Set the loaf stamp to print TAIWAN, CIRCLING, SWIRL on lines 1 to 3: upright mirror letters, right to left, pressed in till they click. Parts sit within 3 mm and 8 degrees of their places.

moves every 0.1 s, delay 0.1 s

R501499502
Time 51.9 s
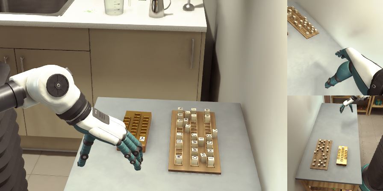C528 R478641433500600500600500509096t515488623i521606624m504606625r487607622l472604602e380602398

Rm500498500
Ri498500500m500481499r500489501l500498501
Ri496500500m500456485r500458494l502476507
Ri495500500m502446462r502437467l506446496
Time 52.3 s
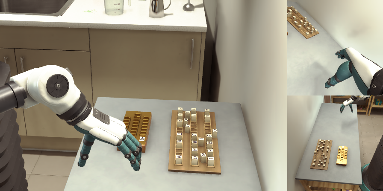C528 R478641433500600500600500509091t515488623i519605624m504582622r487588622l472597606e380603398

Rm502460457r503451448l507440468
Ri498500500m502484470l505463455
Rl501490466
Rm500499494l500500486
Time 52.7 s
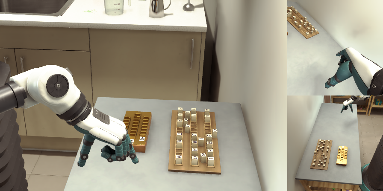C528 R478641433500600500600500509072t515488623i515605624m506544579r490540571l479538566e380603398

Rt500501500i500499500m500500496r500501495l500501494
R500497501t500512501i500489501m500500497
R500495502t500515501i500487501
R501495502t500514501i500485501r500500499
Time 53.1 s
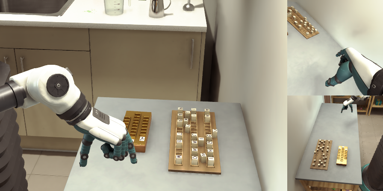C528 R478640433500600500600500509053t515501624i515593625m506544575r490541566l479539560e380599397

R501497502t500513500i500486500
Rt500513500i500487500
Rt500513500i500488500
Rt500511500i500488500
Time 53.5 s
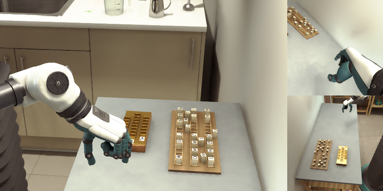C528 R478640433500600500600500509032t515514624i515578625m506544575r490540566l479539560e380600397

Rt500509500i500488500
Rt500509500i500495500
Rt500508500i500495500
R500495502t500504499i500494499l500500499e499494499
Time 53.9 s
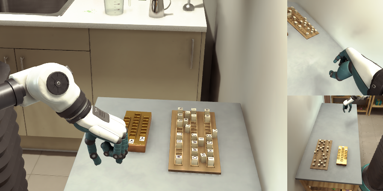C528 R478640433500600500600500509014t515527625i516567625m506544574r490540566l479539560e380600397

R500488502t499500500i500499500l501500500e500495501
R501481501t500507498i500494498m500500499r500500499l500500499e500498503
R501482502t500499500i499501500m501500500r499500500l500501500e501501505
R500488501t501504499i500496499m500500499r500500499e501500503
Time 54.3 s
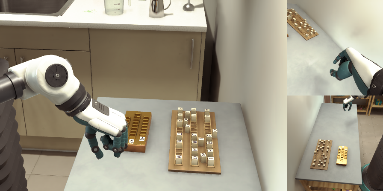C528 R478634433500600500600500509010t515529624i515564625m507544574r490540566l478539559e380598398

R500495501t501510497i502489497m500500497r500500497l500501498
Rt502517495i503483495l501500497
Rt499498501i499503501m500500501r500500501l501499501
Rt499489504i498512504l500500502
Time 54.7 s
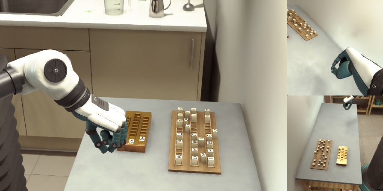C528 R478634433500600500600500509000t516539621i517553622m506544572r490540564l479539557e380597399

R501498502t499489503l500500502
Rm500500501r500500501
R502500500500501500500
R505503493500505499500
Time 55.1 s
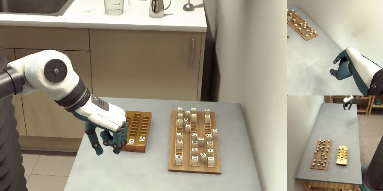C528 R478634432500600500600500508011t515528624i515564626m506544574r490540566l479539559e380599399

R508509484500510498500
R510516476500515498500
R510524470500519499500
R508529469500522500500
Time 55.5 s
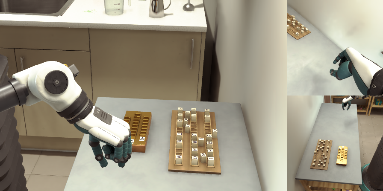C528 R482640423502600501599498490011t515528624i515565626m506544574r490540566l479539559e380610403

R504533471500522501500
R500532477499520501500
R498528483499516501500
R497519490499511501500
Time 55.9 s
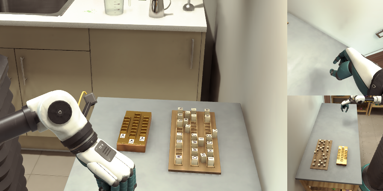C528 R483653413501600501593500463011t515528624i515565626m506544574r490540566l479539559e381624411

R498509496499506501500
hold
hold
R500498501
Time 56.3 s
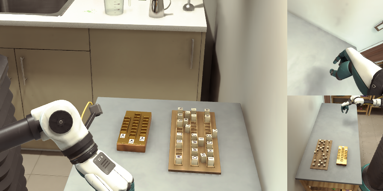C528 R482656412500600500591500458011t515528624i515565626m506544574r490540566l479539559e381627414

hold
hold
hold
R500497502
hold
R500497502
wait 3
B503505504
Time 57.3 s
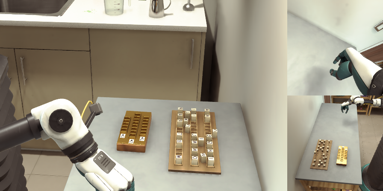C528 R482656412500600500591500458011t515528624i515565626m506544574r490540566l479539559e381627414

B508516511
B513529519
B518541527
R503497508 B522550533
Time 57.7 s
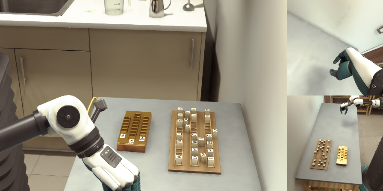C528 R488656423500600500592500462011t515528624i515565626m506544574r490540566l479539559e391628427

B525556537
B527559539
B527560540
B525556538
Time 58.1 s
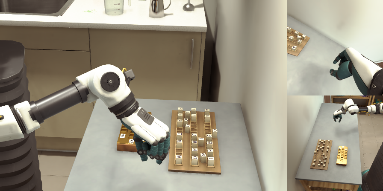C528 R509655470500600500596500473011t515528624i515565626m506544574r490540566l479539559e409627455

B522551534
B519542528
B514531521
B509519514
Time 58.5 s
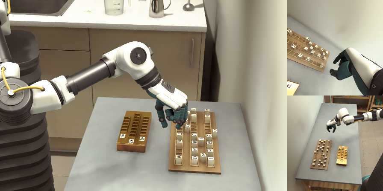C528 R519655502500600499598500482011t515528624i515565626m506544574r490540566l479539559e420626478

hold
hold
hold
hold
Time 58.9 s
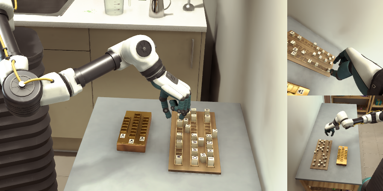C528 R520656503500600500598500483011t515528624i515565626m506544574r490540566l479539559e421626480

hold
hold
hold
hold
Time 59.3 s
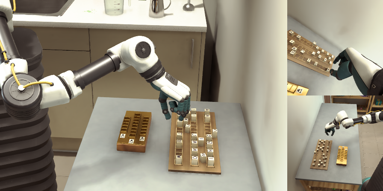C528 R519655505500600500598500483011t515528624i515565626m506544574r490540566l479539559e422627481

hold
hold
hold
hold
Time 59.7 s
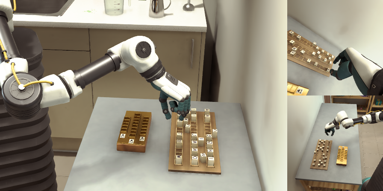C528 R520656504500600500598500483011t515528624i515565626m506544574r490540566l479539559e422627481

hold
hold
hold
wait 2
R501503498
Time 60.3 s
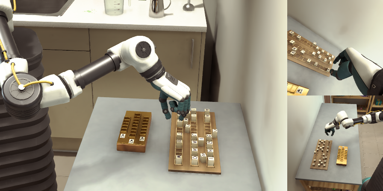C528 R520656504500600500598500483011t515528624i515565626m506544574r490540566l479539559e421627481

R502508495500499500500
R503517491500497500500
R504524487500496500500
R505533485500496500500
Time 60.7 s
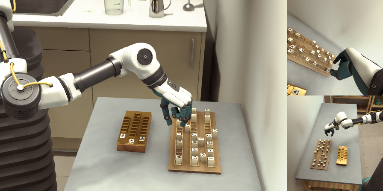C528 R521664500500600500599500487011t515528624i515565626m506544574r490540566l479539559e420627480

R505537486500497500500
R504536489500498499500
R502530494500498499500
R500521497
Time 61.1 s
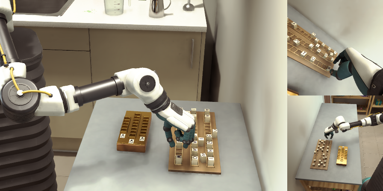C528 R523678495500600500599500490011t515528624i515565626m506544574r490540566l479539559e419632484

R500513499
R500506501
hold
hold
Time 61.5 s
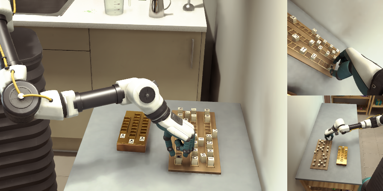C528 R523681495500600500599500490011t515528624i515565626m506544574r490540566l479539559e418634486

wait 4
R499503500
R499508500
R499510501
R500508501
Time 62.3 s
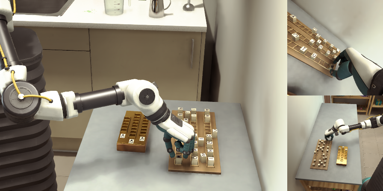C528 R523683495500600500599500490011t515528624i515565626m506544574r490540566l479539559e418636488

R500504501
Rt500505500i500494500
R499499501
Ri501494500
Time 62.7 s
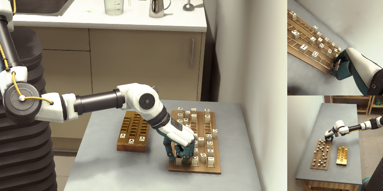C528 R523685495500600500599500490006t515531624i515561626m506544574r490540566l479539559e418637489

Rt499500500i501498499
Rt500504499i501494498m500500499r500500499
Rt501509497i501490496m500500497r500500497l500500497
R499497501t501511497l501500497
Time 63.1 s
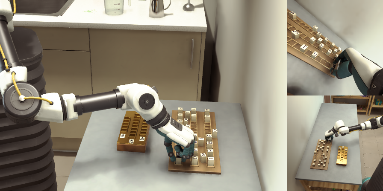C528 R523686495500600500599500490005t515532624i516559625m506544573r490540565l479539559e418637489

R499491501m500500497r500500497
R499484502m500500497r500500497l501501498
R496475508m500500497l500500498
R491470516m500500497r500500497l500500498
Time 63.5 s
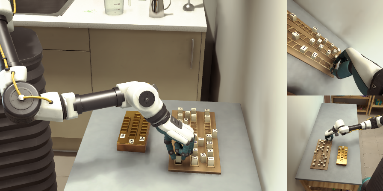C528 R522680496500600500599500490004t515532624i516558625m507544569r490540561l479540555e418634486

R483474532500501500500m500500497l500500498
R476484545m500500497r500501497l500501498
R471490555
R470492556500501501500t502510497m500500497r500501498l500501498
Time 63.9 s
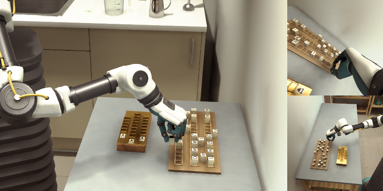C528 R515673509501600500599499489004t515532624i516558625m507544566r490541558l479540553e413639489

R471494555
R473495551
R477499544500501500500m500501499r499501499l500501499
R482503535
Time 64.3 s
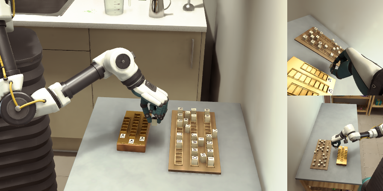C528 R503671530500600500599500488004t516533624i516559625m507544564r490541557l478541551e407653512

R488508523
R493510513r500502499
R497507505
hold
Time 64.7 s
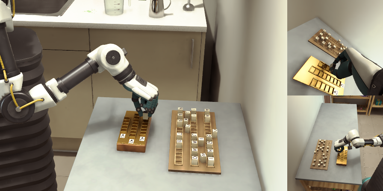C528 R499675538500600500599500487005t516533624i516559625m507545563r490543556l478542551e403657522

R500499501
hold
hold
hold
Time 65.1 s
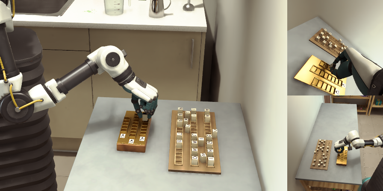C528 R499675539500600500599500487005t516533624i516559625m507545563r490543555l478542551e403657522

hold
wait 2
R500500499t501512496i502488496
R500502499t501513496i502487496
R499506499
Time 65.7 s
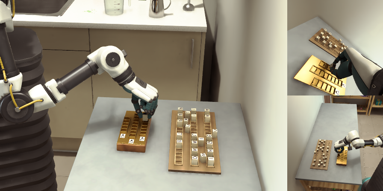C528 R499676538500600500599500487004t516533624i516559625m507545563r490543555l478542551e403657521

R499508500t501513496
R499508501
R500506501
R500505501
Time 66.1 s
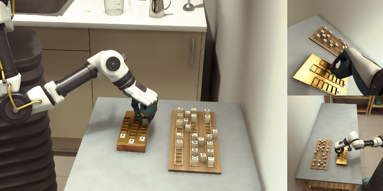C528 R499679538500600500599500487004t515533624i516559625m507545563r490543555l478542551e401657522

R499506501
R499506501
R499506501
R499508501
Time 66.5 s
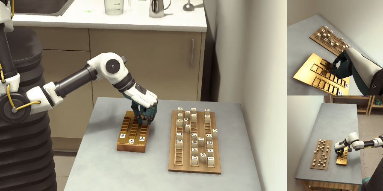C528 R499681538501600500599499487004t515533624i516559625m507545563r490543555l478542551e401657522

R498510501
hold
hold
Ri502486495
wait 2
R499504501t500506498i501493498
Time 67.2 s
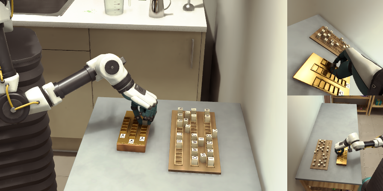C528 R499681538502600500599498487004t515533624i516558625m507545563r490543555l478542551e400657522

R499500500t500501500i500500501
R499499500t500498500i500502500
R499496500t500497500i500502499
R499488501
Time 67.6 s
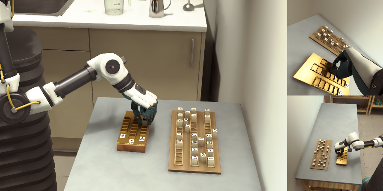C528 R499681538500600500599500487007t515531624i516561626m507545563r490543555l478542551e400657521

R503479502t499500500i500499500
R517478506t500501500i500501500
R533483510t500499500i499503500m500499503r500498502l500499502
R549491515500499500500i499504500m500498504r500499504l500499503
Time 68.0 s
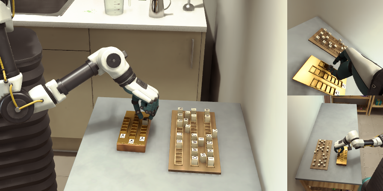C528 R503674539500600500599500487008t515531624i516562625m507545563r490543556l478542551e409656525

R557498516m500499507r500498507l501498506
R562502517499499500500m499500506l501499503
R561502517t500499501r500500504
R559502516500499499500m500500502r500500502l500500502
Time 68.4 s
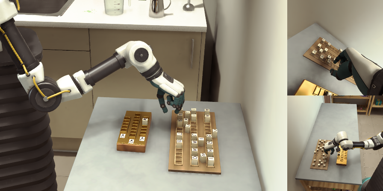C528 R526674545499600500599501488011t515529624i515566625m506543570r490541562l478540556e430649537

R554504515m500500502r500500502
R547507513500499499500m500500502
R537509511m500500502r500500502l500500502
R522511507m500500502r500499501
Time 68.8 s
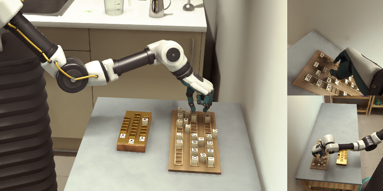C528 R549677552499600500599501490011t515528625i515566625m506543573r490541565l478540558e446637546

R510512504r500499501
R502508501l501499501
hold
hold
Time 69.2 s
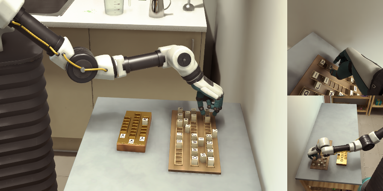C528 R552681553499600500599501490011t515528625i515566625m506543574r490540566l479539560e448635547

hold
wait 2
R498499500
hold
hold
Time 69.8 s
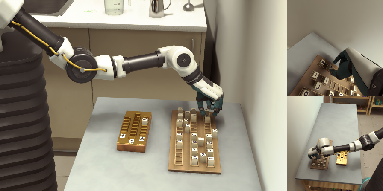C528 R552681552500600500599500490011t515528625i515566625m506543574r490540566l479539560e448635547

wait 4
R498499501500498500500
R497502502500497500500
R497505502
R498507501
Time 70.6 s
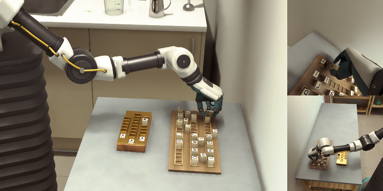C528 R552682553500600500600500492011t515528625i515566625m506543574r490540566l479539560e448636547

R499507501
R499505501
R499502501
Rt500506500i500495500
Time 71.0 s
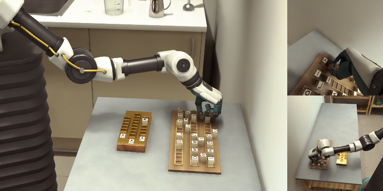C528 R552685553500600500600500492011t515528625i515566625m506543574r490540566l479539560e448635547

hold
Rt500506500i501495500
Ri501495500
Rt500503499i500497499
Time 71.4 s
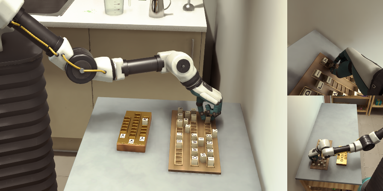C528 R552685553500600500600500492005t515533625i516561626m506543574r490540566l479539560e448635547

Rt501508497i501493497m500500498r500500498l500500498
R499497500t501512496i501491496m500500497r500500497
R498490501m500500497r500500497l501500497
R497481500t501510497m500500497r500500497
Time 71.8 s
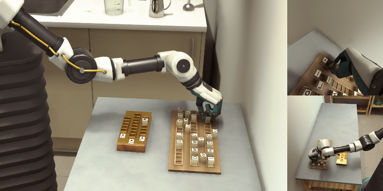C528 R552684553500600500600500492003t515534624i516560625m507543572r490540564l479539558e448636547

R488473496m500500497r500500497l501501497
R476470490m500500497r500500497
R460478484500501500500
R448486479m500500497r500500497l500500498
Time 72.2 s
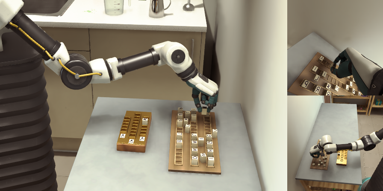C528 R544674549501600500600499492003t515534624i516561625m507544568r490540560l479540555e441642541

R440492476500501501500
R437493475500502501500m500500497l500500498
R437494475m500500497r500501498l500501498
R438495475
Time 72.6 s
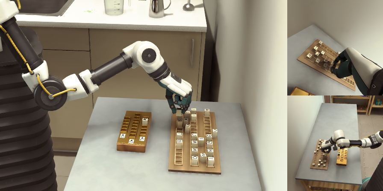C528 R516672537501600500599499489003t515534624i516561625m507544564r491540557l479541552e422652526

R445495478500501501500
R454498482m500501499r499502499l500501499
R466502487500501501500
R477505492
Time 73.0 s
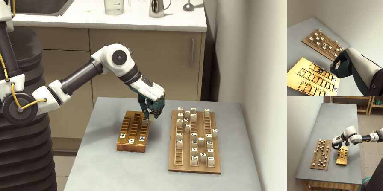C528 R499672530500600500599500488004t515534624i516561625m507545563r490542556l478542551e405652508

R489504497
R497502500500500500500
R500500501
hold
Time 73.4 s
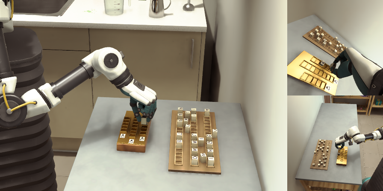C528 R498673529500600500599500488004t515534624i516561625m507545563r490542556l478542551e402651505

hold
hold
hold
R501499501
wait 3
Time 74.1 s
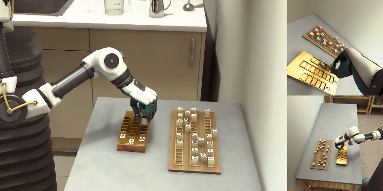C528 R498673529500600500599500488004t515534624i516561625m507545563r490542556l478542551e403651505

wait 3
R499500502500501500500t502513496i502488497r500501500
R498502502t502514495i502487496
R498505502500501500500
R499508501
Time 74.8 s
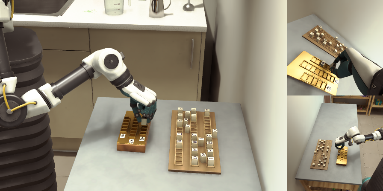C528 R497675529500600500599500487003t515535624i515561625m507545563r490543556l478542551e402652506

R500510501
R500510501
R499508501
R499506502
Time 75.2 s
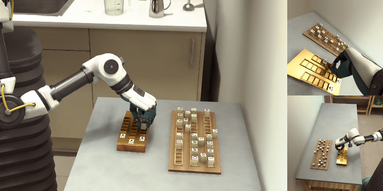C528 R497679529500600500599500487003t515535624i515561625m507545563r490543556l478542551e400653508

R500505502
R500506501
R499506501
R498506501
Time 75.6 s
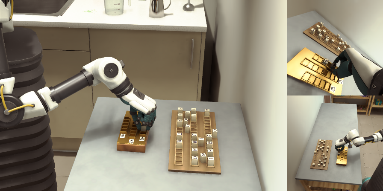C528 R497681529501600500599499487003t515535624i516561625m507545563r490543556l478542551e399653509

R498509501
R499510501
R499509501
hold
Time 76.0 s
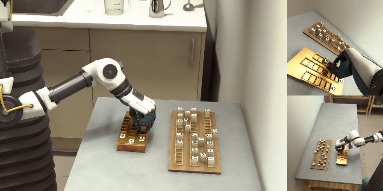C528 R497681530502600500599498487003t515535624i516560625m507545563r490543556l478542551e399653509

R499509501
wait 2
R499504501t501507498i501494498
R499500501t500501500i500500501
R499499502t500498500i500502500
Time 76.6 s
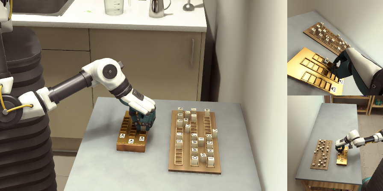C528 R497681530501600500599499487004t515534624i516561625m507545563r490543556l478542551e399653509

R499497502t500498500
R499489501
R503480501
R518478498t500499500i500501500
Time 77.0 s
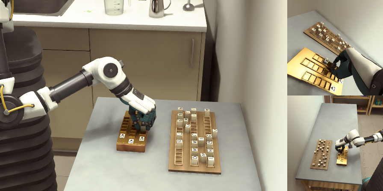C528 R497679530500600500599500487007t515532624i516563625m507545563r490543556l478542551e400653508

R534484496500499500500t500499500i499500500
R549494493500498500500t500497500i499501500m500499505r500498503l500499504
R554502492500498500500i500501500m500499504r500497504l500499503
R548509493500498500500i500502500m499499508r500498506l501498505
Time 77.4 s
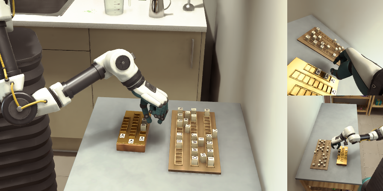C528 R515675527500600500599500489009t514530624i515564625m507544566r490541559l478541553e416650510

R538512495l500500503
R522513498499499499500t501499501m500501504l500500503
R510512499m500500502r500500502l500500502
R501507500m500500502r500500502
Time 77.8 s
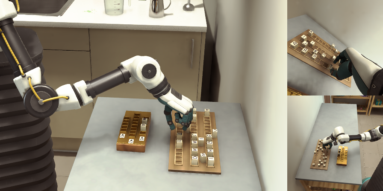C528 R526679526499600500600501490011t515528624i515566625m506544572r490540563l478540557e424648515

R499502500m500500502r500500502l500500501
Rr500500502l500500501
hold
hold
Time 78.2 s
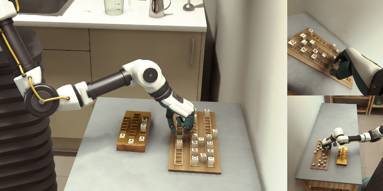C528 R526681525500600500600500490012t515528625i515566625m506543574r490540566l478540559e424648515

R499503501l501499501
R499508501
R498510501
R499508501
R499505500
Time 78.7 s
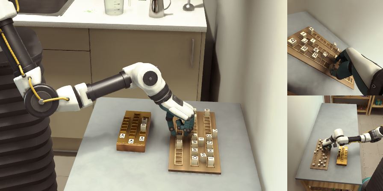C528 R526684525500600500600500490012t515528625i515566625m506543574r490540566l479539560e423649516

Rt500506500i500497501
hold
Rt500506500i500495500
Rt500506500i501493500
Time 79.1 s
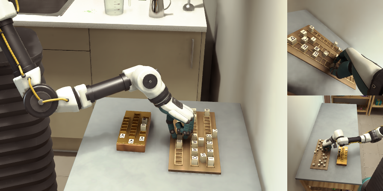C528 R526686525500600500600500490005t515533625i515563626m506543574r490540566l479539560e423649516

Rt500501500i501493500
Rt500505498i501495498
Rt501510496i501492496m500500498r500500498l500500498
Rt501514495i501491496m500500497r500500497l501500497
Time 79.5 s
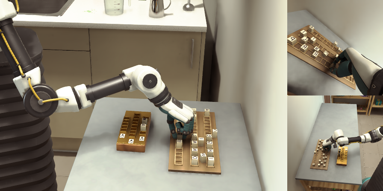C528 R526686525500600500600500490004t515533625i516560626m506544574r490540566l479539559e423649516

R499497501t501512496m500500497r500500497
R499491501t501510497m500500497r500500497l501501497
R498483501m500500497r500500497
R490473501
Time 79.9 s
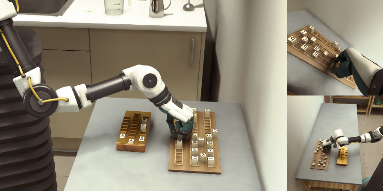C528 R526684525500600500600500490003t515535624i515561625m507544570r490540562l479540556e423649515

R478469501m500500497r500500497l500500498
R461473501500501500500
R448481501m500500497r500501497l500500498
R446489501500502501500
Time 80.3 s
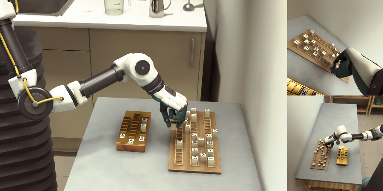C528 R515673525501600500599499489003t515535624i515561625m507544567r490540559l479540553e414649506

R454494501m500500497l500501498
R468500501
R481504501t501510497m500501498r500501499
R492504502
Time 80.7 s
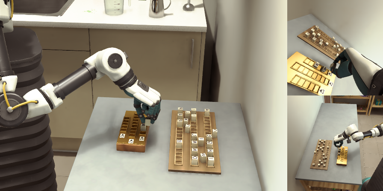C528 R498672525500600500599500488003t515535624i515561625m507544563r490541557l478541551e403647498

hold
Rr499501499l500501500
R500499501
hold
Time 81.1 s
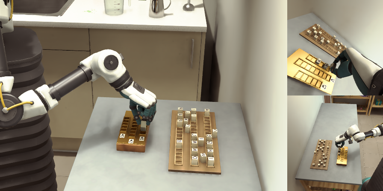C528 R497673525500600500599500488003t515535624i515561625m507545563r490542556l478542551e402648498

hold
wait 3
R498500502500503500500t501514496i502487496r500501500
R497502502500505500500t501514495i502486495
R498506503
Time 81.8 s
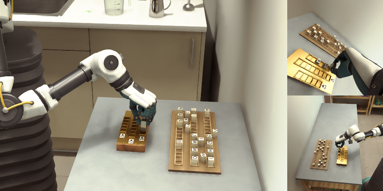C528 R497673525500600500599500485003t515535624i515561625m507545563r490543556l478542551e401649499

R499508502
R500510501
R500510500
R500509501
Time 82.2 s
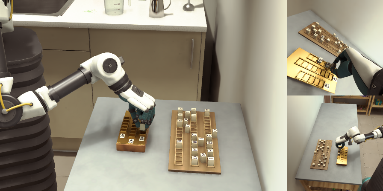C528 R497677525500600500599500484003t515535624i515560625m507545563r490543556l478542551e400650502

R499507501
R499506501
R499506501
R499506501
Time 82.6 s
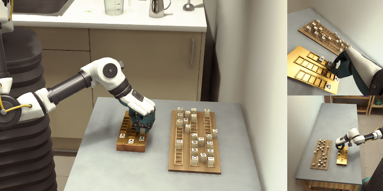C528 R497680525500600500599500484003t515535624i515561625m507545563r490543556l478542551e399651503

R499507501500501500500
R499508501
R499510501
hold
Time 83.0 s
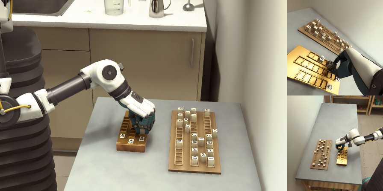C528 R497681525501600500599499483003t515535624i516560625m507545563r490543556l478542551e398651504

hold
R499505501t501511497i501490497
R499501501t500504499i500496499
R499499501t500499500i500501500
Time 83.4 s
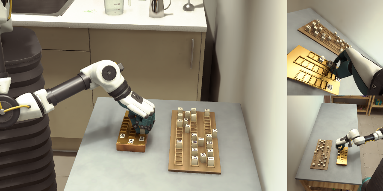C528 R497681525501600500599499483004t515534624i516561625m507545563r490543556l478542551e398651504

R499497501t500497500i500502500
R499488501
R503479501t500500499
R520477499500499500500t500499500i500501500
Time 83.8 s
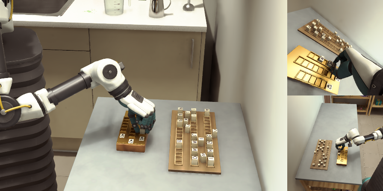C528 R497677525500600500599500483007t515532624i516563625m507545563r490543556l478542551e400650502

R538484495500498500500t500498500m500500502r500499502l500499501
R555493492500497500500t500497501m500500504r500500504l500500503
R563499491500497500500i499501500m500499504r500500504l500499504
R564503491500497500500m499499507r500499503l501497504
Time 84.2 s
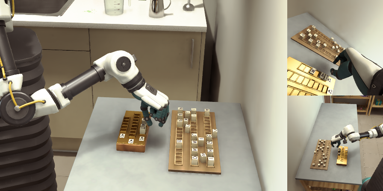C528 R513674523500600500599500486010t514530624i515564625m507545566r490542559l478541553e418647506

R561504491499497499500t501499500i500501500m499500504r500497504l501498504
R552507493m500501504r500498504l501499504
R541509494500498499500m500500502r500499503
R525512497500499499500m500500502r500500502
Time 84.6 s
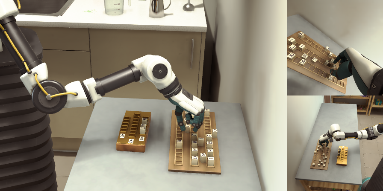C528 R537676519499600500599501489012t515529624i515566625m506544571r490540564l479539558e435642516

R513512498m500500502r500500502l500500501
R503509500m500500502r500500501
hold
hold
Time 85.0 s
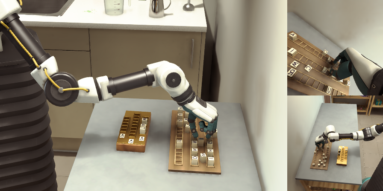C528 R542681519500600500599500490011t515528624i515566625m506544574r490540566l478539560e438641519

R499498501
hold
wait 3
R498497500
hold
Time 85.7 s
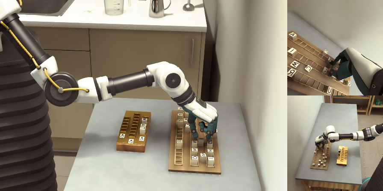C528 R542681519500600500599500490011t515528624i515566625m506544574r490540566l478539560e438641519

R498498500
hold
hold
hold
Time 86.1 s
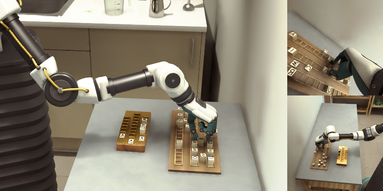C528 R542681518500600500599500490011t515528624i515566625m506544574r490540566l478539560e438641518

R499502501500498500500
R499507501500496500500
R498509500
R498508500500498500500
R499504501
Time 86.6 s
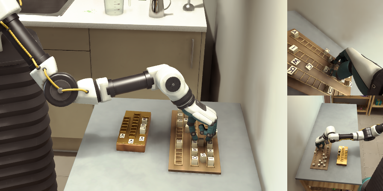C528 R542685518500600500600500494011t515528624i515566625m506544574r490540566l478539560e437641518

R499501501t500505500i500496500
hold
Ri500495500
Rt499504500i500495500
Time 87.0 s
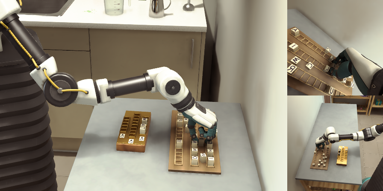C528 R542685518500600500600500494006t515532624i515562625m506544574r490540566l478539560e437641519

Rt499500500i500499500
Rt501505498i501496498r500500499l500500499
Rt501509497i501492497m500500497r500500497l501500497
Rt501510497i501491497
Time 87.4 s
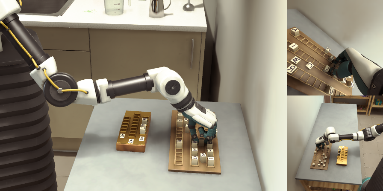C528 R542685518500600500600500494004t515533624i516560625m506544573r490540565l478539558e437641519

R499496501m500500497r500500497l501501497
R499489501m500500497r500500497l501501497
R497481501m500500497
R486473505500501500500m500500497r500500497l500500498
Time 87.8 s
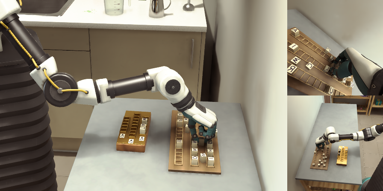C528 R542683518500600500600500494004t515534624i516560625m506544570r490540561l479540555e437641518

R473470510
R456476516500502500500m500500497r500501497l500500498
R442484521500502500500
R434491525500502500500
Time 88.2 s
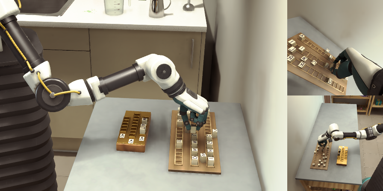C528 R530674523500600500600500492004t515534624i516560625m507544566r490540558l479540553e425646512

R436492525500502501500t501509498m500500497r500501499l500501499
R443495522500502501500
R453497518500502501500
R467502513m500501499r499501499l500501499
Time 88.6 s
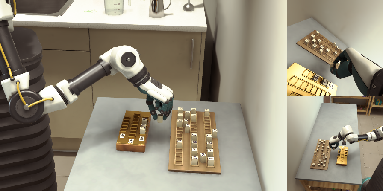C528 R505671531501600500599499489004t515534624i516560625m507544563r490541557l478541552e408653512

R480505509500501501500
R491505504
hold
R499499501
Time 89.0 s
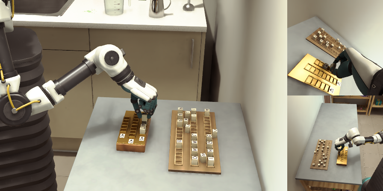C528 R498673534500600500599500488004t515534624i516560625m507545562r490542556l478542551e403654514

hold
hold
hold
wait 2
R501500502t502509497r500501500
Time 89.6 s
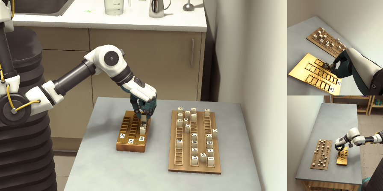C528 R498673534500600500599500488004t515534624i516560625m507545562r490542556l478542551e403655514

hold
hold
R500498501
hold
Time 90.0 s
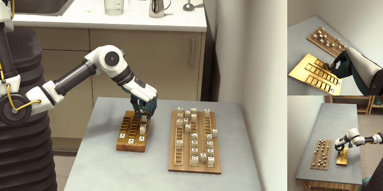C528 R498673534500600500599500488004t516534624i516560625m507545562r490543556l478542551e403655514

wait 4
R499504501500499500500t501512496i502489496
R499509500t501513496i502488496
R499512500i502487496
R499511501
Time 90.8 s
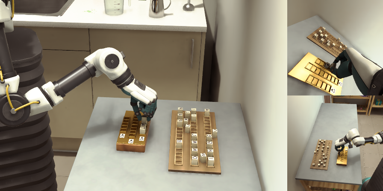C528 R498677534500600500599500489004t516534624i516560625m507545562r490543556l478542551e402655514

R499509501
R500506501
R500506501
R499506501
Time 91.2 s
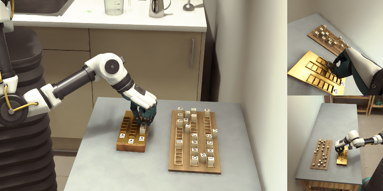C528 R498680534500600500599500489004t516534624i516560625m507545562r490543556l478542551e400655515

R499505501
R499506501
R500509501
R499510501
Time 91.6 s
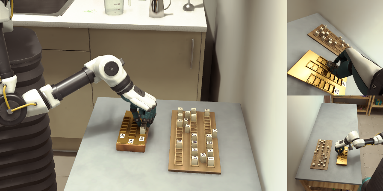C528 R498681534501600500599499489004t515534624i516559625m507545562r490543556l478542551e400655515

hold
R500509501
hold
hold
R499504500t501511497i502491497
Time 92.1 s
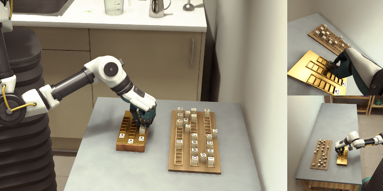C528 R498681534501600500599499489004t515533624i516558625m507545562r490543556l478542551e400655515

R499500501t500504499i500497499
R500499501t500499500i500501500
R500496501t500498500i500503500
R500487501i500502500
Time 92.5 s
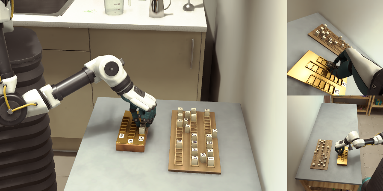C528 R498681534500600500599500489007t516530624i516560625m507545562r490543556l478542551e400655515

R503478499
R517478488t500499500i500501500
R532485475m500500501
R544494464500499500500i499503500m500500502r500498504l500499501
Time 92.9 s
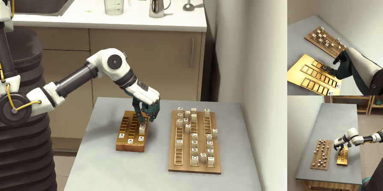C528 R504674529500600500599500489009t516530624i516562625m507545563r490543556l478542551e408651508

R550500460t499499500i499503501m500498507r500499504l501498505
R552503459m500498508r500498507l500499504
R550503461m499500505l501498504
R542506466t500499500m499501504r500499505l501499504
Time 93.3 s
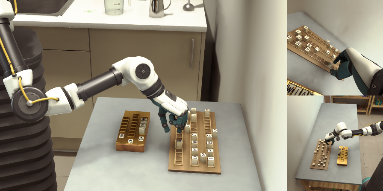C528 R525675513499600500599501490011t515529624i515565626m507543570r490540563l478540556e423642500

R534510473m500500502r500500502l501499504
R521513483m500500503r500500502l500500502
R511513492l500500501
R503508498
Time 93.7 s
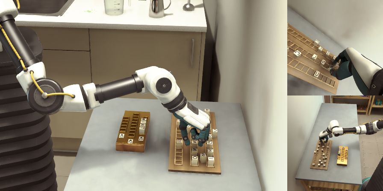C528 R535680504499600500599501490011t515528624i515565626m506544573r490540566l479539559e431639503

Rm500500501
hold
hold
R499499501
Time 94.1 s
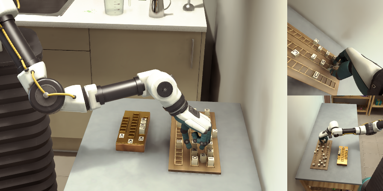C528 R536681504500600500599500490011t515528624i515565626m506544574r490540566l479539559e431640504

R499500501
R499504501
R498508501
R498510501
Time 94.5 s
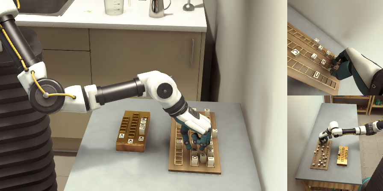C528 R536683504500600500599500490011t515528624i515565626m506544574r490540566l479539559e431640505

R498509500
R499504500
Rt500505500i500494500
R499499501
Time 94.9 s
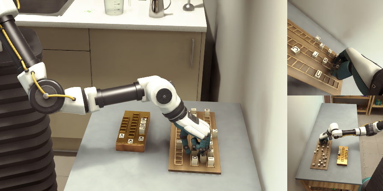C528 R535686504500600500599500490007t515531624i515562626m506544574r490540566l479539559e431641505

Ri501493500
Rt500499500i500497500
R499498501t501504499i501494498m500500499r500500499
Rt501509497i502490496m500500497r500500497l501501498
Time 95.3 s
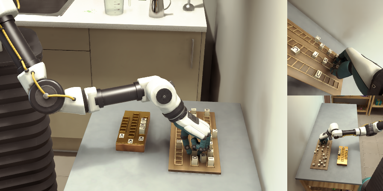C528 R535686504500600500599500490006t515531624i516559626m506544574r490540566l479539559e431641505

R499497501t501511497i502490496
R499490501t501511497m500500497r500500497l501500497
R498482502m500500497r500500497l501500498
R493473508m500500497r500500497l500500498
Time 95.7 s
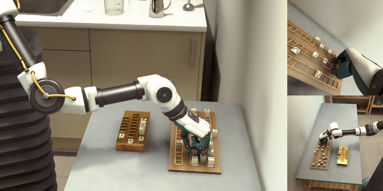C528 R535683505500600500599500490004t515532624i516558625m506544570r490540562l479539556e431640504

R485470517m500500497r500500497l500500498
R473475533
R464485545m500500497r500501497l500501498
R458492552500501500500
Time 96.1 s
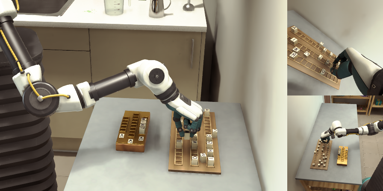C528 R524673518501600500599499490004t515532624i516558625m506544566r490540559l479540553e424644504

R457493553m500500497r500501498l500501498
R458494552
R461494549i501491497m500501498r500501498l500501498
R465496543500501501500
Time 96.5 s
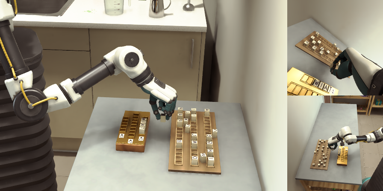C528 R509671536501600500599499489005t515532624i516558625m507544564r490541557l478541552e413654520

R472499536
R480503526m500500499r499502499
R488505516
R494504507
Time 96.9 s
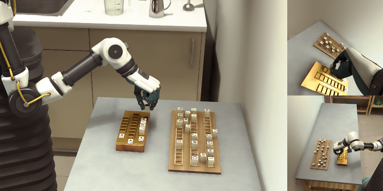C528 R500672547500600499599499488005t515532624i516558625m507545563r490543555l478542551e405658535

hold
hold
hold
hold
hold
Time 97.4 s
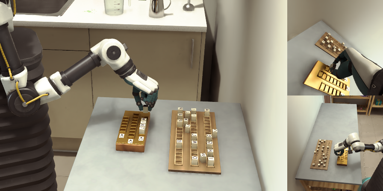C528 R500673547500600500599500488005t515532624i516558625m507545563r490543555l478542551e404658536

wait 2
R499504501500501500500t502514496i502488496
R498509501t502515496i502487496
R498512501500501500500t502515495
R499510501i502486495
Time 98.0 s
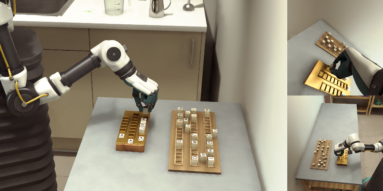C528 R499676547500600500599500487004t515533624i516559626m507545563r490543555l478542551e403658536

R499508501
R499507501
R499506501
R500505501
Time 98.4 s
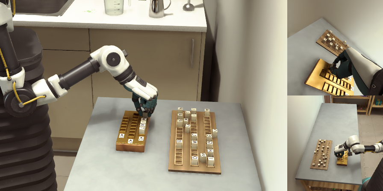C528 R499680547500600500599500487004t515533624i516559626m507545563r490543555l478542551e401659536

R500505501
R499506501
R499508501
R499510501
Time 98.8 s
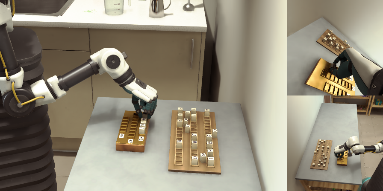C528 R499681547501600500599499487004t515533624i516558625m507545563r490543555l478542551e401659536

hold
R499509501
hold
Rt501514496i502486495
hold
R499506501t501507498i501493498
R499502501t501500500i500500501
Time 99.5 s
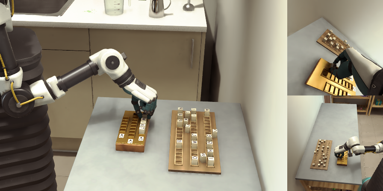C528 R499681547502600500599498487004t515532624i516558625m507545563r490543555l478542551e400659536

R499500501t500498500i500502500
R499498501t500497500i500502499
R499493501
R499483501
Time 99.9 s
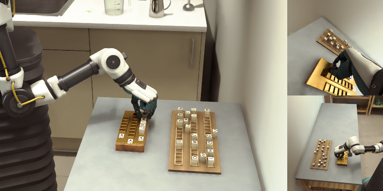C528 R499681547500600500599500487008t515530624i516560625m507545563r490543555l478542551e401659536

R509477504i500502500
R525479508t500501500
R543487513500499500500t500500501i499504500m500499505r500498504l500499504
R554496516m500499504l500499503
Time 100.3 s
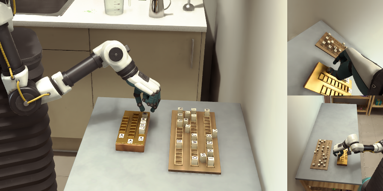C528 R505673549500600500599500487009t515529624i516562625m507545563r490543556l478542551e412656539

R561501518500499500500t500499500m500499507r500498507l501498505
R562502518500499500500r500500504l500500503
R560502518500498499500m500501504r500500502l500501503
R557502517m499501503r500500502l500500502
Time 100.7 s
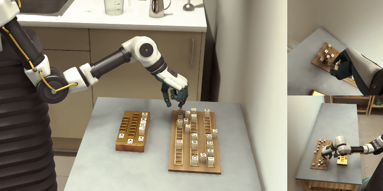C528 R533674557499600500599501489011t515529624i515565625m507544570r490541562l478540557e433647547

R550505515500499499500
R543507513m500500502r500500502
R530511509m500500502r500500502l501500501
R517512506
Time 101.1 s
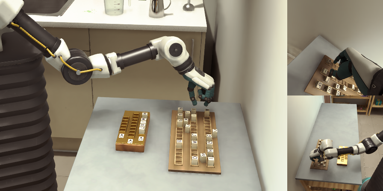C528 R551678562499600500599501490011t515529624i515566625m506544573r490541565l478540558e448634553

R506510503m500500501l501500501
Rr500499501
Rl500499501
hold
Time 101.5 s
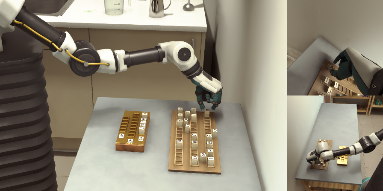C528 R553681563500600500599500490011t515529624i515566625m506544574r490540566l479540559e449633554

R499499501
hold
hold
hold
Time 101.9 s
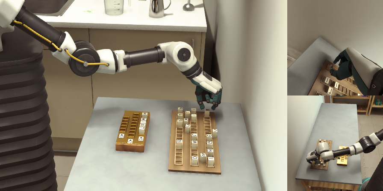C528 R553681563500600500599500490011t515529624i515566625m506544574r490540566l478539560e449632554

hold
R497498500
R497497500
hold
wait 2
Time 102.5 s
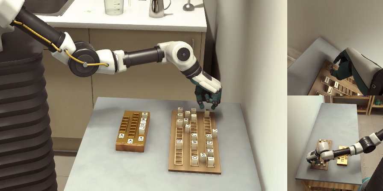C528 R553681563500600500599500490011t515529624i515566625m506544574r490540566l478539560e449633554

R499504500500499500500
R499508499
R499510499
R499508500
R499505501
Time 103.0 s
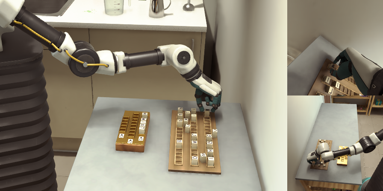C528 R553685562500600500600500491011t515529624i515566625m506544574r490540566l478539560e449633554

Rt500504500i500497500
hold
Ri500497500
Rt500503500i500497500
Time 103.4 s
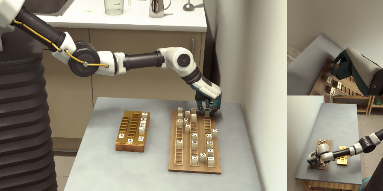C528 R553686563500600500600500491007t515532624i515563625m506544574r490540566l478539560e449633554

Rt500503500i500497500
Rt500499500i500496500
Rt500501500i500499500
Rt501506498i501495498m500500499r500501498l501500498
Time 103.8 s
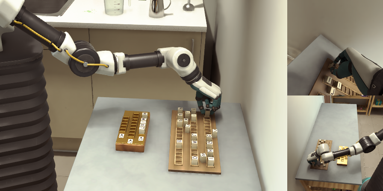C528 R553686563500600500600500491006t515532624i515561625m506544574r490540566l478539560e449633554

R498497500t501511497i501493497m500500497r500500497
R498490500r500500497l501501497
R497482500i501492498m500500497r500500497
R489473497m500500497r500500497l501501497
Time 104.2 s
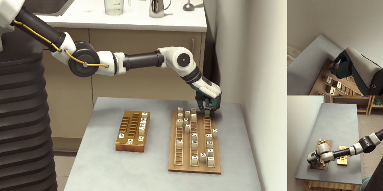C528 R553682563500600500600500491004t515534624i516561625m506544571r490540563l479540557e449633553

R477470493m500500497r500500497
R462475487m500500497r500500497l500500498
R450485483m500500497r500501497l500500498
R441492480500501500500
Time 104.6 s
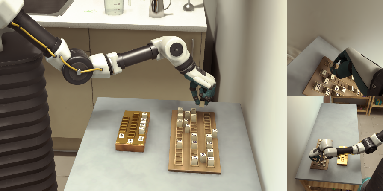C528 R542674559500600500600500491004t515534624i516560625m507544568r490540560l479540554e438644548

R437493479m500500497r500501498l500501498
R436494479
R437494479500501501500
R443496481m500501498r500501499l500501499
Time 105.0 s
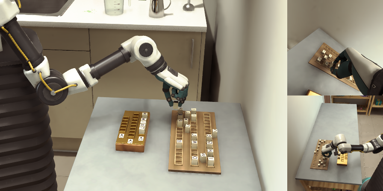C528 R518672550501600500599499490004t515534624i516560625m507544564r490541558l478541552e418655537

R451497484
R465501488
R477505493r499501499
R488506497
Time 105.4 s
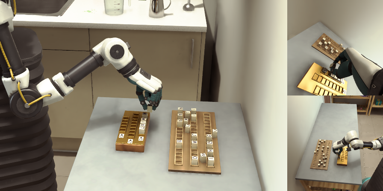C528 R499672543501600500599499489004t515534624i516560625m507545563r490542557l478542551e404657529

hold
hold
hold
hold
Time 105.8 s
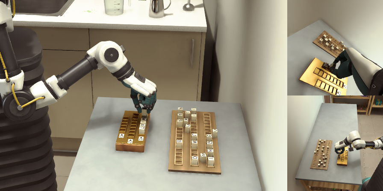C528 R498673543500600500599500489004t515534624i516560625m507545563r489543556l478542551e403658528

hold
hold
R500499501
hold
hold
R500499501
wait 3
R499504501500503500500t501512496i502489496
R498509501500505500500t501513496i502488496
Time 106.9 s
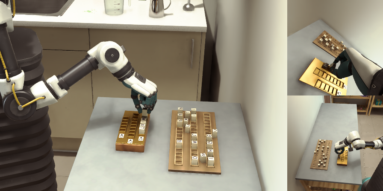C528 R498673543500600500599500489004t515534624i516560625m507545563r489543556l478542551e403658528

R498512501i502487496
R499511501
R500509501
R500506501
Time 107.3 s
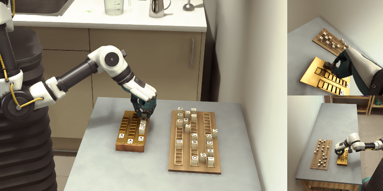C528 R498678543500600500599500485004t515534624i516560625m507545563r489543556l478542551e401658530

R499505501
R499505501
R499505501
R499507501
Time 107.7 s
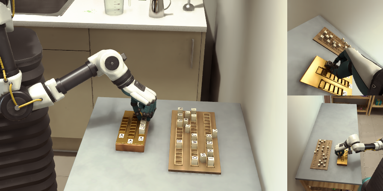C528 R498680543500600500599500485004t515534624i516560625m507545563r489543556l478542551e400658530

R498509501
R498510501
R498510501
hold
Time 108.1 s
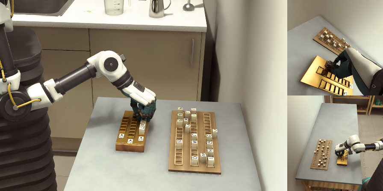C528 R498681543502600500599498485003t515534624i516560625m507545563r489543556l478542551e399658530

hold
R499505501t501506498i501494498
R499500501t500499500i500499500
R499499501t500498500i500502500
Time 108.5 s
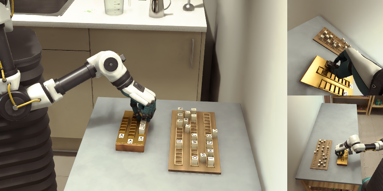C528 R498681543501600500599500485005t515533624i515561625m507545563r489543556l478542551e400658530

R500496501t500498500i500502500
R500487502
R501479502499498500500
R506479502499490500500
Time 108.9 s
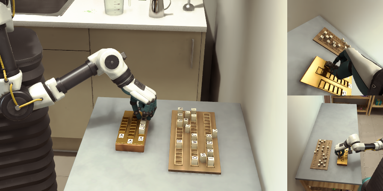C528 R498677543500600500599500485008t515531624i516563625m507545563r489543556l478542551e401658530

R512485501500481500500t500499500m500500502r500499502l500499501
R517491501500473500500i499501500m500498504l501498503
R520496501500469500500t500498500m500499508r500498506l501498506
R521499502500467500500i500501500m500499504r500499504l500500504
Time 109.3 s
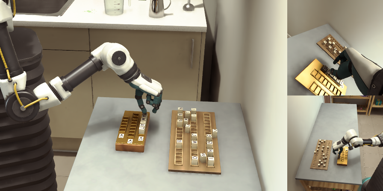C528 R504673543500600499598500519008t515530624i515564625m507544567r490541559l478540554e410654518

R521500503501466500500t500499501m500500502l500500502
R520500503501466500500m499500502r500500502l500500502
R521500503501466500500
R522501503501466500500m500500502r500500502
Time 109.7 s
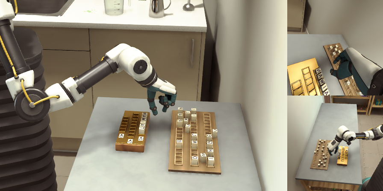C528 R514674544500600500574501567010t514529625i515564625m506543571r490540563l478540558e421647508

R522502502500466500500m500500502r500500502l501500501
R521503502500466499500m500500502r500500502
R521504502500466499500m500500502r500500502
R519506502500468500500m500500502l500499501
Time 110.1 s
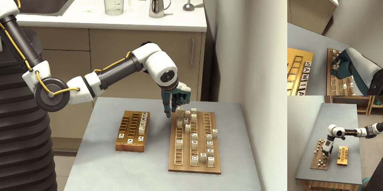C528 R522676544500600500541500591010t514529625i515564625m506543573r490540565l479540559e437640513

R517507502500471500500
R512509502500479500500
R506510501500487499500
R501507500
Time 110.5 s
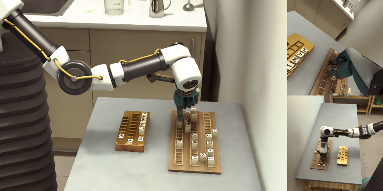C528 R528681545500600500510500600010t514529625i515564625m506543574r490540566l478539559e449632522

hold
R498499501500500500500
hold
R499498501
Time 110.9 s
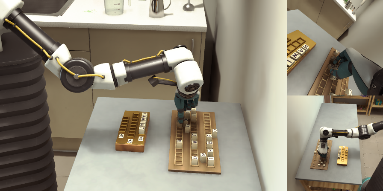C528 R528681545500600500509500600010t514529625i515564625m506543574r490540566l478539559e450632523

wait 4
R498498500
hold
R498497501
R498497501
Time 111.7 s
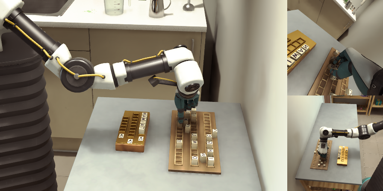C528 R528681545500600500510500600010t514529625i515564625m506543574r490540566l478539559e450632523

hold
hold
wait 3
R498503501
R498508501
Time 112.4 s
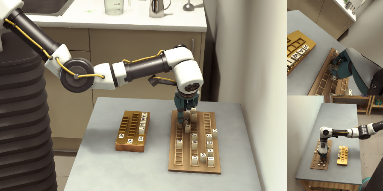C528 R528682545500600500510500600010t514529625i515564625m506543574r490540566l478539559e450632523

R498510501
R499508501
R499504501
Rt501506500i500496500
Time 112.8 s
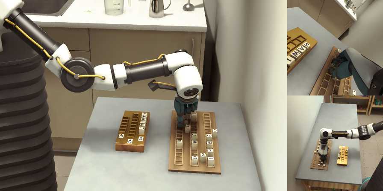C528 R528685545500600500509500600010t514529625i515564625m506543574r490540566l478539559e450632524

hold
Rt500506500i500496500
Rt500506499i500495500
Rt500503499i500497499
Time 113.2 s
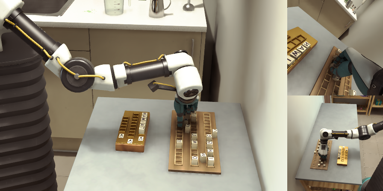C528 R528685545500600500510500600003t515535625i515561626m506543574r490540566l478539559e450632524

Rt501507497i501493497m500500498r500500498l501501498
Rt501510496i502490496m500500497r500500497
R499491501m500500497l501501497
R497482500t501510497m500500497r500500497
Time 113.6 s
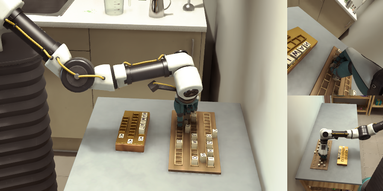C528 R528684545500600500510500600001t515536624i516560625m506544571r490540563l479540557e450632523

R492471498m500500497r500500497l501500498
R483466495m500500497r500500497l500500498
R467473488
R453484483500501500500m500500497r500501497l500500498
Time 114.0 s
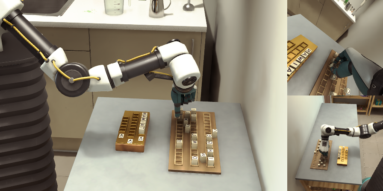C528 R519673542500600500510500600001t515536624i516560625m507544568r490540560l479540554e444635514

R443491480
R441492479m500500497r500501497l500501498
R445495481
R453498485501501501500m500501498r500501498l500501498
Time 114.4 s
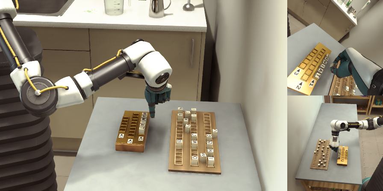C528 R499671534501600499510500599001t515536624i516560625m507544565r490541557l478541552e424631486

R465502490
R478506494
R490505498
R496502500
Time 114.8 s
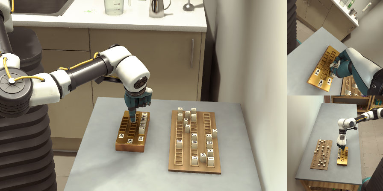C528 R489673531500600501511499599002t515536624i516560625m507545564r490542556l478541551e417620473

hold
hold
hold
R500499501
hold
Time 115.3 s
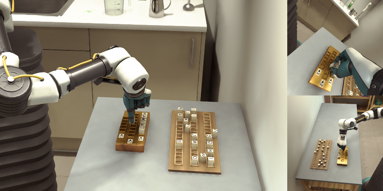C528 R489673531500600501511499599002t515536624i516560625m507545564r490542556l478541551e417619473

hold
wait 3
Rt502509497m500500499r500501500
R501499501
hold
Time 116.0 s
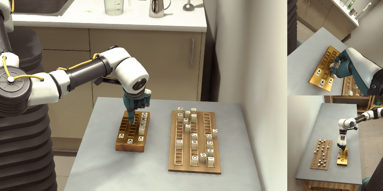C528 R489673531500600501511499599002t516536624i516560625m507545563r490543556l478541551e417620473

R501499502
hold
hold
hold
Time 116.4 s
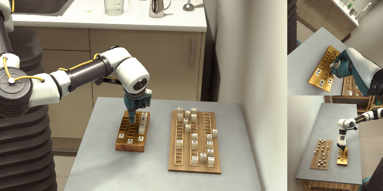C528 R489673531500600500511500599002t516536624i516560625m507545563r490543556l478541551e417621474

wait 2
R499504501t502513496i502488496
R499509500499501500500i502487496
R499512501
R499510501
R500508501
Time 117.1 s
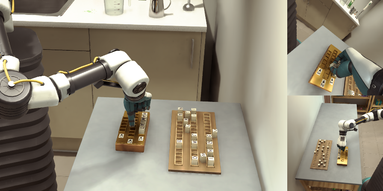C528 R489677531500600500512500599002t516536624i516560625m507545563r490543556l478541551e416625476

R500506500
R500505501
R499505501
R499506501
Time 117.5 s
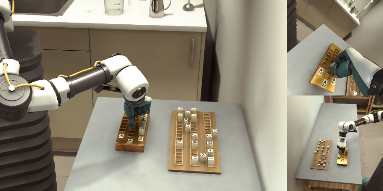C528 R489680531500600500512500599001t516536624i516560625m507545563r490543556l478541551e415627478

R499506501
R498508501
R498509501
hold
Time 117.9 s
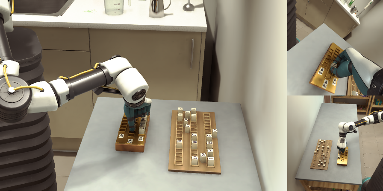C528 R489681531501600500512500599001t515536624i516559625m507545563r490543556l478541551e415628479

Rt501514496
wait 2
R499504500t501507498i501494498
R499500500t501500500i500499500
R499499500t500498500i500502500
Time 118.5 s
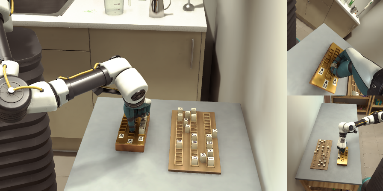C528 R489681531500600500512500599002t515535624i516560625m507545563r490543556l478541551e415628478

R500497500t500497500i500502500
R499488501t500498500
R501478503500502500500t500499500i500499500
R509477508500509500500t500498500i500502500
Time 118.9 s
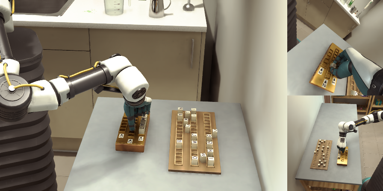C528 R489676531500600500515500599006t515533624i516562625m507545563r490543556l478541551e416624476

R520482514500517500500t500497500i500501500m500500502r500499501l500499501
R530491520500524500500t500496500i499502500r500498504l501498503
R536496524500530499500m500500506l501498505
R538500526500532500500i499501500m500499508r500499507
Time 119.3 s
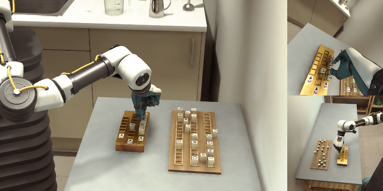C528 R502673539500600500548500588011t515529624i515564625m507544567r490541560l479539555e418634486

R539501526500533500500i500501500
R540501526500534499500m499501503r500500504l500500502
R539502525499534499500m499500502
R539501525499534499500m500500502r500500502l500500502
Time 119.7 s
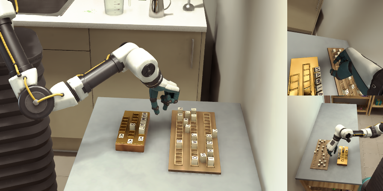C528 R518674549500600501582500557011t515529624i515565625m506544572r490540565l478539557e424648513

R539501526499534500500
R539502526499534500500l500500502
R538504525499533499500m500500501
R535507523499530499500
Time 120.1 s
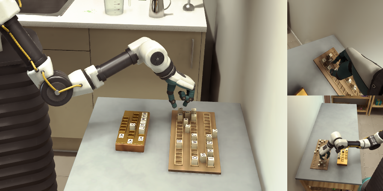C528 R534675559499600501599500513011t515529624i515565625m506544574r490540566l478539559e433648541

R530509520498526499500
R520511514499518499500
R510513509499510499500
R502509503
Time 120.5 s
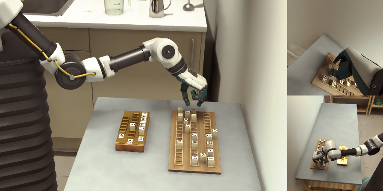C528 R541680564500600500600500492011t515529624i515565625m506544574r490540566l478539560e438642552

R500502501
hold
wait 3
R498498500500501500500
hold
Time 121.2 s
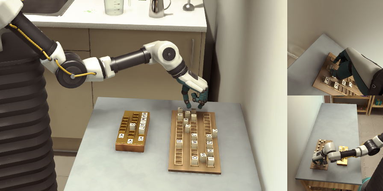C528 R541681564500600500600500491011t515529624i515565625m506544574r490540566l478539560e439642553

hold
hold
R498503501
R497508501
R497510501
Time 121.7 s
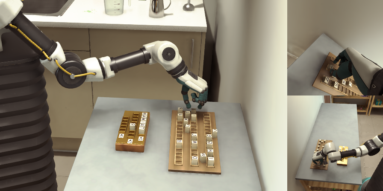C528 R541683564500600500600500490011t515529624i515565625m506544574r490540566l478539560e438643553

R498507501
R499504501
Rt500504500i500496500
hold
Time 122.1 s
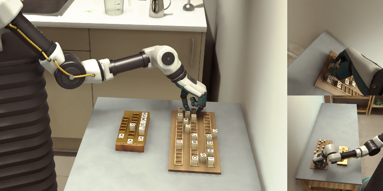C528 R541685564500600500600500490011t515529624i515565625m506544574r490540566l478539560e438643553

Rt500504500i500496500
Rt500504500i500495500
Ri500495500
Rt500502499i500497499r500500499
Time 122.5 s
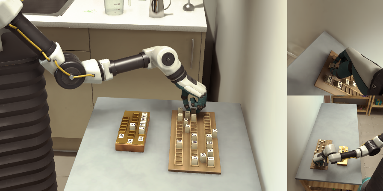C528 R541685564500600500600500490005t515533625i515561626m506544574r490540566l478539560e438643553

Rt501506498i501494497m500500498r500500498l501500498
Rt501509497i502491496m500500497r500500497
R499497500m500500497r500500497l501501497
R499491500t501509498m500500497r500500497
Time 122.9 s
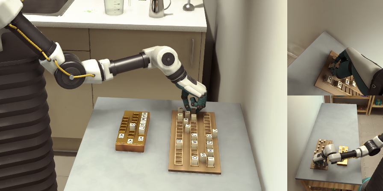C528 R541685564500600500600500490004t515533624i516560625m507544572r491540564l479539558e438643553

R498483500i501492498m500500497r500500497l501500498
R492473496m500500497r500500497l500500498
R484470490t501509497m500500497r499500497l500500498
R469475479500501499500
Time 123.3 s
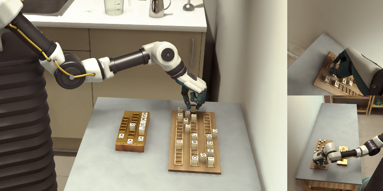C528 R539678563500600500600500490004t515534624i516560625m507544568r491540560l479540555e436644551

R456485471i501491497m500500497r500501497l500501498
R448492466500501499500
R447494464m500500497r500501498l500501498
R446495464500500499500
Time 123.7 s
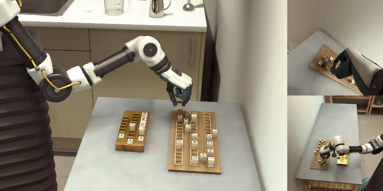C528 R519672549502600500599498489004t515534624i516560625m507544565r490541557l479541552e421653538

R447495465499500499500
R448495466499500499500m500501499r500501499l500501499
R451496467
R458497472500500499500
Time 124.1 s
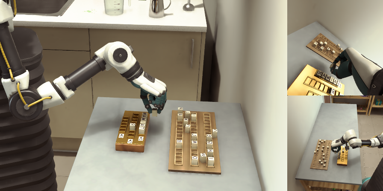C528 R499671534505600499599495489004t515534624i516560625m507545563r490542556l478542551e402655514

R466500478
R476503485
R485505491
R494504497
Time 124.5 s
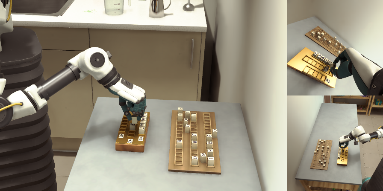C528 R489672527506600499599494489004t515534624i516560625m507545563r490542556l478542551e392647496

hold
hold
R500499502
hold
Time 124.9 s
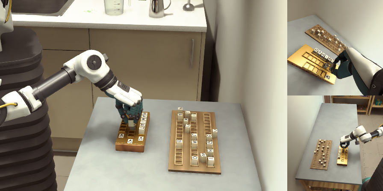C528 R488673527505600499599495489004t515534624i516560625m507545563r490542556l478542551e391647495

hold
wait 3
R502499502
hold
hold
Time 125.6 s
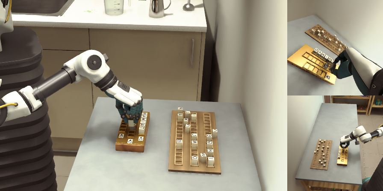C528 R488673527505600499599495489004t515534624i516560625m507545563r490542556l478542551e392647496

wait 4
R500504501
R500509501500501500500
R500512501
R500510501
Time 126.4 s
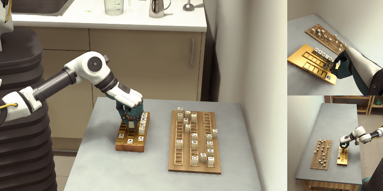C528 R488676527505600499599495488004t515534624i516560625m507545563r490542556l478542551e390649498

R500508501
R500506501
R500504502
hold
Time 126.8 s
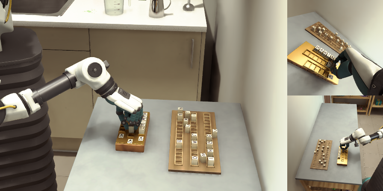C528 R488679526505600499599495488004t515534624i516560625m507545563r490542556l478542551e389649499

hold
hold
Rt501504499i501496499
Rt500501500i500499500
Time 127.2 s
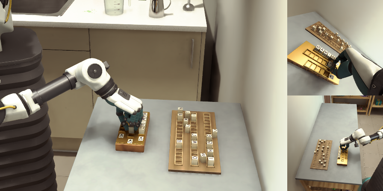C528 R488679527505600499599495488004t515533624i516560625m507545563r490542556l478542551e389650499

Rt500498500i500502500
Rt500497500i500503500
hold
hold
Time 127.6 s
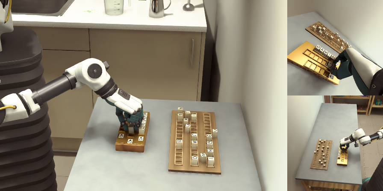C528 R488679527505600499599495488008t515530624i516562625m507545563r490542556l478542551e389650499

Ri499502500
Ri499502500
Ri499503500
R499499501
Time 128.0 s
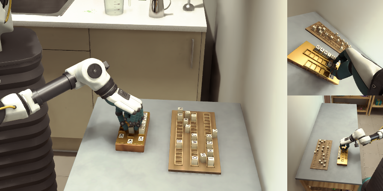C528 R488679527505600499599495488009t515530624i515562625m507545563r490542556l478542551e389649499

hold
R499498501i499503501
R500493502500499500500
R501484503500498500500
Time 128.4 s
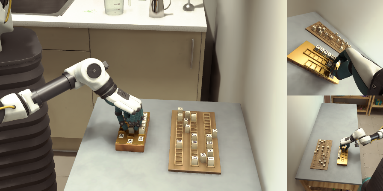C528 R488678527505600499599495489010t515530624i515565626m507545563r490542556l478542551e389649498

R508481507500492500500i500499500m500500502r500499502l500499501
R518485513500483501500m500498504r500499504l501498503
R527492519500475501500m500497505l501498506
R532497522500470501500t500499500m499499506r500499506l500500504
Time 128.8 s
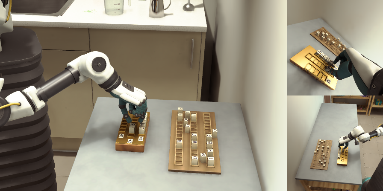C528 R494673531504600500599496509009t515530624i515565626m507543567r490541560l479540554e397647495

R534499524500468501500l500499502
R535500524500467501500m500500504r500500504l500500502
R535501524500467501500m500500502r500500502
R535502524500467501500m500500502r500500502l500500502
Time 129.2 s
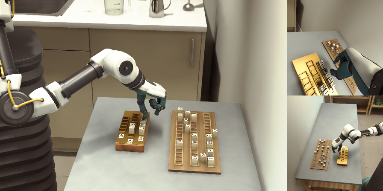C528 R509674541502600501582498557010t515529624i515565626m506542572r490540565l478540558e414646501

R535501525500467500500m500501502
R535500524499466500500
R533501523499468500500m500501502l501500501
R532501523499468500500
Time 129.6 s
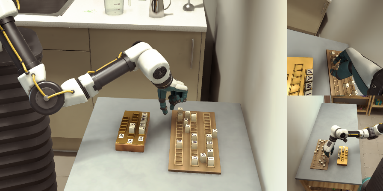C528 R523675551500600501548499588010t515529624i515564626m506543574r490540566l479540559e434643516

R529503521499471500500
R525504518499475499500
R521506515499479499500
R515509512499483500500
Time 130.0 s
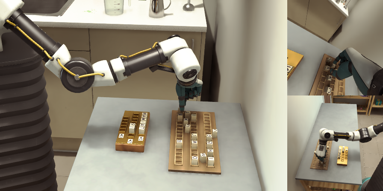C528 R533677557500600500519500598010t515529624i515564626m506544574r491540566l479540559e452631531

R509511508500489500500
R503510504500494500500
hold
hold
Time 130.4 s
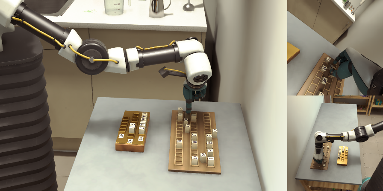C528 R536681560500600500508500600010t515529624i515564626m506544574r491540566l479540559e459623537

hold
hold
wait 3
R497497500
R496497500
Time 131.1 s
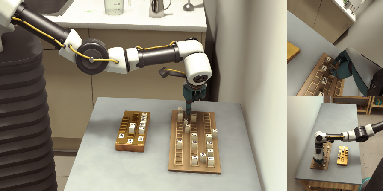C528 R536681559500600500508500600010t515529624i515564626m506544574r491540566l479540559e458624537

hold
hold
hold
R499503501
R499508500
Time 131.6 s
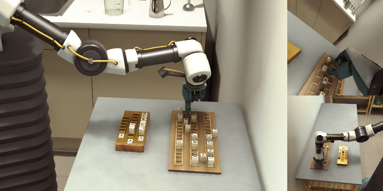C528 R535681559500600500508500600010t515529624i515564626m506544574r491540566l479540559e458624536

R499510500
R499507500
R498504501
Rt500504500i501495500
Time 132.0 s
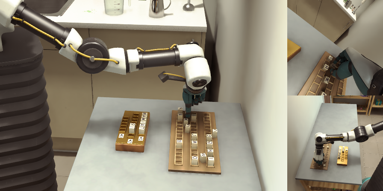C528 R535685559499600500508500600010t515529624i515564626m506544574r491540566l479540559e459623537

hold
Ri501494500
Rt500503500i500494500
Rt500499500i500498499
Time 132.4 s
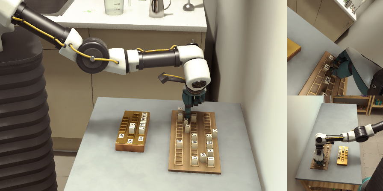C528 R535685559500600500508500600004t515532624i516560626m506544574r491540566l479540559e459623537

Rt501504499i501495498m500500499r500500499l500500499
Rt501509497i502491496m500500497r500500497l500500497
Rt501511497
R499497500m500500497r500500497l500500498
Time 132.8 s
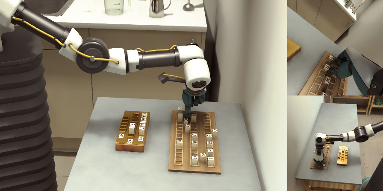C528 R535685559500600500508500600003t515533624i516557625m506544573r491540564l479540557e459623537

R498491501m500500497r500500497l501500498
R498483500m500500497l501501498
R493474498m500500497r499500497l500501498
R486468495
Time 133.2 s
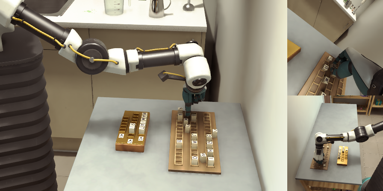C528 R535680559500600500508500600003t515533624i516558625m506544568r490540560l479540554e457625535

R474474491m500500497r500501497l500500498
R464484486500501500500
R455491483m500500497r500501498l500501498
R448493479500501500500
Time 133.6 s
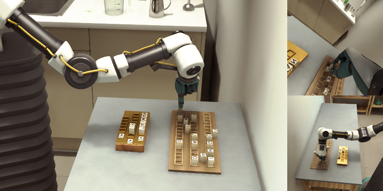C528 R522673553500600500509500600003t515533624i516558625m507544565r490541558l479541552e445637523

R445494477500501500500m500501498r499501499
R444495477
R448495480501501501500
R455497483m500500499r500501499l500500499
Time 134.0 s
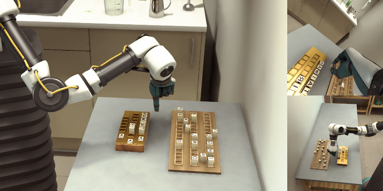C528 R503671545501600499510501599003t515533624i516558625m507545564r490542557l478542552e426639497

R465500487501501501500
R477504493
R487506497
R495504499500500501500
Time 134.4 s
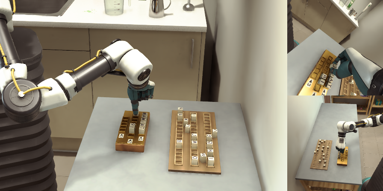C528 R490672540500600500511500599003t515533624i516558625m507545563r490542556l478542551e418632483

hold
hold
hold
hold
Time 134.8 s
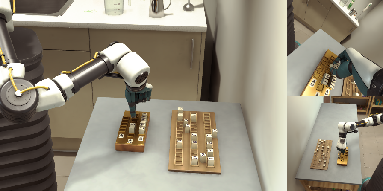C528 R490673539500600500511500599003t515533624i516558625m507545563r490542556l478542551e418632483

hold
hold
R500499501
R501500501
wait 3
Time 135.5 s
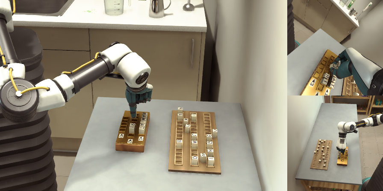C528 R490673539500600500511500599003t515533624i516558625m507545563r490542556l478542551e418632484

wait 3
R499503502500503500500t502513496i501489496r500501500
R499507503500505500500i501488496
R499510503500504500500t502513496
R500510502
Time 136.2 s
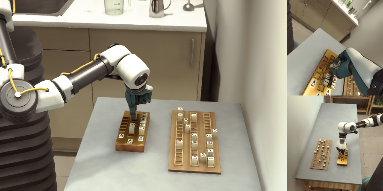C528 R490675540500600500516500599003t515534624i516558625m507545563r490543556l478542551e416634485

R499509501
R499507501
R500506501
R500505502
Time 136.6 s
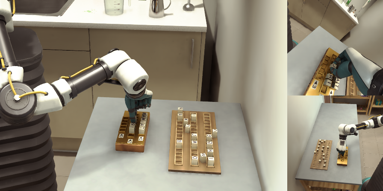C528 R490679540500600500516500599003t515534624i516558625m507545563r490543556l478542551e415636487

R499505502
R498505502
R498507501
R499509501
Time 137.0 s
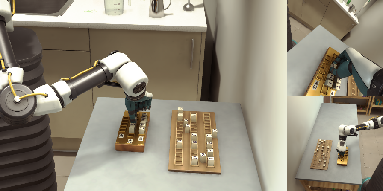C528 R490680540500600500516500599002t515534624i516558625m507545563r490543556l478542551e415637488

hold
R498507501
Rt501513496i502487495
hold
hold
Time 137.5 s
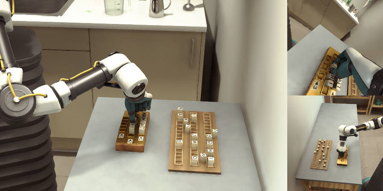C528 R490681540501600500516500599003t515533624i516557625m507545563r490543556l478542551e415637488

R499503501t501507498i501494498
R499500500t500501500i500501500
R499498500t500498500i500502500
R499496501i500502500
R499488501
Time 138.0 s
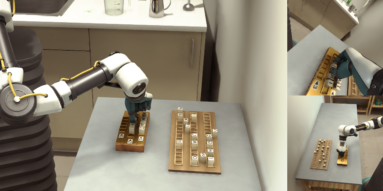C528 R490681540500600500516500599006t514531624i516560625m507545563r490543556l478542551e415637487

R502479501
R518478499500501500500
R537483498500502500500i499502500m500500501r500499501l500500501
R554492497500504500500t500499500i499503500m500499505r500498503l500499504
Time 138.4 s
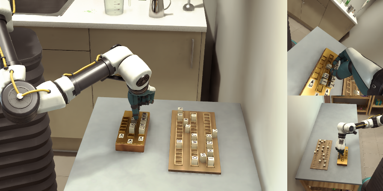C528 R497674539500600500517500598007t514531624i516560625m507545563r490543556l478542551e421635489

R562499497499504500500m500499504r500499503l500499503
R562503497499504500500t501499501i500502501m500499507r500499506l501498505
R559504497500503499500l500500503
R550507497500503499500m500501504l500500503
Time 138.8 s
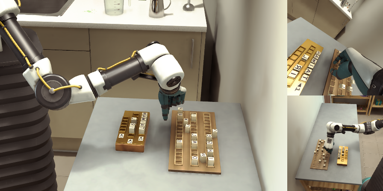C528 R521675538499600501523499597009t515530625i515564626m507543570r490541562l478540556e440635509

R540510497499503499500t500499500m500500502r500500502l501500502
R525512499m499500502r500500502l501500501
R513512499m499500502r500500502l501500501
R504508500m500500502
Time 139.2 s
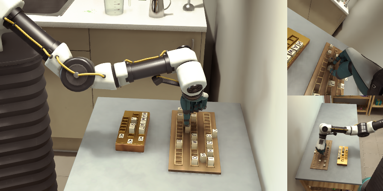C528 R534680537499600500525500597010t515529625i516564626m506544573r490541565l479540558e452628520

Rr500499501l500499501
Rm500500501
hold
hold
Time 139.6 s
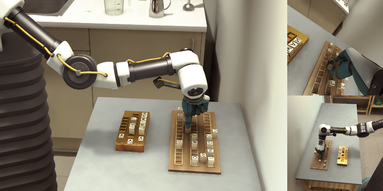C528 R534681537500600500525500597010t515529625i516564626m506543574r490540566l478539559e452628520

hold
hold
R497498500
hold
hold
R499497501
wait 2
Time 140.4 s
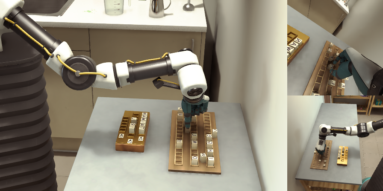C528 R534681537500600500525500597010t515529625i516564626m506543574r490540566l478539559e452628520

R498503501500499500500
R498507500
R498509500500499500500
R499507501
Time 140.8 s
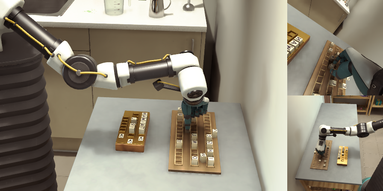C528 R534683537500600500524500597010t515529625i516564626m506543574r490540566l478539559e453628521

R499504501
Rt500506500i500493500
hold
Rt500505500i501493500
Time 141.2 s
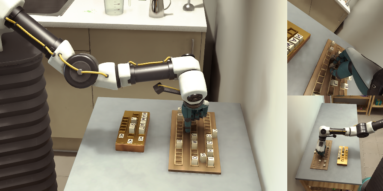C528 R534685537500600500524500597005t515532625i515560626m506543574r490540566l478539559e453628521

Rt500503499i501495498
Rt501507498i502491497m500500498r500500499l501500499
Rt501512496i502488495m500500497r500500497l501500497
R498497501i501490496m500500497
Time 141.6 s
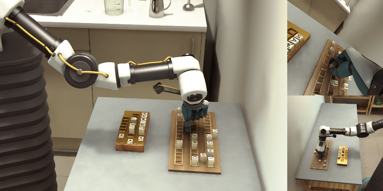C528 R534685537500600500524500597004t515532625i516558626m506544573r490540565l479539558e453628521

R498491501t501512496i501489496m500500497r500500497l501500497
R498484501m500500497r500500497
R495476500500504500500t501511497m500500497l500501498
R490472499500509500500m500500497r500500497l500500498
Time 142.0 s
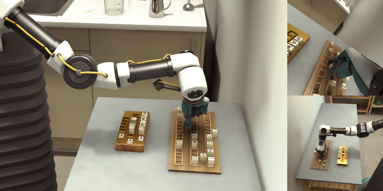C528 R534680537500600500526500597004t515533624i516559626m506544569r490540561l479539555e451629519

R481476499500516499500
R475483499501521499500m500500497r500501497l500501498
R468490499501526500500
R466493499501530500500m500500497
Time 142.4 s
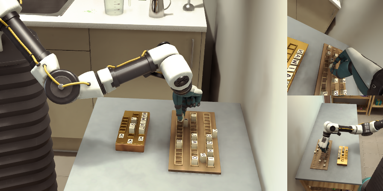C528 R523673536501600500556500583004t515533624i516559626m506544566r490541558l479541552e436637506

R465496501501531499500t502511497m500500497r499501499l500501499
R465496501502532499500
R465495501502531499500
R465495500501531499500m500501499r500501499
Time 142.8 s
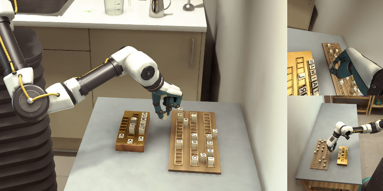C528 R511671536502600501583497556004t515533624i516559626m506544563r490541557l478541551e417642495

R465496500501532499500
R465497500501532499500
R467498500500531500500
R469500500500530500500
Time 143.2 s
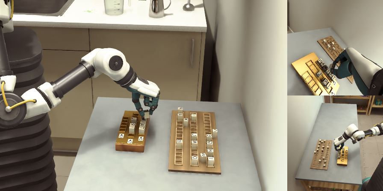C528 R497670535505600501599495515005t515533624i516559626m506545562r490542556l478541551e401649500

R474503500500524500500
R482506501499517500500
R491505501499509501500
hold
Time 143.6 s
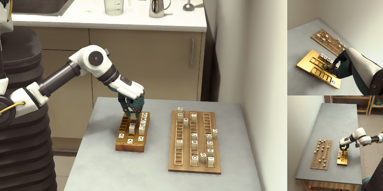C528 R489672535505600500599495489005t515532624i516559626m506545562r490542556l478541551e392655513

hold
hold
hold
hold
hold
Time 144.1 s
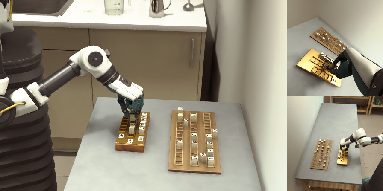C528 R489672535505600500599495489005t515533624i516559626m506545562r490542556l478541551e392655513

hold
R501499502
hold
hold
R500499501
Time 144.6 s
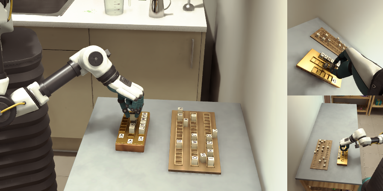C528 R489672535505600500599495489005t515532624i516559626m506545562r490542556l478541551e392655513

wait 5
R501500501
R502502501
R502505501
R500507501
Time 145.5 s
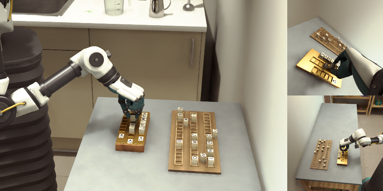C528 R490674535505600500599495489005t515533624i516559626m506545562r490542556l478541551e392655513

R499509501
R499509501
R500508501
R500507501
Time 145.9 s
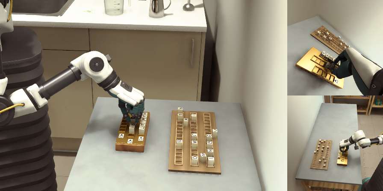C528 R489678535505600499599495489005t515533624i516559626m506545562r490542556l478541551e390656514

hold
R500501502
hold
hold
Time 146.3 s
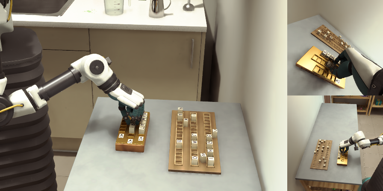C528 R489679535505600500599495489005t515532624i516559626m506545562r490542556l478541551e390656515

hold
Rt501506499i501495499
Rt499500500i500499500
Rt500498500i500502500
Rt500496500i499504500
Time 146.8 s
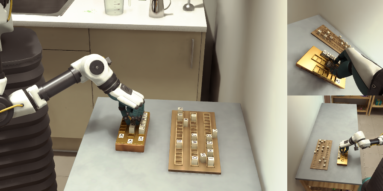C528 R489679535505600500599495489006t515531625i516560626m506545562r490542556l478541551e390656515

Rt500496500
Ri499504500
Rt501500500i499505500
hold
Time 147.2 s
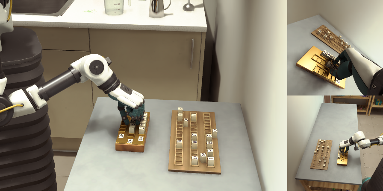C528 R489679535505600500599495489011t515527625i516561625m506545562r490542556l478541551e390656515

Ri499506501
Ri499506501
Ri499507501
R500498501i499507501
R499498501i499508501
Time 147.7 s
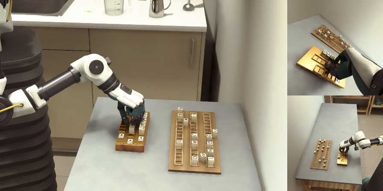C528 R489679535505600500599495489011t516528625i515562625m506545562r490542556l478541551e390656514

R499498501
R500494501500499500500
R503485500499497500500
R509481498498492500500i499503501
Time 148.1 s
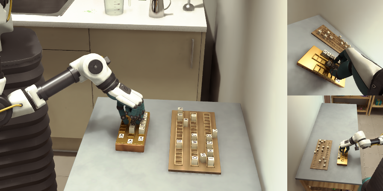C528 R489678535505600500599495490013t516528625i515566625m506545562r490542556l478541551e390655513

R518484494497484500500i500500501m500499502r500499501l500499501
R525492490496476501500t499501500i500496500m500499506r500497503l500499504
R530497488495470501500i501496499m500498507r500499506l500499503
R533500487495468500500m500500508l501499506
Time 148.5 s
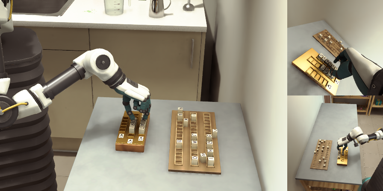C528 R496673531505600496599496515012t515529625i515567626m507544566r490540559l478540554e402647496

R533500487495467499500m500500505r500499503l501499504
R533500487495467498500i500499500m500501503r500500502l501499504
R532500487495468497500m500500502r500500502
R533501487496468497500r500500502
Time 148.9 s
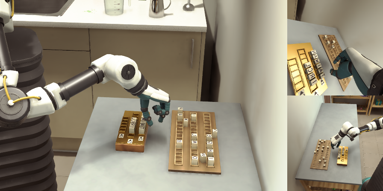C528 R510673526509599491581498558010t515529625i515565625m507544573r490540563l479539559e415636487

R533501486496468497500r500500502
R532502486496467496500
R532503486496467495500
R530505487497468495500
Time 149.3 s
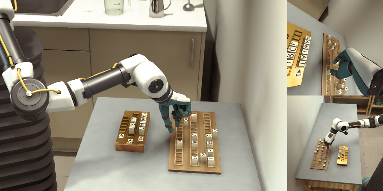C528 R524675519517598492548499588010t515529625i515564625m507543574r490540566l479539560e430632492

R527506488498471496500
R521509491498477496500
R513512495499485497500
R505511497499492498500
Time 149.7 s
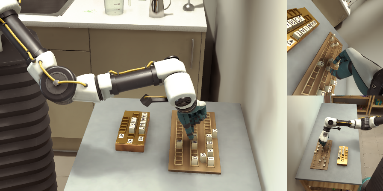C528 R535678515525597497513499599010t515529625i515564625m507543574r490540566l479539560e445627503

R500505499
hold
hold
hold
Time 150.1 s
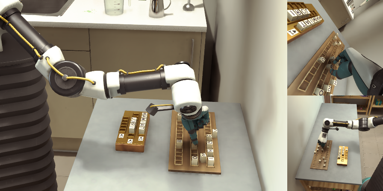C528 R536681515526597498509500600010t515529625i515564625m507543574r490540566l479539560e447627505

hold
R498497500
R497497500
hold
hold
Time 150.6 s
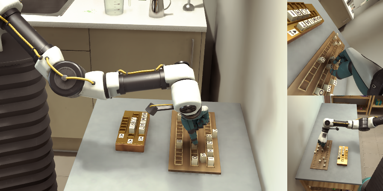C528 R536681515526597498509500600010t515529625i515564625m507543574r490540566l479539560e446627504

hold
R499503500
R499508500
R498510500
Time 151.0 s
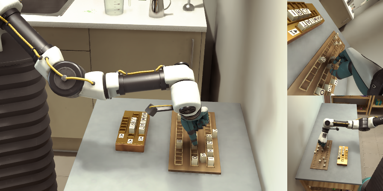C528 R536683514526597498509500600010t515529625i515564625m507543574r490540566l479539560e447627505

R498508501
R499504501
R499500501t500506500i500495500
hold
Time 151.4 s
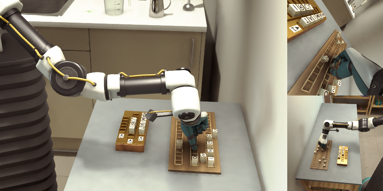C528 R536685514526597498509500600006t515532625i515562626m507543574r490540566l479539560e447627506

Rt500506500i500494500
Rt500506500i501494500
Rt501505498i501495498
Rt501509497i501492497m500500498r500501498l500500498
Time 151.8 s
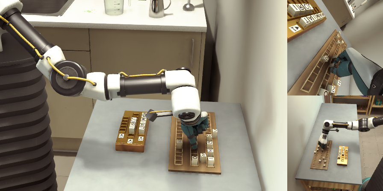C528 R536685514526597498509500600002t515534625i516560626m507543574r490540566l479539560e447627506

R498497500t501511496i501490496m500500497r500500497l501500497
R498490501m500500497r500500497
R497481502i502489497m500500497r500500497l501501497
R491472507m500500497r500500497
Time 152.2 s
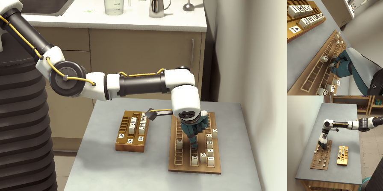C528 R536682514526597498509500600001t515535624i516560626m507544570r490540562l479539556e446627505

R482469513500501500500
R469475522m500500497r500500497l500500498
R460485530
R453492537m500500497r500501497l500500498
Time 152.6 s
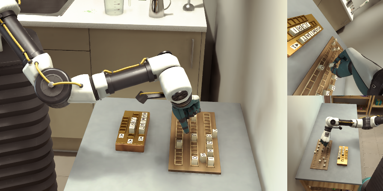C528 R523673524526596497510500600002t515535625i516559626m507544567r490540559l479540553e434631494

R449493540500501500500
R447494542m500500497l500501498
R448494542
R453495538m500501498r499501499l500501499
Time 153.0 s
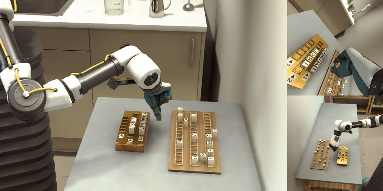C528 R504671538526596497511501599002t515535625i516559626m507544564r490541557l479541551e419634486

R460497532501500501500
R471501523
R481505516r500502499l500501500
R491506509500500500500
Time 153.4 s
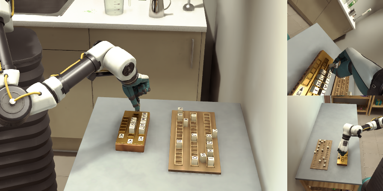C528 R491672548526597497511500599002t515535625i516559626m507545563r490542556l478541551e410640489

hold
R499500502
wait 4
R501499501
hold
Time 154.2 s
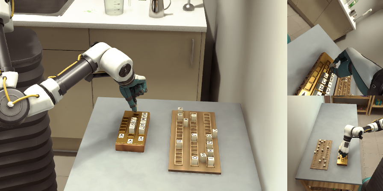C528 R490673548526597497511500599002t515535625i516559626m507545563r490543556l478542551e409641490

R501499502
R500499502
hold
hold
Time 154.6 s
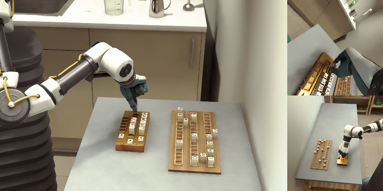C528 R491673549526597497511500599002t515535625i516559626m507545563r490543556l478542551e409641490

Rt502510497i501489496
hold
hold
R500504501500501500500t502514495i502486495
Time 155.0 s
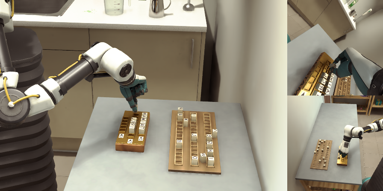C528 R491673549526597497511500599002t515535625i516559626m507545563r490543556l478542551e409641490

R501509501500502500500t502515495
R500512501500502500500
R500511501
R500509501
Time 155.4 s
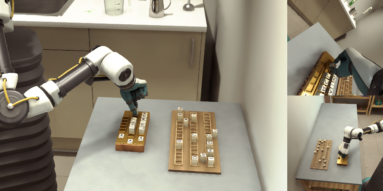C528 R491677548526597497513500599002t515535624i516559626m507545563r490543556l478542551e407644493

R500506501
R500505501
R499505501
R499506501
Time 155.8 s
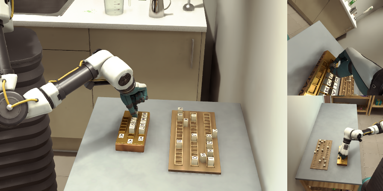C528 R491680549526597497513500599002t515535624i516559626m507545563r490543556l478542551e406645495

R499506501
R499508500
R499510500
hold
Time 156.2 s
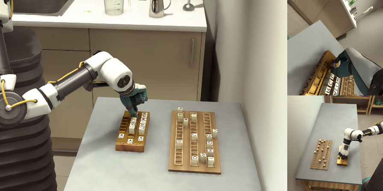C528 R491681549527596497513499599002t514535624i516559625m507545563r490543556l478542551e406645495

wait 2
R500504500t501508498i501493498
R500500500t499500500i500499500
R500499500t500498500i500502500
R500497500t500496500i500503500
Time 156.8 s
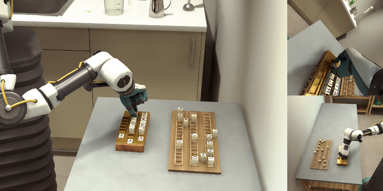C528 R491681548526597497513499599004t514534624i515561626m507545563r490543556l478542551e406645495

R500487500
R502478499500502500500t500499500i500499500
R511476491500509501500t500496500i499503500m500500502r500499502l500499501
R522482480500517503500t501497500m500499507r500498506l501498505
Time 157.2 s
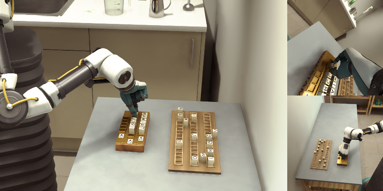C528 R492674547525597496518500598008t514531624i515563626m507545563r490543556l478542551e408641490

R533491469501526505500t501497500m500500506r500499504l500499503
R539498463502531505500m499500503r500497504l501499505
R542501460503533504500m499498504r500498504l501499504
R542501459503533504500m500498504
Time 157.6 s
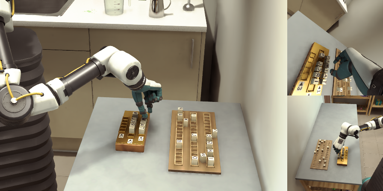C528 R507673532515598490555500584011t515528624i515566626m506543569r490540562l479540557e415636487

R542500459503533504500m500500505r500500502l500500502
R541500459504533503500m500501502r500500502l500500501
R542501458504534502500m500501501
R542502458504534502500m500501501r500501501
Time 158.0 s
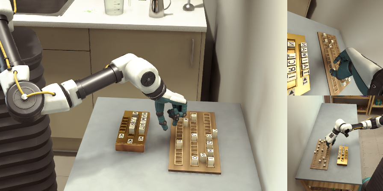C528 R522673517506599491583500555011t515528624i515566626m506543573r490539565l478539559e423636491

R541502458504534502500r500501501
R540503459505533501500
R536506463504530500500
R530509469503525500500
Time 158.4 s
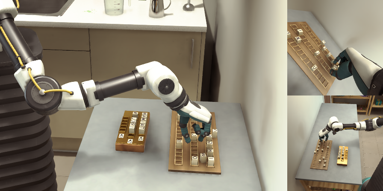C528 R540675498500600498600500507012t515528624i515566626m506544574r490540566l479539559e436634500

R519512481502517500500
R509513490501509499500
R502509497
hold
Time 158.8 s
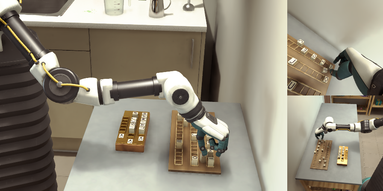C528 R546681493500600501600500490012t515528624i515566626m506544574r490540566l479539559e442632506

R499498502499500500500
hold
hold
hold
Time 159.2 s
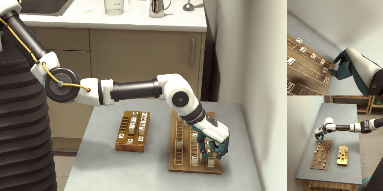C528 R546681493500600500600500490012t515528624i515566626m506544574r490540566l479539559e442632506

hold
R498498500
R498501500
R497505500
R497508501
R497508501
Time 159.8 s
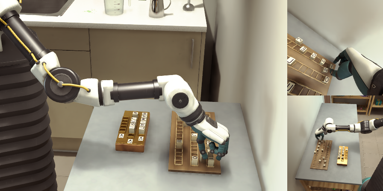C528 R546683493500600500600500490012t515528624i515566626m506544574r490540566l479539559e442633507

R498505501
hold
R499499501t500505500i501493500
hold
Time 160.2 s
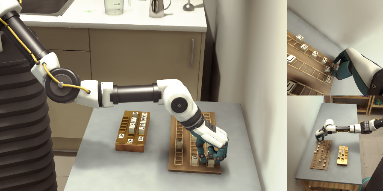C528 R546685493500600500600500490012t515528624i515566626m506544574r490540566l479539559e442633507

Rt500505500i501493499
Rt500502500
Rt501504499i501494498m500500499r500500499
Rt501509497i501491497m500500497r500500497l500500498
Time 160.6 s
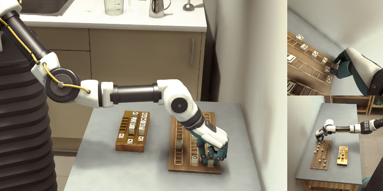C528 R546685493500600500600500490005t515532625i516559626m506544574r490540566l479539559e442633507

Rt501511497i501489497l501500497
Rm500500497r500500497
R498493500t501510497m500500497r500500497l501501498
R498485500m500500497r500500497l501500498
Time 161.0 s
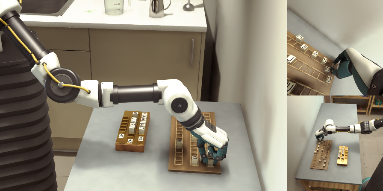C528 R546685493500600500600500490004t515533624i516559626m507544571r490540563l479539556e442633507

R493476505m500500497r500500497l500500498
R484470514500500499500
R471474526m500500497r500501497l500500498
R460483537500500499500
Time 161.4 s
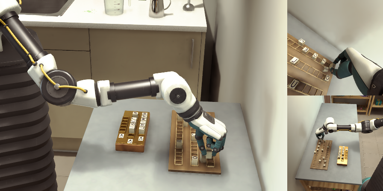C528 R540675498501600500600499490004t515533624i516559626m507544567r490540559l479540554e435635501

R452491545500500499500i502490496m500500497r500501498l500501498
R449494548500500499500
R448495549m500501497r499501499l500501499
R449495549500501499500
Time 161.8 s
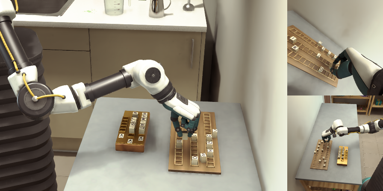C528 R523672513503600499599497490004t515533624i516559625m507544564r490541557l478541552e419643499

R449495549
R450495548500500499500i501490497r500501499l500501499
R453496545
R459499539500500500500
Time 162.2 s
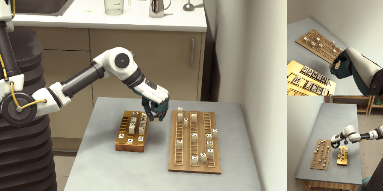C528 R502671532505600499599495489005t515533624i516559625m507545562r490542556l478542551e403655514

R468501530
R479505521500500500500
R488505513
R495503506
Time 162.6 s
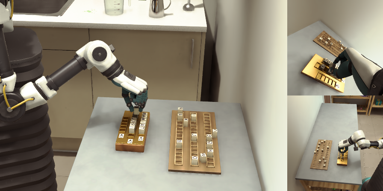C528 R490672543505600499599495489005t515533624i516559626m507545562r490543556l478542551e393659530

hold
hold
hold
hold
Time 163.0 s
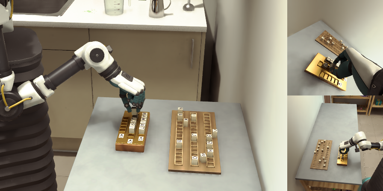C528 R490672543505600499599495489005t515533624i516559626m507545562r490543556l478542551e393659530

hold
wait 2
R500501502501506500500
R500503502501510500500
R500505502500508500500
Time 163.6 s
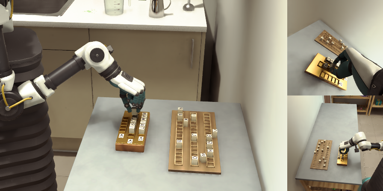C528 R490673544505600500598495481005t515533624i516559626m507545562r490543556l478542551e392659533

R500507501
R499509501
R499511501
R500509501
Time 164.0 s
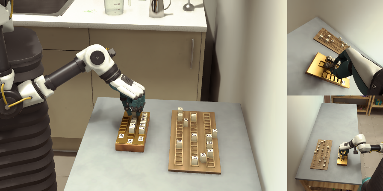C528 R490678544505600499598495480005t515533624i516559626m507545562r490543556l478542551e391659534

R500506501
R500503501
hold
hold
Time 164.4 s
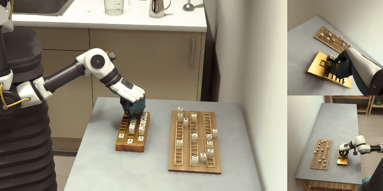C528 R490679544505600499598495480004t515533624i516559626m507545562r490543556l478542551e390659534

hold
Rt501505499i501495499
Rt501500500i500499500
Rt500498500i500502500
Rt500496500i499504500
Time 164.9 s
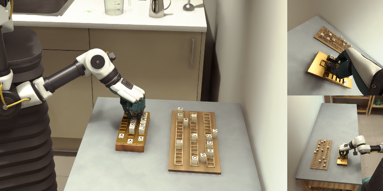C528 R490679544505600499598495480006t515532624i516560626m507545562r490543556l478542551e390659534

Rt500496500
hold
Rt500500499i500504500
Rt500501500
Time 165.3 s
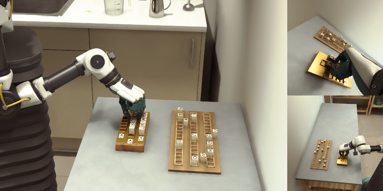C528 R490679544505600499598495480011t515528624i515562626m507545562r490543556l478542551e390659534

Ri499504500
Ri499505500
R500499501
R499499501i499506501
R499498501
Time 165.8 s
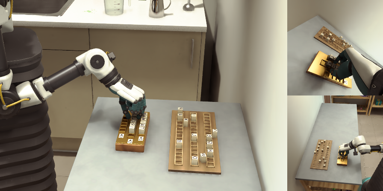C528 R490679544505600499598495480010t515529624i515563624m507545562r490543556l478542551e390659534

R499498501
R500493501i499504501
R502483499
R515479493502499500500
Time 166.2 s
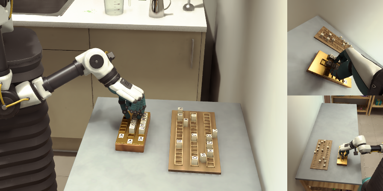C528 R489678544505600499598495480012t515529624i515567626m507545562r490543556l478542551e391659534

R533485484505498500500i500499500m500499503r500499502l500499501
R548494474506497500500t500499500m500499506r500497503l501497503
R557499468507497500500i500498499m500499504r500498506l500499504
R560501466508497500500m500499506r500499504l500499503
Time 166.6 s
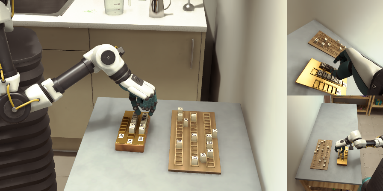C528 R504673536505600506598496482012t515529624i515567626m507544567r490540558l478540553e408653514

R562501466509497500500i500499500m499500505r500500503l500501504
R561501467508497500500m499500505r500500502l501499504
R560502468508497500500r500500502l501499504
R555504471507497499500m500500502r500500502
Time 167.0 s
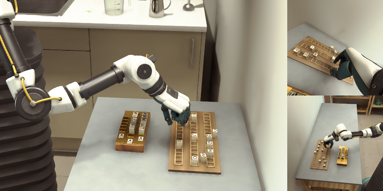C528 R529674523503598517599500487012t515528624i515566626m506543572r490540563l478539558e427642505

R547508474506497499500m500500502r500500502
R533512482504498499500r500500502
R519514490502499499500
R507512498
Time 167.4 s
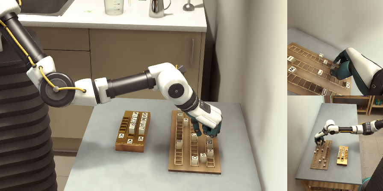C528 R546678513502597526599501490012t515528624i515566626m506543574r490540565l479539560e441635509

R501506501
hold
hold
R498499501500500500500
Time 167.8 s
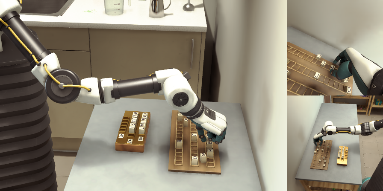C528 R548681513503597525600500490012t515528624i515566626m506543574r490540566l479539560e442635510

hold
R499498501
R499498501
R499502501
R498507500500499500500
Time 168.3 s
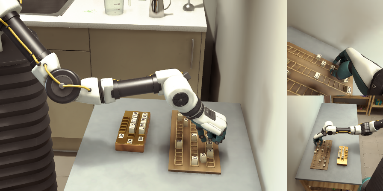C528 R548681513502597526600500490012t515528624i515566626m506543574r490540566l479539560e442635510

R498509500
R499507500
R499503501
Rt501505500i501494500
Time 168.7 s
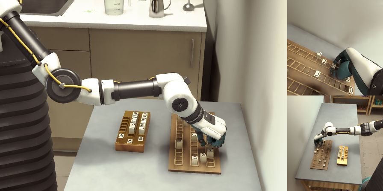C528 R548685513502597526600500491012t515528624i515566626m506543574r490540566l479539560e442635511

hold
Ri500493500
Rt500504500i501494500
Rt500502499i501496498
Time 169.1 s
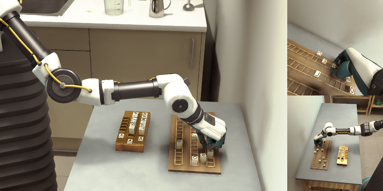C528 R548685513502597526600500491005t515532625i515561626m506543574r490540566l479539560e442635511

Rt500507498i501493497m500500498r500501498l500500498
R498497501t501510496i501490496m500500497r500500497l501500497
R498490501i501491497m500500497r500500497
R497482502t501510497m500500497r500500497l501501497
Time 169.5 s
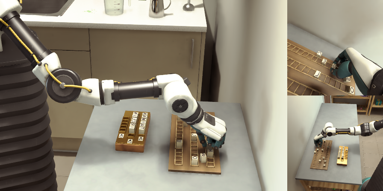C528 R548684513502597526600500491004t515533624i516559625m506544572r490540563l479539557e442635511

R491473506m500500497r500500497
R480471514m500500497r500500497l500500498
R466476524m500500497r500500497l500500498
R453485534500501500500
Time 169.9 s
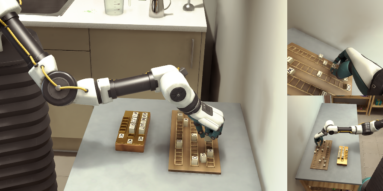C528 R543675516502597525600500491004t515533624i516559625m506544569r490540560l479539555e435638505

R447492539m500500497r500501498l500501498
R446495540
R446495540m500500497r500501498l500501498
R445495540501500501500
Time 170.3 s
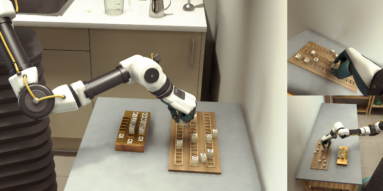C528 R519672533503597525599499490004t515533624i516559625m506544565r490541557l479541552e417646503

R447495539m500501498r499501499l500501499
R450496537
R457498533500500500500
R464500527m500500499r500502499
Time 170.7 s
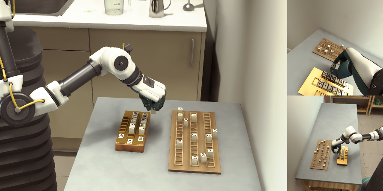C528 R501670546503597526599500489004t515533624i516559625m506545563r490542556l478542551e402655514

R475504520500500501500
R484506513
R493505506
hold
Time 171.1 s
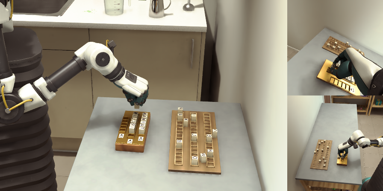C528 R491672553503597526599500489004t515533624i516559625m506545563r490543556l478542551e394658524

hold
hold
R500499502
hold
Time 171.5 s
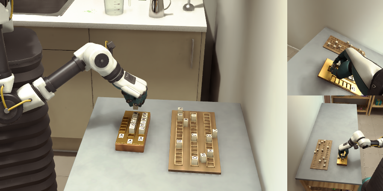C528 R491673552503597526599500489004t515533624i516559625m506545563r490543556l478542551e394658524

hold
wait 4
R501500501500504500500t501513497i502487496
R501502501500507500500t501514496
R501505501500506500500
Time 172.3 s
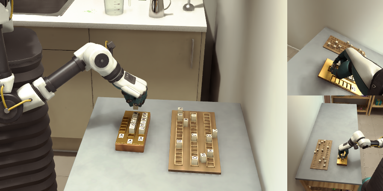C528 R492673553504597526599500484004t515533624i516559625m506545563r490543556l478542551e394658526

R501507501t502513496i503486495
R500509500
R500510500
R499508501
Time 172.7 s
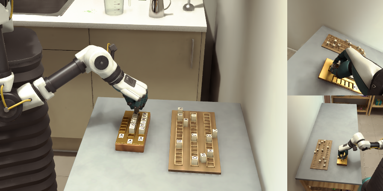C528 R492677552504597525598500482004t515533624i517559626m506545563r490543556l478542551e392658527

R500506501
R499505501
R499506501
R499506501
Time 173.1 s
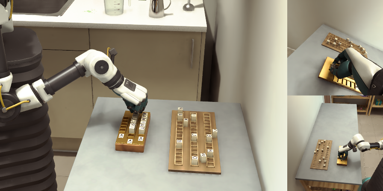C528 R492680552504597525598500482004t515533624i517559625m506545563r490543556l478542551e391659527

R500506501
R499508501
R499509502
R499509502
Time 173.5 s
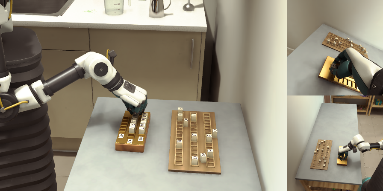C528 R492681552506596526598499482003t516534624i517559625m506545563r490543556l478542551e390658527

hold
hold
R499504501t501507498i500493498
R499500501t500501500i500500501
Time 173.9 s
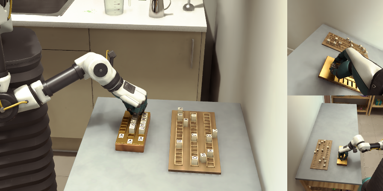C528 R492681552505596526598499482004t516533624i517559626m506545563r490543556l478542551e390658527

R499498501t500498500i500502500
R499496501t500497500i500502500
R499488501
R503480501t500499500
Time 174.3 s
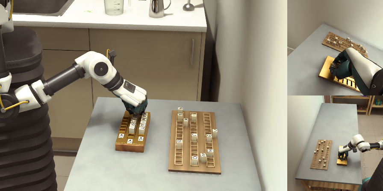C528 R491679552504597526598500482008t516531624i517562626m506545563r490543556l478542551e391659527

R517478499497500500500i500500499
R534483497493499501500i500501499m500500502r500499502l500499501
R550491495490498502500i499502500m500499507r500496504l501497503
R558499495489497502500t500499500m500498508r500499505l501498505
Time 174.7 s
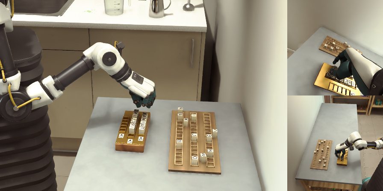C528 R503673551503598518599500484009t516530624i517563625m506544565r490541558l478540552e406657529

R560504494489497502500i499501500m500499506r500499503
R557505494490498501500i499500500m500500505r500501504l500500502
R548507495491498500500m500500502r500501503l500500502
R536510497493498500500m500500502r500501503
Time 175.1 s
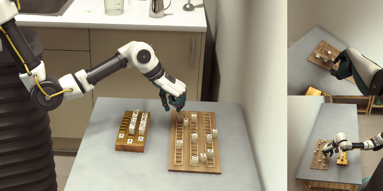C528 R526676548500600504599501487009t516530624i515564626m506543573r490541563l478539556e427651536

R521512498495499500500r500500502l500500502
R509512499
R502508500m500501501r500499501l501500502
Rr500499501
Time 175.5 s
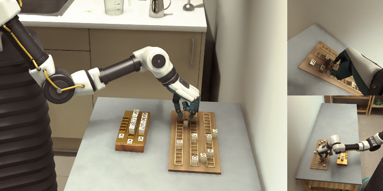C528 R533681547499600500599501488009t516530624i515564626m507543574r490541565l479539559e431649538

hold
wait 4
R498497500
hold
hold
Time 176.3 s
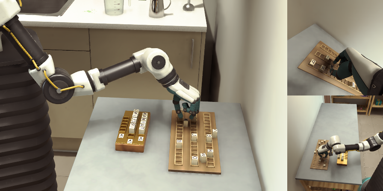C528 R533680547500600500599500488010t516530624i515564626m507544574r490541566l479539560e431649538

hold
R499504501
R499509501
R498511501
R498508500
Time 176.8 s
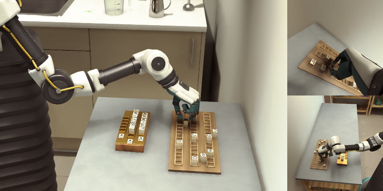C528 R533684547500600500599500488010t516530624i515564626m507544574r490541566l479539560e430649538

R499504500
R499501500t499504500i500494500
R499499501
Ri501494500
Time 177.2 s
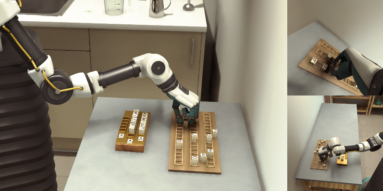C528 R533685547500600500599500488005t515532624i515560626m507544574r490541566l479539560e430649538

Rt500504500i500495500
Rt501502499i501495498
Rt501506498i501491497m500500498r500500498l500500498
R498497501t501509497i502489496m500500497r500500497
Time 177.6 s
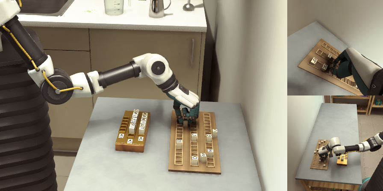C528 R533685547500600500599500488004t515532624i516558626m507544574r490541565l479539559e430649538

R498490501m500500497l501500497
R498482500500499500500m500500497r500500497
R494472499500496500500t501509498m500500497r500500497l501501497
R489467498500491500500m500500497r500500497
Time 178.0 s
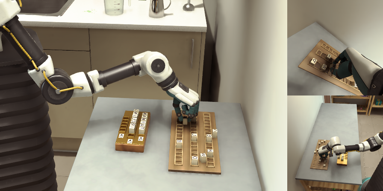C528 R532681547500600500599500489003t515533624i516557626m507544570r490540562l479539556e430649537

R479473496500482500500m500500497r500500497l500500498
R469483493500474500500t501510497m500500497l500500498
R463492491500469500500m500500497r500501497l500500498
R461495491500466500500
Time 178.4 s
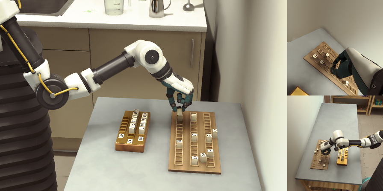C528 R523672544500600500599500516003t515533624i516558626m507544566r491540559l479540553e424650523

R460496491500465500500m500500497l500501499
R460496492500466500500
R459496492501465501500m500501498r499501499l500501499
R459497492501465501500
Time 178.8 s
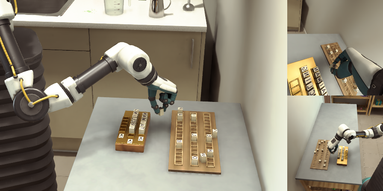C528 R505671540501600499576500565003t515533624i516558626m507545563r490542557l479541552e416643496

R460497492501465501500
R461497492501466501500
R462498492500467501500
R465500492500469501500
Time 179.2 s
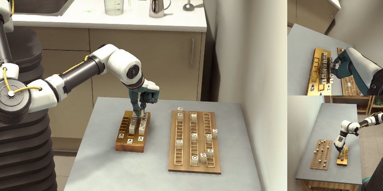C528 R491670536500600499543500590003t515533624i516558626m507545563r490542556l478541551e413622473

R473504494501476501500
R483506496501484500500
R492505499501492500500
hold
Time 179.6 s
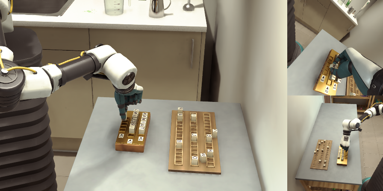C528 R481672534501600500513500599003t515533624i516558626m507545563r490542556l478541551e414612468

R500499501500500501500
R500499501
hold
hold
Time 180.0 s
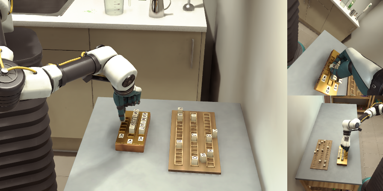C528 R481673534500600500513500599003t515533624i516558626m507545563r490542556l478541551e414613468

hold
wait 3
R501499502
hold
hold
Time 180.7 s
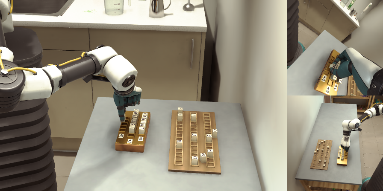C528 R481673534500600500513500599003t515533624i516558626m507545563r490542556l478541551e414614468

R500499501
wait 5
R500500502500502500500t502513496i502487495r500501500l500501500
R501502502500503500500t502514496
R501505502i502486495
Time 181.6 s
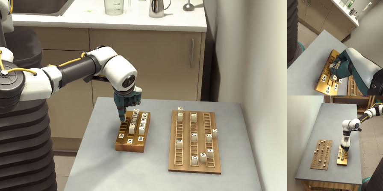C528 R482673534500600500515500599003t515533624i516557625m507545563r490543556l478542551e413614469

R500507502
R500508502
R500509501
R500508501
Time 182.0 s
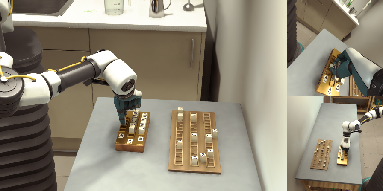C528 R482677534500600500516500599003t515534624i516558626m507545563r490543556l478542551e412620471

R500507501
R500506501
R500506502
R499505502
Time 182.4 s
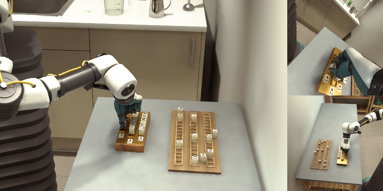C528 R482680534500600500516500599003t515534624i516557626m507545563r490543556l478542551e411624474

R499506502
R499508502500501500500
R499509502
hold
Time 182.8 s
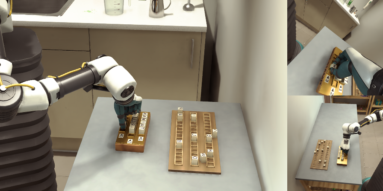C528 R482681535501600500516500599003t515533624i516556625m507545563r490543556l478542551e410625475

hold
hold
R499503500t501507498i501493498
R499500500t499500500i500500501
R499499501t500498500i500502500
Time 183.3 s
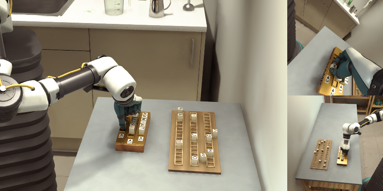C528 R482681535500600500516500599004t515532624i516557625m507545563r490543556l478542551e410625474

R500496501t500496500i500503499
R500487501
R501478500500502500500t500501500i500499500
R506478497500509500500t500499500i499505500m500500502r500498502l500499501
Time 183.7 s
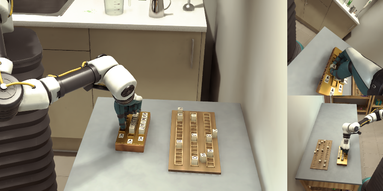C528 R482677534500600500517500598009t514529624i516559625m507545563r490543556l478542551e412619471

R513483493500518500500i499505500m500499506r500499504l501498505
R519490490500526500500i499505500m500499504r500499503l500499503
R522495487500531500500m499499506r500499506l501499505
R524499486500534500500t501500500m499501504
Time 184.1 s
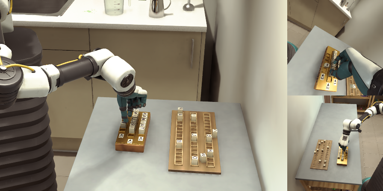C528 R488672531500600500543500590011t514528624i515564625m507544567r490541560l478540555e413609466

R524500486499534500500m500501504r500499505l501499503
R524500486499534499500m500500502r500500502l500500502
R525500486499534499500m500500502r500500502l500500501
R525500486500534499500l500500501
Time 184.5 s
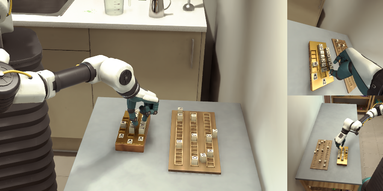C528 R497672524500600500580500561012t515528624i515565625m506544572r490540565l479540559e409619470

R524501486500535500500m500500502
R524501486499535500500
R525501486499535500500m500499501
R525501486499534500500
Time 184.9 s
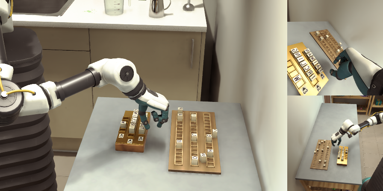C528 R508673518500600500599500516012t515528624i515565625m506544574r490540566l479539559e411636485

R524501486499534500500
R524500486499534500500
R524500486499534500500
R524500487499534500500
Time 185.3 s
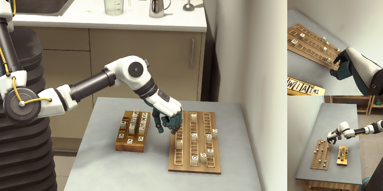C528 R519673511501600500593500464011t515528624i515565625m506543574r490540566l479539559e419645502

R523501487500534501500
R523501487500535501500
R524501486499535500500
R524501486499534500500
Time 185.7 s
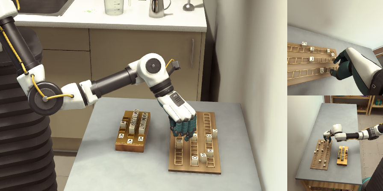C528 R529674505500600501566500425011t515528624i515565625m506543574r490540566l479539559e434644517

R523502487499533500500
R521504488500530500500
R518506490500527500500
R513508492500521500500
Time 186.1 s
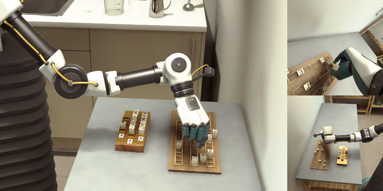C528 R538676500500600501533500405011t515528624i515565625m506543574r490540566l479539559e450633528

R508511496499514500500
R503509498499508500500
R500503500
hold
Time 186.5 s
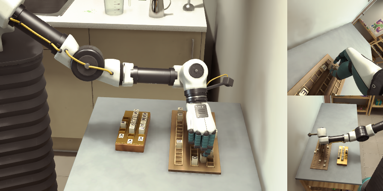C528 R541681498500600500515500401011t515528624i515565625m506543574r490540566l479539559e457626533

hold
hold
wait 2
R497497500
hold
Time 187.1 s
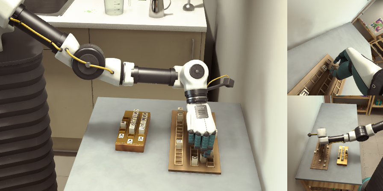C528 R541681498500600500515500401011t515528624i515565625m506543574r490540566l479539559e456626533

hold
hold
hold
R498498501
hold
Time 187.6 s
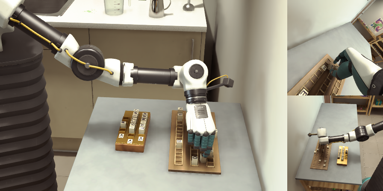C528 R541680498500600500515500401011t515528624i515565625m506543574r490540566l479539559e456626532

hold
hold
R498502501
R498507501
R499509501
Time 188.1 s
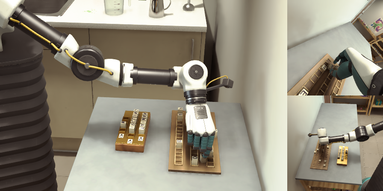C528 R541682498500600500515500401011t515528624i515565625m506543574r490540566l479539559e456627533

R499507501
R499503501
Rt500505500i501496500
R498498500
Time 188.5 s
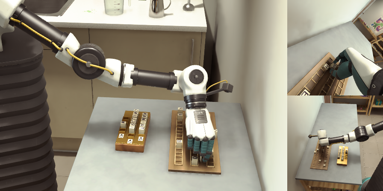C528 R541685498500600500515500401008t515530624i516563625m506543574r490540566l479539559e457626533

Rt500505500i500496500
Rt500504500i500496500
Rt500501500i500499500
Rt500504498i501495498m500500499r500500499l500500499
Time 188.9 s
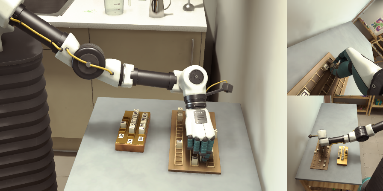C528 R541685498500600500515500401005t515533625i516561626m506543574r490540566l479539559e457626533

Rt500509497i501491497m500500497r500500497l500500497
Rl501500497
R498496501t501509497m500500497r500500497
R498489501m500500497r500500497l501501498
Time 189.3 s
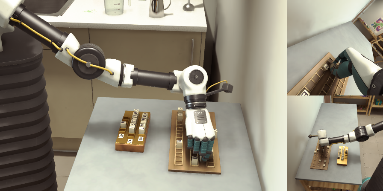C528 R541685498500600500515500401003t515534624i516560625m506544571r490540563l479540557e456626533

R497481501500499500500i501492497m500500497r500500497l500500498
R492476504500495500500m500500497r500500497l500500498
R486474508500492500500m500500497r500500497l500500498
R479478511499488500500
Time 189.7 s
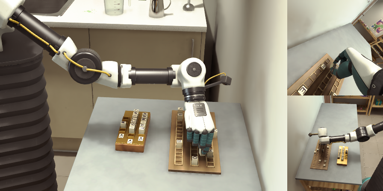C528 R538677500500600500521500402003t515534624i516560625m507544567r490540560l479540554e451632530

R473484514499484500500m500500497r500501498l500501498
R467492517499481500500
R464494519500479500500
R460494522500476500500m500501498r500501499l500501499
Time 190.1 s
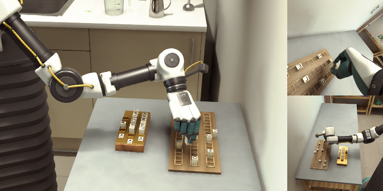C528 R526673506501600498544498410003t515534624i516560625m507544564r490541558l478541552e436644523

R456494525500473500500
R450495528499469499500
R447495529499467499500r499501499
R444495530500466499500
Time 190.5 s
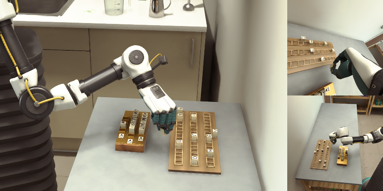C528 R504671517503600497580496441004t515534624i516560625m507545563r490542557l478542551e413652514

R444494531500466499500
R449496529500468499500
R457498525500472500500
R469502519501480500500
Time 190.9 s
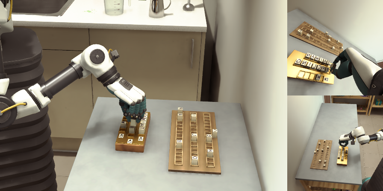C528 R484670527505600498598495479004t515534624i516560625m507545563r490542556l478542551e391652503

R480506514501487500500
R490506508501493500500
R497502504500497500500
hold
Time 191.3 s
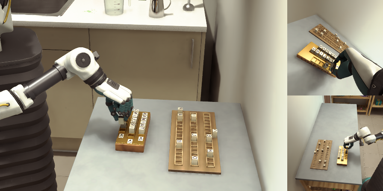C528 R480672530505600499599495487004t515534624i516560625m507545563r490542556l478542551e384650501

hold
hold
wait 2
R502500502
hold
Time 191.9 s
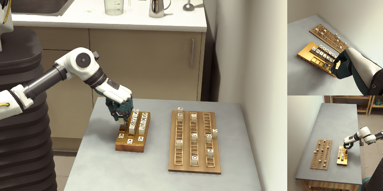C528 R480672530505600499599495487004t515534624i516560625m507545563r490542556l478542551e384650501

R502500502
R501499502
hold
hold
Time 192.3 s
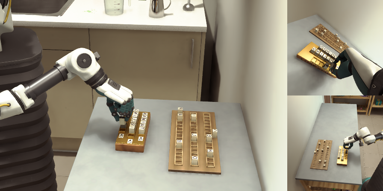C528 R481673530505600499599495487004t515534624i516560625m507545563r490542556l478542551e384651502

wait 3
R500504502
R500509502
R500511501
R500510501
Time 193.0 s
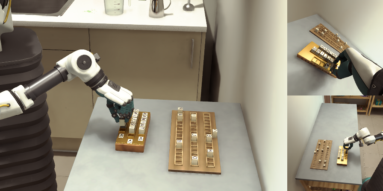C528 R481675530505600499599495487004t515534624i516560625m507545563r490542556l478542551e383651504

R500509501
R500507501
R500504501
hold
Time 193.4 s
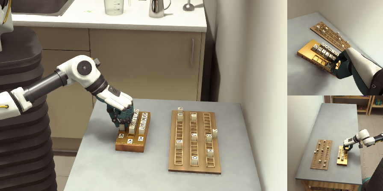C528 R481679530505600499599495487004t515534624i516560625m507545563r490542556l478542551e382652505

hold
hold
Rt501504499i501495499
Rt500501500i500499500
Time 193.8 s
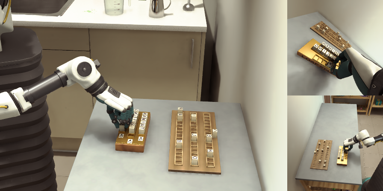C528 R481679530505600499599495487004t515534624i516561625m507545563r490542556l478542551e381652505

Rt500498500i500502500
Rt500498500
hold
Ri500501500
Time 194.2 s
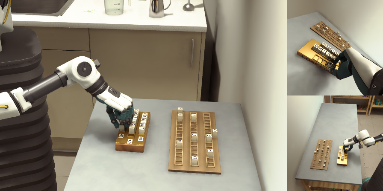C528 R481679530505600499599495487007t515531624i516562625m507545563r490542556l478542551e381652505

hold
R500499502i500502500
R499498502
R498498502i499502500
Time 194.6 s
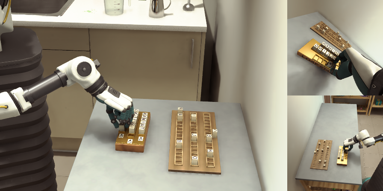C528 R480679530505600499599495487008t515531624i516563625m507545563r490542556l478542551e381652505

R499493502
R501485503500498500500t500498500m500500502r500500503l501498502
R509481505500492500500t500498501i500500501m499499512r500498510l501497508
R518484510500484501500
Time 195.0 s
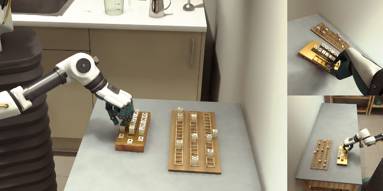C528 R481674531505600499600494492009t515530624i515565625m507544567r490541560l479540554e384651502

R527491514500476501500
R532497517500471501500m500500502
R535500519500467501500
R536500520500466501500
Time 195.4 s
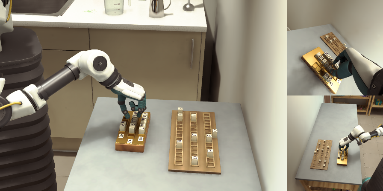C528 R493673537503600501595497530010t515529625i515564626m506543574r490540566l479539559e399647495

R536500520500467501500
R536501519500467501500
R536502519500467501500
R536501519500467500500
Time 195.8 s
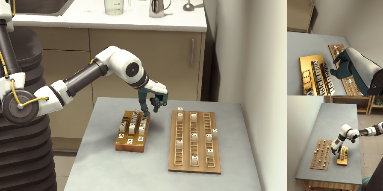C528 R509674545501600501568499574010t515529625i515564626m506543574r490540566l479539559e418646502

R535501520500466500500
R534502519499467500500
R533504518499468500500
R530506517499471499500
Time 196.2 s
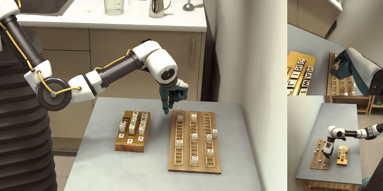C528 R523676553499600501528499596010t515529625i515564626m506543574r490540566l479539559e439640519

R522509513499477499500
R513512508499485499500
R505511503499493500500
hold
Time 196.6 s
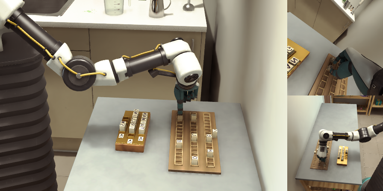C528 R529680556500600500510500600010t515529625i515564626m506543574r490540566l479539559e450633530

hold
R498498501500500499500
hold
R499499501
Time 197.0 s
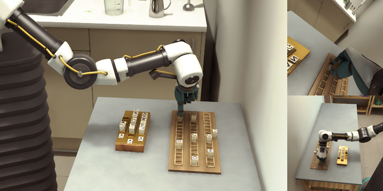C528 R529681556500600500510500600010t515529625i515564626m506543574r490540566l479539559e450633530

hold
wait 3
R498497500
R497497499
hold
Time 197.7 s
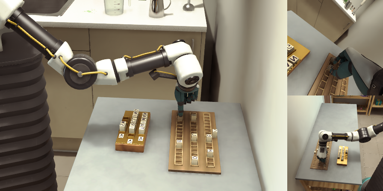C528 R529680556500600500510500600010t515529625i515564626m506543574r490540566l479539559e450633530

hold
hold
R499503500
R499508500500499500500
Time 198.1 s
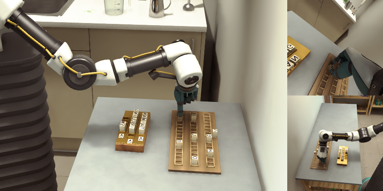C528 R529682555500600500510500600010t515529625i515564626m506543574r490540566l479539559e450633529

R499510500
R499508501
R498504501
R498501501t500506500i500494500
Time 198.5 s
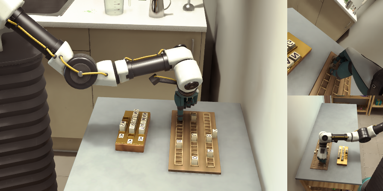C528 R529685555500600500509500600009t515530625i515564626m506543574r490540566l479539559e451632530

hold
Rt500506500i501493500
Rt500502499i500497499
Rt500506498i501493498m500500499r500500499
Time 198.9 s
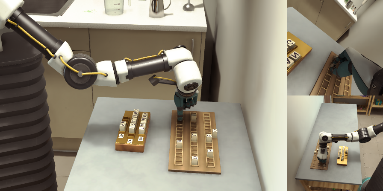C528 R529685555500600500509500600003t515533625i516559626m506543574r490540566l479539559e451633530

Rt501510496i502489496m500500497r500500497l500500498
R499497500t501512496l501500497
R499491500t501511497i502489496m500500497r500500497
R498483500m500500497r500500497l501501497
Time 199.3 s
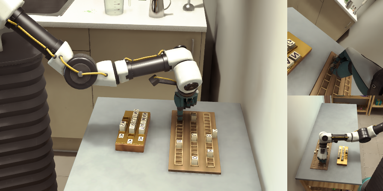C528 R529684555500600500509500600002t515535624i516559626m506544571r490540563l479539557e451632530

R495472500m500500497r500500497
R489467498m500500497r500500497l500500498
R474472494500501500500m500500497r500501497l500500498
R459481490
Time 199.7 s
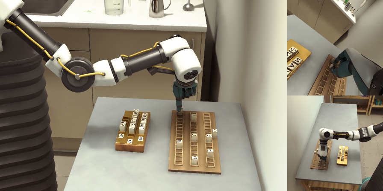C528 R524673554501600500509500600002t515534624i516558626m506544567r490540559l479539554e447635524

R447490486500501501500m500500497r500501497l500501498
R442493485500501501500
R440495485500502501500m500500497r500501498l500501499
R442496486
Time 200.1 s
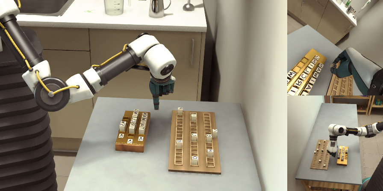C528 R500670547501600499512501599002t515534624i516558626m506544564r490541557l478541552e428641503

R449498489
R457500491501501501500t502511497m500501499r500502499l500501499
R469503494
R481507497
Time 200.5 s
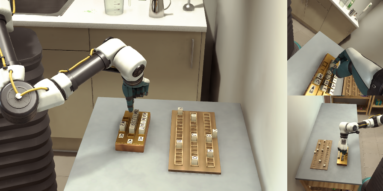C528 R485671543500600500513500599002t515534624i516559626m506545563r490543556l478542551e415631481

R491506500
hold
hold
hold
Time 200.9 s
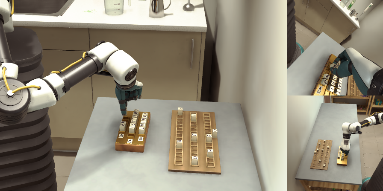C528 R482673543500600500513500599002t515535625i516559626m506545563r490543556l478542551e413630480

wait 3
R500499501
R501500501
hold
hold
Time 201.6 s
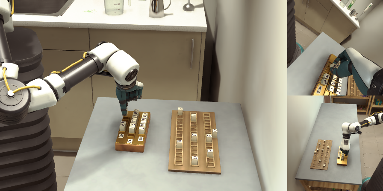C528 R483673543500600500513500599002t515535625i516559626m506545563r490543556l478542551e413630480

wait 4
R500504502500501500500t502514495i502486495
R499509502500502500500t502515495
R499511502500502500500i502485495
R499510502
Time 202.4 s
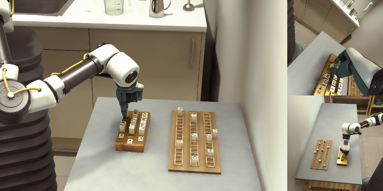C528 R483675543500600500515500599002t515535624i516559626m506545563r490543556l478542551e412633482

R500508501
R500507501
R500506501
R499505502
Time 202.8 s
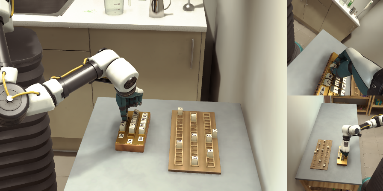C528 R483679543500600500515500599002t515535624i516559626m506545563r490543556l478542551e411636484

R499505501
R499505501
R499507501
R499509501
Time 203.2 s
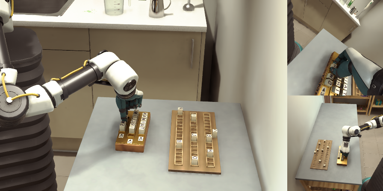C528 R482681543500600500515500599002t515535624i516558626m506545563r490543556l478542551e410637485

hold
R498508501
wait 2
R499504501t501508498i501493498
R500500501t500501500i500500501
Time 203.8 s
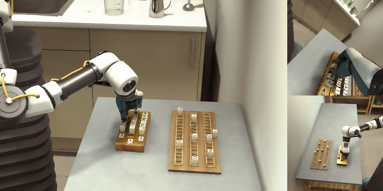C528 R483681543501600500515499599002t515534624i516558626m506545563r490543556l478542551e410637485

R500499501t500498500i500502500
R500497501t500496500i499504500
R500488501
R501479501500502500500t500501500i500499500
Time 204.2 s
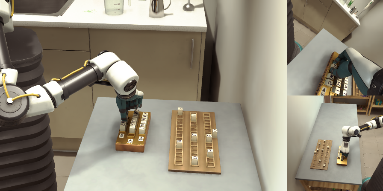C528 R483679543500600500515500599008t514530624i515562626m506545563r490543556l478542551e411636484

R510477503500508500500t501498500i500504499m500499505r500498504l501498504
R521482505500516500500m500499504l500499503
R533490508500524500500t500497500m500499507r500498507l501498505
R539497509499529500500r500499504l500499503
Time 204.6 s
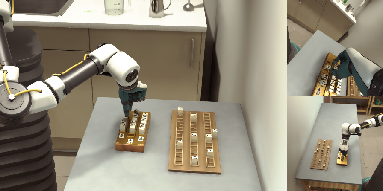C528 R490672544500600500535500594011t515529625i515565625m506544568r490541560l478540554e414637487

R542500509499532500500m500501504r500500504
R544501510500533499500m500501503r500500502l500500502
R543501509500533499500m500500502r500500502
R543501509499533499500m500500502r500500502l501500502
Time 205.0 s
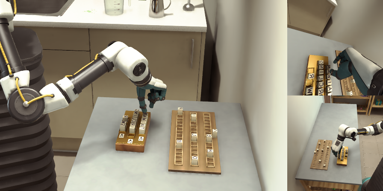C528 R506673548500600501568500573012t515528624i515566625m507544572r490541564l478539557e419648508

R542501508499533500500m500500502
R542502509499533500500r500499501l500500502
R543503509499533499500l500500501
R543504509499533499500
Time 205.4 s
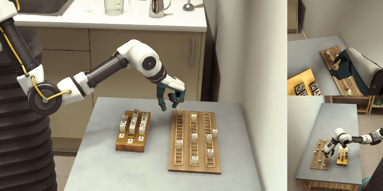C528 R525674551499600501595500530012t515528624i515566625m507544574r490540566l479539559e428650530

R539506508499530499500
R533509507499526499500
R521512505498518499500
R511513502499510499500
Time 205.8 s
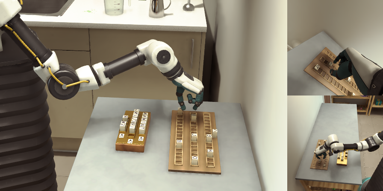C528 R538677554500600501600501497012t515528624i515566625m507544574r490540566l479539559e437645544

R503508501
hold
hold
R499499500
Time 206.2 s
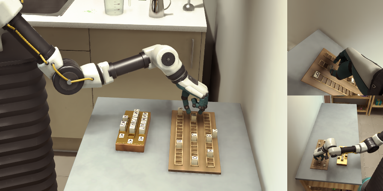C528 R540680554500600500600500491012t515528624i515566625m507544574r490540566l479539559e437644545

hold
hold
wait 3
R497497500
hold
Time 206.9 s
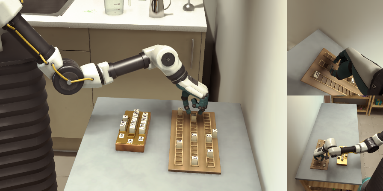C528 R540681554500600500600500491012t515528624i515566625m507544574r490540566l479539559e437644545

hold
hold
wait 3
R499503501
R498508501
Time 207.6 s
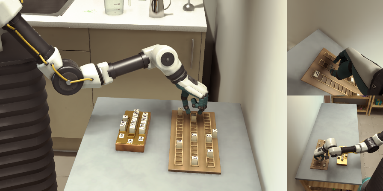C528 R540681554500600500600500491012t515528624i515566625m507544574r490540566l479539559e437644545

R498510501
R499508501
R499504501
Rt500505500i500496500
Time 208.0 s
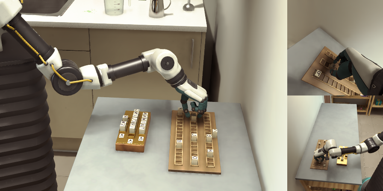C528 R540685554500600500600500491012t515528624i515566625m507544574r490540566l479539559e436645545

hold
Rt500505500i500496500
Rt500505500i500496500
Rt500505500i500496500
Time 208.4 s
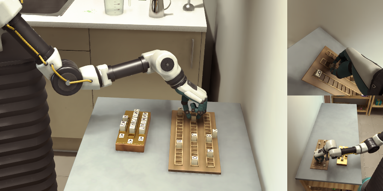C528 R540685554500600500600500491005t515533625i515562625m507544574r490540566l479539559e436645545

Rt500503499i500497499
Rt501507497i501493497m500500498r500501498l500500498
R499499500t501510496i501491497m500500497r500500497l501500497
R499497500m500500497r500500497
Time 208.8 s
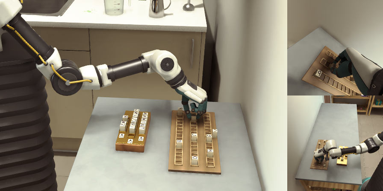C528 R540685554500600500600500491004t515534624i516561625m507544573r490540565l479539558e436645545

R499489500m500500497r500500497l501501497
R497480500i502491497m500500497r500500497
R489470498m500500497r500500497l500500498
R476467495m500500497r500500497l500500498
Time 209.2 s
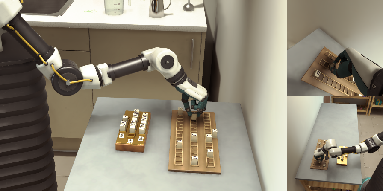C528 R539680554500600500600500491003t515535624i516561625m507544569r491540561l479540555e436645544

R457474490499501499500
R440485486m500500497r500501497l500501498
R431493483500502499500
R430494482500501499500m500500497r499501498l500501498
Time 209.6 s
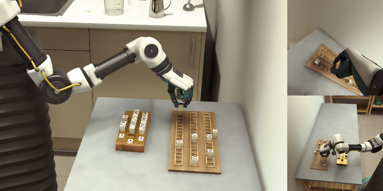C528 R518671548502600500599498490003t515535624i516561625m507544565r491541557l479541552e420654537

R431495483500501499500
R434496484500501499500
R441498486500501499500m500501499r500502499l500501500
R451500489
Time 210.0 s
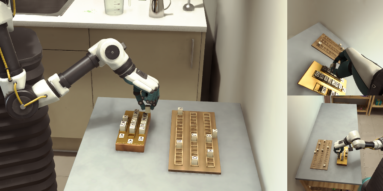C528 R494670542505600500599495488003t515535624i516561625m507544563r490541556l478541551e396658526

R466504492499501500500
R479507495
R490505499
hold
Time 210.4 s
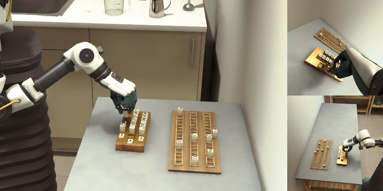C528 R482672538505600499599495488004t515535624i516561625m507545563r490543556l478542551e384658522

hold
R501500501
hold
R500499501
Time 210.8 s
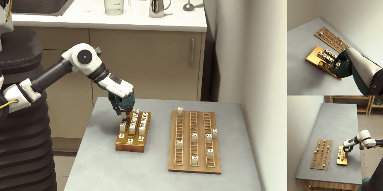C528 R481672538505600499599495488004t515535624i516561625m507545563r490543556l478542551e384657522

hold
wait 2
Rt502509498
R501500502
R502500503
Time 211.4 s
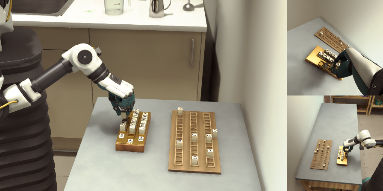C528 R482673538505600499599495488004t516535624i516561625m507545563r490543556l478542551e384658522

hold
hold
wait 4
R499503501
R499507501
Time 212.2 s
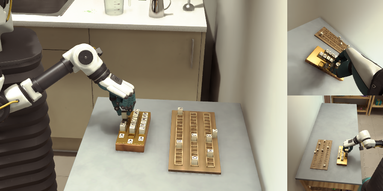C528 R482673539505600499599495488004t516535624i516561625m507545563r490543556l478542551e384658523

R499510501
R500510501
R500509501
R500506501
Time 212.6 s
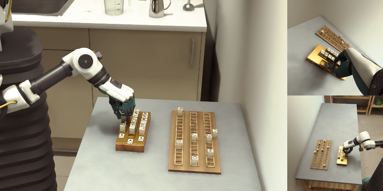C528 R482677539505600499599495488004t516535624i516561625m507545563r490543556l478542551e382657523

R500504501
hold
hold
hold
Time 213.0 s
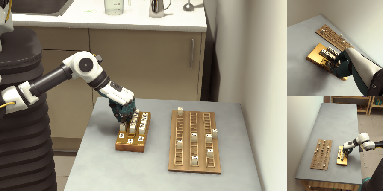C528 R482679538505600499599495487004t516535624i516561625m507545563r490543556l478542551e382657523

Rt501507498i500493498
Rt500502499i500498499
Rt500499500i500501500
Rt500497500i500503500
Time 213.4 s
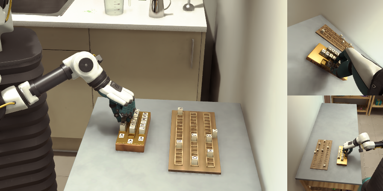C528 R482679539505600499599495487006t516533624i516563625m507545563r490543556l478542551e382657523

Rt500497500i500503500
hold
Rt500498500m500500501
hold
R499498501
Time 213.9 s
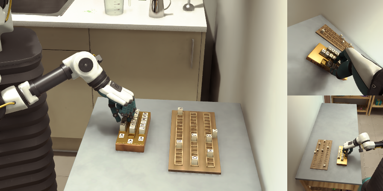C528 R481679539505600499599495487010t515530624i516564625m507545563r490543556l478542551e382657523

R498498502
R498497502t500498500m500499501r500499501l500499501
R501489501i500499500m500499505r500499502l500500503
R506482499501500500500i500499500
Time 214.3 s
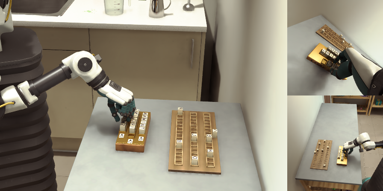C528 R481678539505600499599495487011t515529624i516565625m507545564r490542556l478542552e382657523

R522482495503500500500m500499503r500499502l500500502
R539489490505499500500m500499503r500497504l501497503
R553496485507499501500i499501500m499499504r500499506l501498503
R559500483508499501500m499500505r500500505
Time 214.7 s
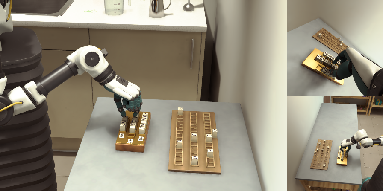C528 R495673535504600505599496488011t515528624i516565625m507543570r490540562l478540556e398654509

R562501483509499500500m500500502r500501503l500500502
R562502484509499500500m500501502r500500502
R560502484508499500500r500500502l500500502
R556504485508500500500
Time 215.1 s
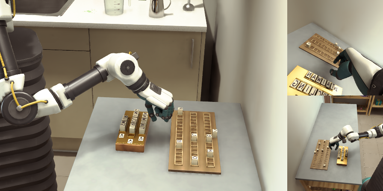C528 R517674529503599516599499489011t515528624i515566625m506543573r490540565l478540558e418646503

R548507487507500499500
R538511490505500499500l501499501
R523513495503499499500
R511513499
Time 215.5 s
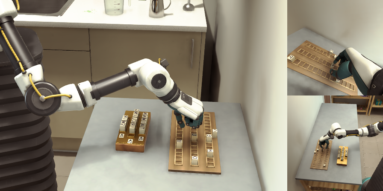C528 R536678524502597526599500490012t515528624i515566625m506544574r490540566l479539560e431642508

R502509501
hold
R499499501
hold
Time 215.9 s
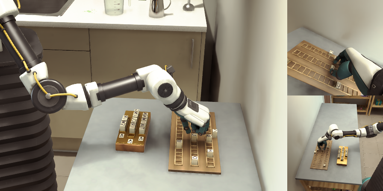C528 R537681524503597526600500490012t515528624i515566625m506544574r490540566l479539560e431642509

hold
hold
R498498501
hold
R498497500
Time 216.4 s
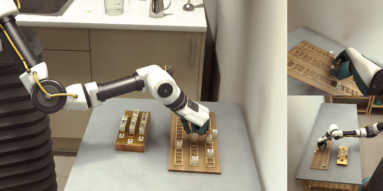C528 R537681524503597526600500490012t515528624i515566625m506544574r490540566l479539560e431642509

hold
hold
hold
R499503501
R498508501
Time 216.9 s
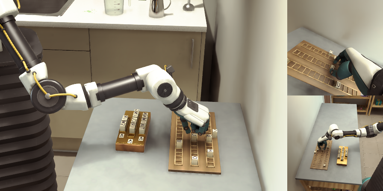C528 R537682524503597526600500490012t515528624i515566625m506544574r490540566l479539560e431642509

R498510501
R499508501
R500504501
Rt499505500i500496500
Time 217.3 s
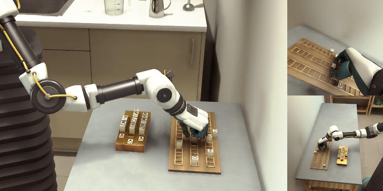C528 R537685524503597526600500490011t515528624i515566625m506544574r490540566l479539560e430643510

hold
Rt500505500i500496500
Rt500504500i500496500
Rt500502500i500498500
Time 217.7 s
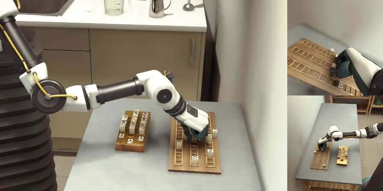C528 R537685524503597526600500490005t515533625i515562625m506544574r490540566l479539560e431643510

Rt501503499i501497499l500500499
Rt501508497i501493497m500500497r500500497l500500498
Rt501510497i501491497l501500497
R499497500m500500497r500500497
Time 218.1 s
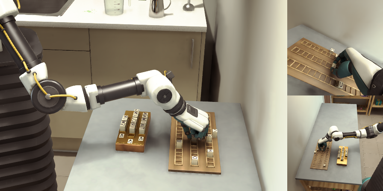C528 R537685524503597526600500490003t515534624i516561625m506544572r490540564l479539558e431643510

R498490500m500500497r500500497l501500497
R497481501m500500497r500500497
R490471505m500500497r500500497l500500498
R480466510m500500497r500500497l500500498
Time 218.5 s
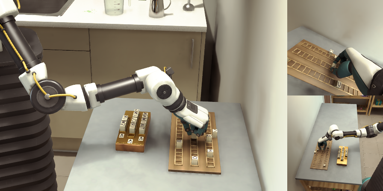C528 R536679524503597526600500490003t515535624i515561625m506544568r491540560l479539555e430642507

R461474517500501499500
R445484524m500500497r499501498l500501498
R436493528500501499500
R435494529m500500497r500501498
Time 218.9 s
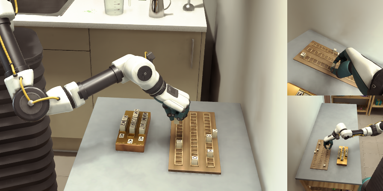C528 R517671532505597525599498489003t515535624i515561625m507544565r490541558l479540552e415646500

R436496529500500499500m500501498l500501499
R438496528500500498500
R446498525500501499500r499501499l500501499
R455500521
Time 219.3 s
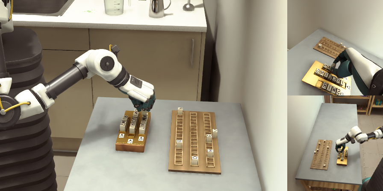C528 R492670543508597525599495488004t515535624i515561625m507545563r490541557l478541551e394652505

R469504515500500500500
R481508510r500502499l500501500
R492506505500500500500
R498502503
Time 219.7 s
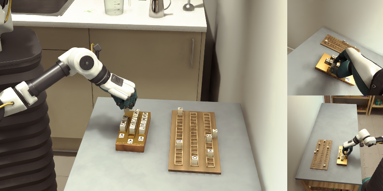C528 R483672547508596525599495487004t515535624i515561625m507545563r490543556l478542551e383655514

hold
hold
hold
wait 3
R501500502
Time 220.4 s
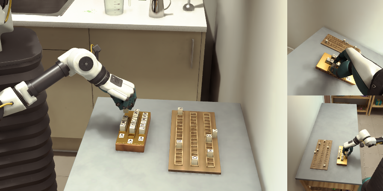C528 R483672547508596525599495487004t515535624i515561625m507545563r490543555l478542551e383655514

hold
hold
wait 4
R499503501
R499508501
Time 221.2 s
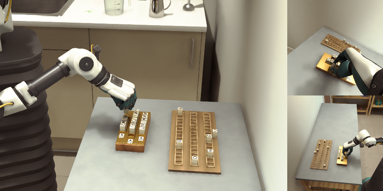C528 R483673547508596525599495487004t515535624i515561625m507545563r490543555l478542551e383655515

R499511501500501500500
R499511501
R500509501
R500507501
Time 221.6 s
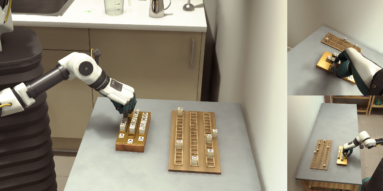C528 R483678547509596525599495487004t515535624i515561625m507545563r490543555l478542551e380656516

hold
R500501502
hold
hold
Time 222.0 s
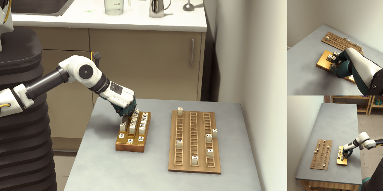C528 R483679547509596525599495486004t515535624i515561625m507545563r490543555l478542551e380656516

hold
Rt500504499i501495499
Rt500501500i500499500
Rt500498500i500502500
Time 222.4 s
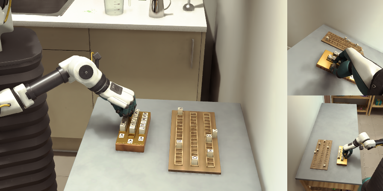C528 R483679547509596525599495486005t515534624i515562625m507545563r490543555l478542551e380656516

Rt500497500i500503500
hold
hold
hold
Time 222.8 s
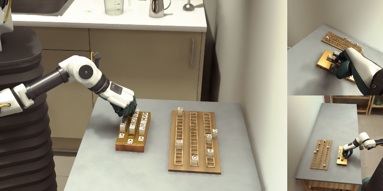C528 R483679547509596525599495486009t515531624i516564625m507545563r490543555l478542551e380656516

hold
R500499501
R499499501i499501500
R499498501
R498498502
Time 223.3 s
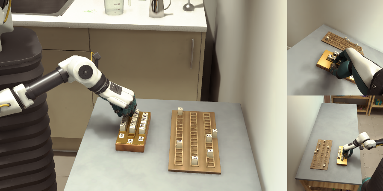C528 R482679547509596525599495487009t515531624i515565625m507545563r490543555l478542551e380656516

R499493502t500498500m500500501r500499501l500500501
R500485501499499500500i500499500m500498503r500498504l501498502
R507479499498494500500t500498500r500498502
R516481497496487501500i500499500m500499505r500498503l501499503
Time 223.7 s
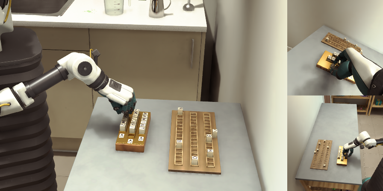C528 R483674547508597524599494489010t515529624i515565625m507543565r490541558l478540553e382655514

R526486493493480501500m500500505r500498503l500499504
R532493491491475501500i500501500m500499504r500500506l500499503
R535496491490471500500t500499500m500499503r500501504
R536498491489470498500m500500502r500501503l500500502
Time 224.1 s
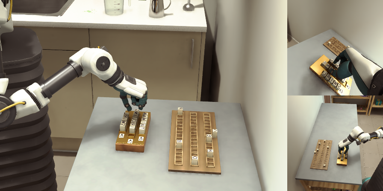C528 R496671542500599512596497528011t514529624i515566625m507542571r490541564l478539556e401648498

R536498491490470497500m500500502r500500502
R535499491490471496500m500500502l501500502
R534498491491471495500i500499500m499501502
R534499490491470494500r500500501l501500501
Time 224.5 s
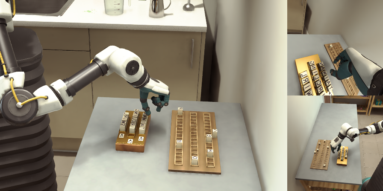C528 R509671538502600500579498561011t514528624i515566625m507542573r490540566l479539559e417643496

R534499490492470493500m500501501l500500501
R534499489493470492500m500501501
R532499490493470491500
R531499489494471490500
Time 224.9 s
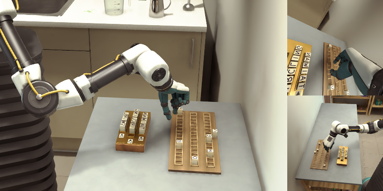C528 R524671534514599494547499588011t514528624i515565625m506543574r490540566l479539559e431638501

R526499491496475492500
R520499493497481493500
R512498496498488495500
R504498499
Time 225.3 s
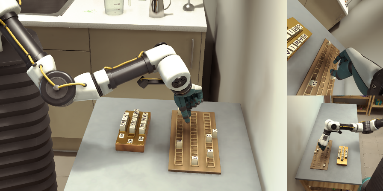C528 R533672531525597495521499598011t514528624i515565625m506544574r490540566l479539559e440634506

hold
R498498501500500500500
hold
hold
hold
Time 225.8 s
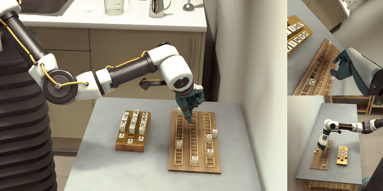C528 R533672531525597495520499598011t514528624i515565625m506544574r490540566l479539559e441634506

R499498500
R499498499
R498497498
hold
hold
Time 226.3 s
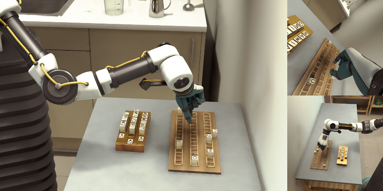C528 R533671530525597495520500598011t514528624i515565625m506544574r490540566l479539559e440633505

hold
B501497504
B504489516
B507479531
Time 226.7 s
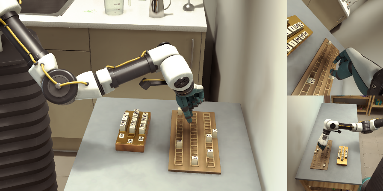C528 R535671533526597496517500599011t514528624i515565625m506544574r490540566l479539559e443633505

B508475537
B506480529
hold
hold
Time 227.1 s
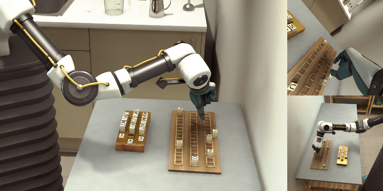C528 R545673536525597498510499599011t514528624i515565625m506544574r490540566l479539559e454633504

hold
hold
hold
hold
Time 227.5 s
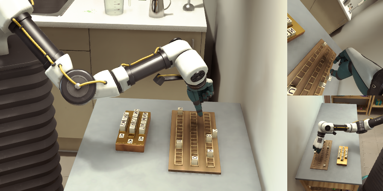C528 R542671539526597497510500599011t514528624i515565625m506544574r490540566l479539559e453633505

R502501498500500500500
hold
hold
hold
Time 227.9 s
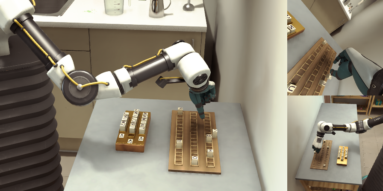C528 R543672538526597498510500599011t514528624i515565625m506544574r490540566l479539559e453634505

R502498498
R508499494
R516502489
R521506486
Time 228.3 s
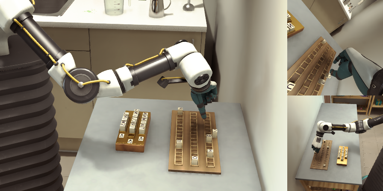C528 R548673535526597498510500599011t514528624i515565625m506544574r490540566l479539559e456631507

R520512486
R514516490
R506516495
R502511498
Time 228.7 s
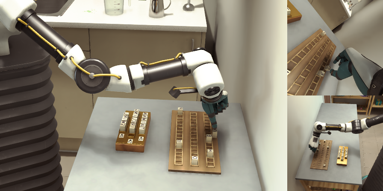C528 R553679531525597498510499599011t514528624i515565625m506544574r490540566l479539559e462627512

R499505499
R498500500
hold
hold
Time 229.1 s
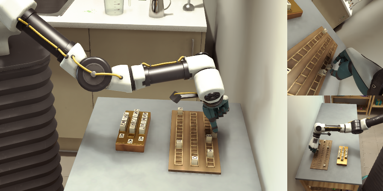C528 R554680531526597498510500599011t514528624i515565625m506544574r490540566l479539559e463627513

hold
hold
hold
R498497501
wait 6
R499500500500499500500
R499502499500498500500
R499506500500498500500
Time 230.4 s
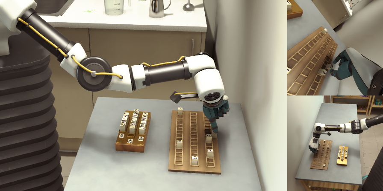C528 R554681531526597498509500600011t514528624i515565625m506544574r490540566l479539559e463626513

R498508500
R498508501
R498505501
R499502501
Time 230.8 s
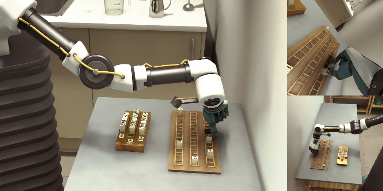C528 R554685531526597498508500600011t514528624i515565625m506544574r490540566l479539559e464625515

Rt500505500i500495500
hold
Ri501494500
Rt501504500i501494500
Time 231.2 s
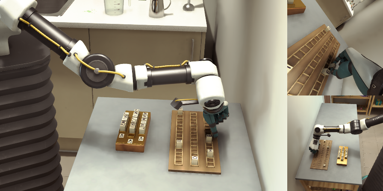C528 R554685531526597498508500600006t514532624i515561626m506544574r490540566l479539559e465625515

Rt501502499i501497499
Rt501507498i501493497m500500498r500500498l500500499
R498497500t501510497i501491496m500500497r500500497l501500497
R498489500m500500497r500500497
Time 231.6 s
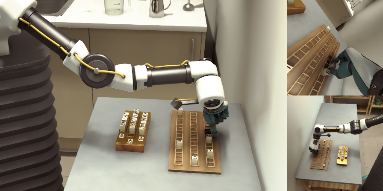C528 R554685531526597498508500600004t515533624i516559625m506544572r490540565l479539558e465625515

R497481500t501510497m500500497r500500497l501501497
R491475499500505500500m500500497r500500497
R484474499500510500500m500500497r500500497l500500498
R477478498499515500500m500500497r500500497l500500498
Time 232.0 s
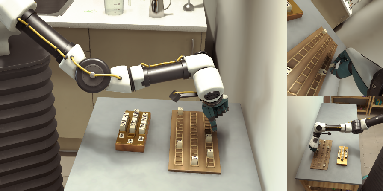C528 R551677530525597496515500599004t515533624i516560625m506544569r490540561l479540555e459629508

R471485498500519500500
R466492498500523500500i502491497m500500497r500501497l500501498
R461494498500527500500
R457495498500530500500m500500497l500501498
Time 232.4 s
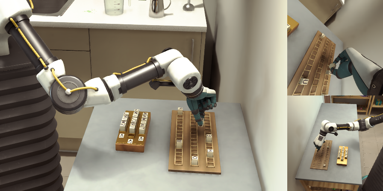C528 R536673528522597486549501587004t515533624i516560625m506544565r490541558l479541552e442636493

R453495498501532500500r499501498
R451495498501534500500
R451494498500535500500
R451495497500536500500
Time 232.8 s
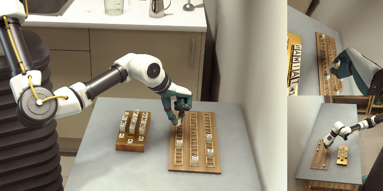C528 R516671526514597478583500555004t515533624i517560625m506544564r490542556l478541551e424639483

R453495496500536500500
R453496496500536500500
R453498496500535501500
R455500496499533501500
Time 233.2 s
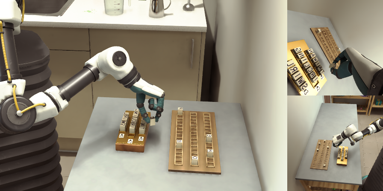C528 R499670524505597475599499515004t515533624i517560625m506544564r490542556l478541551e408648493

R465503497499526501500
R476507499499518501500
R488507500500509502500
R496504501500504502500
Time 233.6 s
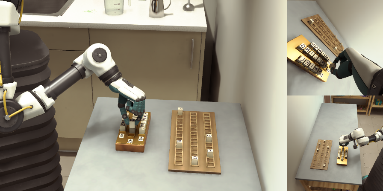C528 R488672522497597475599500488004t515533624i517560625m506544564r490542556l478541551e398654505

hold
hold
hold
hold
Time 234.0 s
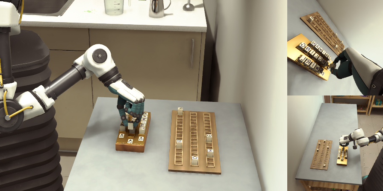C528 R488673522496597475599500487004t515533624i517560625m506544564r490542556l478541551e398655506

hold
hold
R501500501
hold
R501500502
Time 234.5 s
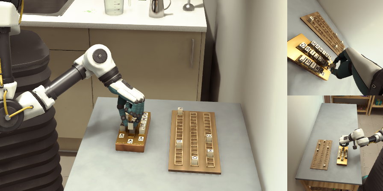C528 R488673522496597475599501487004t515533624i517560625m506544564r490542556l478541551e399655506

hold
hold
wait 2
Rt502510497m500501499r500501500l500501500
hold
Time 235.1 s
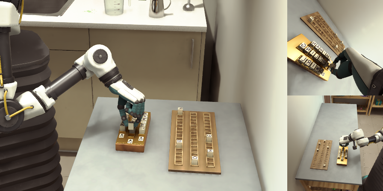C528 R488673523496597475599501487004t515533624i517560625m506545563r490542556l478542551e399655506

hold
R500503501t502513496i501488496
R500507500i501487496
R500510501t502514496
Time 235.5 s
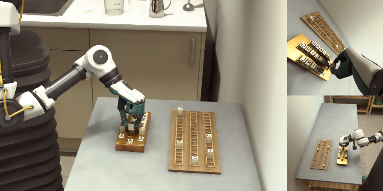C528 R488675522496597474599501487004t516534624i516560625m506545563r490543556l478542551e398655506

R500510501
R500509501
R500507501
R500506501
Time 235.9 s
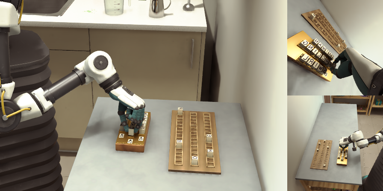C528 R488679522496597474599501487004t516534624i516560625m506545563r490543556l478542551e396655507

R500506501
R500505501
R499505502
R499507501
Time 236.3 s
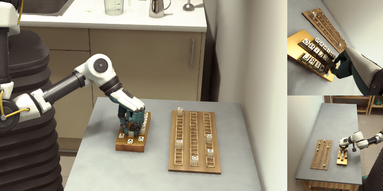C528 R488680522497597474599500487003t515534624i516560625m506545563r490543556l478542551e395655507

R499509501
R500508501
hold
R500508500500500501500
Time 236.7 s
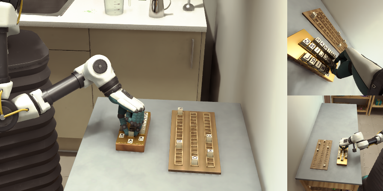C528 R488681523497597474599499487003t514534624i516560625m506545563r490543556l478542551e395655507

R499508500
Rt502512496i503486495
R499505500t501506498i501493498
R499501500t500500501i499500500
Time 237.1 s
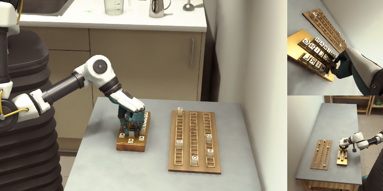C528 R488681523498597475599499487004t515534624i516560625m506545563r490543556l478542551e395655507

R499499500t500498500i499502500
R499498500t500497500i500503500
R499493501
R500484502
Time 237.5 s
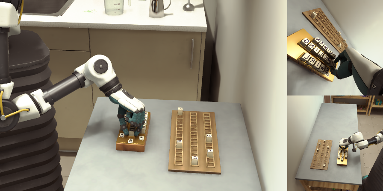C528 R488680522496597475599500487008t514531624i515563625m506545563r490543556l478542551e395655507

R506478502501500500500m500500501r500500501l500500501
R518476502505499499500m500499505r500499502l501498503
R531481502509499499500t500499500i499501500m500499504r500498506l501497504
R541488501512500499500m500499507r500499504l500499504
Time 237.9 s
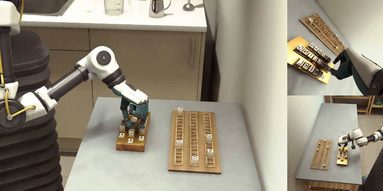C528 R497672523498598483599500488009t514530624i515564625m507544567r490541560l478540555e405652500

R543496501513500498500m500500504l500500503
R538498502512500498500m500501504r500500502l500500503
R528499502509500498500m500500502
R519499502506500499500m500500502r500500502
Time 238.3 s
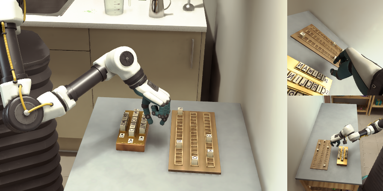C528 R510671524499600497599500488010t514530624i515565626m507544571r490541563l478540558e418645491

R511499502504500499500m500500502r500500502l501500501
Rr500500502
R501499501m499500502r500500502
Rl500499501
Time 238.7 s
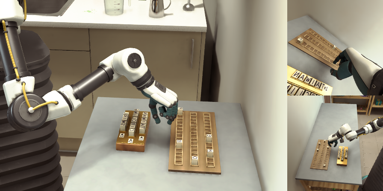C528 R513672524500600500599500488010t514530624i515565626m506544574r490540566l478539560e420644490

Rr500499501
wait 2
B497502500
B487508500
B474516500
B462522499
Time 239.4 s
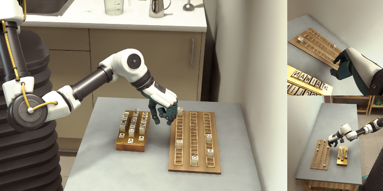C528 R509673525499600500599501488010t514530624i515565626m506544574r490540566l478539560e414644490

B456526499
B456526499
B463522499
B475515499
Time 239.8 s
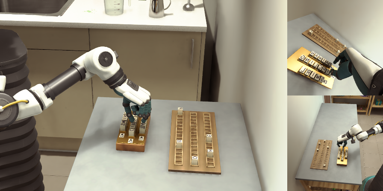C528 R485670526501600500599499488010t514530624i515565626m506544574r490540566l478539560e394644492

hold
hold
hold
hold
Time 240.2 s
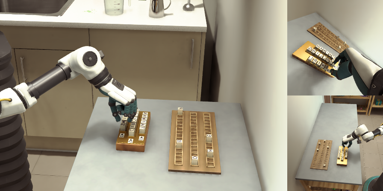C528 R485672526499600500599501488010t514530624i515565626m506544574r490540566l478539560e391644493

hold
hold
hold
hold
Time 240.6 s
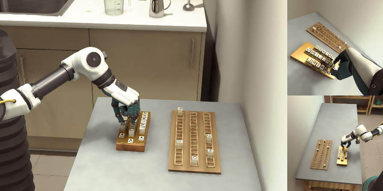C528 R483671526500600500599500488010t514530624i515565626m506544574r490540566l478539560e391644492

hold
hold
hold
R497497504
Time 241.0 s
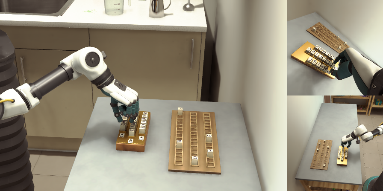C528 R484672526500600500599500488010t514530624i515565626m506544574r490540566l478539560e391644492

R494495506
R493495507i501500500
R494497507500499500500
R496499505
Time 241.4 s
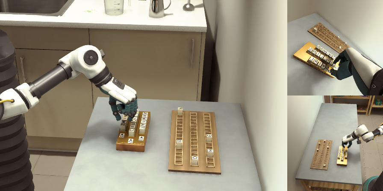C528 R482670528500600500599500488010t514530624i516565626m506544574r490540566l478539560e390646494

Ri499500500
hold
hold
Rt505501501i500503500m500500501
Rt528514497i499522500m500502517r500500505l501500501
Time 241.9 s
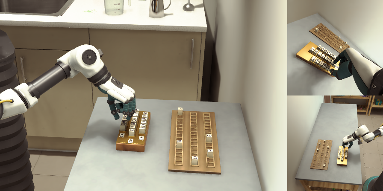C528 R481671529500600500599500488010t515530624i515565626m506544574r490540566l478539560e389646494

Rt546532485i500552492m498527545r498510535l500500514
Rt544548468i508563479m497579543r493552553l492523540
Rt519555458i509548476m495604506r493595529l481565536
Rt495545463i509526481m501578480r495586499l479576511
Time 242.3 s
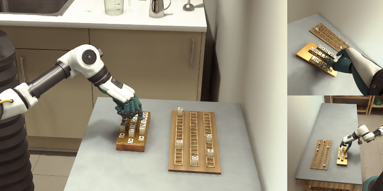C528 R481671529500600500599500488027t567569602i519624613m503598627r485570617l476549592e389646494

Rt490523480i506512490r499547482l488555487
Rt494506496i502501500m503507494r500512491l498521488
Rt500492507i495478518m500484512r501494504l500504497
Rt494478513i491445529m499430521r502458516l503479512
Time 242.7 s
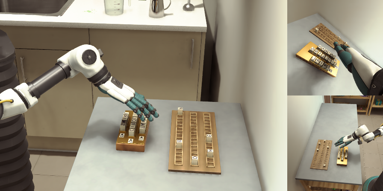C528 R481671529500600500599500488027t560599578i524635606m504648607r483636606l459618590e389646494

Rt482466512i492421521m501400488r505415497l511443510
Rt469458501i497432506m503419458r506417460l517426479
Rt470464493m503464457r506452451l513449459
Rt481479493m501493480l509481466
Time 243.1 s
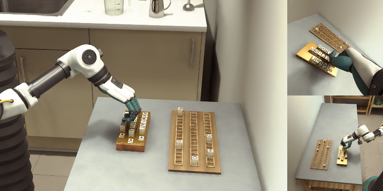C528 R481671529500600500599500488000t531555586i517551625m506545583r490541579l475540577e389646494

Rt491490497i500497499m500498493l503498487
Rt497499497m500500495r500500494l501500494
R499501502t498499499
R498505503t499499498
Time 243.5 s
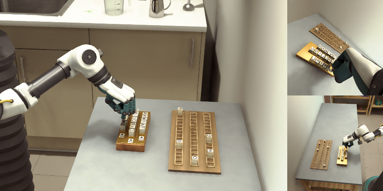C528 R481671529500600500599500488000t523544583i517548625m506544575r490540567l478539561e389646494

R497509503
R497511503t499500498
R498510502
R499509502
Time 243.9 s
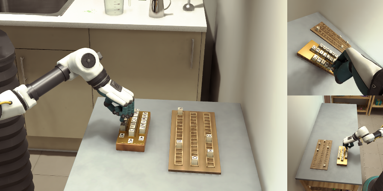C528 R480675529500600500599500488000t522544581i517547624m506544574r490540566l478539560e386648497

R500509501
R499509501
R499510501i500502501
hold
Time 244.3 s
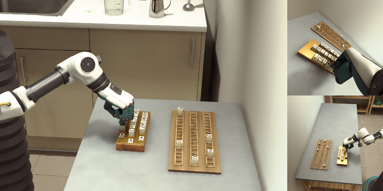C528 R481676530502600500599499489000t521543581i518544623m506544574r490540566l478539560e386649498

Ri499503501
Ri499505502
Ri499507502
hold
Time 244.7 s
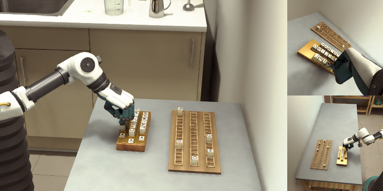C528 R481676530502600500599499489000t521543581i518543623m506544574r490540566l478539560e386649498

hold
R498511500i499506502
R498512500
Ri499507502
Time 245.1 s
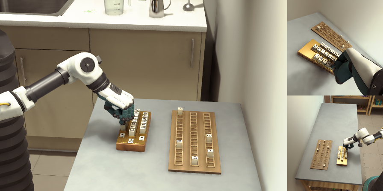C528 R481677530502600501599498489000t521543581i518544623m506544574r490540566l478539560e386649498

Ri498508503
Ri498509503
Ri498509503
R497513500i498511503
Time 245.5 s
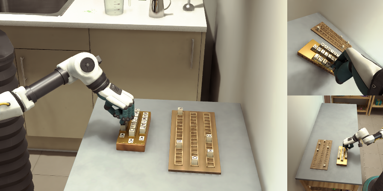C528 R481676530502600501599498489000t521544581i518545623m506544574r490540566l478539560e386649498

Ri498512503
R498506500i498512503
R500496500
R500494499i498512503
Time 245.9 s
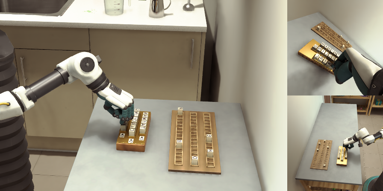C528 R481676530500600501599500489000t521544581i517548625m506544574r490540566l478539560e386648497

R499496498i498511503
R497501499i500499500
R497506500i501494498
R498509501i501496499
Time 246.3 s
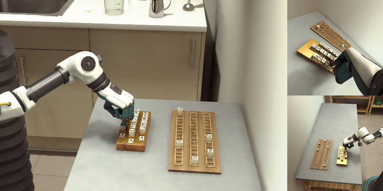C528 R480676529501600500599499488000t521544581i516553626m506544574r490540566l478539560e386648496

R498513501i501495499
R497513501i501496499
R496513501i501494498
hold
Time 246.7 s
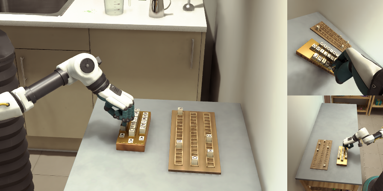C528 R481677529503600500599497489000t521544581i516552626m506544574r490540566l478539560e385648497

hold
hold
R497502501
R500493500i501493498
R508491497
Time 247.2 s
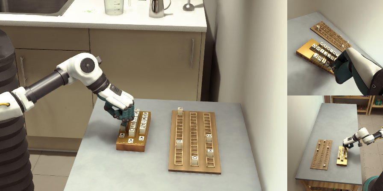C528 R481676529501600500599499488000t521544581i516553626m506544574r490540566l478539560e386648496

R515492495i502491497
R515497495i500498499
R510502497i500502501
R505506499
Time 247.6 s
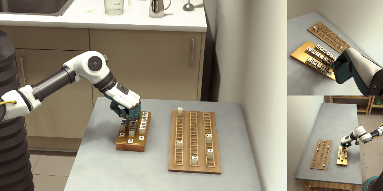C528 R487676526500600500599500488000t521544581i518547624m506544574r490540566l478539560e391646495

R501509501
R499510502
R498512501i499504501
R498512500i499505502
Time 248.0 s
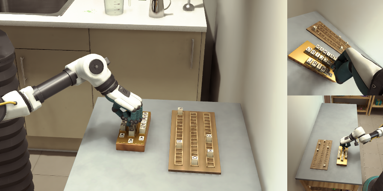C528 R487677527502600500599499489000t521544581i518541622m506544574r490540566l478539560e391647497

Ri498509503
Ri498510504
Ri498508503
Ri498509503
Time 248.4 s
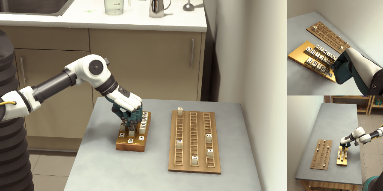C528 R487677527501600501599499489000t521543581i518541622m506544574r490540566l478539560e391647496

R499506501i498510504
R499496501i498511504
R501492500i497512504
R505494499i498512503
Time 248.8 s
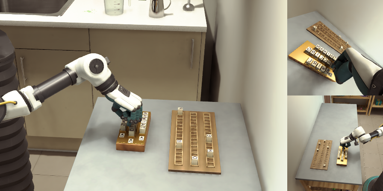C528 R487675526500600500599500488000t521544581i516552626m506544574r490540566l478539560e392646495

R505500499i499502501
R502505500i501496499
R499509501
R497513501i500498499
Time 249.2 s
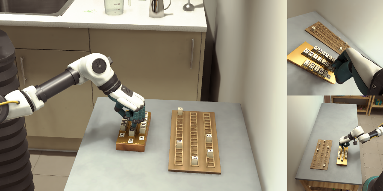C528 R489676526501600500599499488000t521544581i517552626m506544574r490540566l478539560e392646496

R496514501i501495499
hold
hold
R496514501i501495498
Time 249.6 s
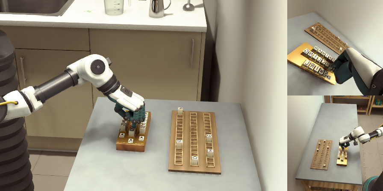C528 R489676526503600500599497489000t521544581i517551625m506544574r490540566l478539560e392646496

hold
R496512501
R497504501i501494498
R498496501
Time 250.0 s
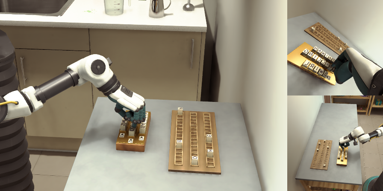C528 R489676526502600500599498488000t521544581i517551625m506544574r490540566l478539560e392646496

R495495502i501493498
R493496504i500498499
R492503504i500502501
R496508503i500502501
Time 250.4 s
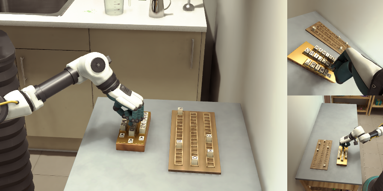C528 R487676527500600500599500488000t521543581i518545623m506544574r490540566l478539560e391646496

R498510502i500502501
R498512501i499503501
R498513501
Ri499504501
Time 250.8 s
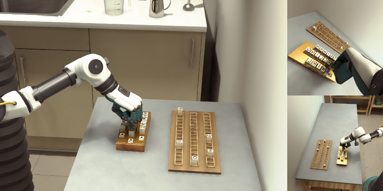C528 R487677527502600500599498489000t521543581i518544623m506544574r490540566l478539560e391647497

Ri499505502
Ri499504502
hold
R498507501i499507502
R498497501i498509503
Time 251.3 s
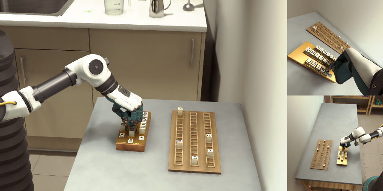C528 R487677527502600500599498489000t521544581i518543623m506544574r490540566l478539560e391647496

R500492507i498509503
R503492518i498509503
R504495525i500499500
R503500522i501495499
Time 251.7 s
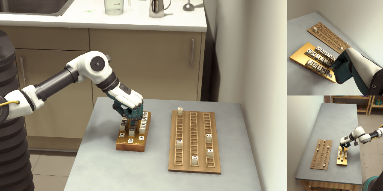C528 R488675531500600501599500488000t521544581i516554626m506544574r490540566l478539560e393650505

R501504514
R500507506
R499509501
R498512500i499500500
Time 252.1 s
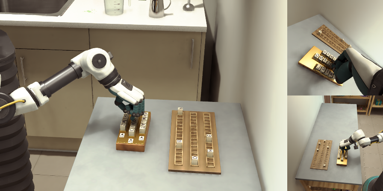C528 R489676536500600500599500488000t521544581i518546624m506544574r490540566l478539560e392652510

R497513500i500501500
R497513501i499504501
Ri499506502
Ri498509504
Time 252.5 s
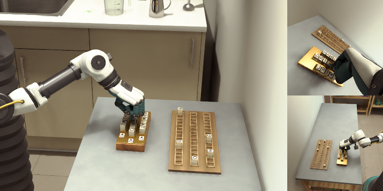C528 R488678536501600501599499489000t521544581i519540621m506544574r490540566l478539560e391653511

hold
hold
R500501500i499506502
R500503500
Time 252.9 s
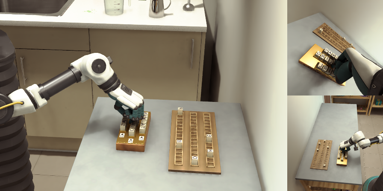C528 R488680536500600500599500488000t521544581i518545623m506544574r490540566l478539560e391653511

Ri499507502
hold
R501500501i498509503
Ri498510503
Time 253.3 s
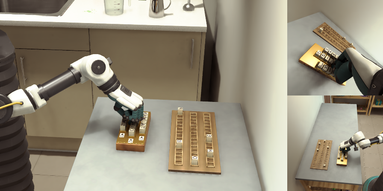C528 R488681535500600500599500488000t521544581i518543622m506544574r490540566l478539560e391653511

hold
Ri498511504
R501494501i498513504
R500482500i498512504
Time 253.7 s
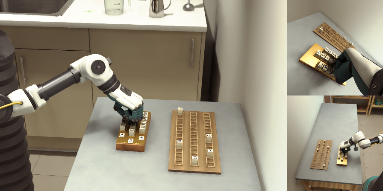C528 R487681536500600500599500488000t521544581i518544623m506544574r490540566l478539560e391653511

R502478500i499508502
R506487499
R506500500i500499500
R503507501i500499500
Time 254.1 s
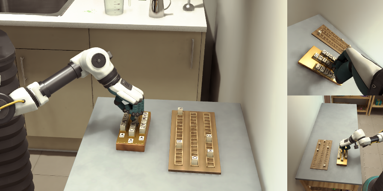C528 R489676535500600500599500488000t521544581i517549625m506544574r490540566l478539560e393652510

R499511501i500499500
R497513501
R498513501
Ri499506502
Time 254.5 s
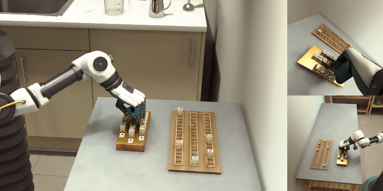C528 R489679535500600500599500489000t521544581i518542622m506544574r490540566l478539560e392653511

hold
Ri498510504
Ri498512504
Ri498513505
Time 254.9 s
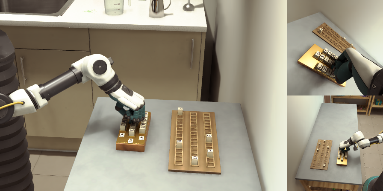C528 R489680535500600500599500489000t521544581i519540621m506544574r490540566l478539560e392653511

Ri498514505
R501502500i497514505
Ri497514504
hold
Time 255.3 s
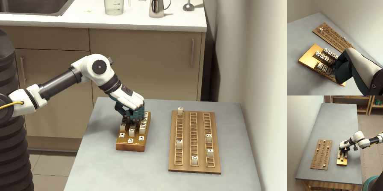C528 R488680535500600501599500489000t521544581i518542622m506544574r490540566l478539560e391653511

Ri497514504
Ri497517505
hold
R502495500i497518505
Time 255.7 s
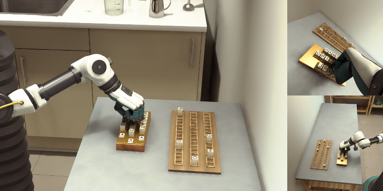C528 R488680535500600501599500489000t521543581i518542622m506544574r490540566l478539560e391653511

R500483501i497517505
R502480500i497518505
R506488499i497515503
R506500499i498512502
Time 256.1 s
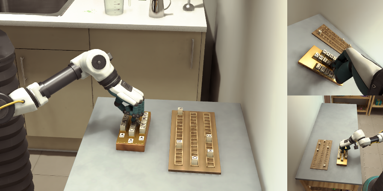C528 R489675535500600500599500488000t521544581i516556627m506544574r490540566l478539560e394652509

R503507501i500499500
R499510502i501495499
R497516502i501495499
R497518501i501494499
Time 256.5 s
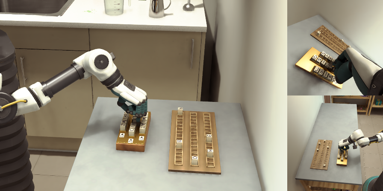C528 R491676535502600500599498489000t521544581i515559627m506544574r490540566l478539560e393652510

R496516500i502490498
R494515500i502489497
Ri502488497
hold
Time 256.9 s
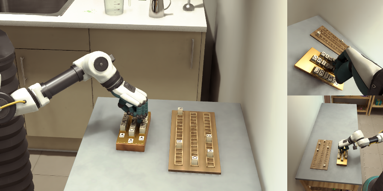C528 R491677535504600500599496489000t521544581i516557627m506544574r490540566l478539560e393652510

R493514501i502486496
R494510501
R496505501i503485495
R498501501i503484495
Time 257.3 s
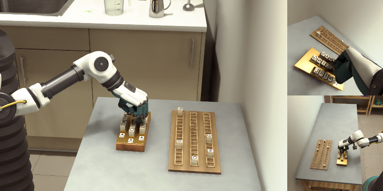C528 R492677535503600500599497488000t521544581i516556627m506544574r490540566l478539560e394652510

R498498501i503483494
R497494502i502484494
R499488502i501492496
R500481499i500501500
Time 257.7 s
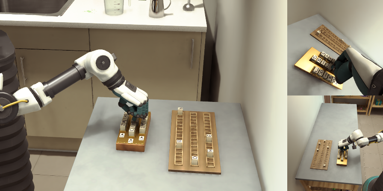C528 R491675535500600500599500488000t521543581i519540621m506544574r490540566l478539560e395651510

R499479496i499503501
R499480493i499506503
R498484493i499505502
R498489496i499505502
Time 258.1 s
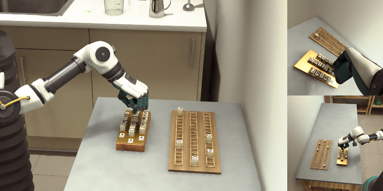C528 R491668532500600500599500488000t521544581i518544623m506544574r490540566l478539560e398648505

hold
hold
R500499501
hold
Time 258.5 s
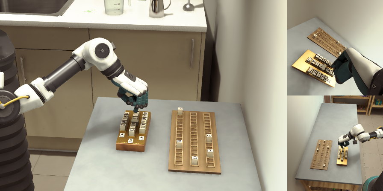C528 R491667532500600500599500488000t521544581i517548625m506544574r490540566l478539560e398648504

Rt500501502i500503501
Rt499499518i498517504
Rt496481538i497537504
Rt495458540i498545500l501500500
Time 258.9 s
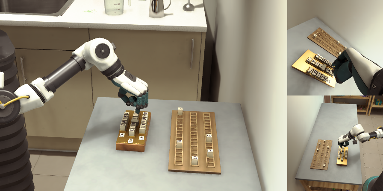C528 R491667532500600500599500488000t520541601i515566628m506544574r490540566l478539560e398648504

Rt496448522i500539495
Rt498464505
Rt499483498
Rt499493498i500506498
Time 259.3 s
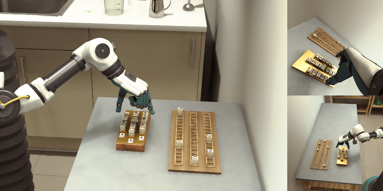C528 R491667532500600500599500488067t515490624i515601625m506544574r490540566l478539560e398648504

hold
hold
hold
hold
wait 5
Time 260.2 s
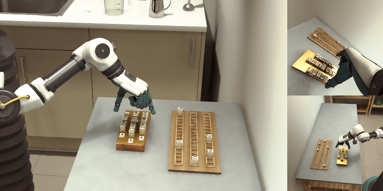C528 R491667532500600500599500488071t515487623i515603625m506544574r490540566l478539560e398648504

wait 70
R499500503500500499500t500515502i500490501
R499503504t500518502i500488501
R498504505499500498500t500515501i500488500
R498504506499500498500t500511500i500491500
R498504506500500498500t500512500i500489500
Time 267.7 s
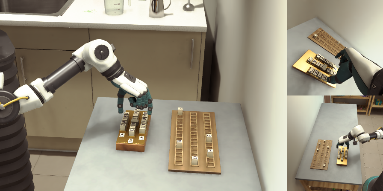C528 R491668533502600500599498488047t515505625i515589626m506544574r490540566l478539560e396650507

R499505505500500498500t500513500i500489500
R499505505t500511500i500490500
R498505505499500498500t500509500i500488500
R498504506t500508500i500487500
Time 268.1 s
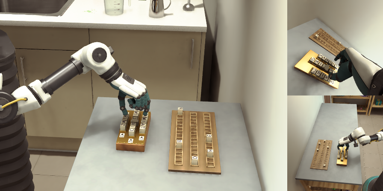C528 R491671535504600499599495488023t515521625i515574626m506544574r490540566l478539560e394652510

R498504505500500498500t500509500i500493500
R499504505500500498500t500504500i500495500
R499504504500501498500t500500499i500497499
R499502504t501504498i501493498m500500499r500500499l500500499
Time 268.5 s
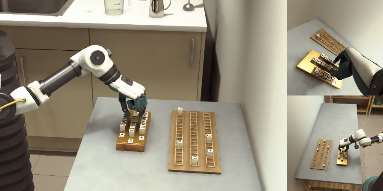C528 R490673537507600499599493488012t515527625i515566626m506544574r490540566l478539560e392653512

R499500502500500499500t500502500i499499500m500500501r500500499
Rm500500501r500501500
Rt500502501i500497501r500500501l501500500
Rt500504500i501494500
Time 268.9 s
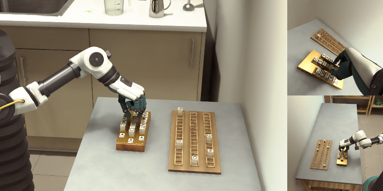C528 R490674537508600499599492488010t515529624i515564626m506543575r490540566l478539559e391653513

Rt500505500i501493500
Rt500505500i501494500
Rt500504500i501494500
Rt500505500i501494499
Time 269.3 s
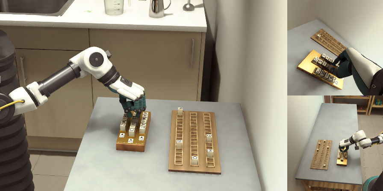C528 R490674537508600499599492488000t515535624i516556626m506544575r490540566l479539559e391653513

Rt499505500
Rt500505500
Rt500505500
Rt500505498i500495498m500500499r500500499
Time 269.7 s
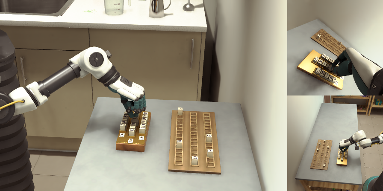C528 R490674537508600499599492488000t515540625i517552626m506544575r490540566l479539559e391653513

Rm500500497r500500497l500500498
Rt501504498l500500497
Ri501495499m500500497r500500497
Rm500500497r500501498l500501498
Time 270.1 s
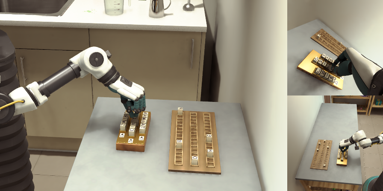C528 R490674537508600499599492488000t515540624i517551625m506544572r490540564l479539557e391653513

R499498501m500500497r500501498
R498498501r500501498
Rl500500499
Rm500500499
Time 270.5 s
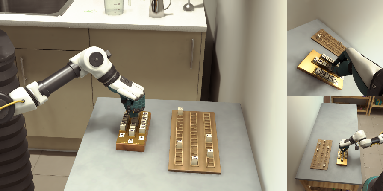C528 R490673537508600499599492488000t515539624i517550625m506544569r490541561l478540555e391653512

hold
Rt500504499i500497499
R500501501
R502504500i501497499
R502507500
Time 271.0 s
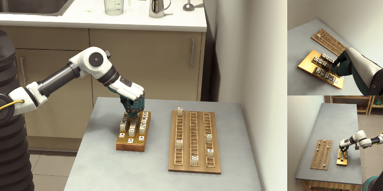C528 R490675537508600499599492488000t515539625i517550625m506544568r490541561l478540555e391653513

R501506500i501498499
R499504501t500504499i500500499m500500501r500500501l501500501
R499503501m500500503r500500502l501500502
Rm500500503r500499503l500499503
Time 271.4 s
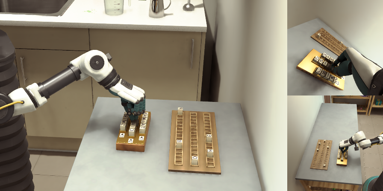C528 R491676537508600499599492488000t514539625i517549625m506544570r490541562l479540556e391654513

Rt501506498i500499499m500500503
Rt501507498i500498499m500500501l500500501
R500503501i501497499m500500499r500500499l500500499
Rt501508497
Rt501507497m500500498r500501498l500500498
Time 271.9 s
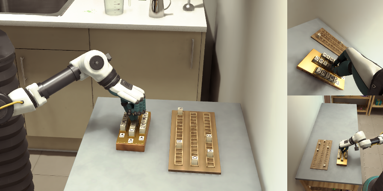C528 R491676537508600499599492488000t514539624i518549625m506544571r490540563l478539557e391654513

Rt501508497
Rt501511496i501494497m500500498r499501498l501501498
Rt502513495i502492496m500500497r499500497l501501498
Ri501493496m500500497r500500497l501501498
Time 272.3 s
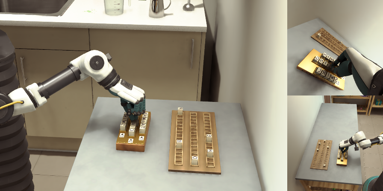C528 R491676537508600500599492488000t514539624i519548625m506544569r490541561l479540555e391654513

Rt501509497i500497498m500500497r500501497l500501498
Rt500503498i498503500m500500497l500501498
Ri499503500m500501499r500501499l500500499
Rt501507497i501499499m500500501r500500501l500499501
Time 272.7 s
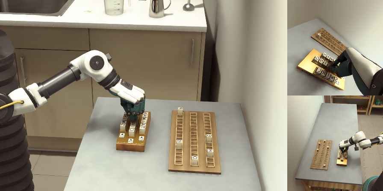C528 R491676537508600500599492488000t514538623i519548625m506544565r490542558l478541552e391654513

Rt502512495i502494496m500500501r500500501l500500501
Rt502514495i502493496m500500499r500500499l500501500
Rt501511496i500494496m500501498r500501498l500501498
Rt500501500i498502500m500500497r500501497
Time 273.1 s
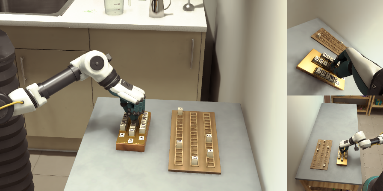C528 R491676537508600499599492488000t514541622i522548624m506544565r490542558l478541553e391654513

R499501501500500503500t499493501i496508502m500499510r500498509l501498507
R500500500500500506500t500493501
R501500499500500506500
R502500499t500497501i499504502
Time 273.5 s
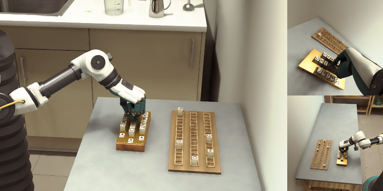C528 R491676537503600500599497488000t513535623i518555625m506543574r490540566l479539559e393653513

R502500500t501499501i500500501
R502500501i500497500
R502500501t501501499i499496498r500500499
R502500501t501505498i500494497m500500497r500500497l500500498
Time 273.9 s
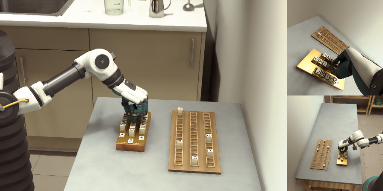C528 R492676536502600500599498488000t514533624i518554626m506543574r490540566l479539559e394653513

hold
Rt501505499i500495498m500500497r500500497l500500497
R500499501m500500497r500500497
Rt502505499i500497499r500501498l500501498
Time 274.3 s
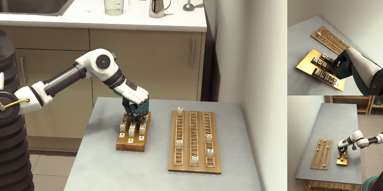C528 R492676536502600500599498488000t514536623i517549624m506543571r490540563l479539556e395653513

Rt502506499i501496499m500500497r500501498l500501498
Rt502508498i501495498
R500498501t502508498i501494498
R500496501t502509497i501493497l501500500
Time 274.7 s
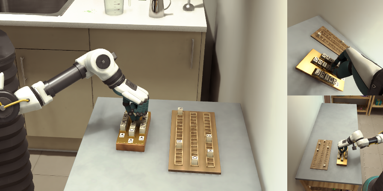C528 R492676536502600500599498488000t514537623i518548623m506543568r490541560l478540554e395653513

R500492501t502510497i501492497
R500490501500498500500t502510497m500500501
R500492501500490500500t501505499i500499499m500500502r500500502l500500502
R500495501500481500500t501497501i499510501m500500505r500499504l500500503
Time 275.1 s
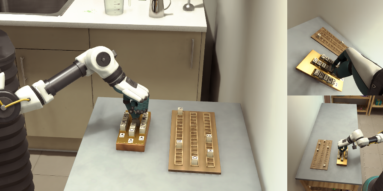C528 R493674537502600500600498497000t514538623i517549624m506543569r490541562l479540556e396651511

R500498500500473501500t501492501i498516501m500500506r500499505
R500497500501468501500t501491501r500499503
R500497500501465500500t500494501i499508501r500500502l500500501
R501497501501465500500
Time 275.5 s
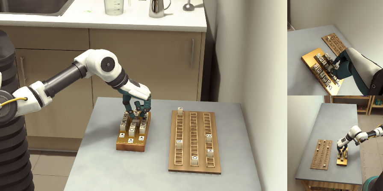C528 R493673536501600501594499535009t515530624i515563625m506543574r490540566l479540558e398643495

R501498501501464501500l500499501
R501499501501464501500
R501499501501464501500l500499501
R502499501501465500500
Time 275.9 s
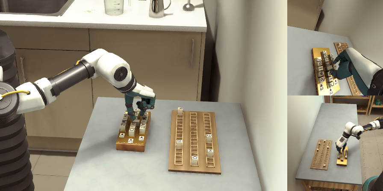C528 R493674536499600501565500576010t515529625i515564625m506543574r490540566l478539559e405634487

R501499501500465500500
R501499501500466501500
R500499502500469501500
R500499502500475500500
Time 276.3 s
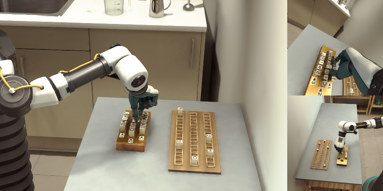C528 R494674536498600501524500597010t515529625i515564625m506543574r490540566l478539559e415633494

R499499501500486500500
hold
hold
hold
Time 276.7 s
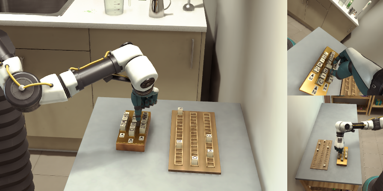C528 R494674537497600501512500599010t515529625i515564625m506543574r490540566l478539559e418632496

hold
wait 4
R499500500
R499502500
R499504500
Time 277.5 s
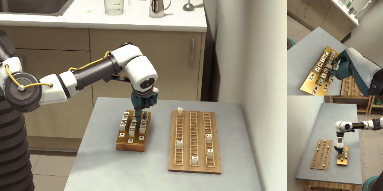C528 R494675536497600501512500599010t515529625i515564625m506543574r490540566l478539559e418633497

R499504500
R499505501
R499504501
R499504501
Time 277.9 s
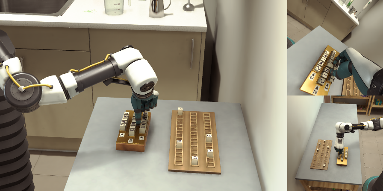C528 R494677536497600501512500599010t515529625i515564625m506543574r490540566l478539559e417633497

R499503500
R499502501
hold
hold
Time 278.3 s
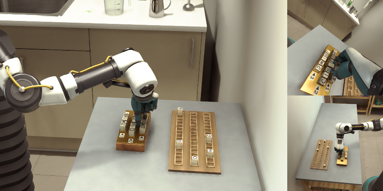C528 R494678536497600501512500599010t515529625i515564625m506543574r490540566l478539559e417634498

hold
Rt500506500i500495500
hold
Rt500506500i500495500
Rt500506500i501494500
Rt500504499i500496499
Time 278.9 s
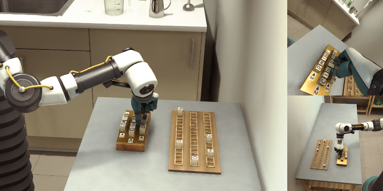C528 R494678536497600501512500599004t515533625i515560626m506543574r490540566l478539559e417634498

Rt501508497i502492497m500500497r500500498l501500499
Rt501511496i502490496r500500497l501500497
Rm500500497
Rt501512497i501489497m500500497r500500497l501500497
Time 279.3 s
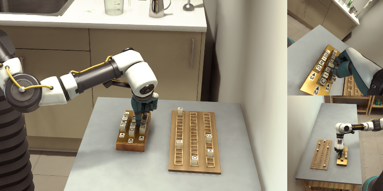C528 R494678536497600501512500599002t515534625i516559625m506544572r491540564l479539557e417634498

Rm500500497r500500497
Rm500500497l500500498
Ri502489496m500500497r499500497l500500498
hold
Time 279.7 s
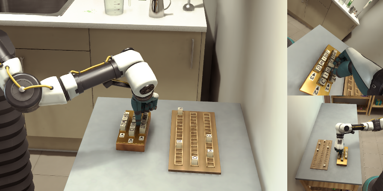C528 R494678536497600501512500599002t515534625i516558626m507544568r490540560l479539554e417634498

Rm500500497r500501497l500501498
hold
Rm500500497r500501498
Rm500501498r500501499l500501499
R499496500
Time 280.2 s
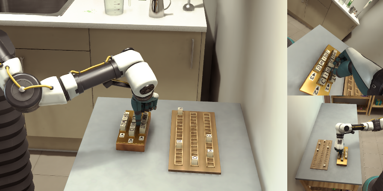C528 R494678536497600501512500599002t515534625i516558626m507544564r490541557l479540552e417634498

R499495500
R499493501m500500499r499501499l500501499
R499493501
R499493501
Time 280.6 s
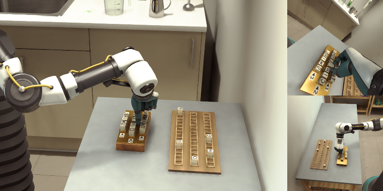C528 R494677536497600501512500599002t515534625i516558626m507545563r490542556l478542551e417633497

hold
hold
hold
R499493500
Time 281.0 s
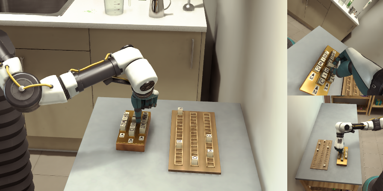C528 R494676536497600501512500599002t515534625i516558626m507545563r490542556l478542551e417633497

R499487500
R500482495500504500500
R502481487500509500500
R504487474500517500500
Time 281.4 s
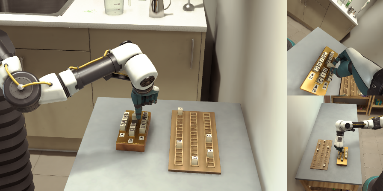C528 R495670534497600501518500598002t515534625i516558626m507545563r490542556l478542551e417630492

R507494464500523500500
R508500458500527500500
R509501457500528500500
R509501457500528499500
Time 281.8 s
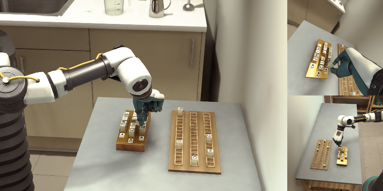C528 R498670518497600502551500586002t515534625i516558626m507545563r490542556l478542551e411620478

R509501457500529499500
R509502458499529500500
R509504458499528500500
R508513463500525500500
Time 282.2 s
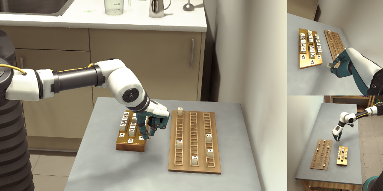C528 R503672498498600502583500556002t515534625i516558626m507545563r490542556l478542551e407610469

R506522471500520499500
R503528483500512500500
R501528493499505500500
R500522500
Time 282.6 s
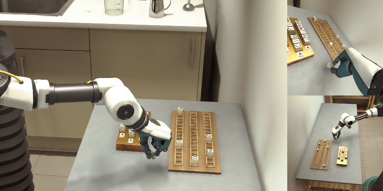C528 R505683491499600503591500542002t515534625i516558626m507545563r490542556l478542551e405617472

R499516502
R499507502
hold
hold
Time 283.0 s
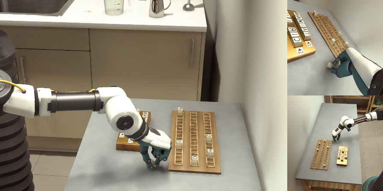C528 R505687492499600502590500543002t515534625i516558626m507545563r490542556l478542551e405621475

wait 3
R499499502
R498500502
R498501502
R499501501t502512496r500501500
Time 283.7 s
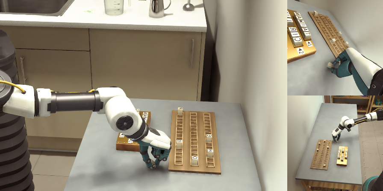C528 R504687492499600502590500543002t515534625i516558626m507545563r490542556l478542551e405622475

hold
R499500501
hold
R499499501
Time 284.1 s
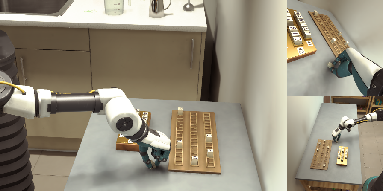C528 R504688492499600502590500543002t516535625i516559626m507545563r490543556l478542551e405622476

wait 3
R499499501
hold
R499500501
hold
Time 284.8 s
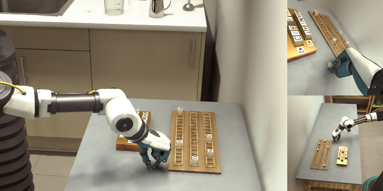C528 R504688492499600502590500543002t516535625i516559626m507545563r490543556l478542551e405623476

R499498501
hold
hold
hold
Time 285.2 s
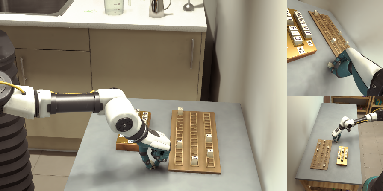C528 R504688492499600502590500543002t516535625i516559626m507545563r490543556l478542551e405622476

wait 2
Rt501511497i501490497
Rt501505499i501495499
Rt500499500i501500500
Rt500498500i500502500
Rt500496500i499504500
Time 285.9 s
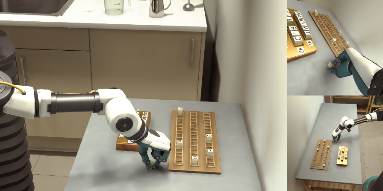C528 R504688492499600502590500543004t516533625i516560626m507545563r490543556l478542551e405622476

Rt500495499i499506499m500499503r500499502l500499502
Ri499504499m500499504r500497504l500499503
Rt500498500m500498506r500498506l501498506
Rm500500507r500499503l500499504
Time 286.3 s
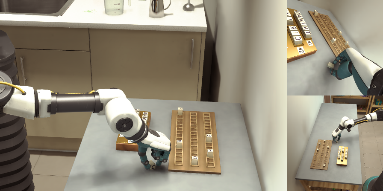C528 R504688492499600502590500543011t515528624i515565625m507544566r490541559l478541553e405622476

Rt500501500r500500502l500500503
Rm499501504r500500502l500500502
hold
R499497501m500500502r500500502
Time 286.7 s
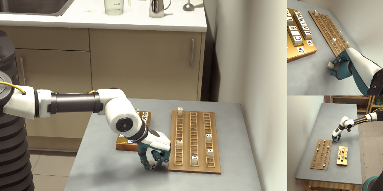C528 R504688492499600502590500543011t515529624i515565625m506543573r490540563l478540558e405622476

R499494501r500500502l501500501
R499491501r500500502
R499490501503499501500
R500492500508498504500r500500501l500499501
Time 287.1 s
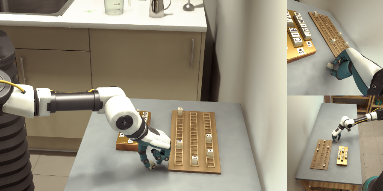C528 R504686492498600505590500543011t515529624i515565625m507543574r490540566l479540559e405620474

R500494499513496507500
R501493499516495508500
R501493500516494508500
R500493501514495507500
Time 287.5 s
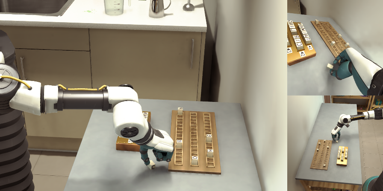C528 R504684492487597523587500549011t515529624i515565625m507543574r490540566l478539559e413619478

R499495503510496505500
hold
hold
hold
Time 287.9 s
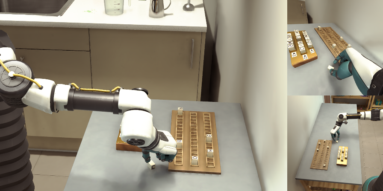C528 R504683493482593531585499552011t515529624i515565625m507543574r490540566l478539559e418619482

hold
hold
R498498501
hold
hold
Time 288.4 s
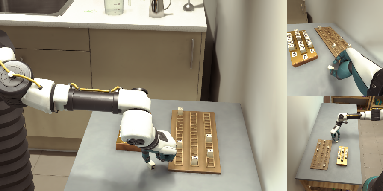C528 R504683493482593531586500552011t515529624i515565625m507543574r490540566l478539559e418619482

hold
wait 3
R497501501500502500500
R497505501500504500500
R497509501
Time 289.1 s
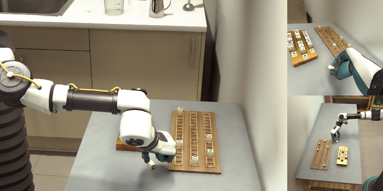C528 R504684492483593531587500550011t515529624i515565625m507543574r490540566l478539559e417619481

R498511501
R499510502
R499508502
R499504502
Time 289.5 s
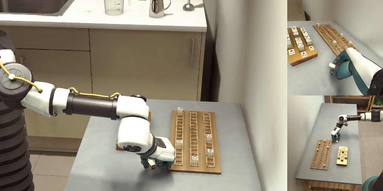C528 R504689493483593531587500549011t515529624i515565625m507543574r490540566l478539559e418621484

R498501501
hold
Rt499504500i500496500
hold
Rt499504500
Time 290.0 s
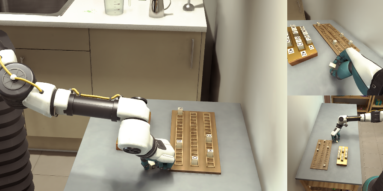C528 R504690493483593531587500549008t516530624i515564625m507543574r490540566l478539559e418622485

Rt499504500i500496500
Rt499505500
Rt499505500i500496500
Rt499502499i500499500
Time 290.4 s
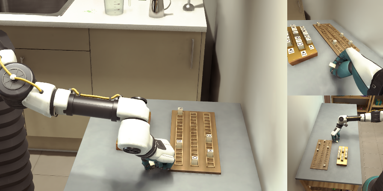C528 R504689492483593531587500549003t516533625i516560626m507543574r490540566l478539559e418622485

Rt500506498i501495498m500500499r500500499l501500499
Rt500510496i501490496m500500497r500500497l501500497
hold
Rt500510497m500500497r500500497l501500497
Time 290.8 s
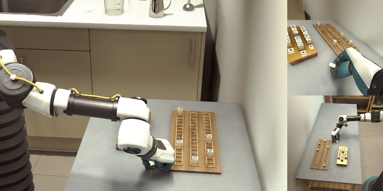C528 R504690492483593531587500549002t516534624i516558625m507544571r490540563l479539557e418622485

Rm500500497r500500497
Rt500509498i501493498m500500497l501500498
Rt500510497i501492498m500500497r500500497l500500498
Rm500500497l500500498
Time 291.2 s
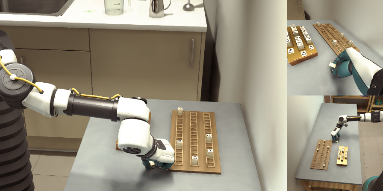C528 R504690493483593531587500549002t516534624i516559625m507544568r490540560l479539554e418622485

Rt500508498i501493498m500500497r500501497l500500498
R499495501t500505498i501495498m500500497l500501499
R499489501t500507498i501494498m500501498
R499480501t501506498i501495498r499502499l500501500
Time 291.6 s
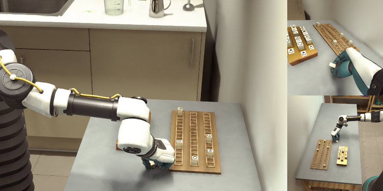C528 R504688492483593531587500549003t515534624i516559625m507544564r490541558l479540553e417621484

R498471502t500504499i500496499m500500501r500501500
R498469501496500498500m500499502r500501501l500500501
R498473502490498495500m500499503r500500502
R497481503486496492500l500500501
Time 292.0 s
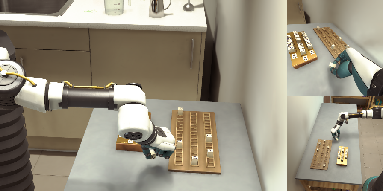C528 R504677492487597522586500550003t515534624i516560625m507544567r490542559l478540553e413615475

R497488505484496490500
R497494505483496490500
R497496505484496490500
R497496505484496490500
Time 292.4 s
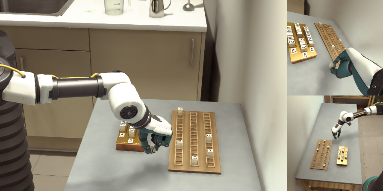C528 R503675493500600500583500555003t515534624i516560625m507544567r490542559l478540554e407610469

R496497505484496489500
R496498505484496489500
R496498505485496489500
R497499505485496488500
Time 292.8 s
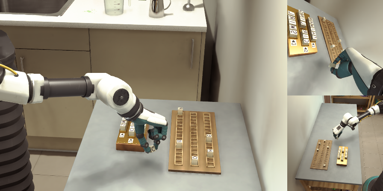C528 R503675494516596478580500560003t515534624i516560625m507544567r490542559l478540554e402609466

R497500505484496488500
R497501504485496488500t501505499r500500501l501500501
R497501504485496488500t501504499
R496501503485496488500
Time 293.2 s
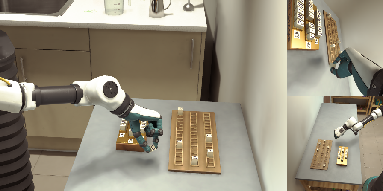C528 R502675495534586461577499564003t516534624i516560625m507544567r490542560l479540555e396617468

R497502504484496487500
R497502504485496487500
R498503503485496487500t501505499
R498503502486496487500t501504499
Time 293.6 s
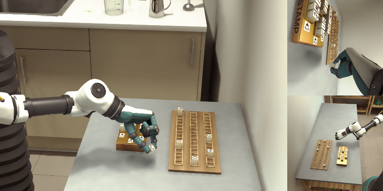C528 R502676495550568447573500568003t516534624i516560625m507544567r490542560l479540555e389628473

R498504502486497487500
R498508502489497489500
R499514502493498494500t500504499
R500519502
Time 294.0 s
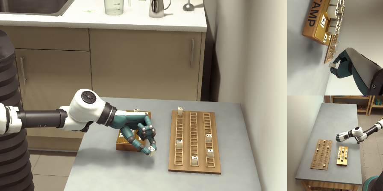C528 R502679495559555441571500571003t516534624i516560625m507544567r490542560l479540555e384636480

R501520502
R500517501
R500511501
R500506501
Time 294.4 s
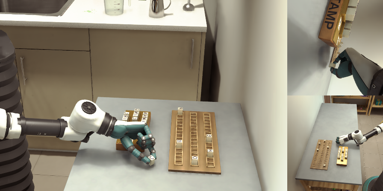C528 R502686495559554441571500571003t516534624i516560625m507544567r490542560l479540555e383641485

R500503500
R500501501
hold
hold
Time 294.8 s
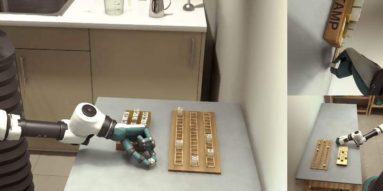C528 R502688495559554441571500571003t516534624i516560625m507544567r490542560l479540555e383641486

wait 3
R501498501
hold
hold
R500499501
hold
hold
Rt500502499i500498499
Rt499500500i500499500
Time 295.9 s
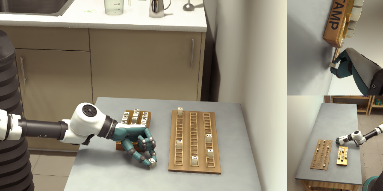C528 R502688495559554441571500571003t516534624i516560625m507544567r490542560l479540555e383641486

Rt500498500i500502500
Rt500496500i499504500
hold
Rt500497500i500503500m500500502r500500501l500500501
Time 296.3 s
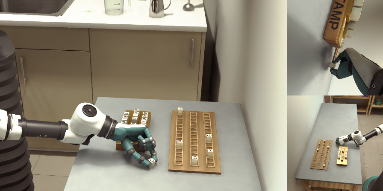C528 R502688495559554441571500571009t516530624i515564625m507544568r490542560l479540555e383641486

Rm500499503r500499503l500500502
Ri500501500m499500505r500498503
Rm499499503r500499503l500500502
R500498501m500500502r500500502
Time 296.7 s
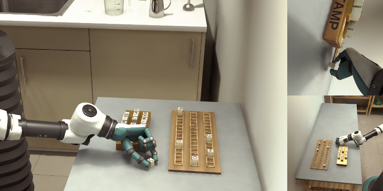C528 R502688495559554441571500571010t516529624i515565625m506543572r490540564l478540557e383641486

Rm500501502r500500502l500500502
R500497501m500501502
R500495501r500500501l500499501
R500490501
R500485501
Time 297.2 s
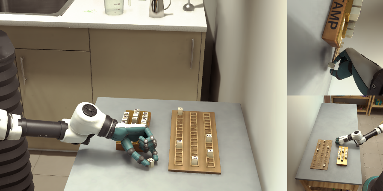C528 R502687495559554441571500571010t516529624i515565625m506544574r490540566l478540559e383641485

R500482501l501500501
R499482501
R499485501
R501488501502504501500
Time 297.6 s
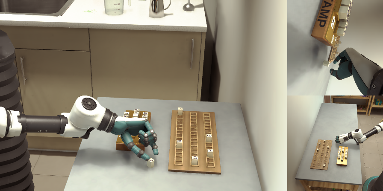C528 R502680495560554441571500571010t516529624i515565625m506544574r490540566l479539560e384637481

R502490501505510504500
R503490502508517507500
R503489503511522508500
R503488503514526508500
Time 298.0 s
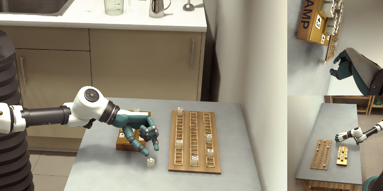C528 R502677495542565437584499554010t516529624i515565625m506544574r490540566l479539560e388640485

R503488501515527508500
R503490500516527506500
R503495499516527505500
R502499498517527503500
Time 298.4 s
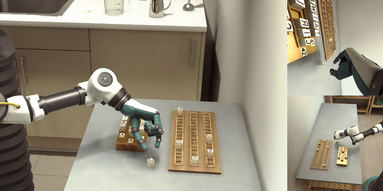C528 R503674495512581443598499519010t516529624i515565625m506544574r490540566l479539560e398642493

R502503498517527501500
R501505498517527499500
R501506498516527498500
R500506498516527497500
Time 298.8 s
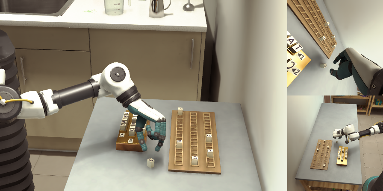C528 R503677495494593464598499481010t516529624i515565625m506544574r490540566l479539560e404642497

R500506498516527495500
R499506498515527493500
R498506498514526492500
R498506498513524491500
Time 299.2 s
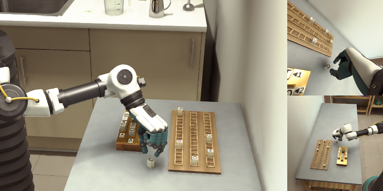C528 R503680495493599488584500446010t516529624i515565625m506544574r490540566l479539560e406641498

R498505498510521492500
R498503499507515494500
R499501501
hold
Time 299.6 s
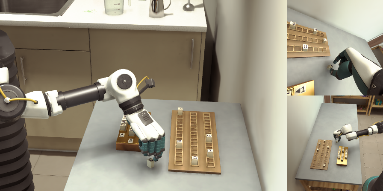C528 R502683494500600500571500429010t516529624i515565625m506544574r490540566l479539560e405641497

hold
hold
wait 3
R500499502500503499500
R500501503500504499500
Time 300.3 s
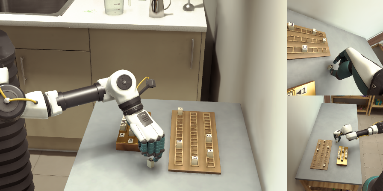C528 R503683495500600500571500429010t516529624i515565625m506544574r490540566l479539560e405641497

R500504503500503500500
R500506502
R499507501
R499505500
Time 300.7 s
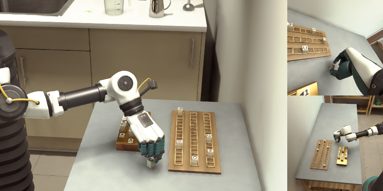C528 R503685495500600500568500427010t516529624i515565625m506544574r490540566l479539560e406643500

hold
Rt499505500i500495500
hold
Ri500495500
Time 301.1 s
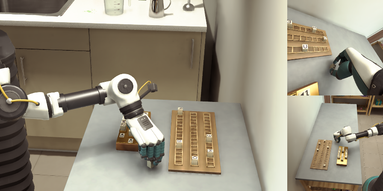C528 R503686495500600500568500427006t515532624i515562626m506544574r490540566l479539560e405643500

R499499501t501500500i500498500
Rt501504499i501495499m500500499r500500499l500500499
Rt501509497i501491497m500500497r500500497l500500497
R499497501t501510497i502491497
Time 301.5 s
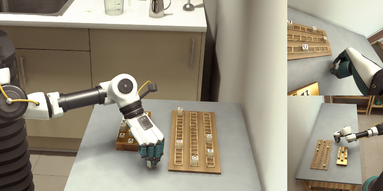C528 R503686495500600500568500427004t515533624i516560626m506544573r490540565l479539559e405643500

R499490501t501511497i502490497m500500497r500500497l501500497
R499480502t500510497m500500497r500500497
R498469507500497500500m500500497r500500497l501501498
R495464517500492500500m500500497r500500497l500500498
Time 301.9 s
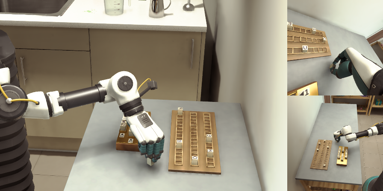C528 R503682496500600500568500427003t515534624i516560626m506544570r490540561l479540556e406641498

R489471535500483500500
R484481552500475500500m500500497r500501497l500500498
R480490563500471500500
R480493564500470500500t502510498m500500497l500501498
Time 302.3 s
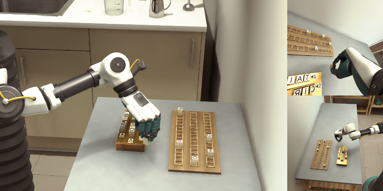C528 R498672511500600500585500447003t515534624i516560626m507544566r491541558l479540553e401645500

R482495558500472500500
R486497547500477500500t502510497m500501498r499501499l500501499
R490501534501483500500
R494503523501489501500
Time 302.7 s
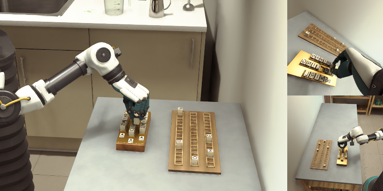C528 R491670533501600499598499481004t515534624i516560626m507545563r490541557l478541552e396651510

R496502511500494501500r500501499l500501499
R498500505500498500500
hold
hold
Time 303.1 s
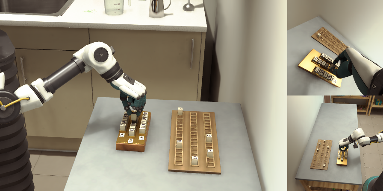C528 R490672537500600500599500488004t516534624i516560626m507545563r490542556l478542551e395652512

hold
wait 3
R500500500500499500500
R500502499
R500505500500499500500
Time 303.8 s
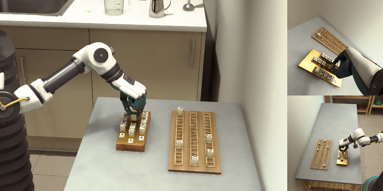C528 R490673536500600500599500489004t516534624i516560626m507545563r490542556l478542551e395652511

R500507501
R499507501
R499506501
R500504501
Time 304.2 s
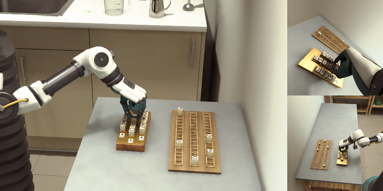C528 R490676536500600500599500489004t516534624i516560626m507545563r490542556l478542551e394652512

hold
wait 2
R499499501
R499500501
R499502501
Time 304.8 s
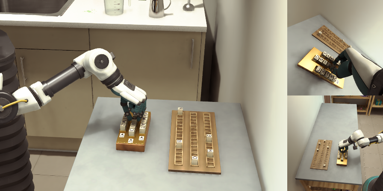C528 R490676536500600500599500489004t516534624i516560626m507545563r490542556l478542551e394652512

R499502501
R499501501
R500500501
hold
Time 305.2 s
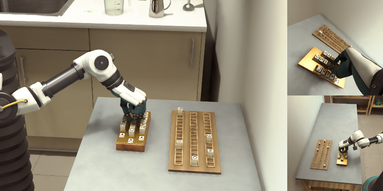C528 R490678536500600500599500489004t516534624i516560626m507545563r490542556l478542551e393653512

hold
hold
hold
Rt501505499i501495499
Rt500499500i500499500
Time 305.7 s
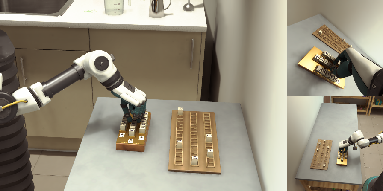C528 R490678536500600500599500489004t516534624i516560626m507545563r490542556l478542551e393653512

Rt500498500i500502500
R499499501t500497500i500503500
hold
hold
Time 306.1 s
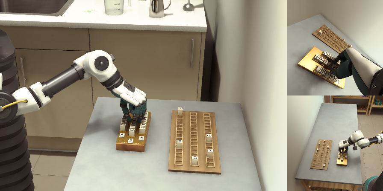C528 R490678536500600500599500489008t516531624i516563626m507545563r490542556l478542551e393653512

hold
Rt500499500i499501500
hold
R499498501t500498500i499502499
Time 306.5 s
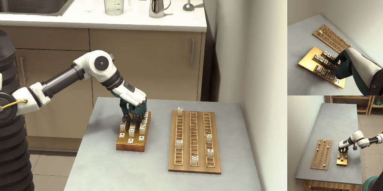C528 R490678536500600500599500489008t516531624i516563626m507545563r490542556l478542551e393653512

hold
Ri500501500
hold
hold
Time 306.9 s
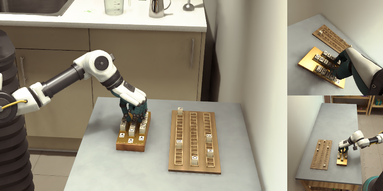C528 R490678536500600500599500489009t516531624i516564625m507545563r490542556l478542551e393653512

Rt500497500
hold
hold
Rt500497501
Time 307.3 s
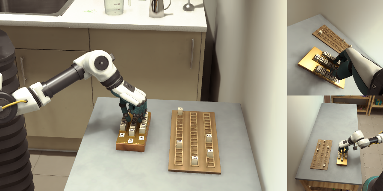C528 R490678536500600500599500489009t516530624i516564625m507545563r490542556l478542551e393653512

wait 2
R499497501
R499495501
R499493501
R499492500
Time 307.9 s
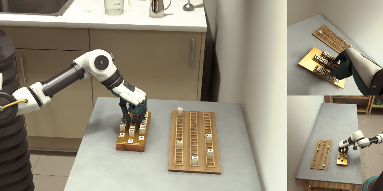C528 R490676536500600500599500489011t516528624i516564626m507545563r490542556l478542551e394652512

R499491500t500501500
R500491501t500502500m500500502r500499502l500499501
R500493501m500497504r500497503l501497503
R500495501m500499507r500499506l500499504
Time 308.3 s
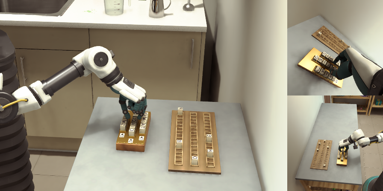C528 R490674536500600500599500489010t516530624i516565626m507544565r490541558l478541552e395652511

Rt499500500m500500504r500499504l500499503
Rm500500502r500500503l501499505
Ri499499500m500500502r500500502
Rt500505500i500495500m500500505r500500504l501500504
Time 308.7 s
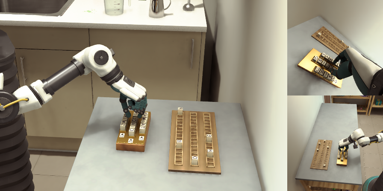C528 R490673536500600500599500489009t515530624i515565626m507543570r490540563l479539558e395652511

Rl500500502
Rt500505500i501494500
Rt500505500i501494500r500500501
Rt500504500i501494500
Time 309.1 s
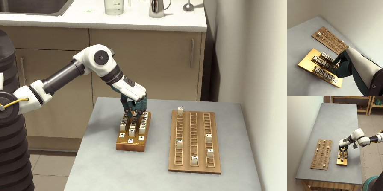C528 R490673536500600500599500489000t515536624i516558626m507543574r490540566l479539560e395652511

Rt500505500i501494500
Rt500505500i500495500
Rt500505500
Rt500505498i501493498
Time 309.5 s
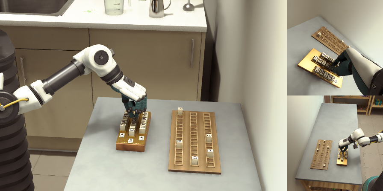C528 R490673536500600500599500489000t515540625i517553626m507543574r490540566l479539560e395652511

Rm500500497r500500498l500501498
Rt500504498r500500497l501500497
Rm500500497r500500497l501500497
Rm500500497r500500497l500500498
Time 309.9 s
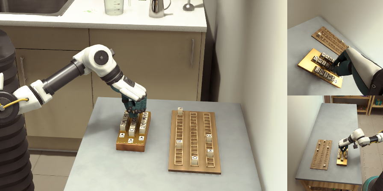C528 R490673536500600500599500489000t515540624i517551625m507544571r490540563l479539557e395652511

R499499501r500501498l500501498
R500502500
R500505500r500501499
R500505500
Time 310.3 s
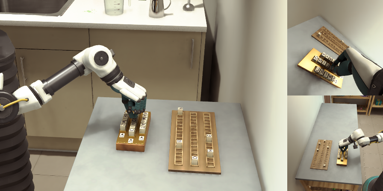C528 R490675536500600500599500489000t515540624i517551625m507544569r490541561l479540555e395652511

R499504501i500496499m500500499
R499503501
R499503501t500504499i501496499
Rt501508497i502493497m500500501
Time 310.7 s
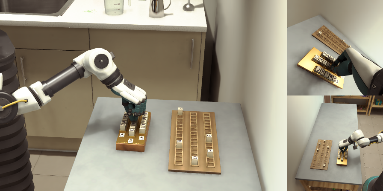C528 R490676536501600500599499489000t515540624i517551625m507544568r490541561l479540555e394652511

Rr500500501l500500501
Rt501509497i501491497m500500502
Rt501510497i501489496
Rt501511497i501487496
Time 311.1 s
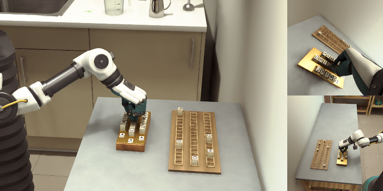C528 R490676536501600500599499489000t515540624i517551626m507544570r490541562l479540556e394652511

Rt502513496i502487495m500500499
Rt502514495i502486494r500500499
R499502500t502516494i502486494l500500499
R499503500t502518493i502486494
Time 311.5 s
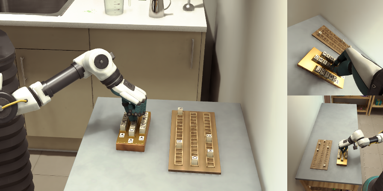C528 R490676536501600500599499489000t516538625i520548625m507543569r490541561l478540555e394652511

R499505501t502519493i501486494m500500499
R498507501t501520492i500485493
R498508501t503522492i502484493r499501499
Rt503522491i502482491m500500499l500500499
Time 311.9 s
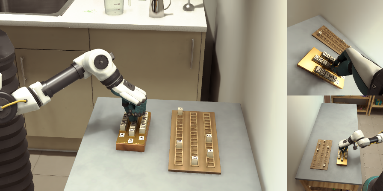C528 R490677536501600500599499489000t513540624i517550625m507544568r490541560l478540555e394652512

Rt504522491i503479490
Rt505523491i504478490m500501499r500500499
Rt505524490i504476489m500501499l501500499
Rt504525489i504475488r500500499
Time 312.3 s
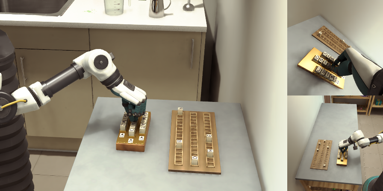C528 R490677536501600500599499489000t513540624i517551625m507544567r490541559l478540554e394652512

Rt505526488i505474487m500500499
hold
R499501499t505528488i505472486m500500499r500501499l500501499
R500495499t506529487i506472485m500500499
R503490498t506530486i506470484r500501499
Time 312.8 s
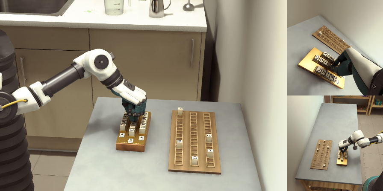C528 R490677536500600501599500489000t513540625i517551625m507544565r490542558l478541553e394652511

R507487498t506531485i506470483m500500499r500500499
R514487498t505533484i506470483l500500499
R518496499t504506499i500499500m500500502r500499502l501499501
R516501500t505508498i500497499m500499504r500499503l501499503
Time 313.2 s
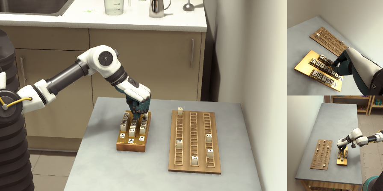C528 R496674535500600500599500489000t511541624i517549625m507544566r490542559l479541553e399651512

R509505500t506515496i502490496r500499503
R502505500t506526489i505477489m500500501r500500501l500500501
R499504500t505519493i503483493m500500499r500500499l500500499
R498503501t504509497i500492497m500500497r500501497l500501498
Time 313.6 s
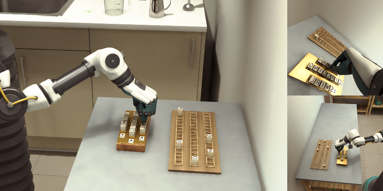C528 R498676535500600500599500489000t510543624i517549625m507544568r490541560l478540555e400650513

R498503501t504499500i500503501m500500499r500500499l500500499
R499503501m500500503r500499503l501499502
Rt505508497i502495498m500500505r500499505l501499504
Rt508536481i508467480m500500501r500500501l500500501
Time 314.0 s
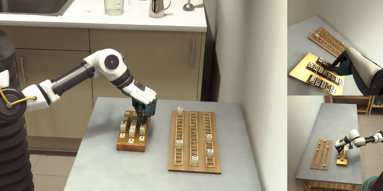C528 R498676535501600500599499489000t512541624i518551625m507543570r490541562l479539556e400651513

Rm500500497r500500497l500501498
Ri507467479r500500497
R499502500t511532484i506474483m500500497r500500497l501501498
R500503501t510523488i503487491m500500497r500501497l500501498
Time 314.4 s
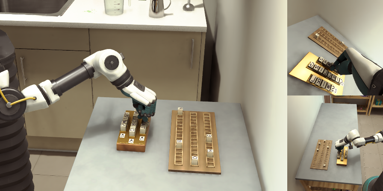C528 R498677535500600500599500489000t509554619i520533617m507545567r490541559l479541554e400651513

R499504501t510520490i503487491m500500497l500501498
R498504501t509517492i502488492r499501499
R498505501t507490505i497517507m500498501r500500503l501499502
Rt510517492i503487492m500498503r500499504l501498504
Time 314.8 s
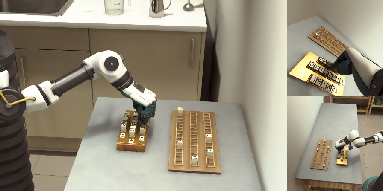C528 R498677535501600500599499489000t508553620i519539621m507545567r490541559l479541553e399651514

Rt509513495i502488493m500499501r500500502l500499502
Rt508506499i502495496m500500497r500501497l500501498
Rt507497503i500505502m500500497r500501497l500501498
Rt506493504i500509504m500500497r500501497l500501498
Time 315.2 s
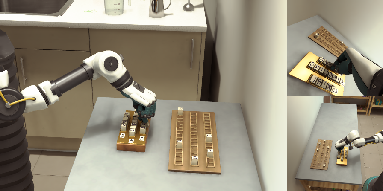C528 R498677535501600500599499489000t508553620i519537619m506546566r490542558l478541553e399651514

Ri500508503m500499499r499500500
Rm500498500r500500501l500500501
R498502500i500506501m500498501r500499502l501499502
R499499501t505494504
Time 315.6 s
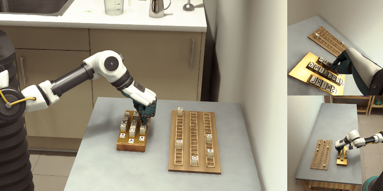C528 R498677535501600500599499489000t508552621i519540620m506545567r490542559l478541553e400651513

R499496501i500508503m500499501r500500501
R499493501t504494503i501508504r500500501l500500501
R499489500
R499486501t504496501
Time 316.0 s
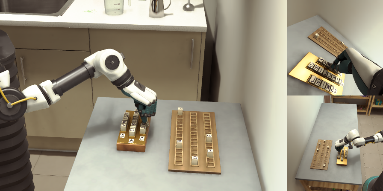C528 R498674535500600500599500489000t509549623i520543621m506545568r490541560l478540555e401650513

R499486501t503490502i501511503m500499501r500500502l501500501
R499487501t502481503i499521505m500499504r500499503l501499503
R500490501t502474502i499527503m500500504r500498504l500499504
R500493501t502480501i498520501m500500505l500499503
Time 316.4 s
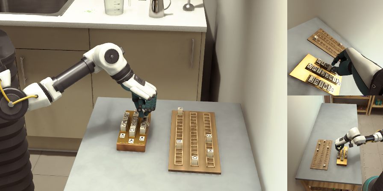C528 R498671535500600500599500489013t511528625i519567625m506544571r490540564l479539558e402650512

Rt502489500i498510500r500500502
Rl500500501
R499498501t502499500i498500500r500501501
hold
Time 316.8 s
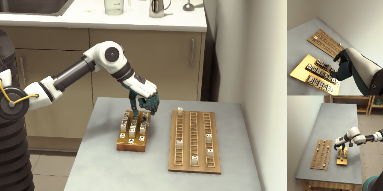C528 R498670535500600500599500489022t513521625i517572625m506544574r490540565l478539559e402649512

hold
Rt501501499i499499500
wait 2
Rt501500500i499500500
R501500500500500504500t501504500i499496500
R503502500501500511500
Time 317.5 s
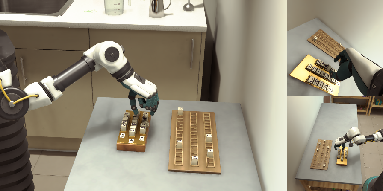C528 R498670535498600500599502489019t515523624i515571625m506544574r490540566l478539559e403649513

R507504500502500519500t500504500i500496500
R509506500503500525500t500504499i500496499
R510507499503500528500t500499500i500499500
R509507499503500528500t500503499i500496499m500500499
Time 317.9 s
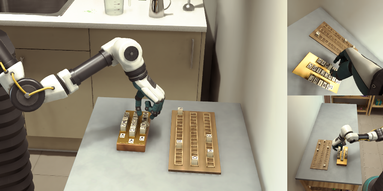C528 R501674534462592504592538490013t515527624i515567625m506544574r490540566l478539559e418642519

R508507500503500527500t501507499i501493499m500500497r500500497l501500497
R506506500503501523500t500500501i500501501m500500501r500500501l501500500
R503504500502501517500r500500501
Ri499504501m500500502
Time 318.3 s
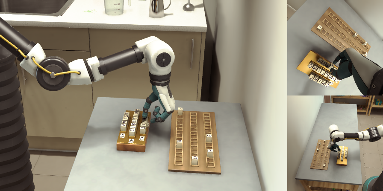C528 R502676535438578508577563491011t515529624i515566626m506544574r490540566l479539559e434630529

R498499500500500502500t500498500
hold
hold
hold
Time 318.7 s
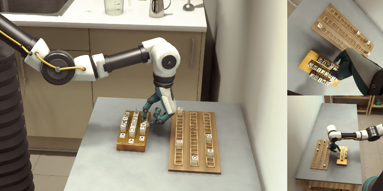C528 R502676534436577508576564491014t515527624i515567626m507544574r490540566l479539559e435629530

hold
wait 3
R497498500
hold
hold
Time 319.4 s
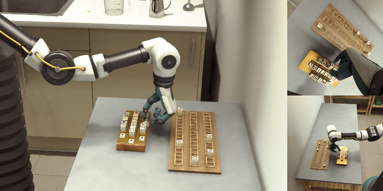C528 R502676534436577508576564491014t515527624i515567626m507544574r490540566l479539559e434630529

hold
R499501501
R499504501
R498506501
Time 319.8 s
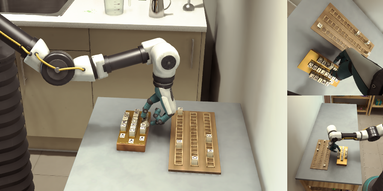C528 R502677534436577508576564491014t515527624i515567626m507544574r490540566l479539559e434630530

R498506501
R498504501
R499502501
hold
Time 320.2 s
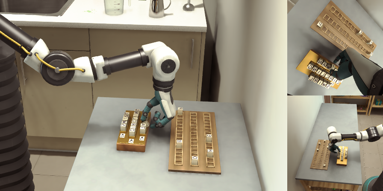C528 R502679535436577508576564491014t515527624i515567626m507544574r490540566l479539559e434630530

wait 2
R498498500
R497499500
R496500500
R495500501
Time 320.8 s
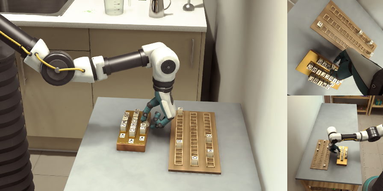C528 R502680535436577508576564491014t515527624i515567626m507544574r490540566l479539559e434630530

R495499501
R495498501
R496497501
R497496501
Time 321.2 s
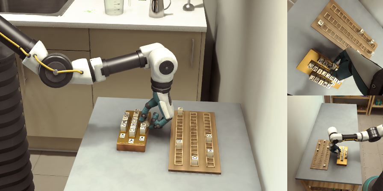C528 R500680535436577508576564491014t515527624i515567626m507544574r490540566l479539559e432632529

R498496500
hold
hold
hold
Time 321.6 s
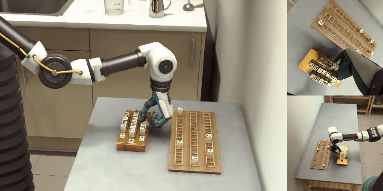C528 R500679535436577508576564491014t515527624i515567626m507544574r490540566l479539559e432632529

Rt500506500i500494500
R498498501
Rt500505500i501493500
Rt500505500i501493500
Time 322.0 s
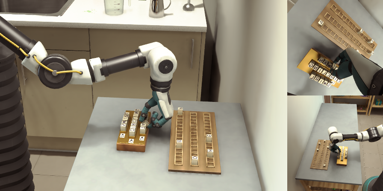C528 R500679535436577508576564491006t515532624i515562626m507544574r490540566l479539559e432632529

R498498501i501492499
Rt500503499i501494498
Rt501507497i502491496m500500498r500500498l500500498
Rt501511496i502489496m500500497r500500497
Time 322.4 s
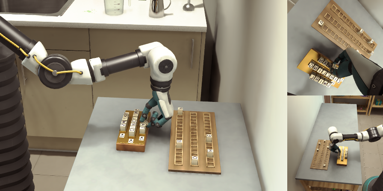C528 R500679535436577508576564491005t515532625i516560626m506544574r490540566l479539559e432632529

Rm500500497l501500497
Rm500500497r500500497
Rm500500497r500500497l501500498
Rm500500497r500500497l500500498
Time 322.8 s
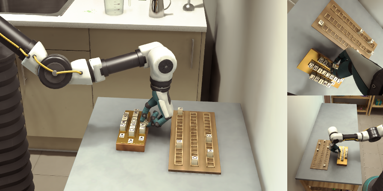C528 R500679535436577508576564491004t515533624i516559626m507544570r490540562l480539556e432632529

hold
Rm500500497r500500497l500500498
hold
Rm500500497r499501498l500501498
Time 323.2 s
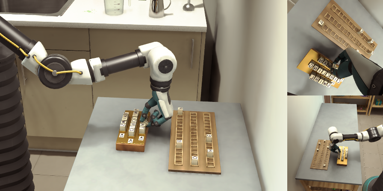C528 R500679535436577508576564491004t515533624i516559626m507544567r491540558l479539553e432632529

R499496500
R500493500m500500497r500501499l500501499
R500490500499500497500
R499488501499500493500m500501498r500501499l500501499
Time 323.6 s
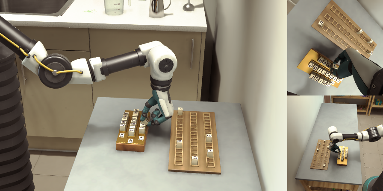C528 R501678535437577507577563491004t515533624i516559626m507544563r490541557l479541552e432632529

R496491501498500488500
R494493501498500483500
R492495500498500481500r499501499
R492494500498500480500
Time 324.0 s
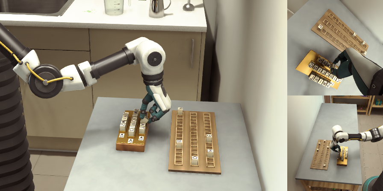C528 R500676535455589505589545490004t515533624i516559626m507545563r490542556l478541551e422640522

R492495501497500479500
R493496502497500479500
R493497502498500480500
R494497501498500482500
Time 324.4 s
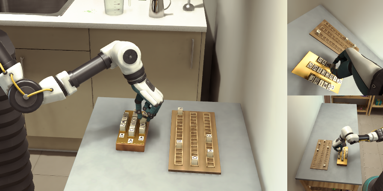C528 R498675535483598502598517488004t515533624i516559626m507545563r489542556l478541551e409647515

R494497501498500485500
R496497501499500488500
R497498501499499493500t502510497i501490497r500501500
hold
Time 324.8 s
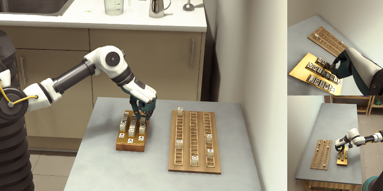C528 R497674535500600500599500489004t516533624i516559626m507545563r490543556l478541551e400650513

R499499501500500500500
hold
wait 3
R500499501
hold
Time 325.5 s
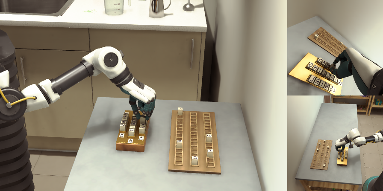C528 R497674535500600500599500489004t516533624i516559626m507545563r490543556l478541551e400650513

R500499501
hold
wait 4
R499500501500503498500
R499501501501505496500
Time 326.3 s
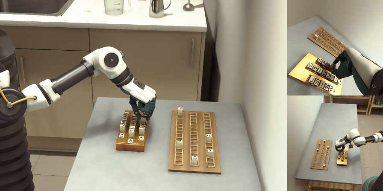C528 R498675535502600500599498486004t516533624i516559626m507545563r490543556l478541551e400651513

R499504501501505496500
R499504501
R499503501
hold
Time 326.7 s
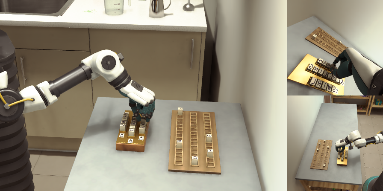C528 R498677535504600501598496483004t516533624i516559626m507545563r490543556l478541551e398652514

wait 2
R499500501
R500501501
R500501501
R500501501
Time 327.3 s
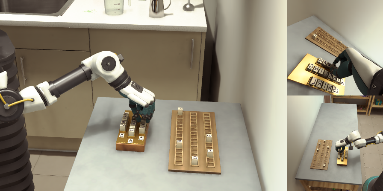C528 R498677535504600501598496483004t516533624i516559626m507545563r490543556l478541551e398652514

R499501501
R499501501
hold
hold
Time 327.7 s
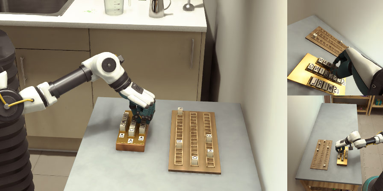C528 R498678535504600501598496483004t516533624i516559626m507545563r490543556l478541551e397652514

Rt500510497
hold
R499499500
hold
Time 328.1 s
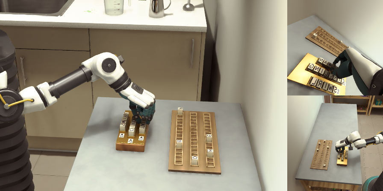C528 R498678535504600501598496483004t515533624i516559626m507545563r490543556l478541551e397652514

hold
Rt500507498i501492497
Rt500502499i500497499
R500498501t500499500i500501500
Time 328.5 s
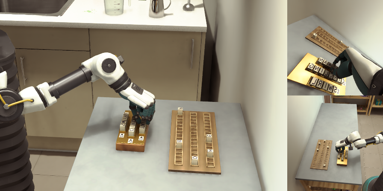C528 R498678535504600501598496483005t515533624i516559626m507545563r490543556l478541551e397652514

Rt500497500i499503500
Rt500497500i499503500
hold
hold
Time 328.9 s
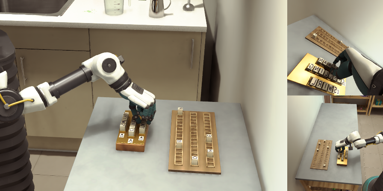C528 R498678535504600501598496483008t515531624i515563626m507545563r490543556l478541551e398652514

Rt500497500i500501500
hold
hold
R500498501t500497501
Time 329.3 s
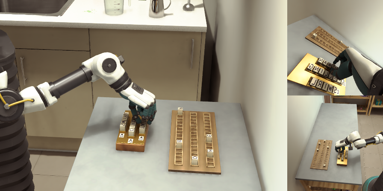C528 R498678535504600501598496483009t515531623i515564626m507545562r490543556l478541551e398652514

Rt501496501
R500498501
hold
hold
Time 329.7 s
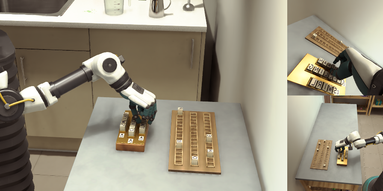C528 R498678535504600501598496483010t515529624i515564626m507545562r490543556l478541551e398652515

R499497500
R499495501t500497501
R499492501
R499490501500499500500
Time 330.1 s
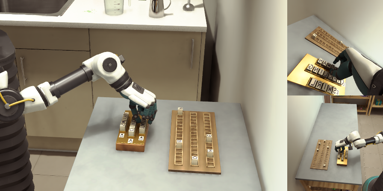C528 R498677535504600501598496483012t516528624i515564626m507545562r490543556l478541551e398652514

R499490500500498501500t500499500
R499491500499497502500t500503500i500501500m500499505r500498503l500499501
R499493501499496503500m500499504r500499503l501498505
R498495501499496503500i500500499m500499507r500498507l500499504
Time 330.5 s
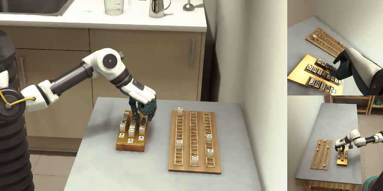C528 R498674535502600500599498486011t516528625i515565626m507544565r490542558l478541552e400651513

R498497501499497502500t499501500
Ri500499500m499501504r500500503l500500502
Rm499501503r500500502
Rm500500502r500500502l501500502
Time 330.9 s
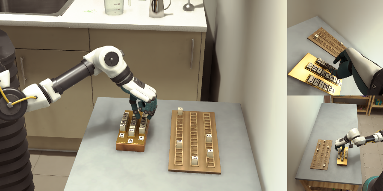C528 R498674535500600500599500490010t515530625i515564626m506544572r490541564l478540557e401650513

Rm500500502
Rm500500502r500500501l500500502
Rl500500501
Rt500506500i500494500l501499502
Rl501499501
Rt500506500i501494500
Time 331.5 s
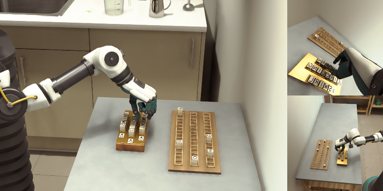C528 R498674535500600500599500490005t515532625i515561626m506544574r490541566l479539559e401650513

Rt500506500i501494500
Rt500506500i501494500
Rt500506499i501494499
Ri500495499
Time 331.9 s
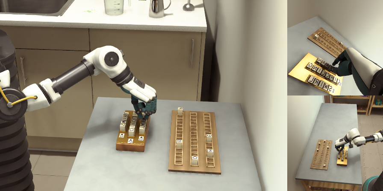C528 R498674535500600500599500490000t515540625i516554626m506544574r490541566l479539560e401650513

Rt501508497i501491497m500499498r500500498l500501498
Rt501505498i501494498m500500497r500500497l501500497
Rm500500497r500500497l501500497
Rm500500497r500500497l500500498
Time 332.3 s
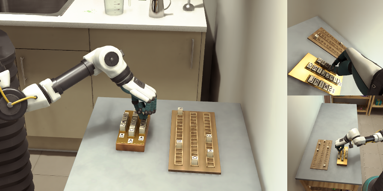C528 R498674535500600500599500490000t515541624i517552626m506544572r490540563l479539557e401650513

R499499501t500505499m500500497r500501498
R499501501l500501499
R499504501
R499505501
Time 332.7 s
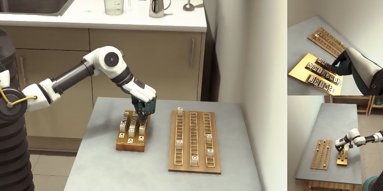C528 R498675535500600500599500490000t515541625i517552626m506544568r490541561l479540555e400650513

R499504501t501504498
R499503501i501496499
R499503501t501506498i501494498
Rt501508497i501492497m500500499r500500499l500500499
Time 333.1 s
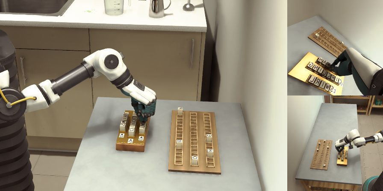C528 R498676535500600500599500490000t515541624i517552626m506544568r490541561l479540555e400651513

Rt501508498m500500498r500501498l500500498
hold
hold
R499504500m500500499r500500499
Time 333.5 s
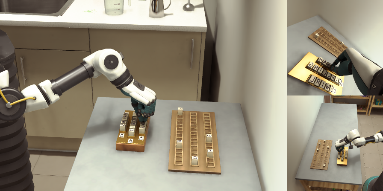C528 R497676535500600500599500490000t515540625i517552625m506544566r490542559l478540553e400651513

R498507500
R498508501
R498510501
hold
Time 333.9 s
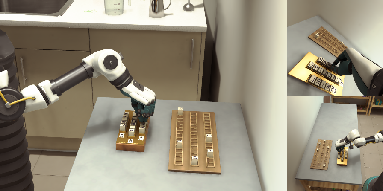C528 R497676535501600500599499490000t514542624i516553626m506544566r490542559l478540553e400651513

R499510500
hold
hold
hold
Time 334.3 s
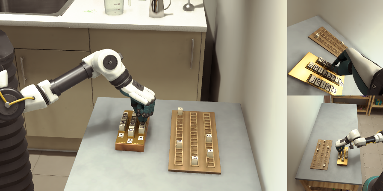C528 R497676535501600500599499490000t515541624i516553626m506544566r490542559l478540553e400651513

R500504500
R500497501l500501500
R497493505
R493489511
R486491520t501508497i502491497r500500499l501500499
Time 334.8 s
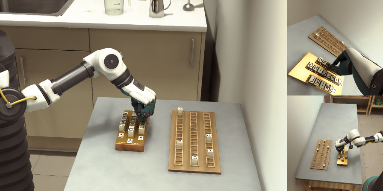C528 R497675536500600500599500489000t515541624i517552626m506544566r490542559l478541553e400651514

R483494525t501509497m500501498r500501498
R485501521l500501498
R491505513m500501498
R497506505r499500499
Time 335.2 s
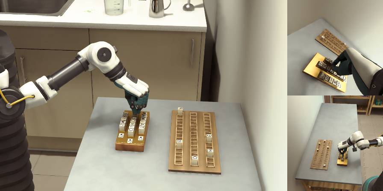C528 R491674544500600499599500489000t515542624i517552626m506545564r490543557l478542551e395655523

R499505501m500500499
R500503500t501504499i500495499m500499500l501499501
R499503501t500503499m500499502r500499502l501499502
Rt500506498i500493497m500499504r500499503
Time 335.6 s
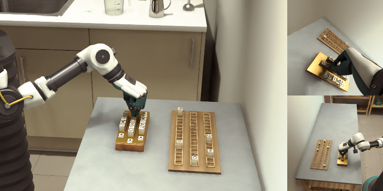C528 R491676544500600500599500490000t515542624i517552626m506545563r489543556l478541552e395655524

R499503501t501509497i501490496m500500502r500500501
Rm500501499r500501499l500500499
Rr500501498
Rm500500498r500501498
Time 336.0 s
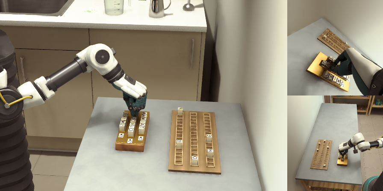C528 R491676545500600500599500490000t514541624i517551625m506545564r490543557l478541552e395655524

Rm500500498l500501499
hold
R500503501500500500500
hold
hold
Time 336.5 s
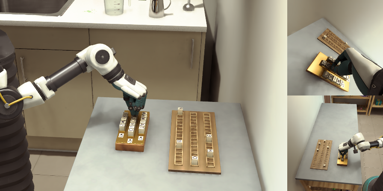C528 R491676545500600500599499490000t514541624i517551625m506545563r490543556l478542551e395655523

hold
R500500500
R500497500
R500493501
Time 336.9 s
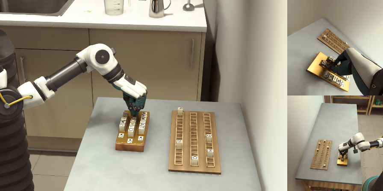C528 R491676544500600500599500490000t514541624i517552625m506545563r490543556l478542551e395655523

R500489501
R499484501
R499483501
R499488501
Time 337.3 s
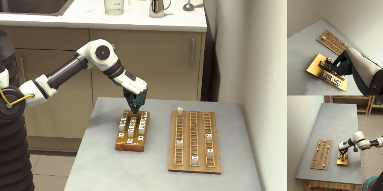C528 R491671545500600500599500490000t514541624i517552625m506545563r490543556l478542551e397654523

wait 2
Rt501505498i501494498r500500499
Rt501504499i501496499m500500502r500499501l501499501
R499501501m500499503r500499502l501499502
R498507501m500499504r500499503l501499503
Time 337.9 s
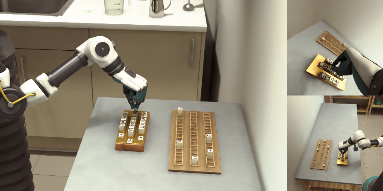C528 R491670544500600500599500490000t514541624i517552626m506545564r490542557l478541552e397654523

R497511502t501504498
R497512501m500500502r500500502
R499510501
R499507501i501496499
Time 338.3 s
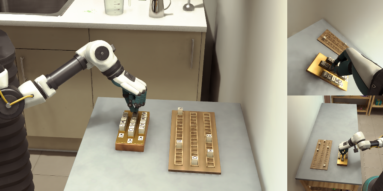C528 R490674545500600500599500490000t515541624i517552626m506544567r490542560l478541554e395655524

R500504501t501504499
R499503501r500499500
Rt501506498i501495498
R499502501t501508497i501493497
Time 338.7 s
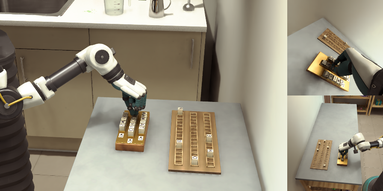C528 R490676545501600500599499490000t515540624i518552626m506544568r490541560l478541554e394655524

Rt501509497i501491497m500500498r500501498l500500499
Rm500500497l500501498
Rt501509497r500501497
Rt501510497m500501498l500501498
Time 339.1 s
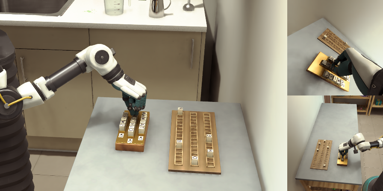C528 R490676545501600500599499489000t515540624i518551626m506544565r490542558l478541553e394655524

hold
R499502501
R499504501
R499506501m500500499r500501499
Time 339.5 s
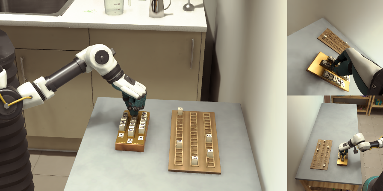C528 R490676545501600500599499489000t515540624i518551626m506545564r490542557l478542551e394655524

R498507501
R498509501
hold
hold
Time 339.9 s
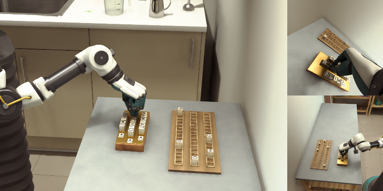C528 R490676545501600500599499489000t515541624i518552626m506545563r490543556l478542551e394655524

R499502501
R499496501
R497491502
R492487504
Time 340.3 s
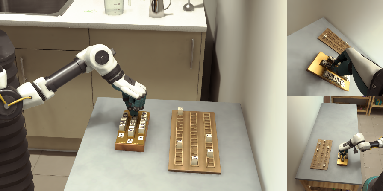C528 R490675545500600500599500489000t514541624i518551626m506545563r490543556l478542551e394655524

R485489507
R480495509i500491497
R483500508
R489502505
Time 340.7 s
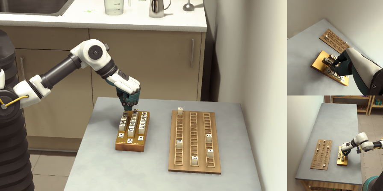C528 R483673548500600500599500490000t514541624i517551625m506545563r490543556l478542551e389657527

R496502502
hold
Rt502506499i501495498
Rt502504499i501497499m500500502r500499501l501499501
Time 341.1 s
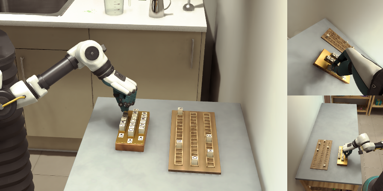C528 R483674548500600500599500490000t514541624i517551626m506545563r490543556l478542551e388657527

Rm500499503r500499503l501499502
R499499501t501504498m500499503l501499502
R499502501m500499502r500499502l500499502
R499504501m500500502
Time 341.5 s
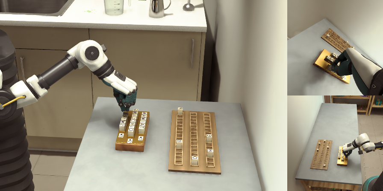C528 R483675548500600500599500490000t514541624i517552626m506544567r490541559l478540554e388657527

R499505501t501503499r500500501
R500503501l501500501
R499503501
hold
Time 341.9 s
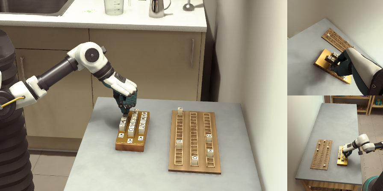C528 R483676548501600500599499490000t514541624i517552626m506544568r490542560l479540555e388657527

Rt501505498i501494498
Rt501508498i501491497m500500499r499500499l500501499
R498503500m500500497r499501497l500501498
Rt502509498
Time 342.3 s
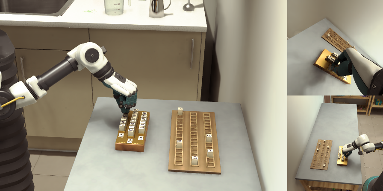C528 R483676548501600500599499490000t514541624i517552626m506544567r490542559l479541554e387657527

Rm500500497r500501497l500501498
Ri501490496m500501498
R499502500l500500499
R499500500l500500499
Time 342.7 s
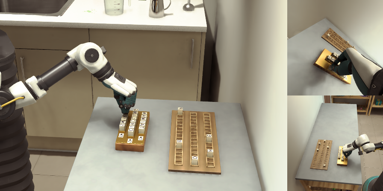C528 R483676548501600500599499490000t514542624i517552626m506545563r490543556l478542551e387657527

R499497500t502509497m500500499
R499494501
R499492501t502508497i501492497
R499493501t502504498i501496498m500499503r500499502l500499501
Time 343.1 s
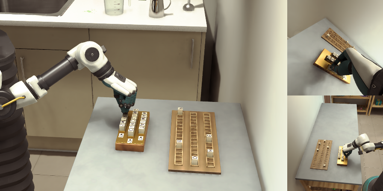C528 R483674548500600500599500489000t514542624i517552626m506545563r490543556l478542551e388657527

Rt502497500i500503500m500499504r500498506l501499503
Rt501492500i499508500m500499509l501497506
R500498501m500500505r500499507l501498507
hold
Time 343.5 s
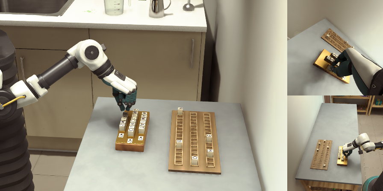C528 R483674548500600500599500490000t515536624i516558625m506544571r490541563l479539557e388657527

Rm500500502r500500502
Rm500500502r500500501
Rm500500502
Rm500500502
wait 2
Rt500504500i500495500
hold
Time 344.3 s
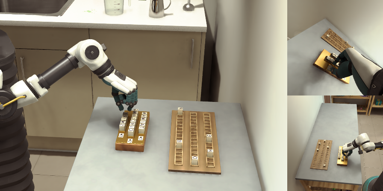C528 R483674548500600500599500490003t515534624i516560626m506544574r490540566l479539559e389657527

Ri501494500
Rt500503501i501494500
Rt500503501
Rt500504500
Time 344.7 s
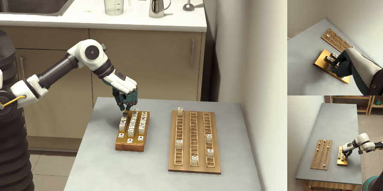C528 R483674548500600500599500490000t515538625i517553626m506544574r490540566l479539559e389657527

Rt500504499i500496499
Rt501508497i501491497m500500498r500500498l500501499
Rt501506498i501493498m500500497r500500497l501500497
Rt501505498i501495498m500500497r500500497l501500497
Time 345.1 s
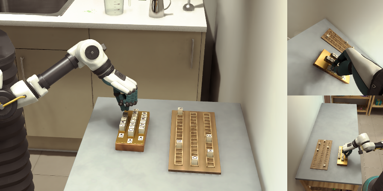C528 R483674548500600500599500490000t515540625i517551625m506544572r490540563l479539557e389657527

Rm500500497r500500497l500500498
R499499501t500505499i500497499m500500497r500501498l500501498
R499502501t500504499i500501500m500499500r500501500l500501500
R499505501m500500502r500500502l500500502
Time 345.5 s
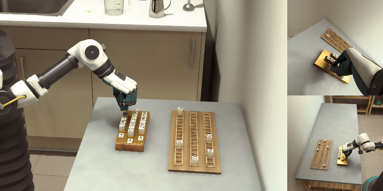C528 R483674548500600500599500490000t515538625i517550625m506543570r490541562l479540556e388657527

R499506501t500504499i500501500m500500503r500499503
R499504501m500500503l500499502
R499503501i500501500r500500502
Rl501500501
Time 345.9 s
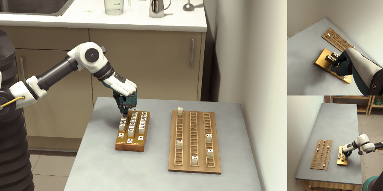C528 R483676548501600500599499490000t514539625i517550625m506543573r490540565l478539558e387657527

Rm500500501
R499502500
Rt501505499i500499500
hold
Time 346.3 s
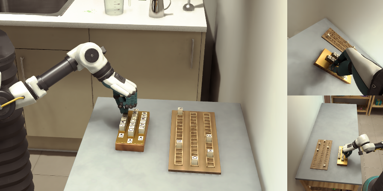C528 R483676548501600500599499490000t514539625i517550625m506543574r490541565l479539559e387657527

Rt501506499
Rt501511497i501492497m500500498r500500498l500500499
Rt501511497i501491497m500500497r500500497l500500497
R499501501m500500497
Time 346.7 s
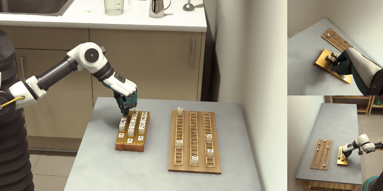C528 R483676548501600500599499490000t514541625i517552626m506543572r490541564l479539557e387657527

R499499501m500500497r500500497l500500498
R499497500500500499500t501508498i501493498m500500497r500500497l500501498
R499496500499500495500t501507498i501494498r500501498
R499496500499500493500t501506498i501495499r500501500l500501500
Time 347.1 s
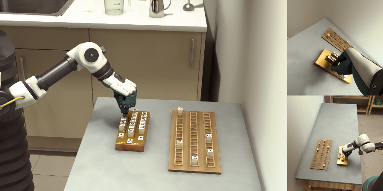C528 R483675548505600499599495490000t514541625i517551625m506543568r490541560l479540554e386657527

R499498501t501505498i500496499m500500501r500500502l500500502
R499500500t501508497i501494498m500500502
R500503501t502509497i502491497m500501500r499500500l501500500
R500503501i501492497m500501498r500501498l501500498
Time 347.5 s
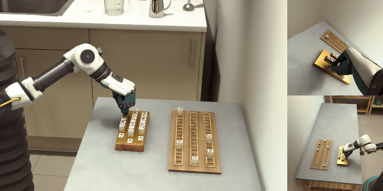C528 R483676548507600499599493490000t514541625i517551625m506544569r490541562l479540556e384658527

R499502501t501504499i500497499m500500499r500500499l500500499
R499503501t502508498i501493498m500500498r500501497l500500498
Rt501502499i500501500m500500499r500500499l500500499
Rt502510497i502491497
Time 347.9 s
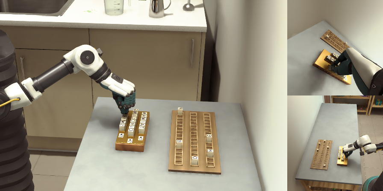C528 R483676548508600499599492490000t514540625i517552626m506544567r490541559l478540554e384658527

Rt502510497i502489496
Rm500500499r500501499
hold
hold
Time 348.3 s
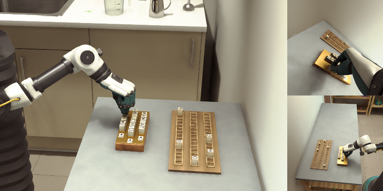C528 R483676548508600499599492490000t514541625i517551626m506544566r490542559l478540554e384658527

R499504501l500501499
R499505501
R499506501
R499507501
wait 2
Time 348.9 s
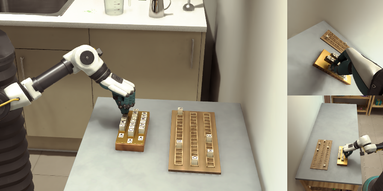C528 R483676548508600499599492489000t514541625i517551626m506544566r490542558l478541553e384658527

R499509501
R499510501
hold
hold
R499503501
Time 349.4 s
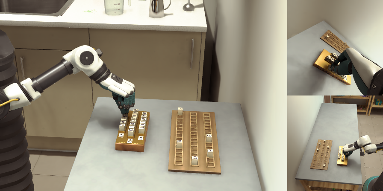C528 R483676548508600500599492489000t514541625i517551626m506544566r490542558l478541553e383658527

R499496500
R500491496
R499488491i501493497
R497491483t502510497i501492497
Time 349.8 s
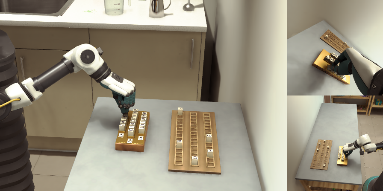C528 R483674546507600499599493490000t514541625i518551625m506544566r490542558l478541553e385657524

R495497479t502511497i501491497m500500499r500500499
R497502483m500501498r499501498l500500499
R498505492t502509497m500501498
R499506498t502507498i501493498m499500500r499500500l501500500
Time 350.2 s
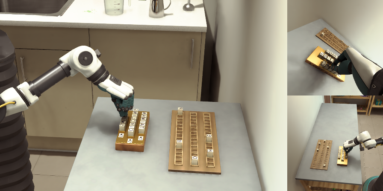C528 R482675539507600499599493490000t514542625i517551626m506545564r490543557l478541552e384655513

R499505501t502504499i500496499m500499502r500499502l501499502
R500503502t501503498i500498499m500499505r501498504l501499503
R500503501m500499505r501499504l501499504
Rt502510497i502488496m500500503l500499502
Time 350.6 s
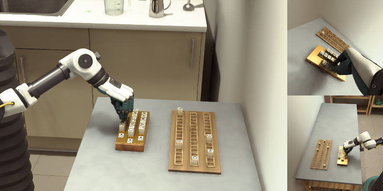C528 R482676539507600499599493490000t514541624i517552626m506544569r490541561l479540556e383655513

Rt502509497i502489496m500500499r500500499l500500499
Rt502510497i501488495m500500497
Rt502511497i500488496r499500497l501501498
Rt502502500i499502501m501500500r499500500l501500500
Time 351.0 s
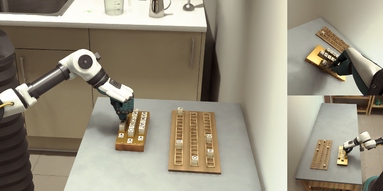C528 R482676539507600499599493490000t513540625i517549625m506544567r490541559l479540554e383655513

Rt502503500m500500503r500500503l500499502
Rt503508498i501495498m500500504l500499503
R499503501t503511496i502487495m499500500r500501500l500501500
R499504501m500500497r500500497l501501498
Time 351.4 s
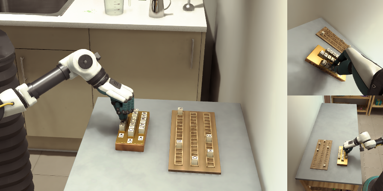C528 R482676539507600500599493490000t513541625i517550625m506544570r490541562l478540556e383655513

R499506501t502502499i500501500m500500499r500500499l501500500
R499508501m500500503r500499503l500499502
Rt502503500m500500505r500499504l500499503
Rm500500503
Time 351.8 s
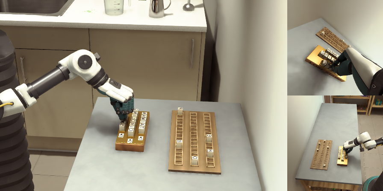C528 R482676539508600500599492490000t513541625i517550625m506543572r490540563l479539557e383655513

Rm500500502r500500502l500500502
hold
Rm500500501
Rm500500501r500500501
R500503500
R500496500m500500501l501500501
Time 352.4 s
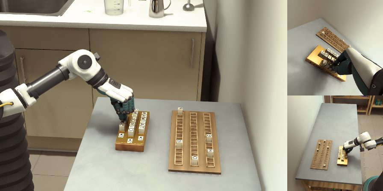C528 R481676539507600499599493490000t513541625i517551625m506543574r490540565l478539559e383655513

R501488500
R500479499t502502499
R499470494500500501500t502497500i499506501
R498465487500500503500t502486500i498519502
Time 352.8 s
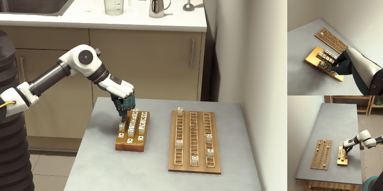C528 R482669538506600500599494489000t513539625i517550625m506543574r490540566l479539560e386654510

R499467483500500504500t502481500i498525501
R499471482500501504500t500481499i498522499
R499479485500501504500t500489499i499513497
R499486491i500506498
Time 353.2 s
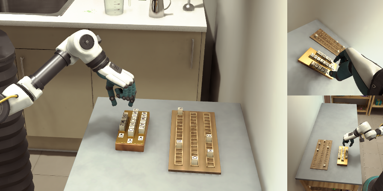C528 R481658530501600500599499489026t515518625i515575626m506543574r490540566l479539560e395643493

R499493496
hold
hold
hold
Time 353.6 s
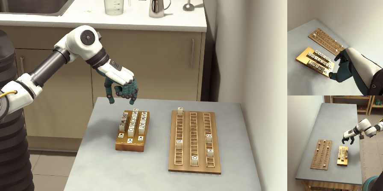C528 R481657529500600500599500489028t515517624i515577625m506543574r490540566l479539560e396640488

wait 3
R500498502
hold
hold
R500499502
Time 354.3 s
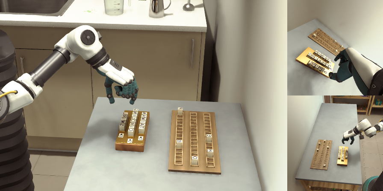C528 R481657529500600500599500489028t515517624i515577625m506543574r490540566l479539560e396640489

hold
hold
hold
hold
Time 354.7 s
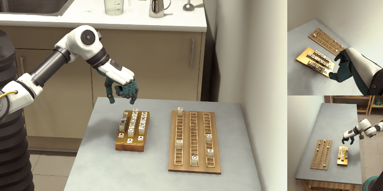C528 R481657529500600500599500489028t515517624i515577625m506543574r490540566l479539560e396640489

hold
hold
hold
hold
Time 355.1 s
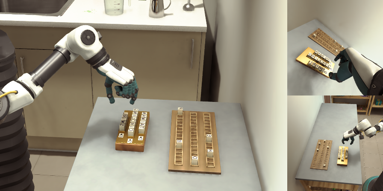C528 R481657529500600500599500489028t515517624i515577625m506543574r490540566l479539560e396640489

hold
hold
hold
hold
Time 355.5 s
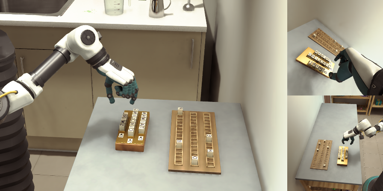C528 R481657529500600500599500489028t515517624i515577625m506543574r490540566l479539560e396640489

done
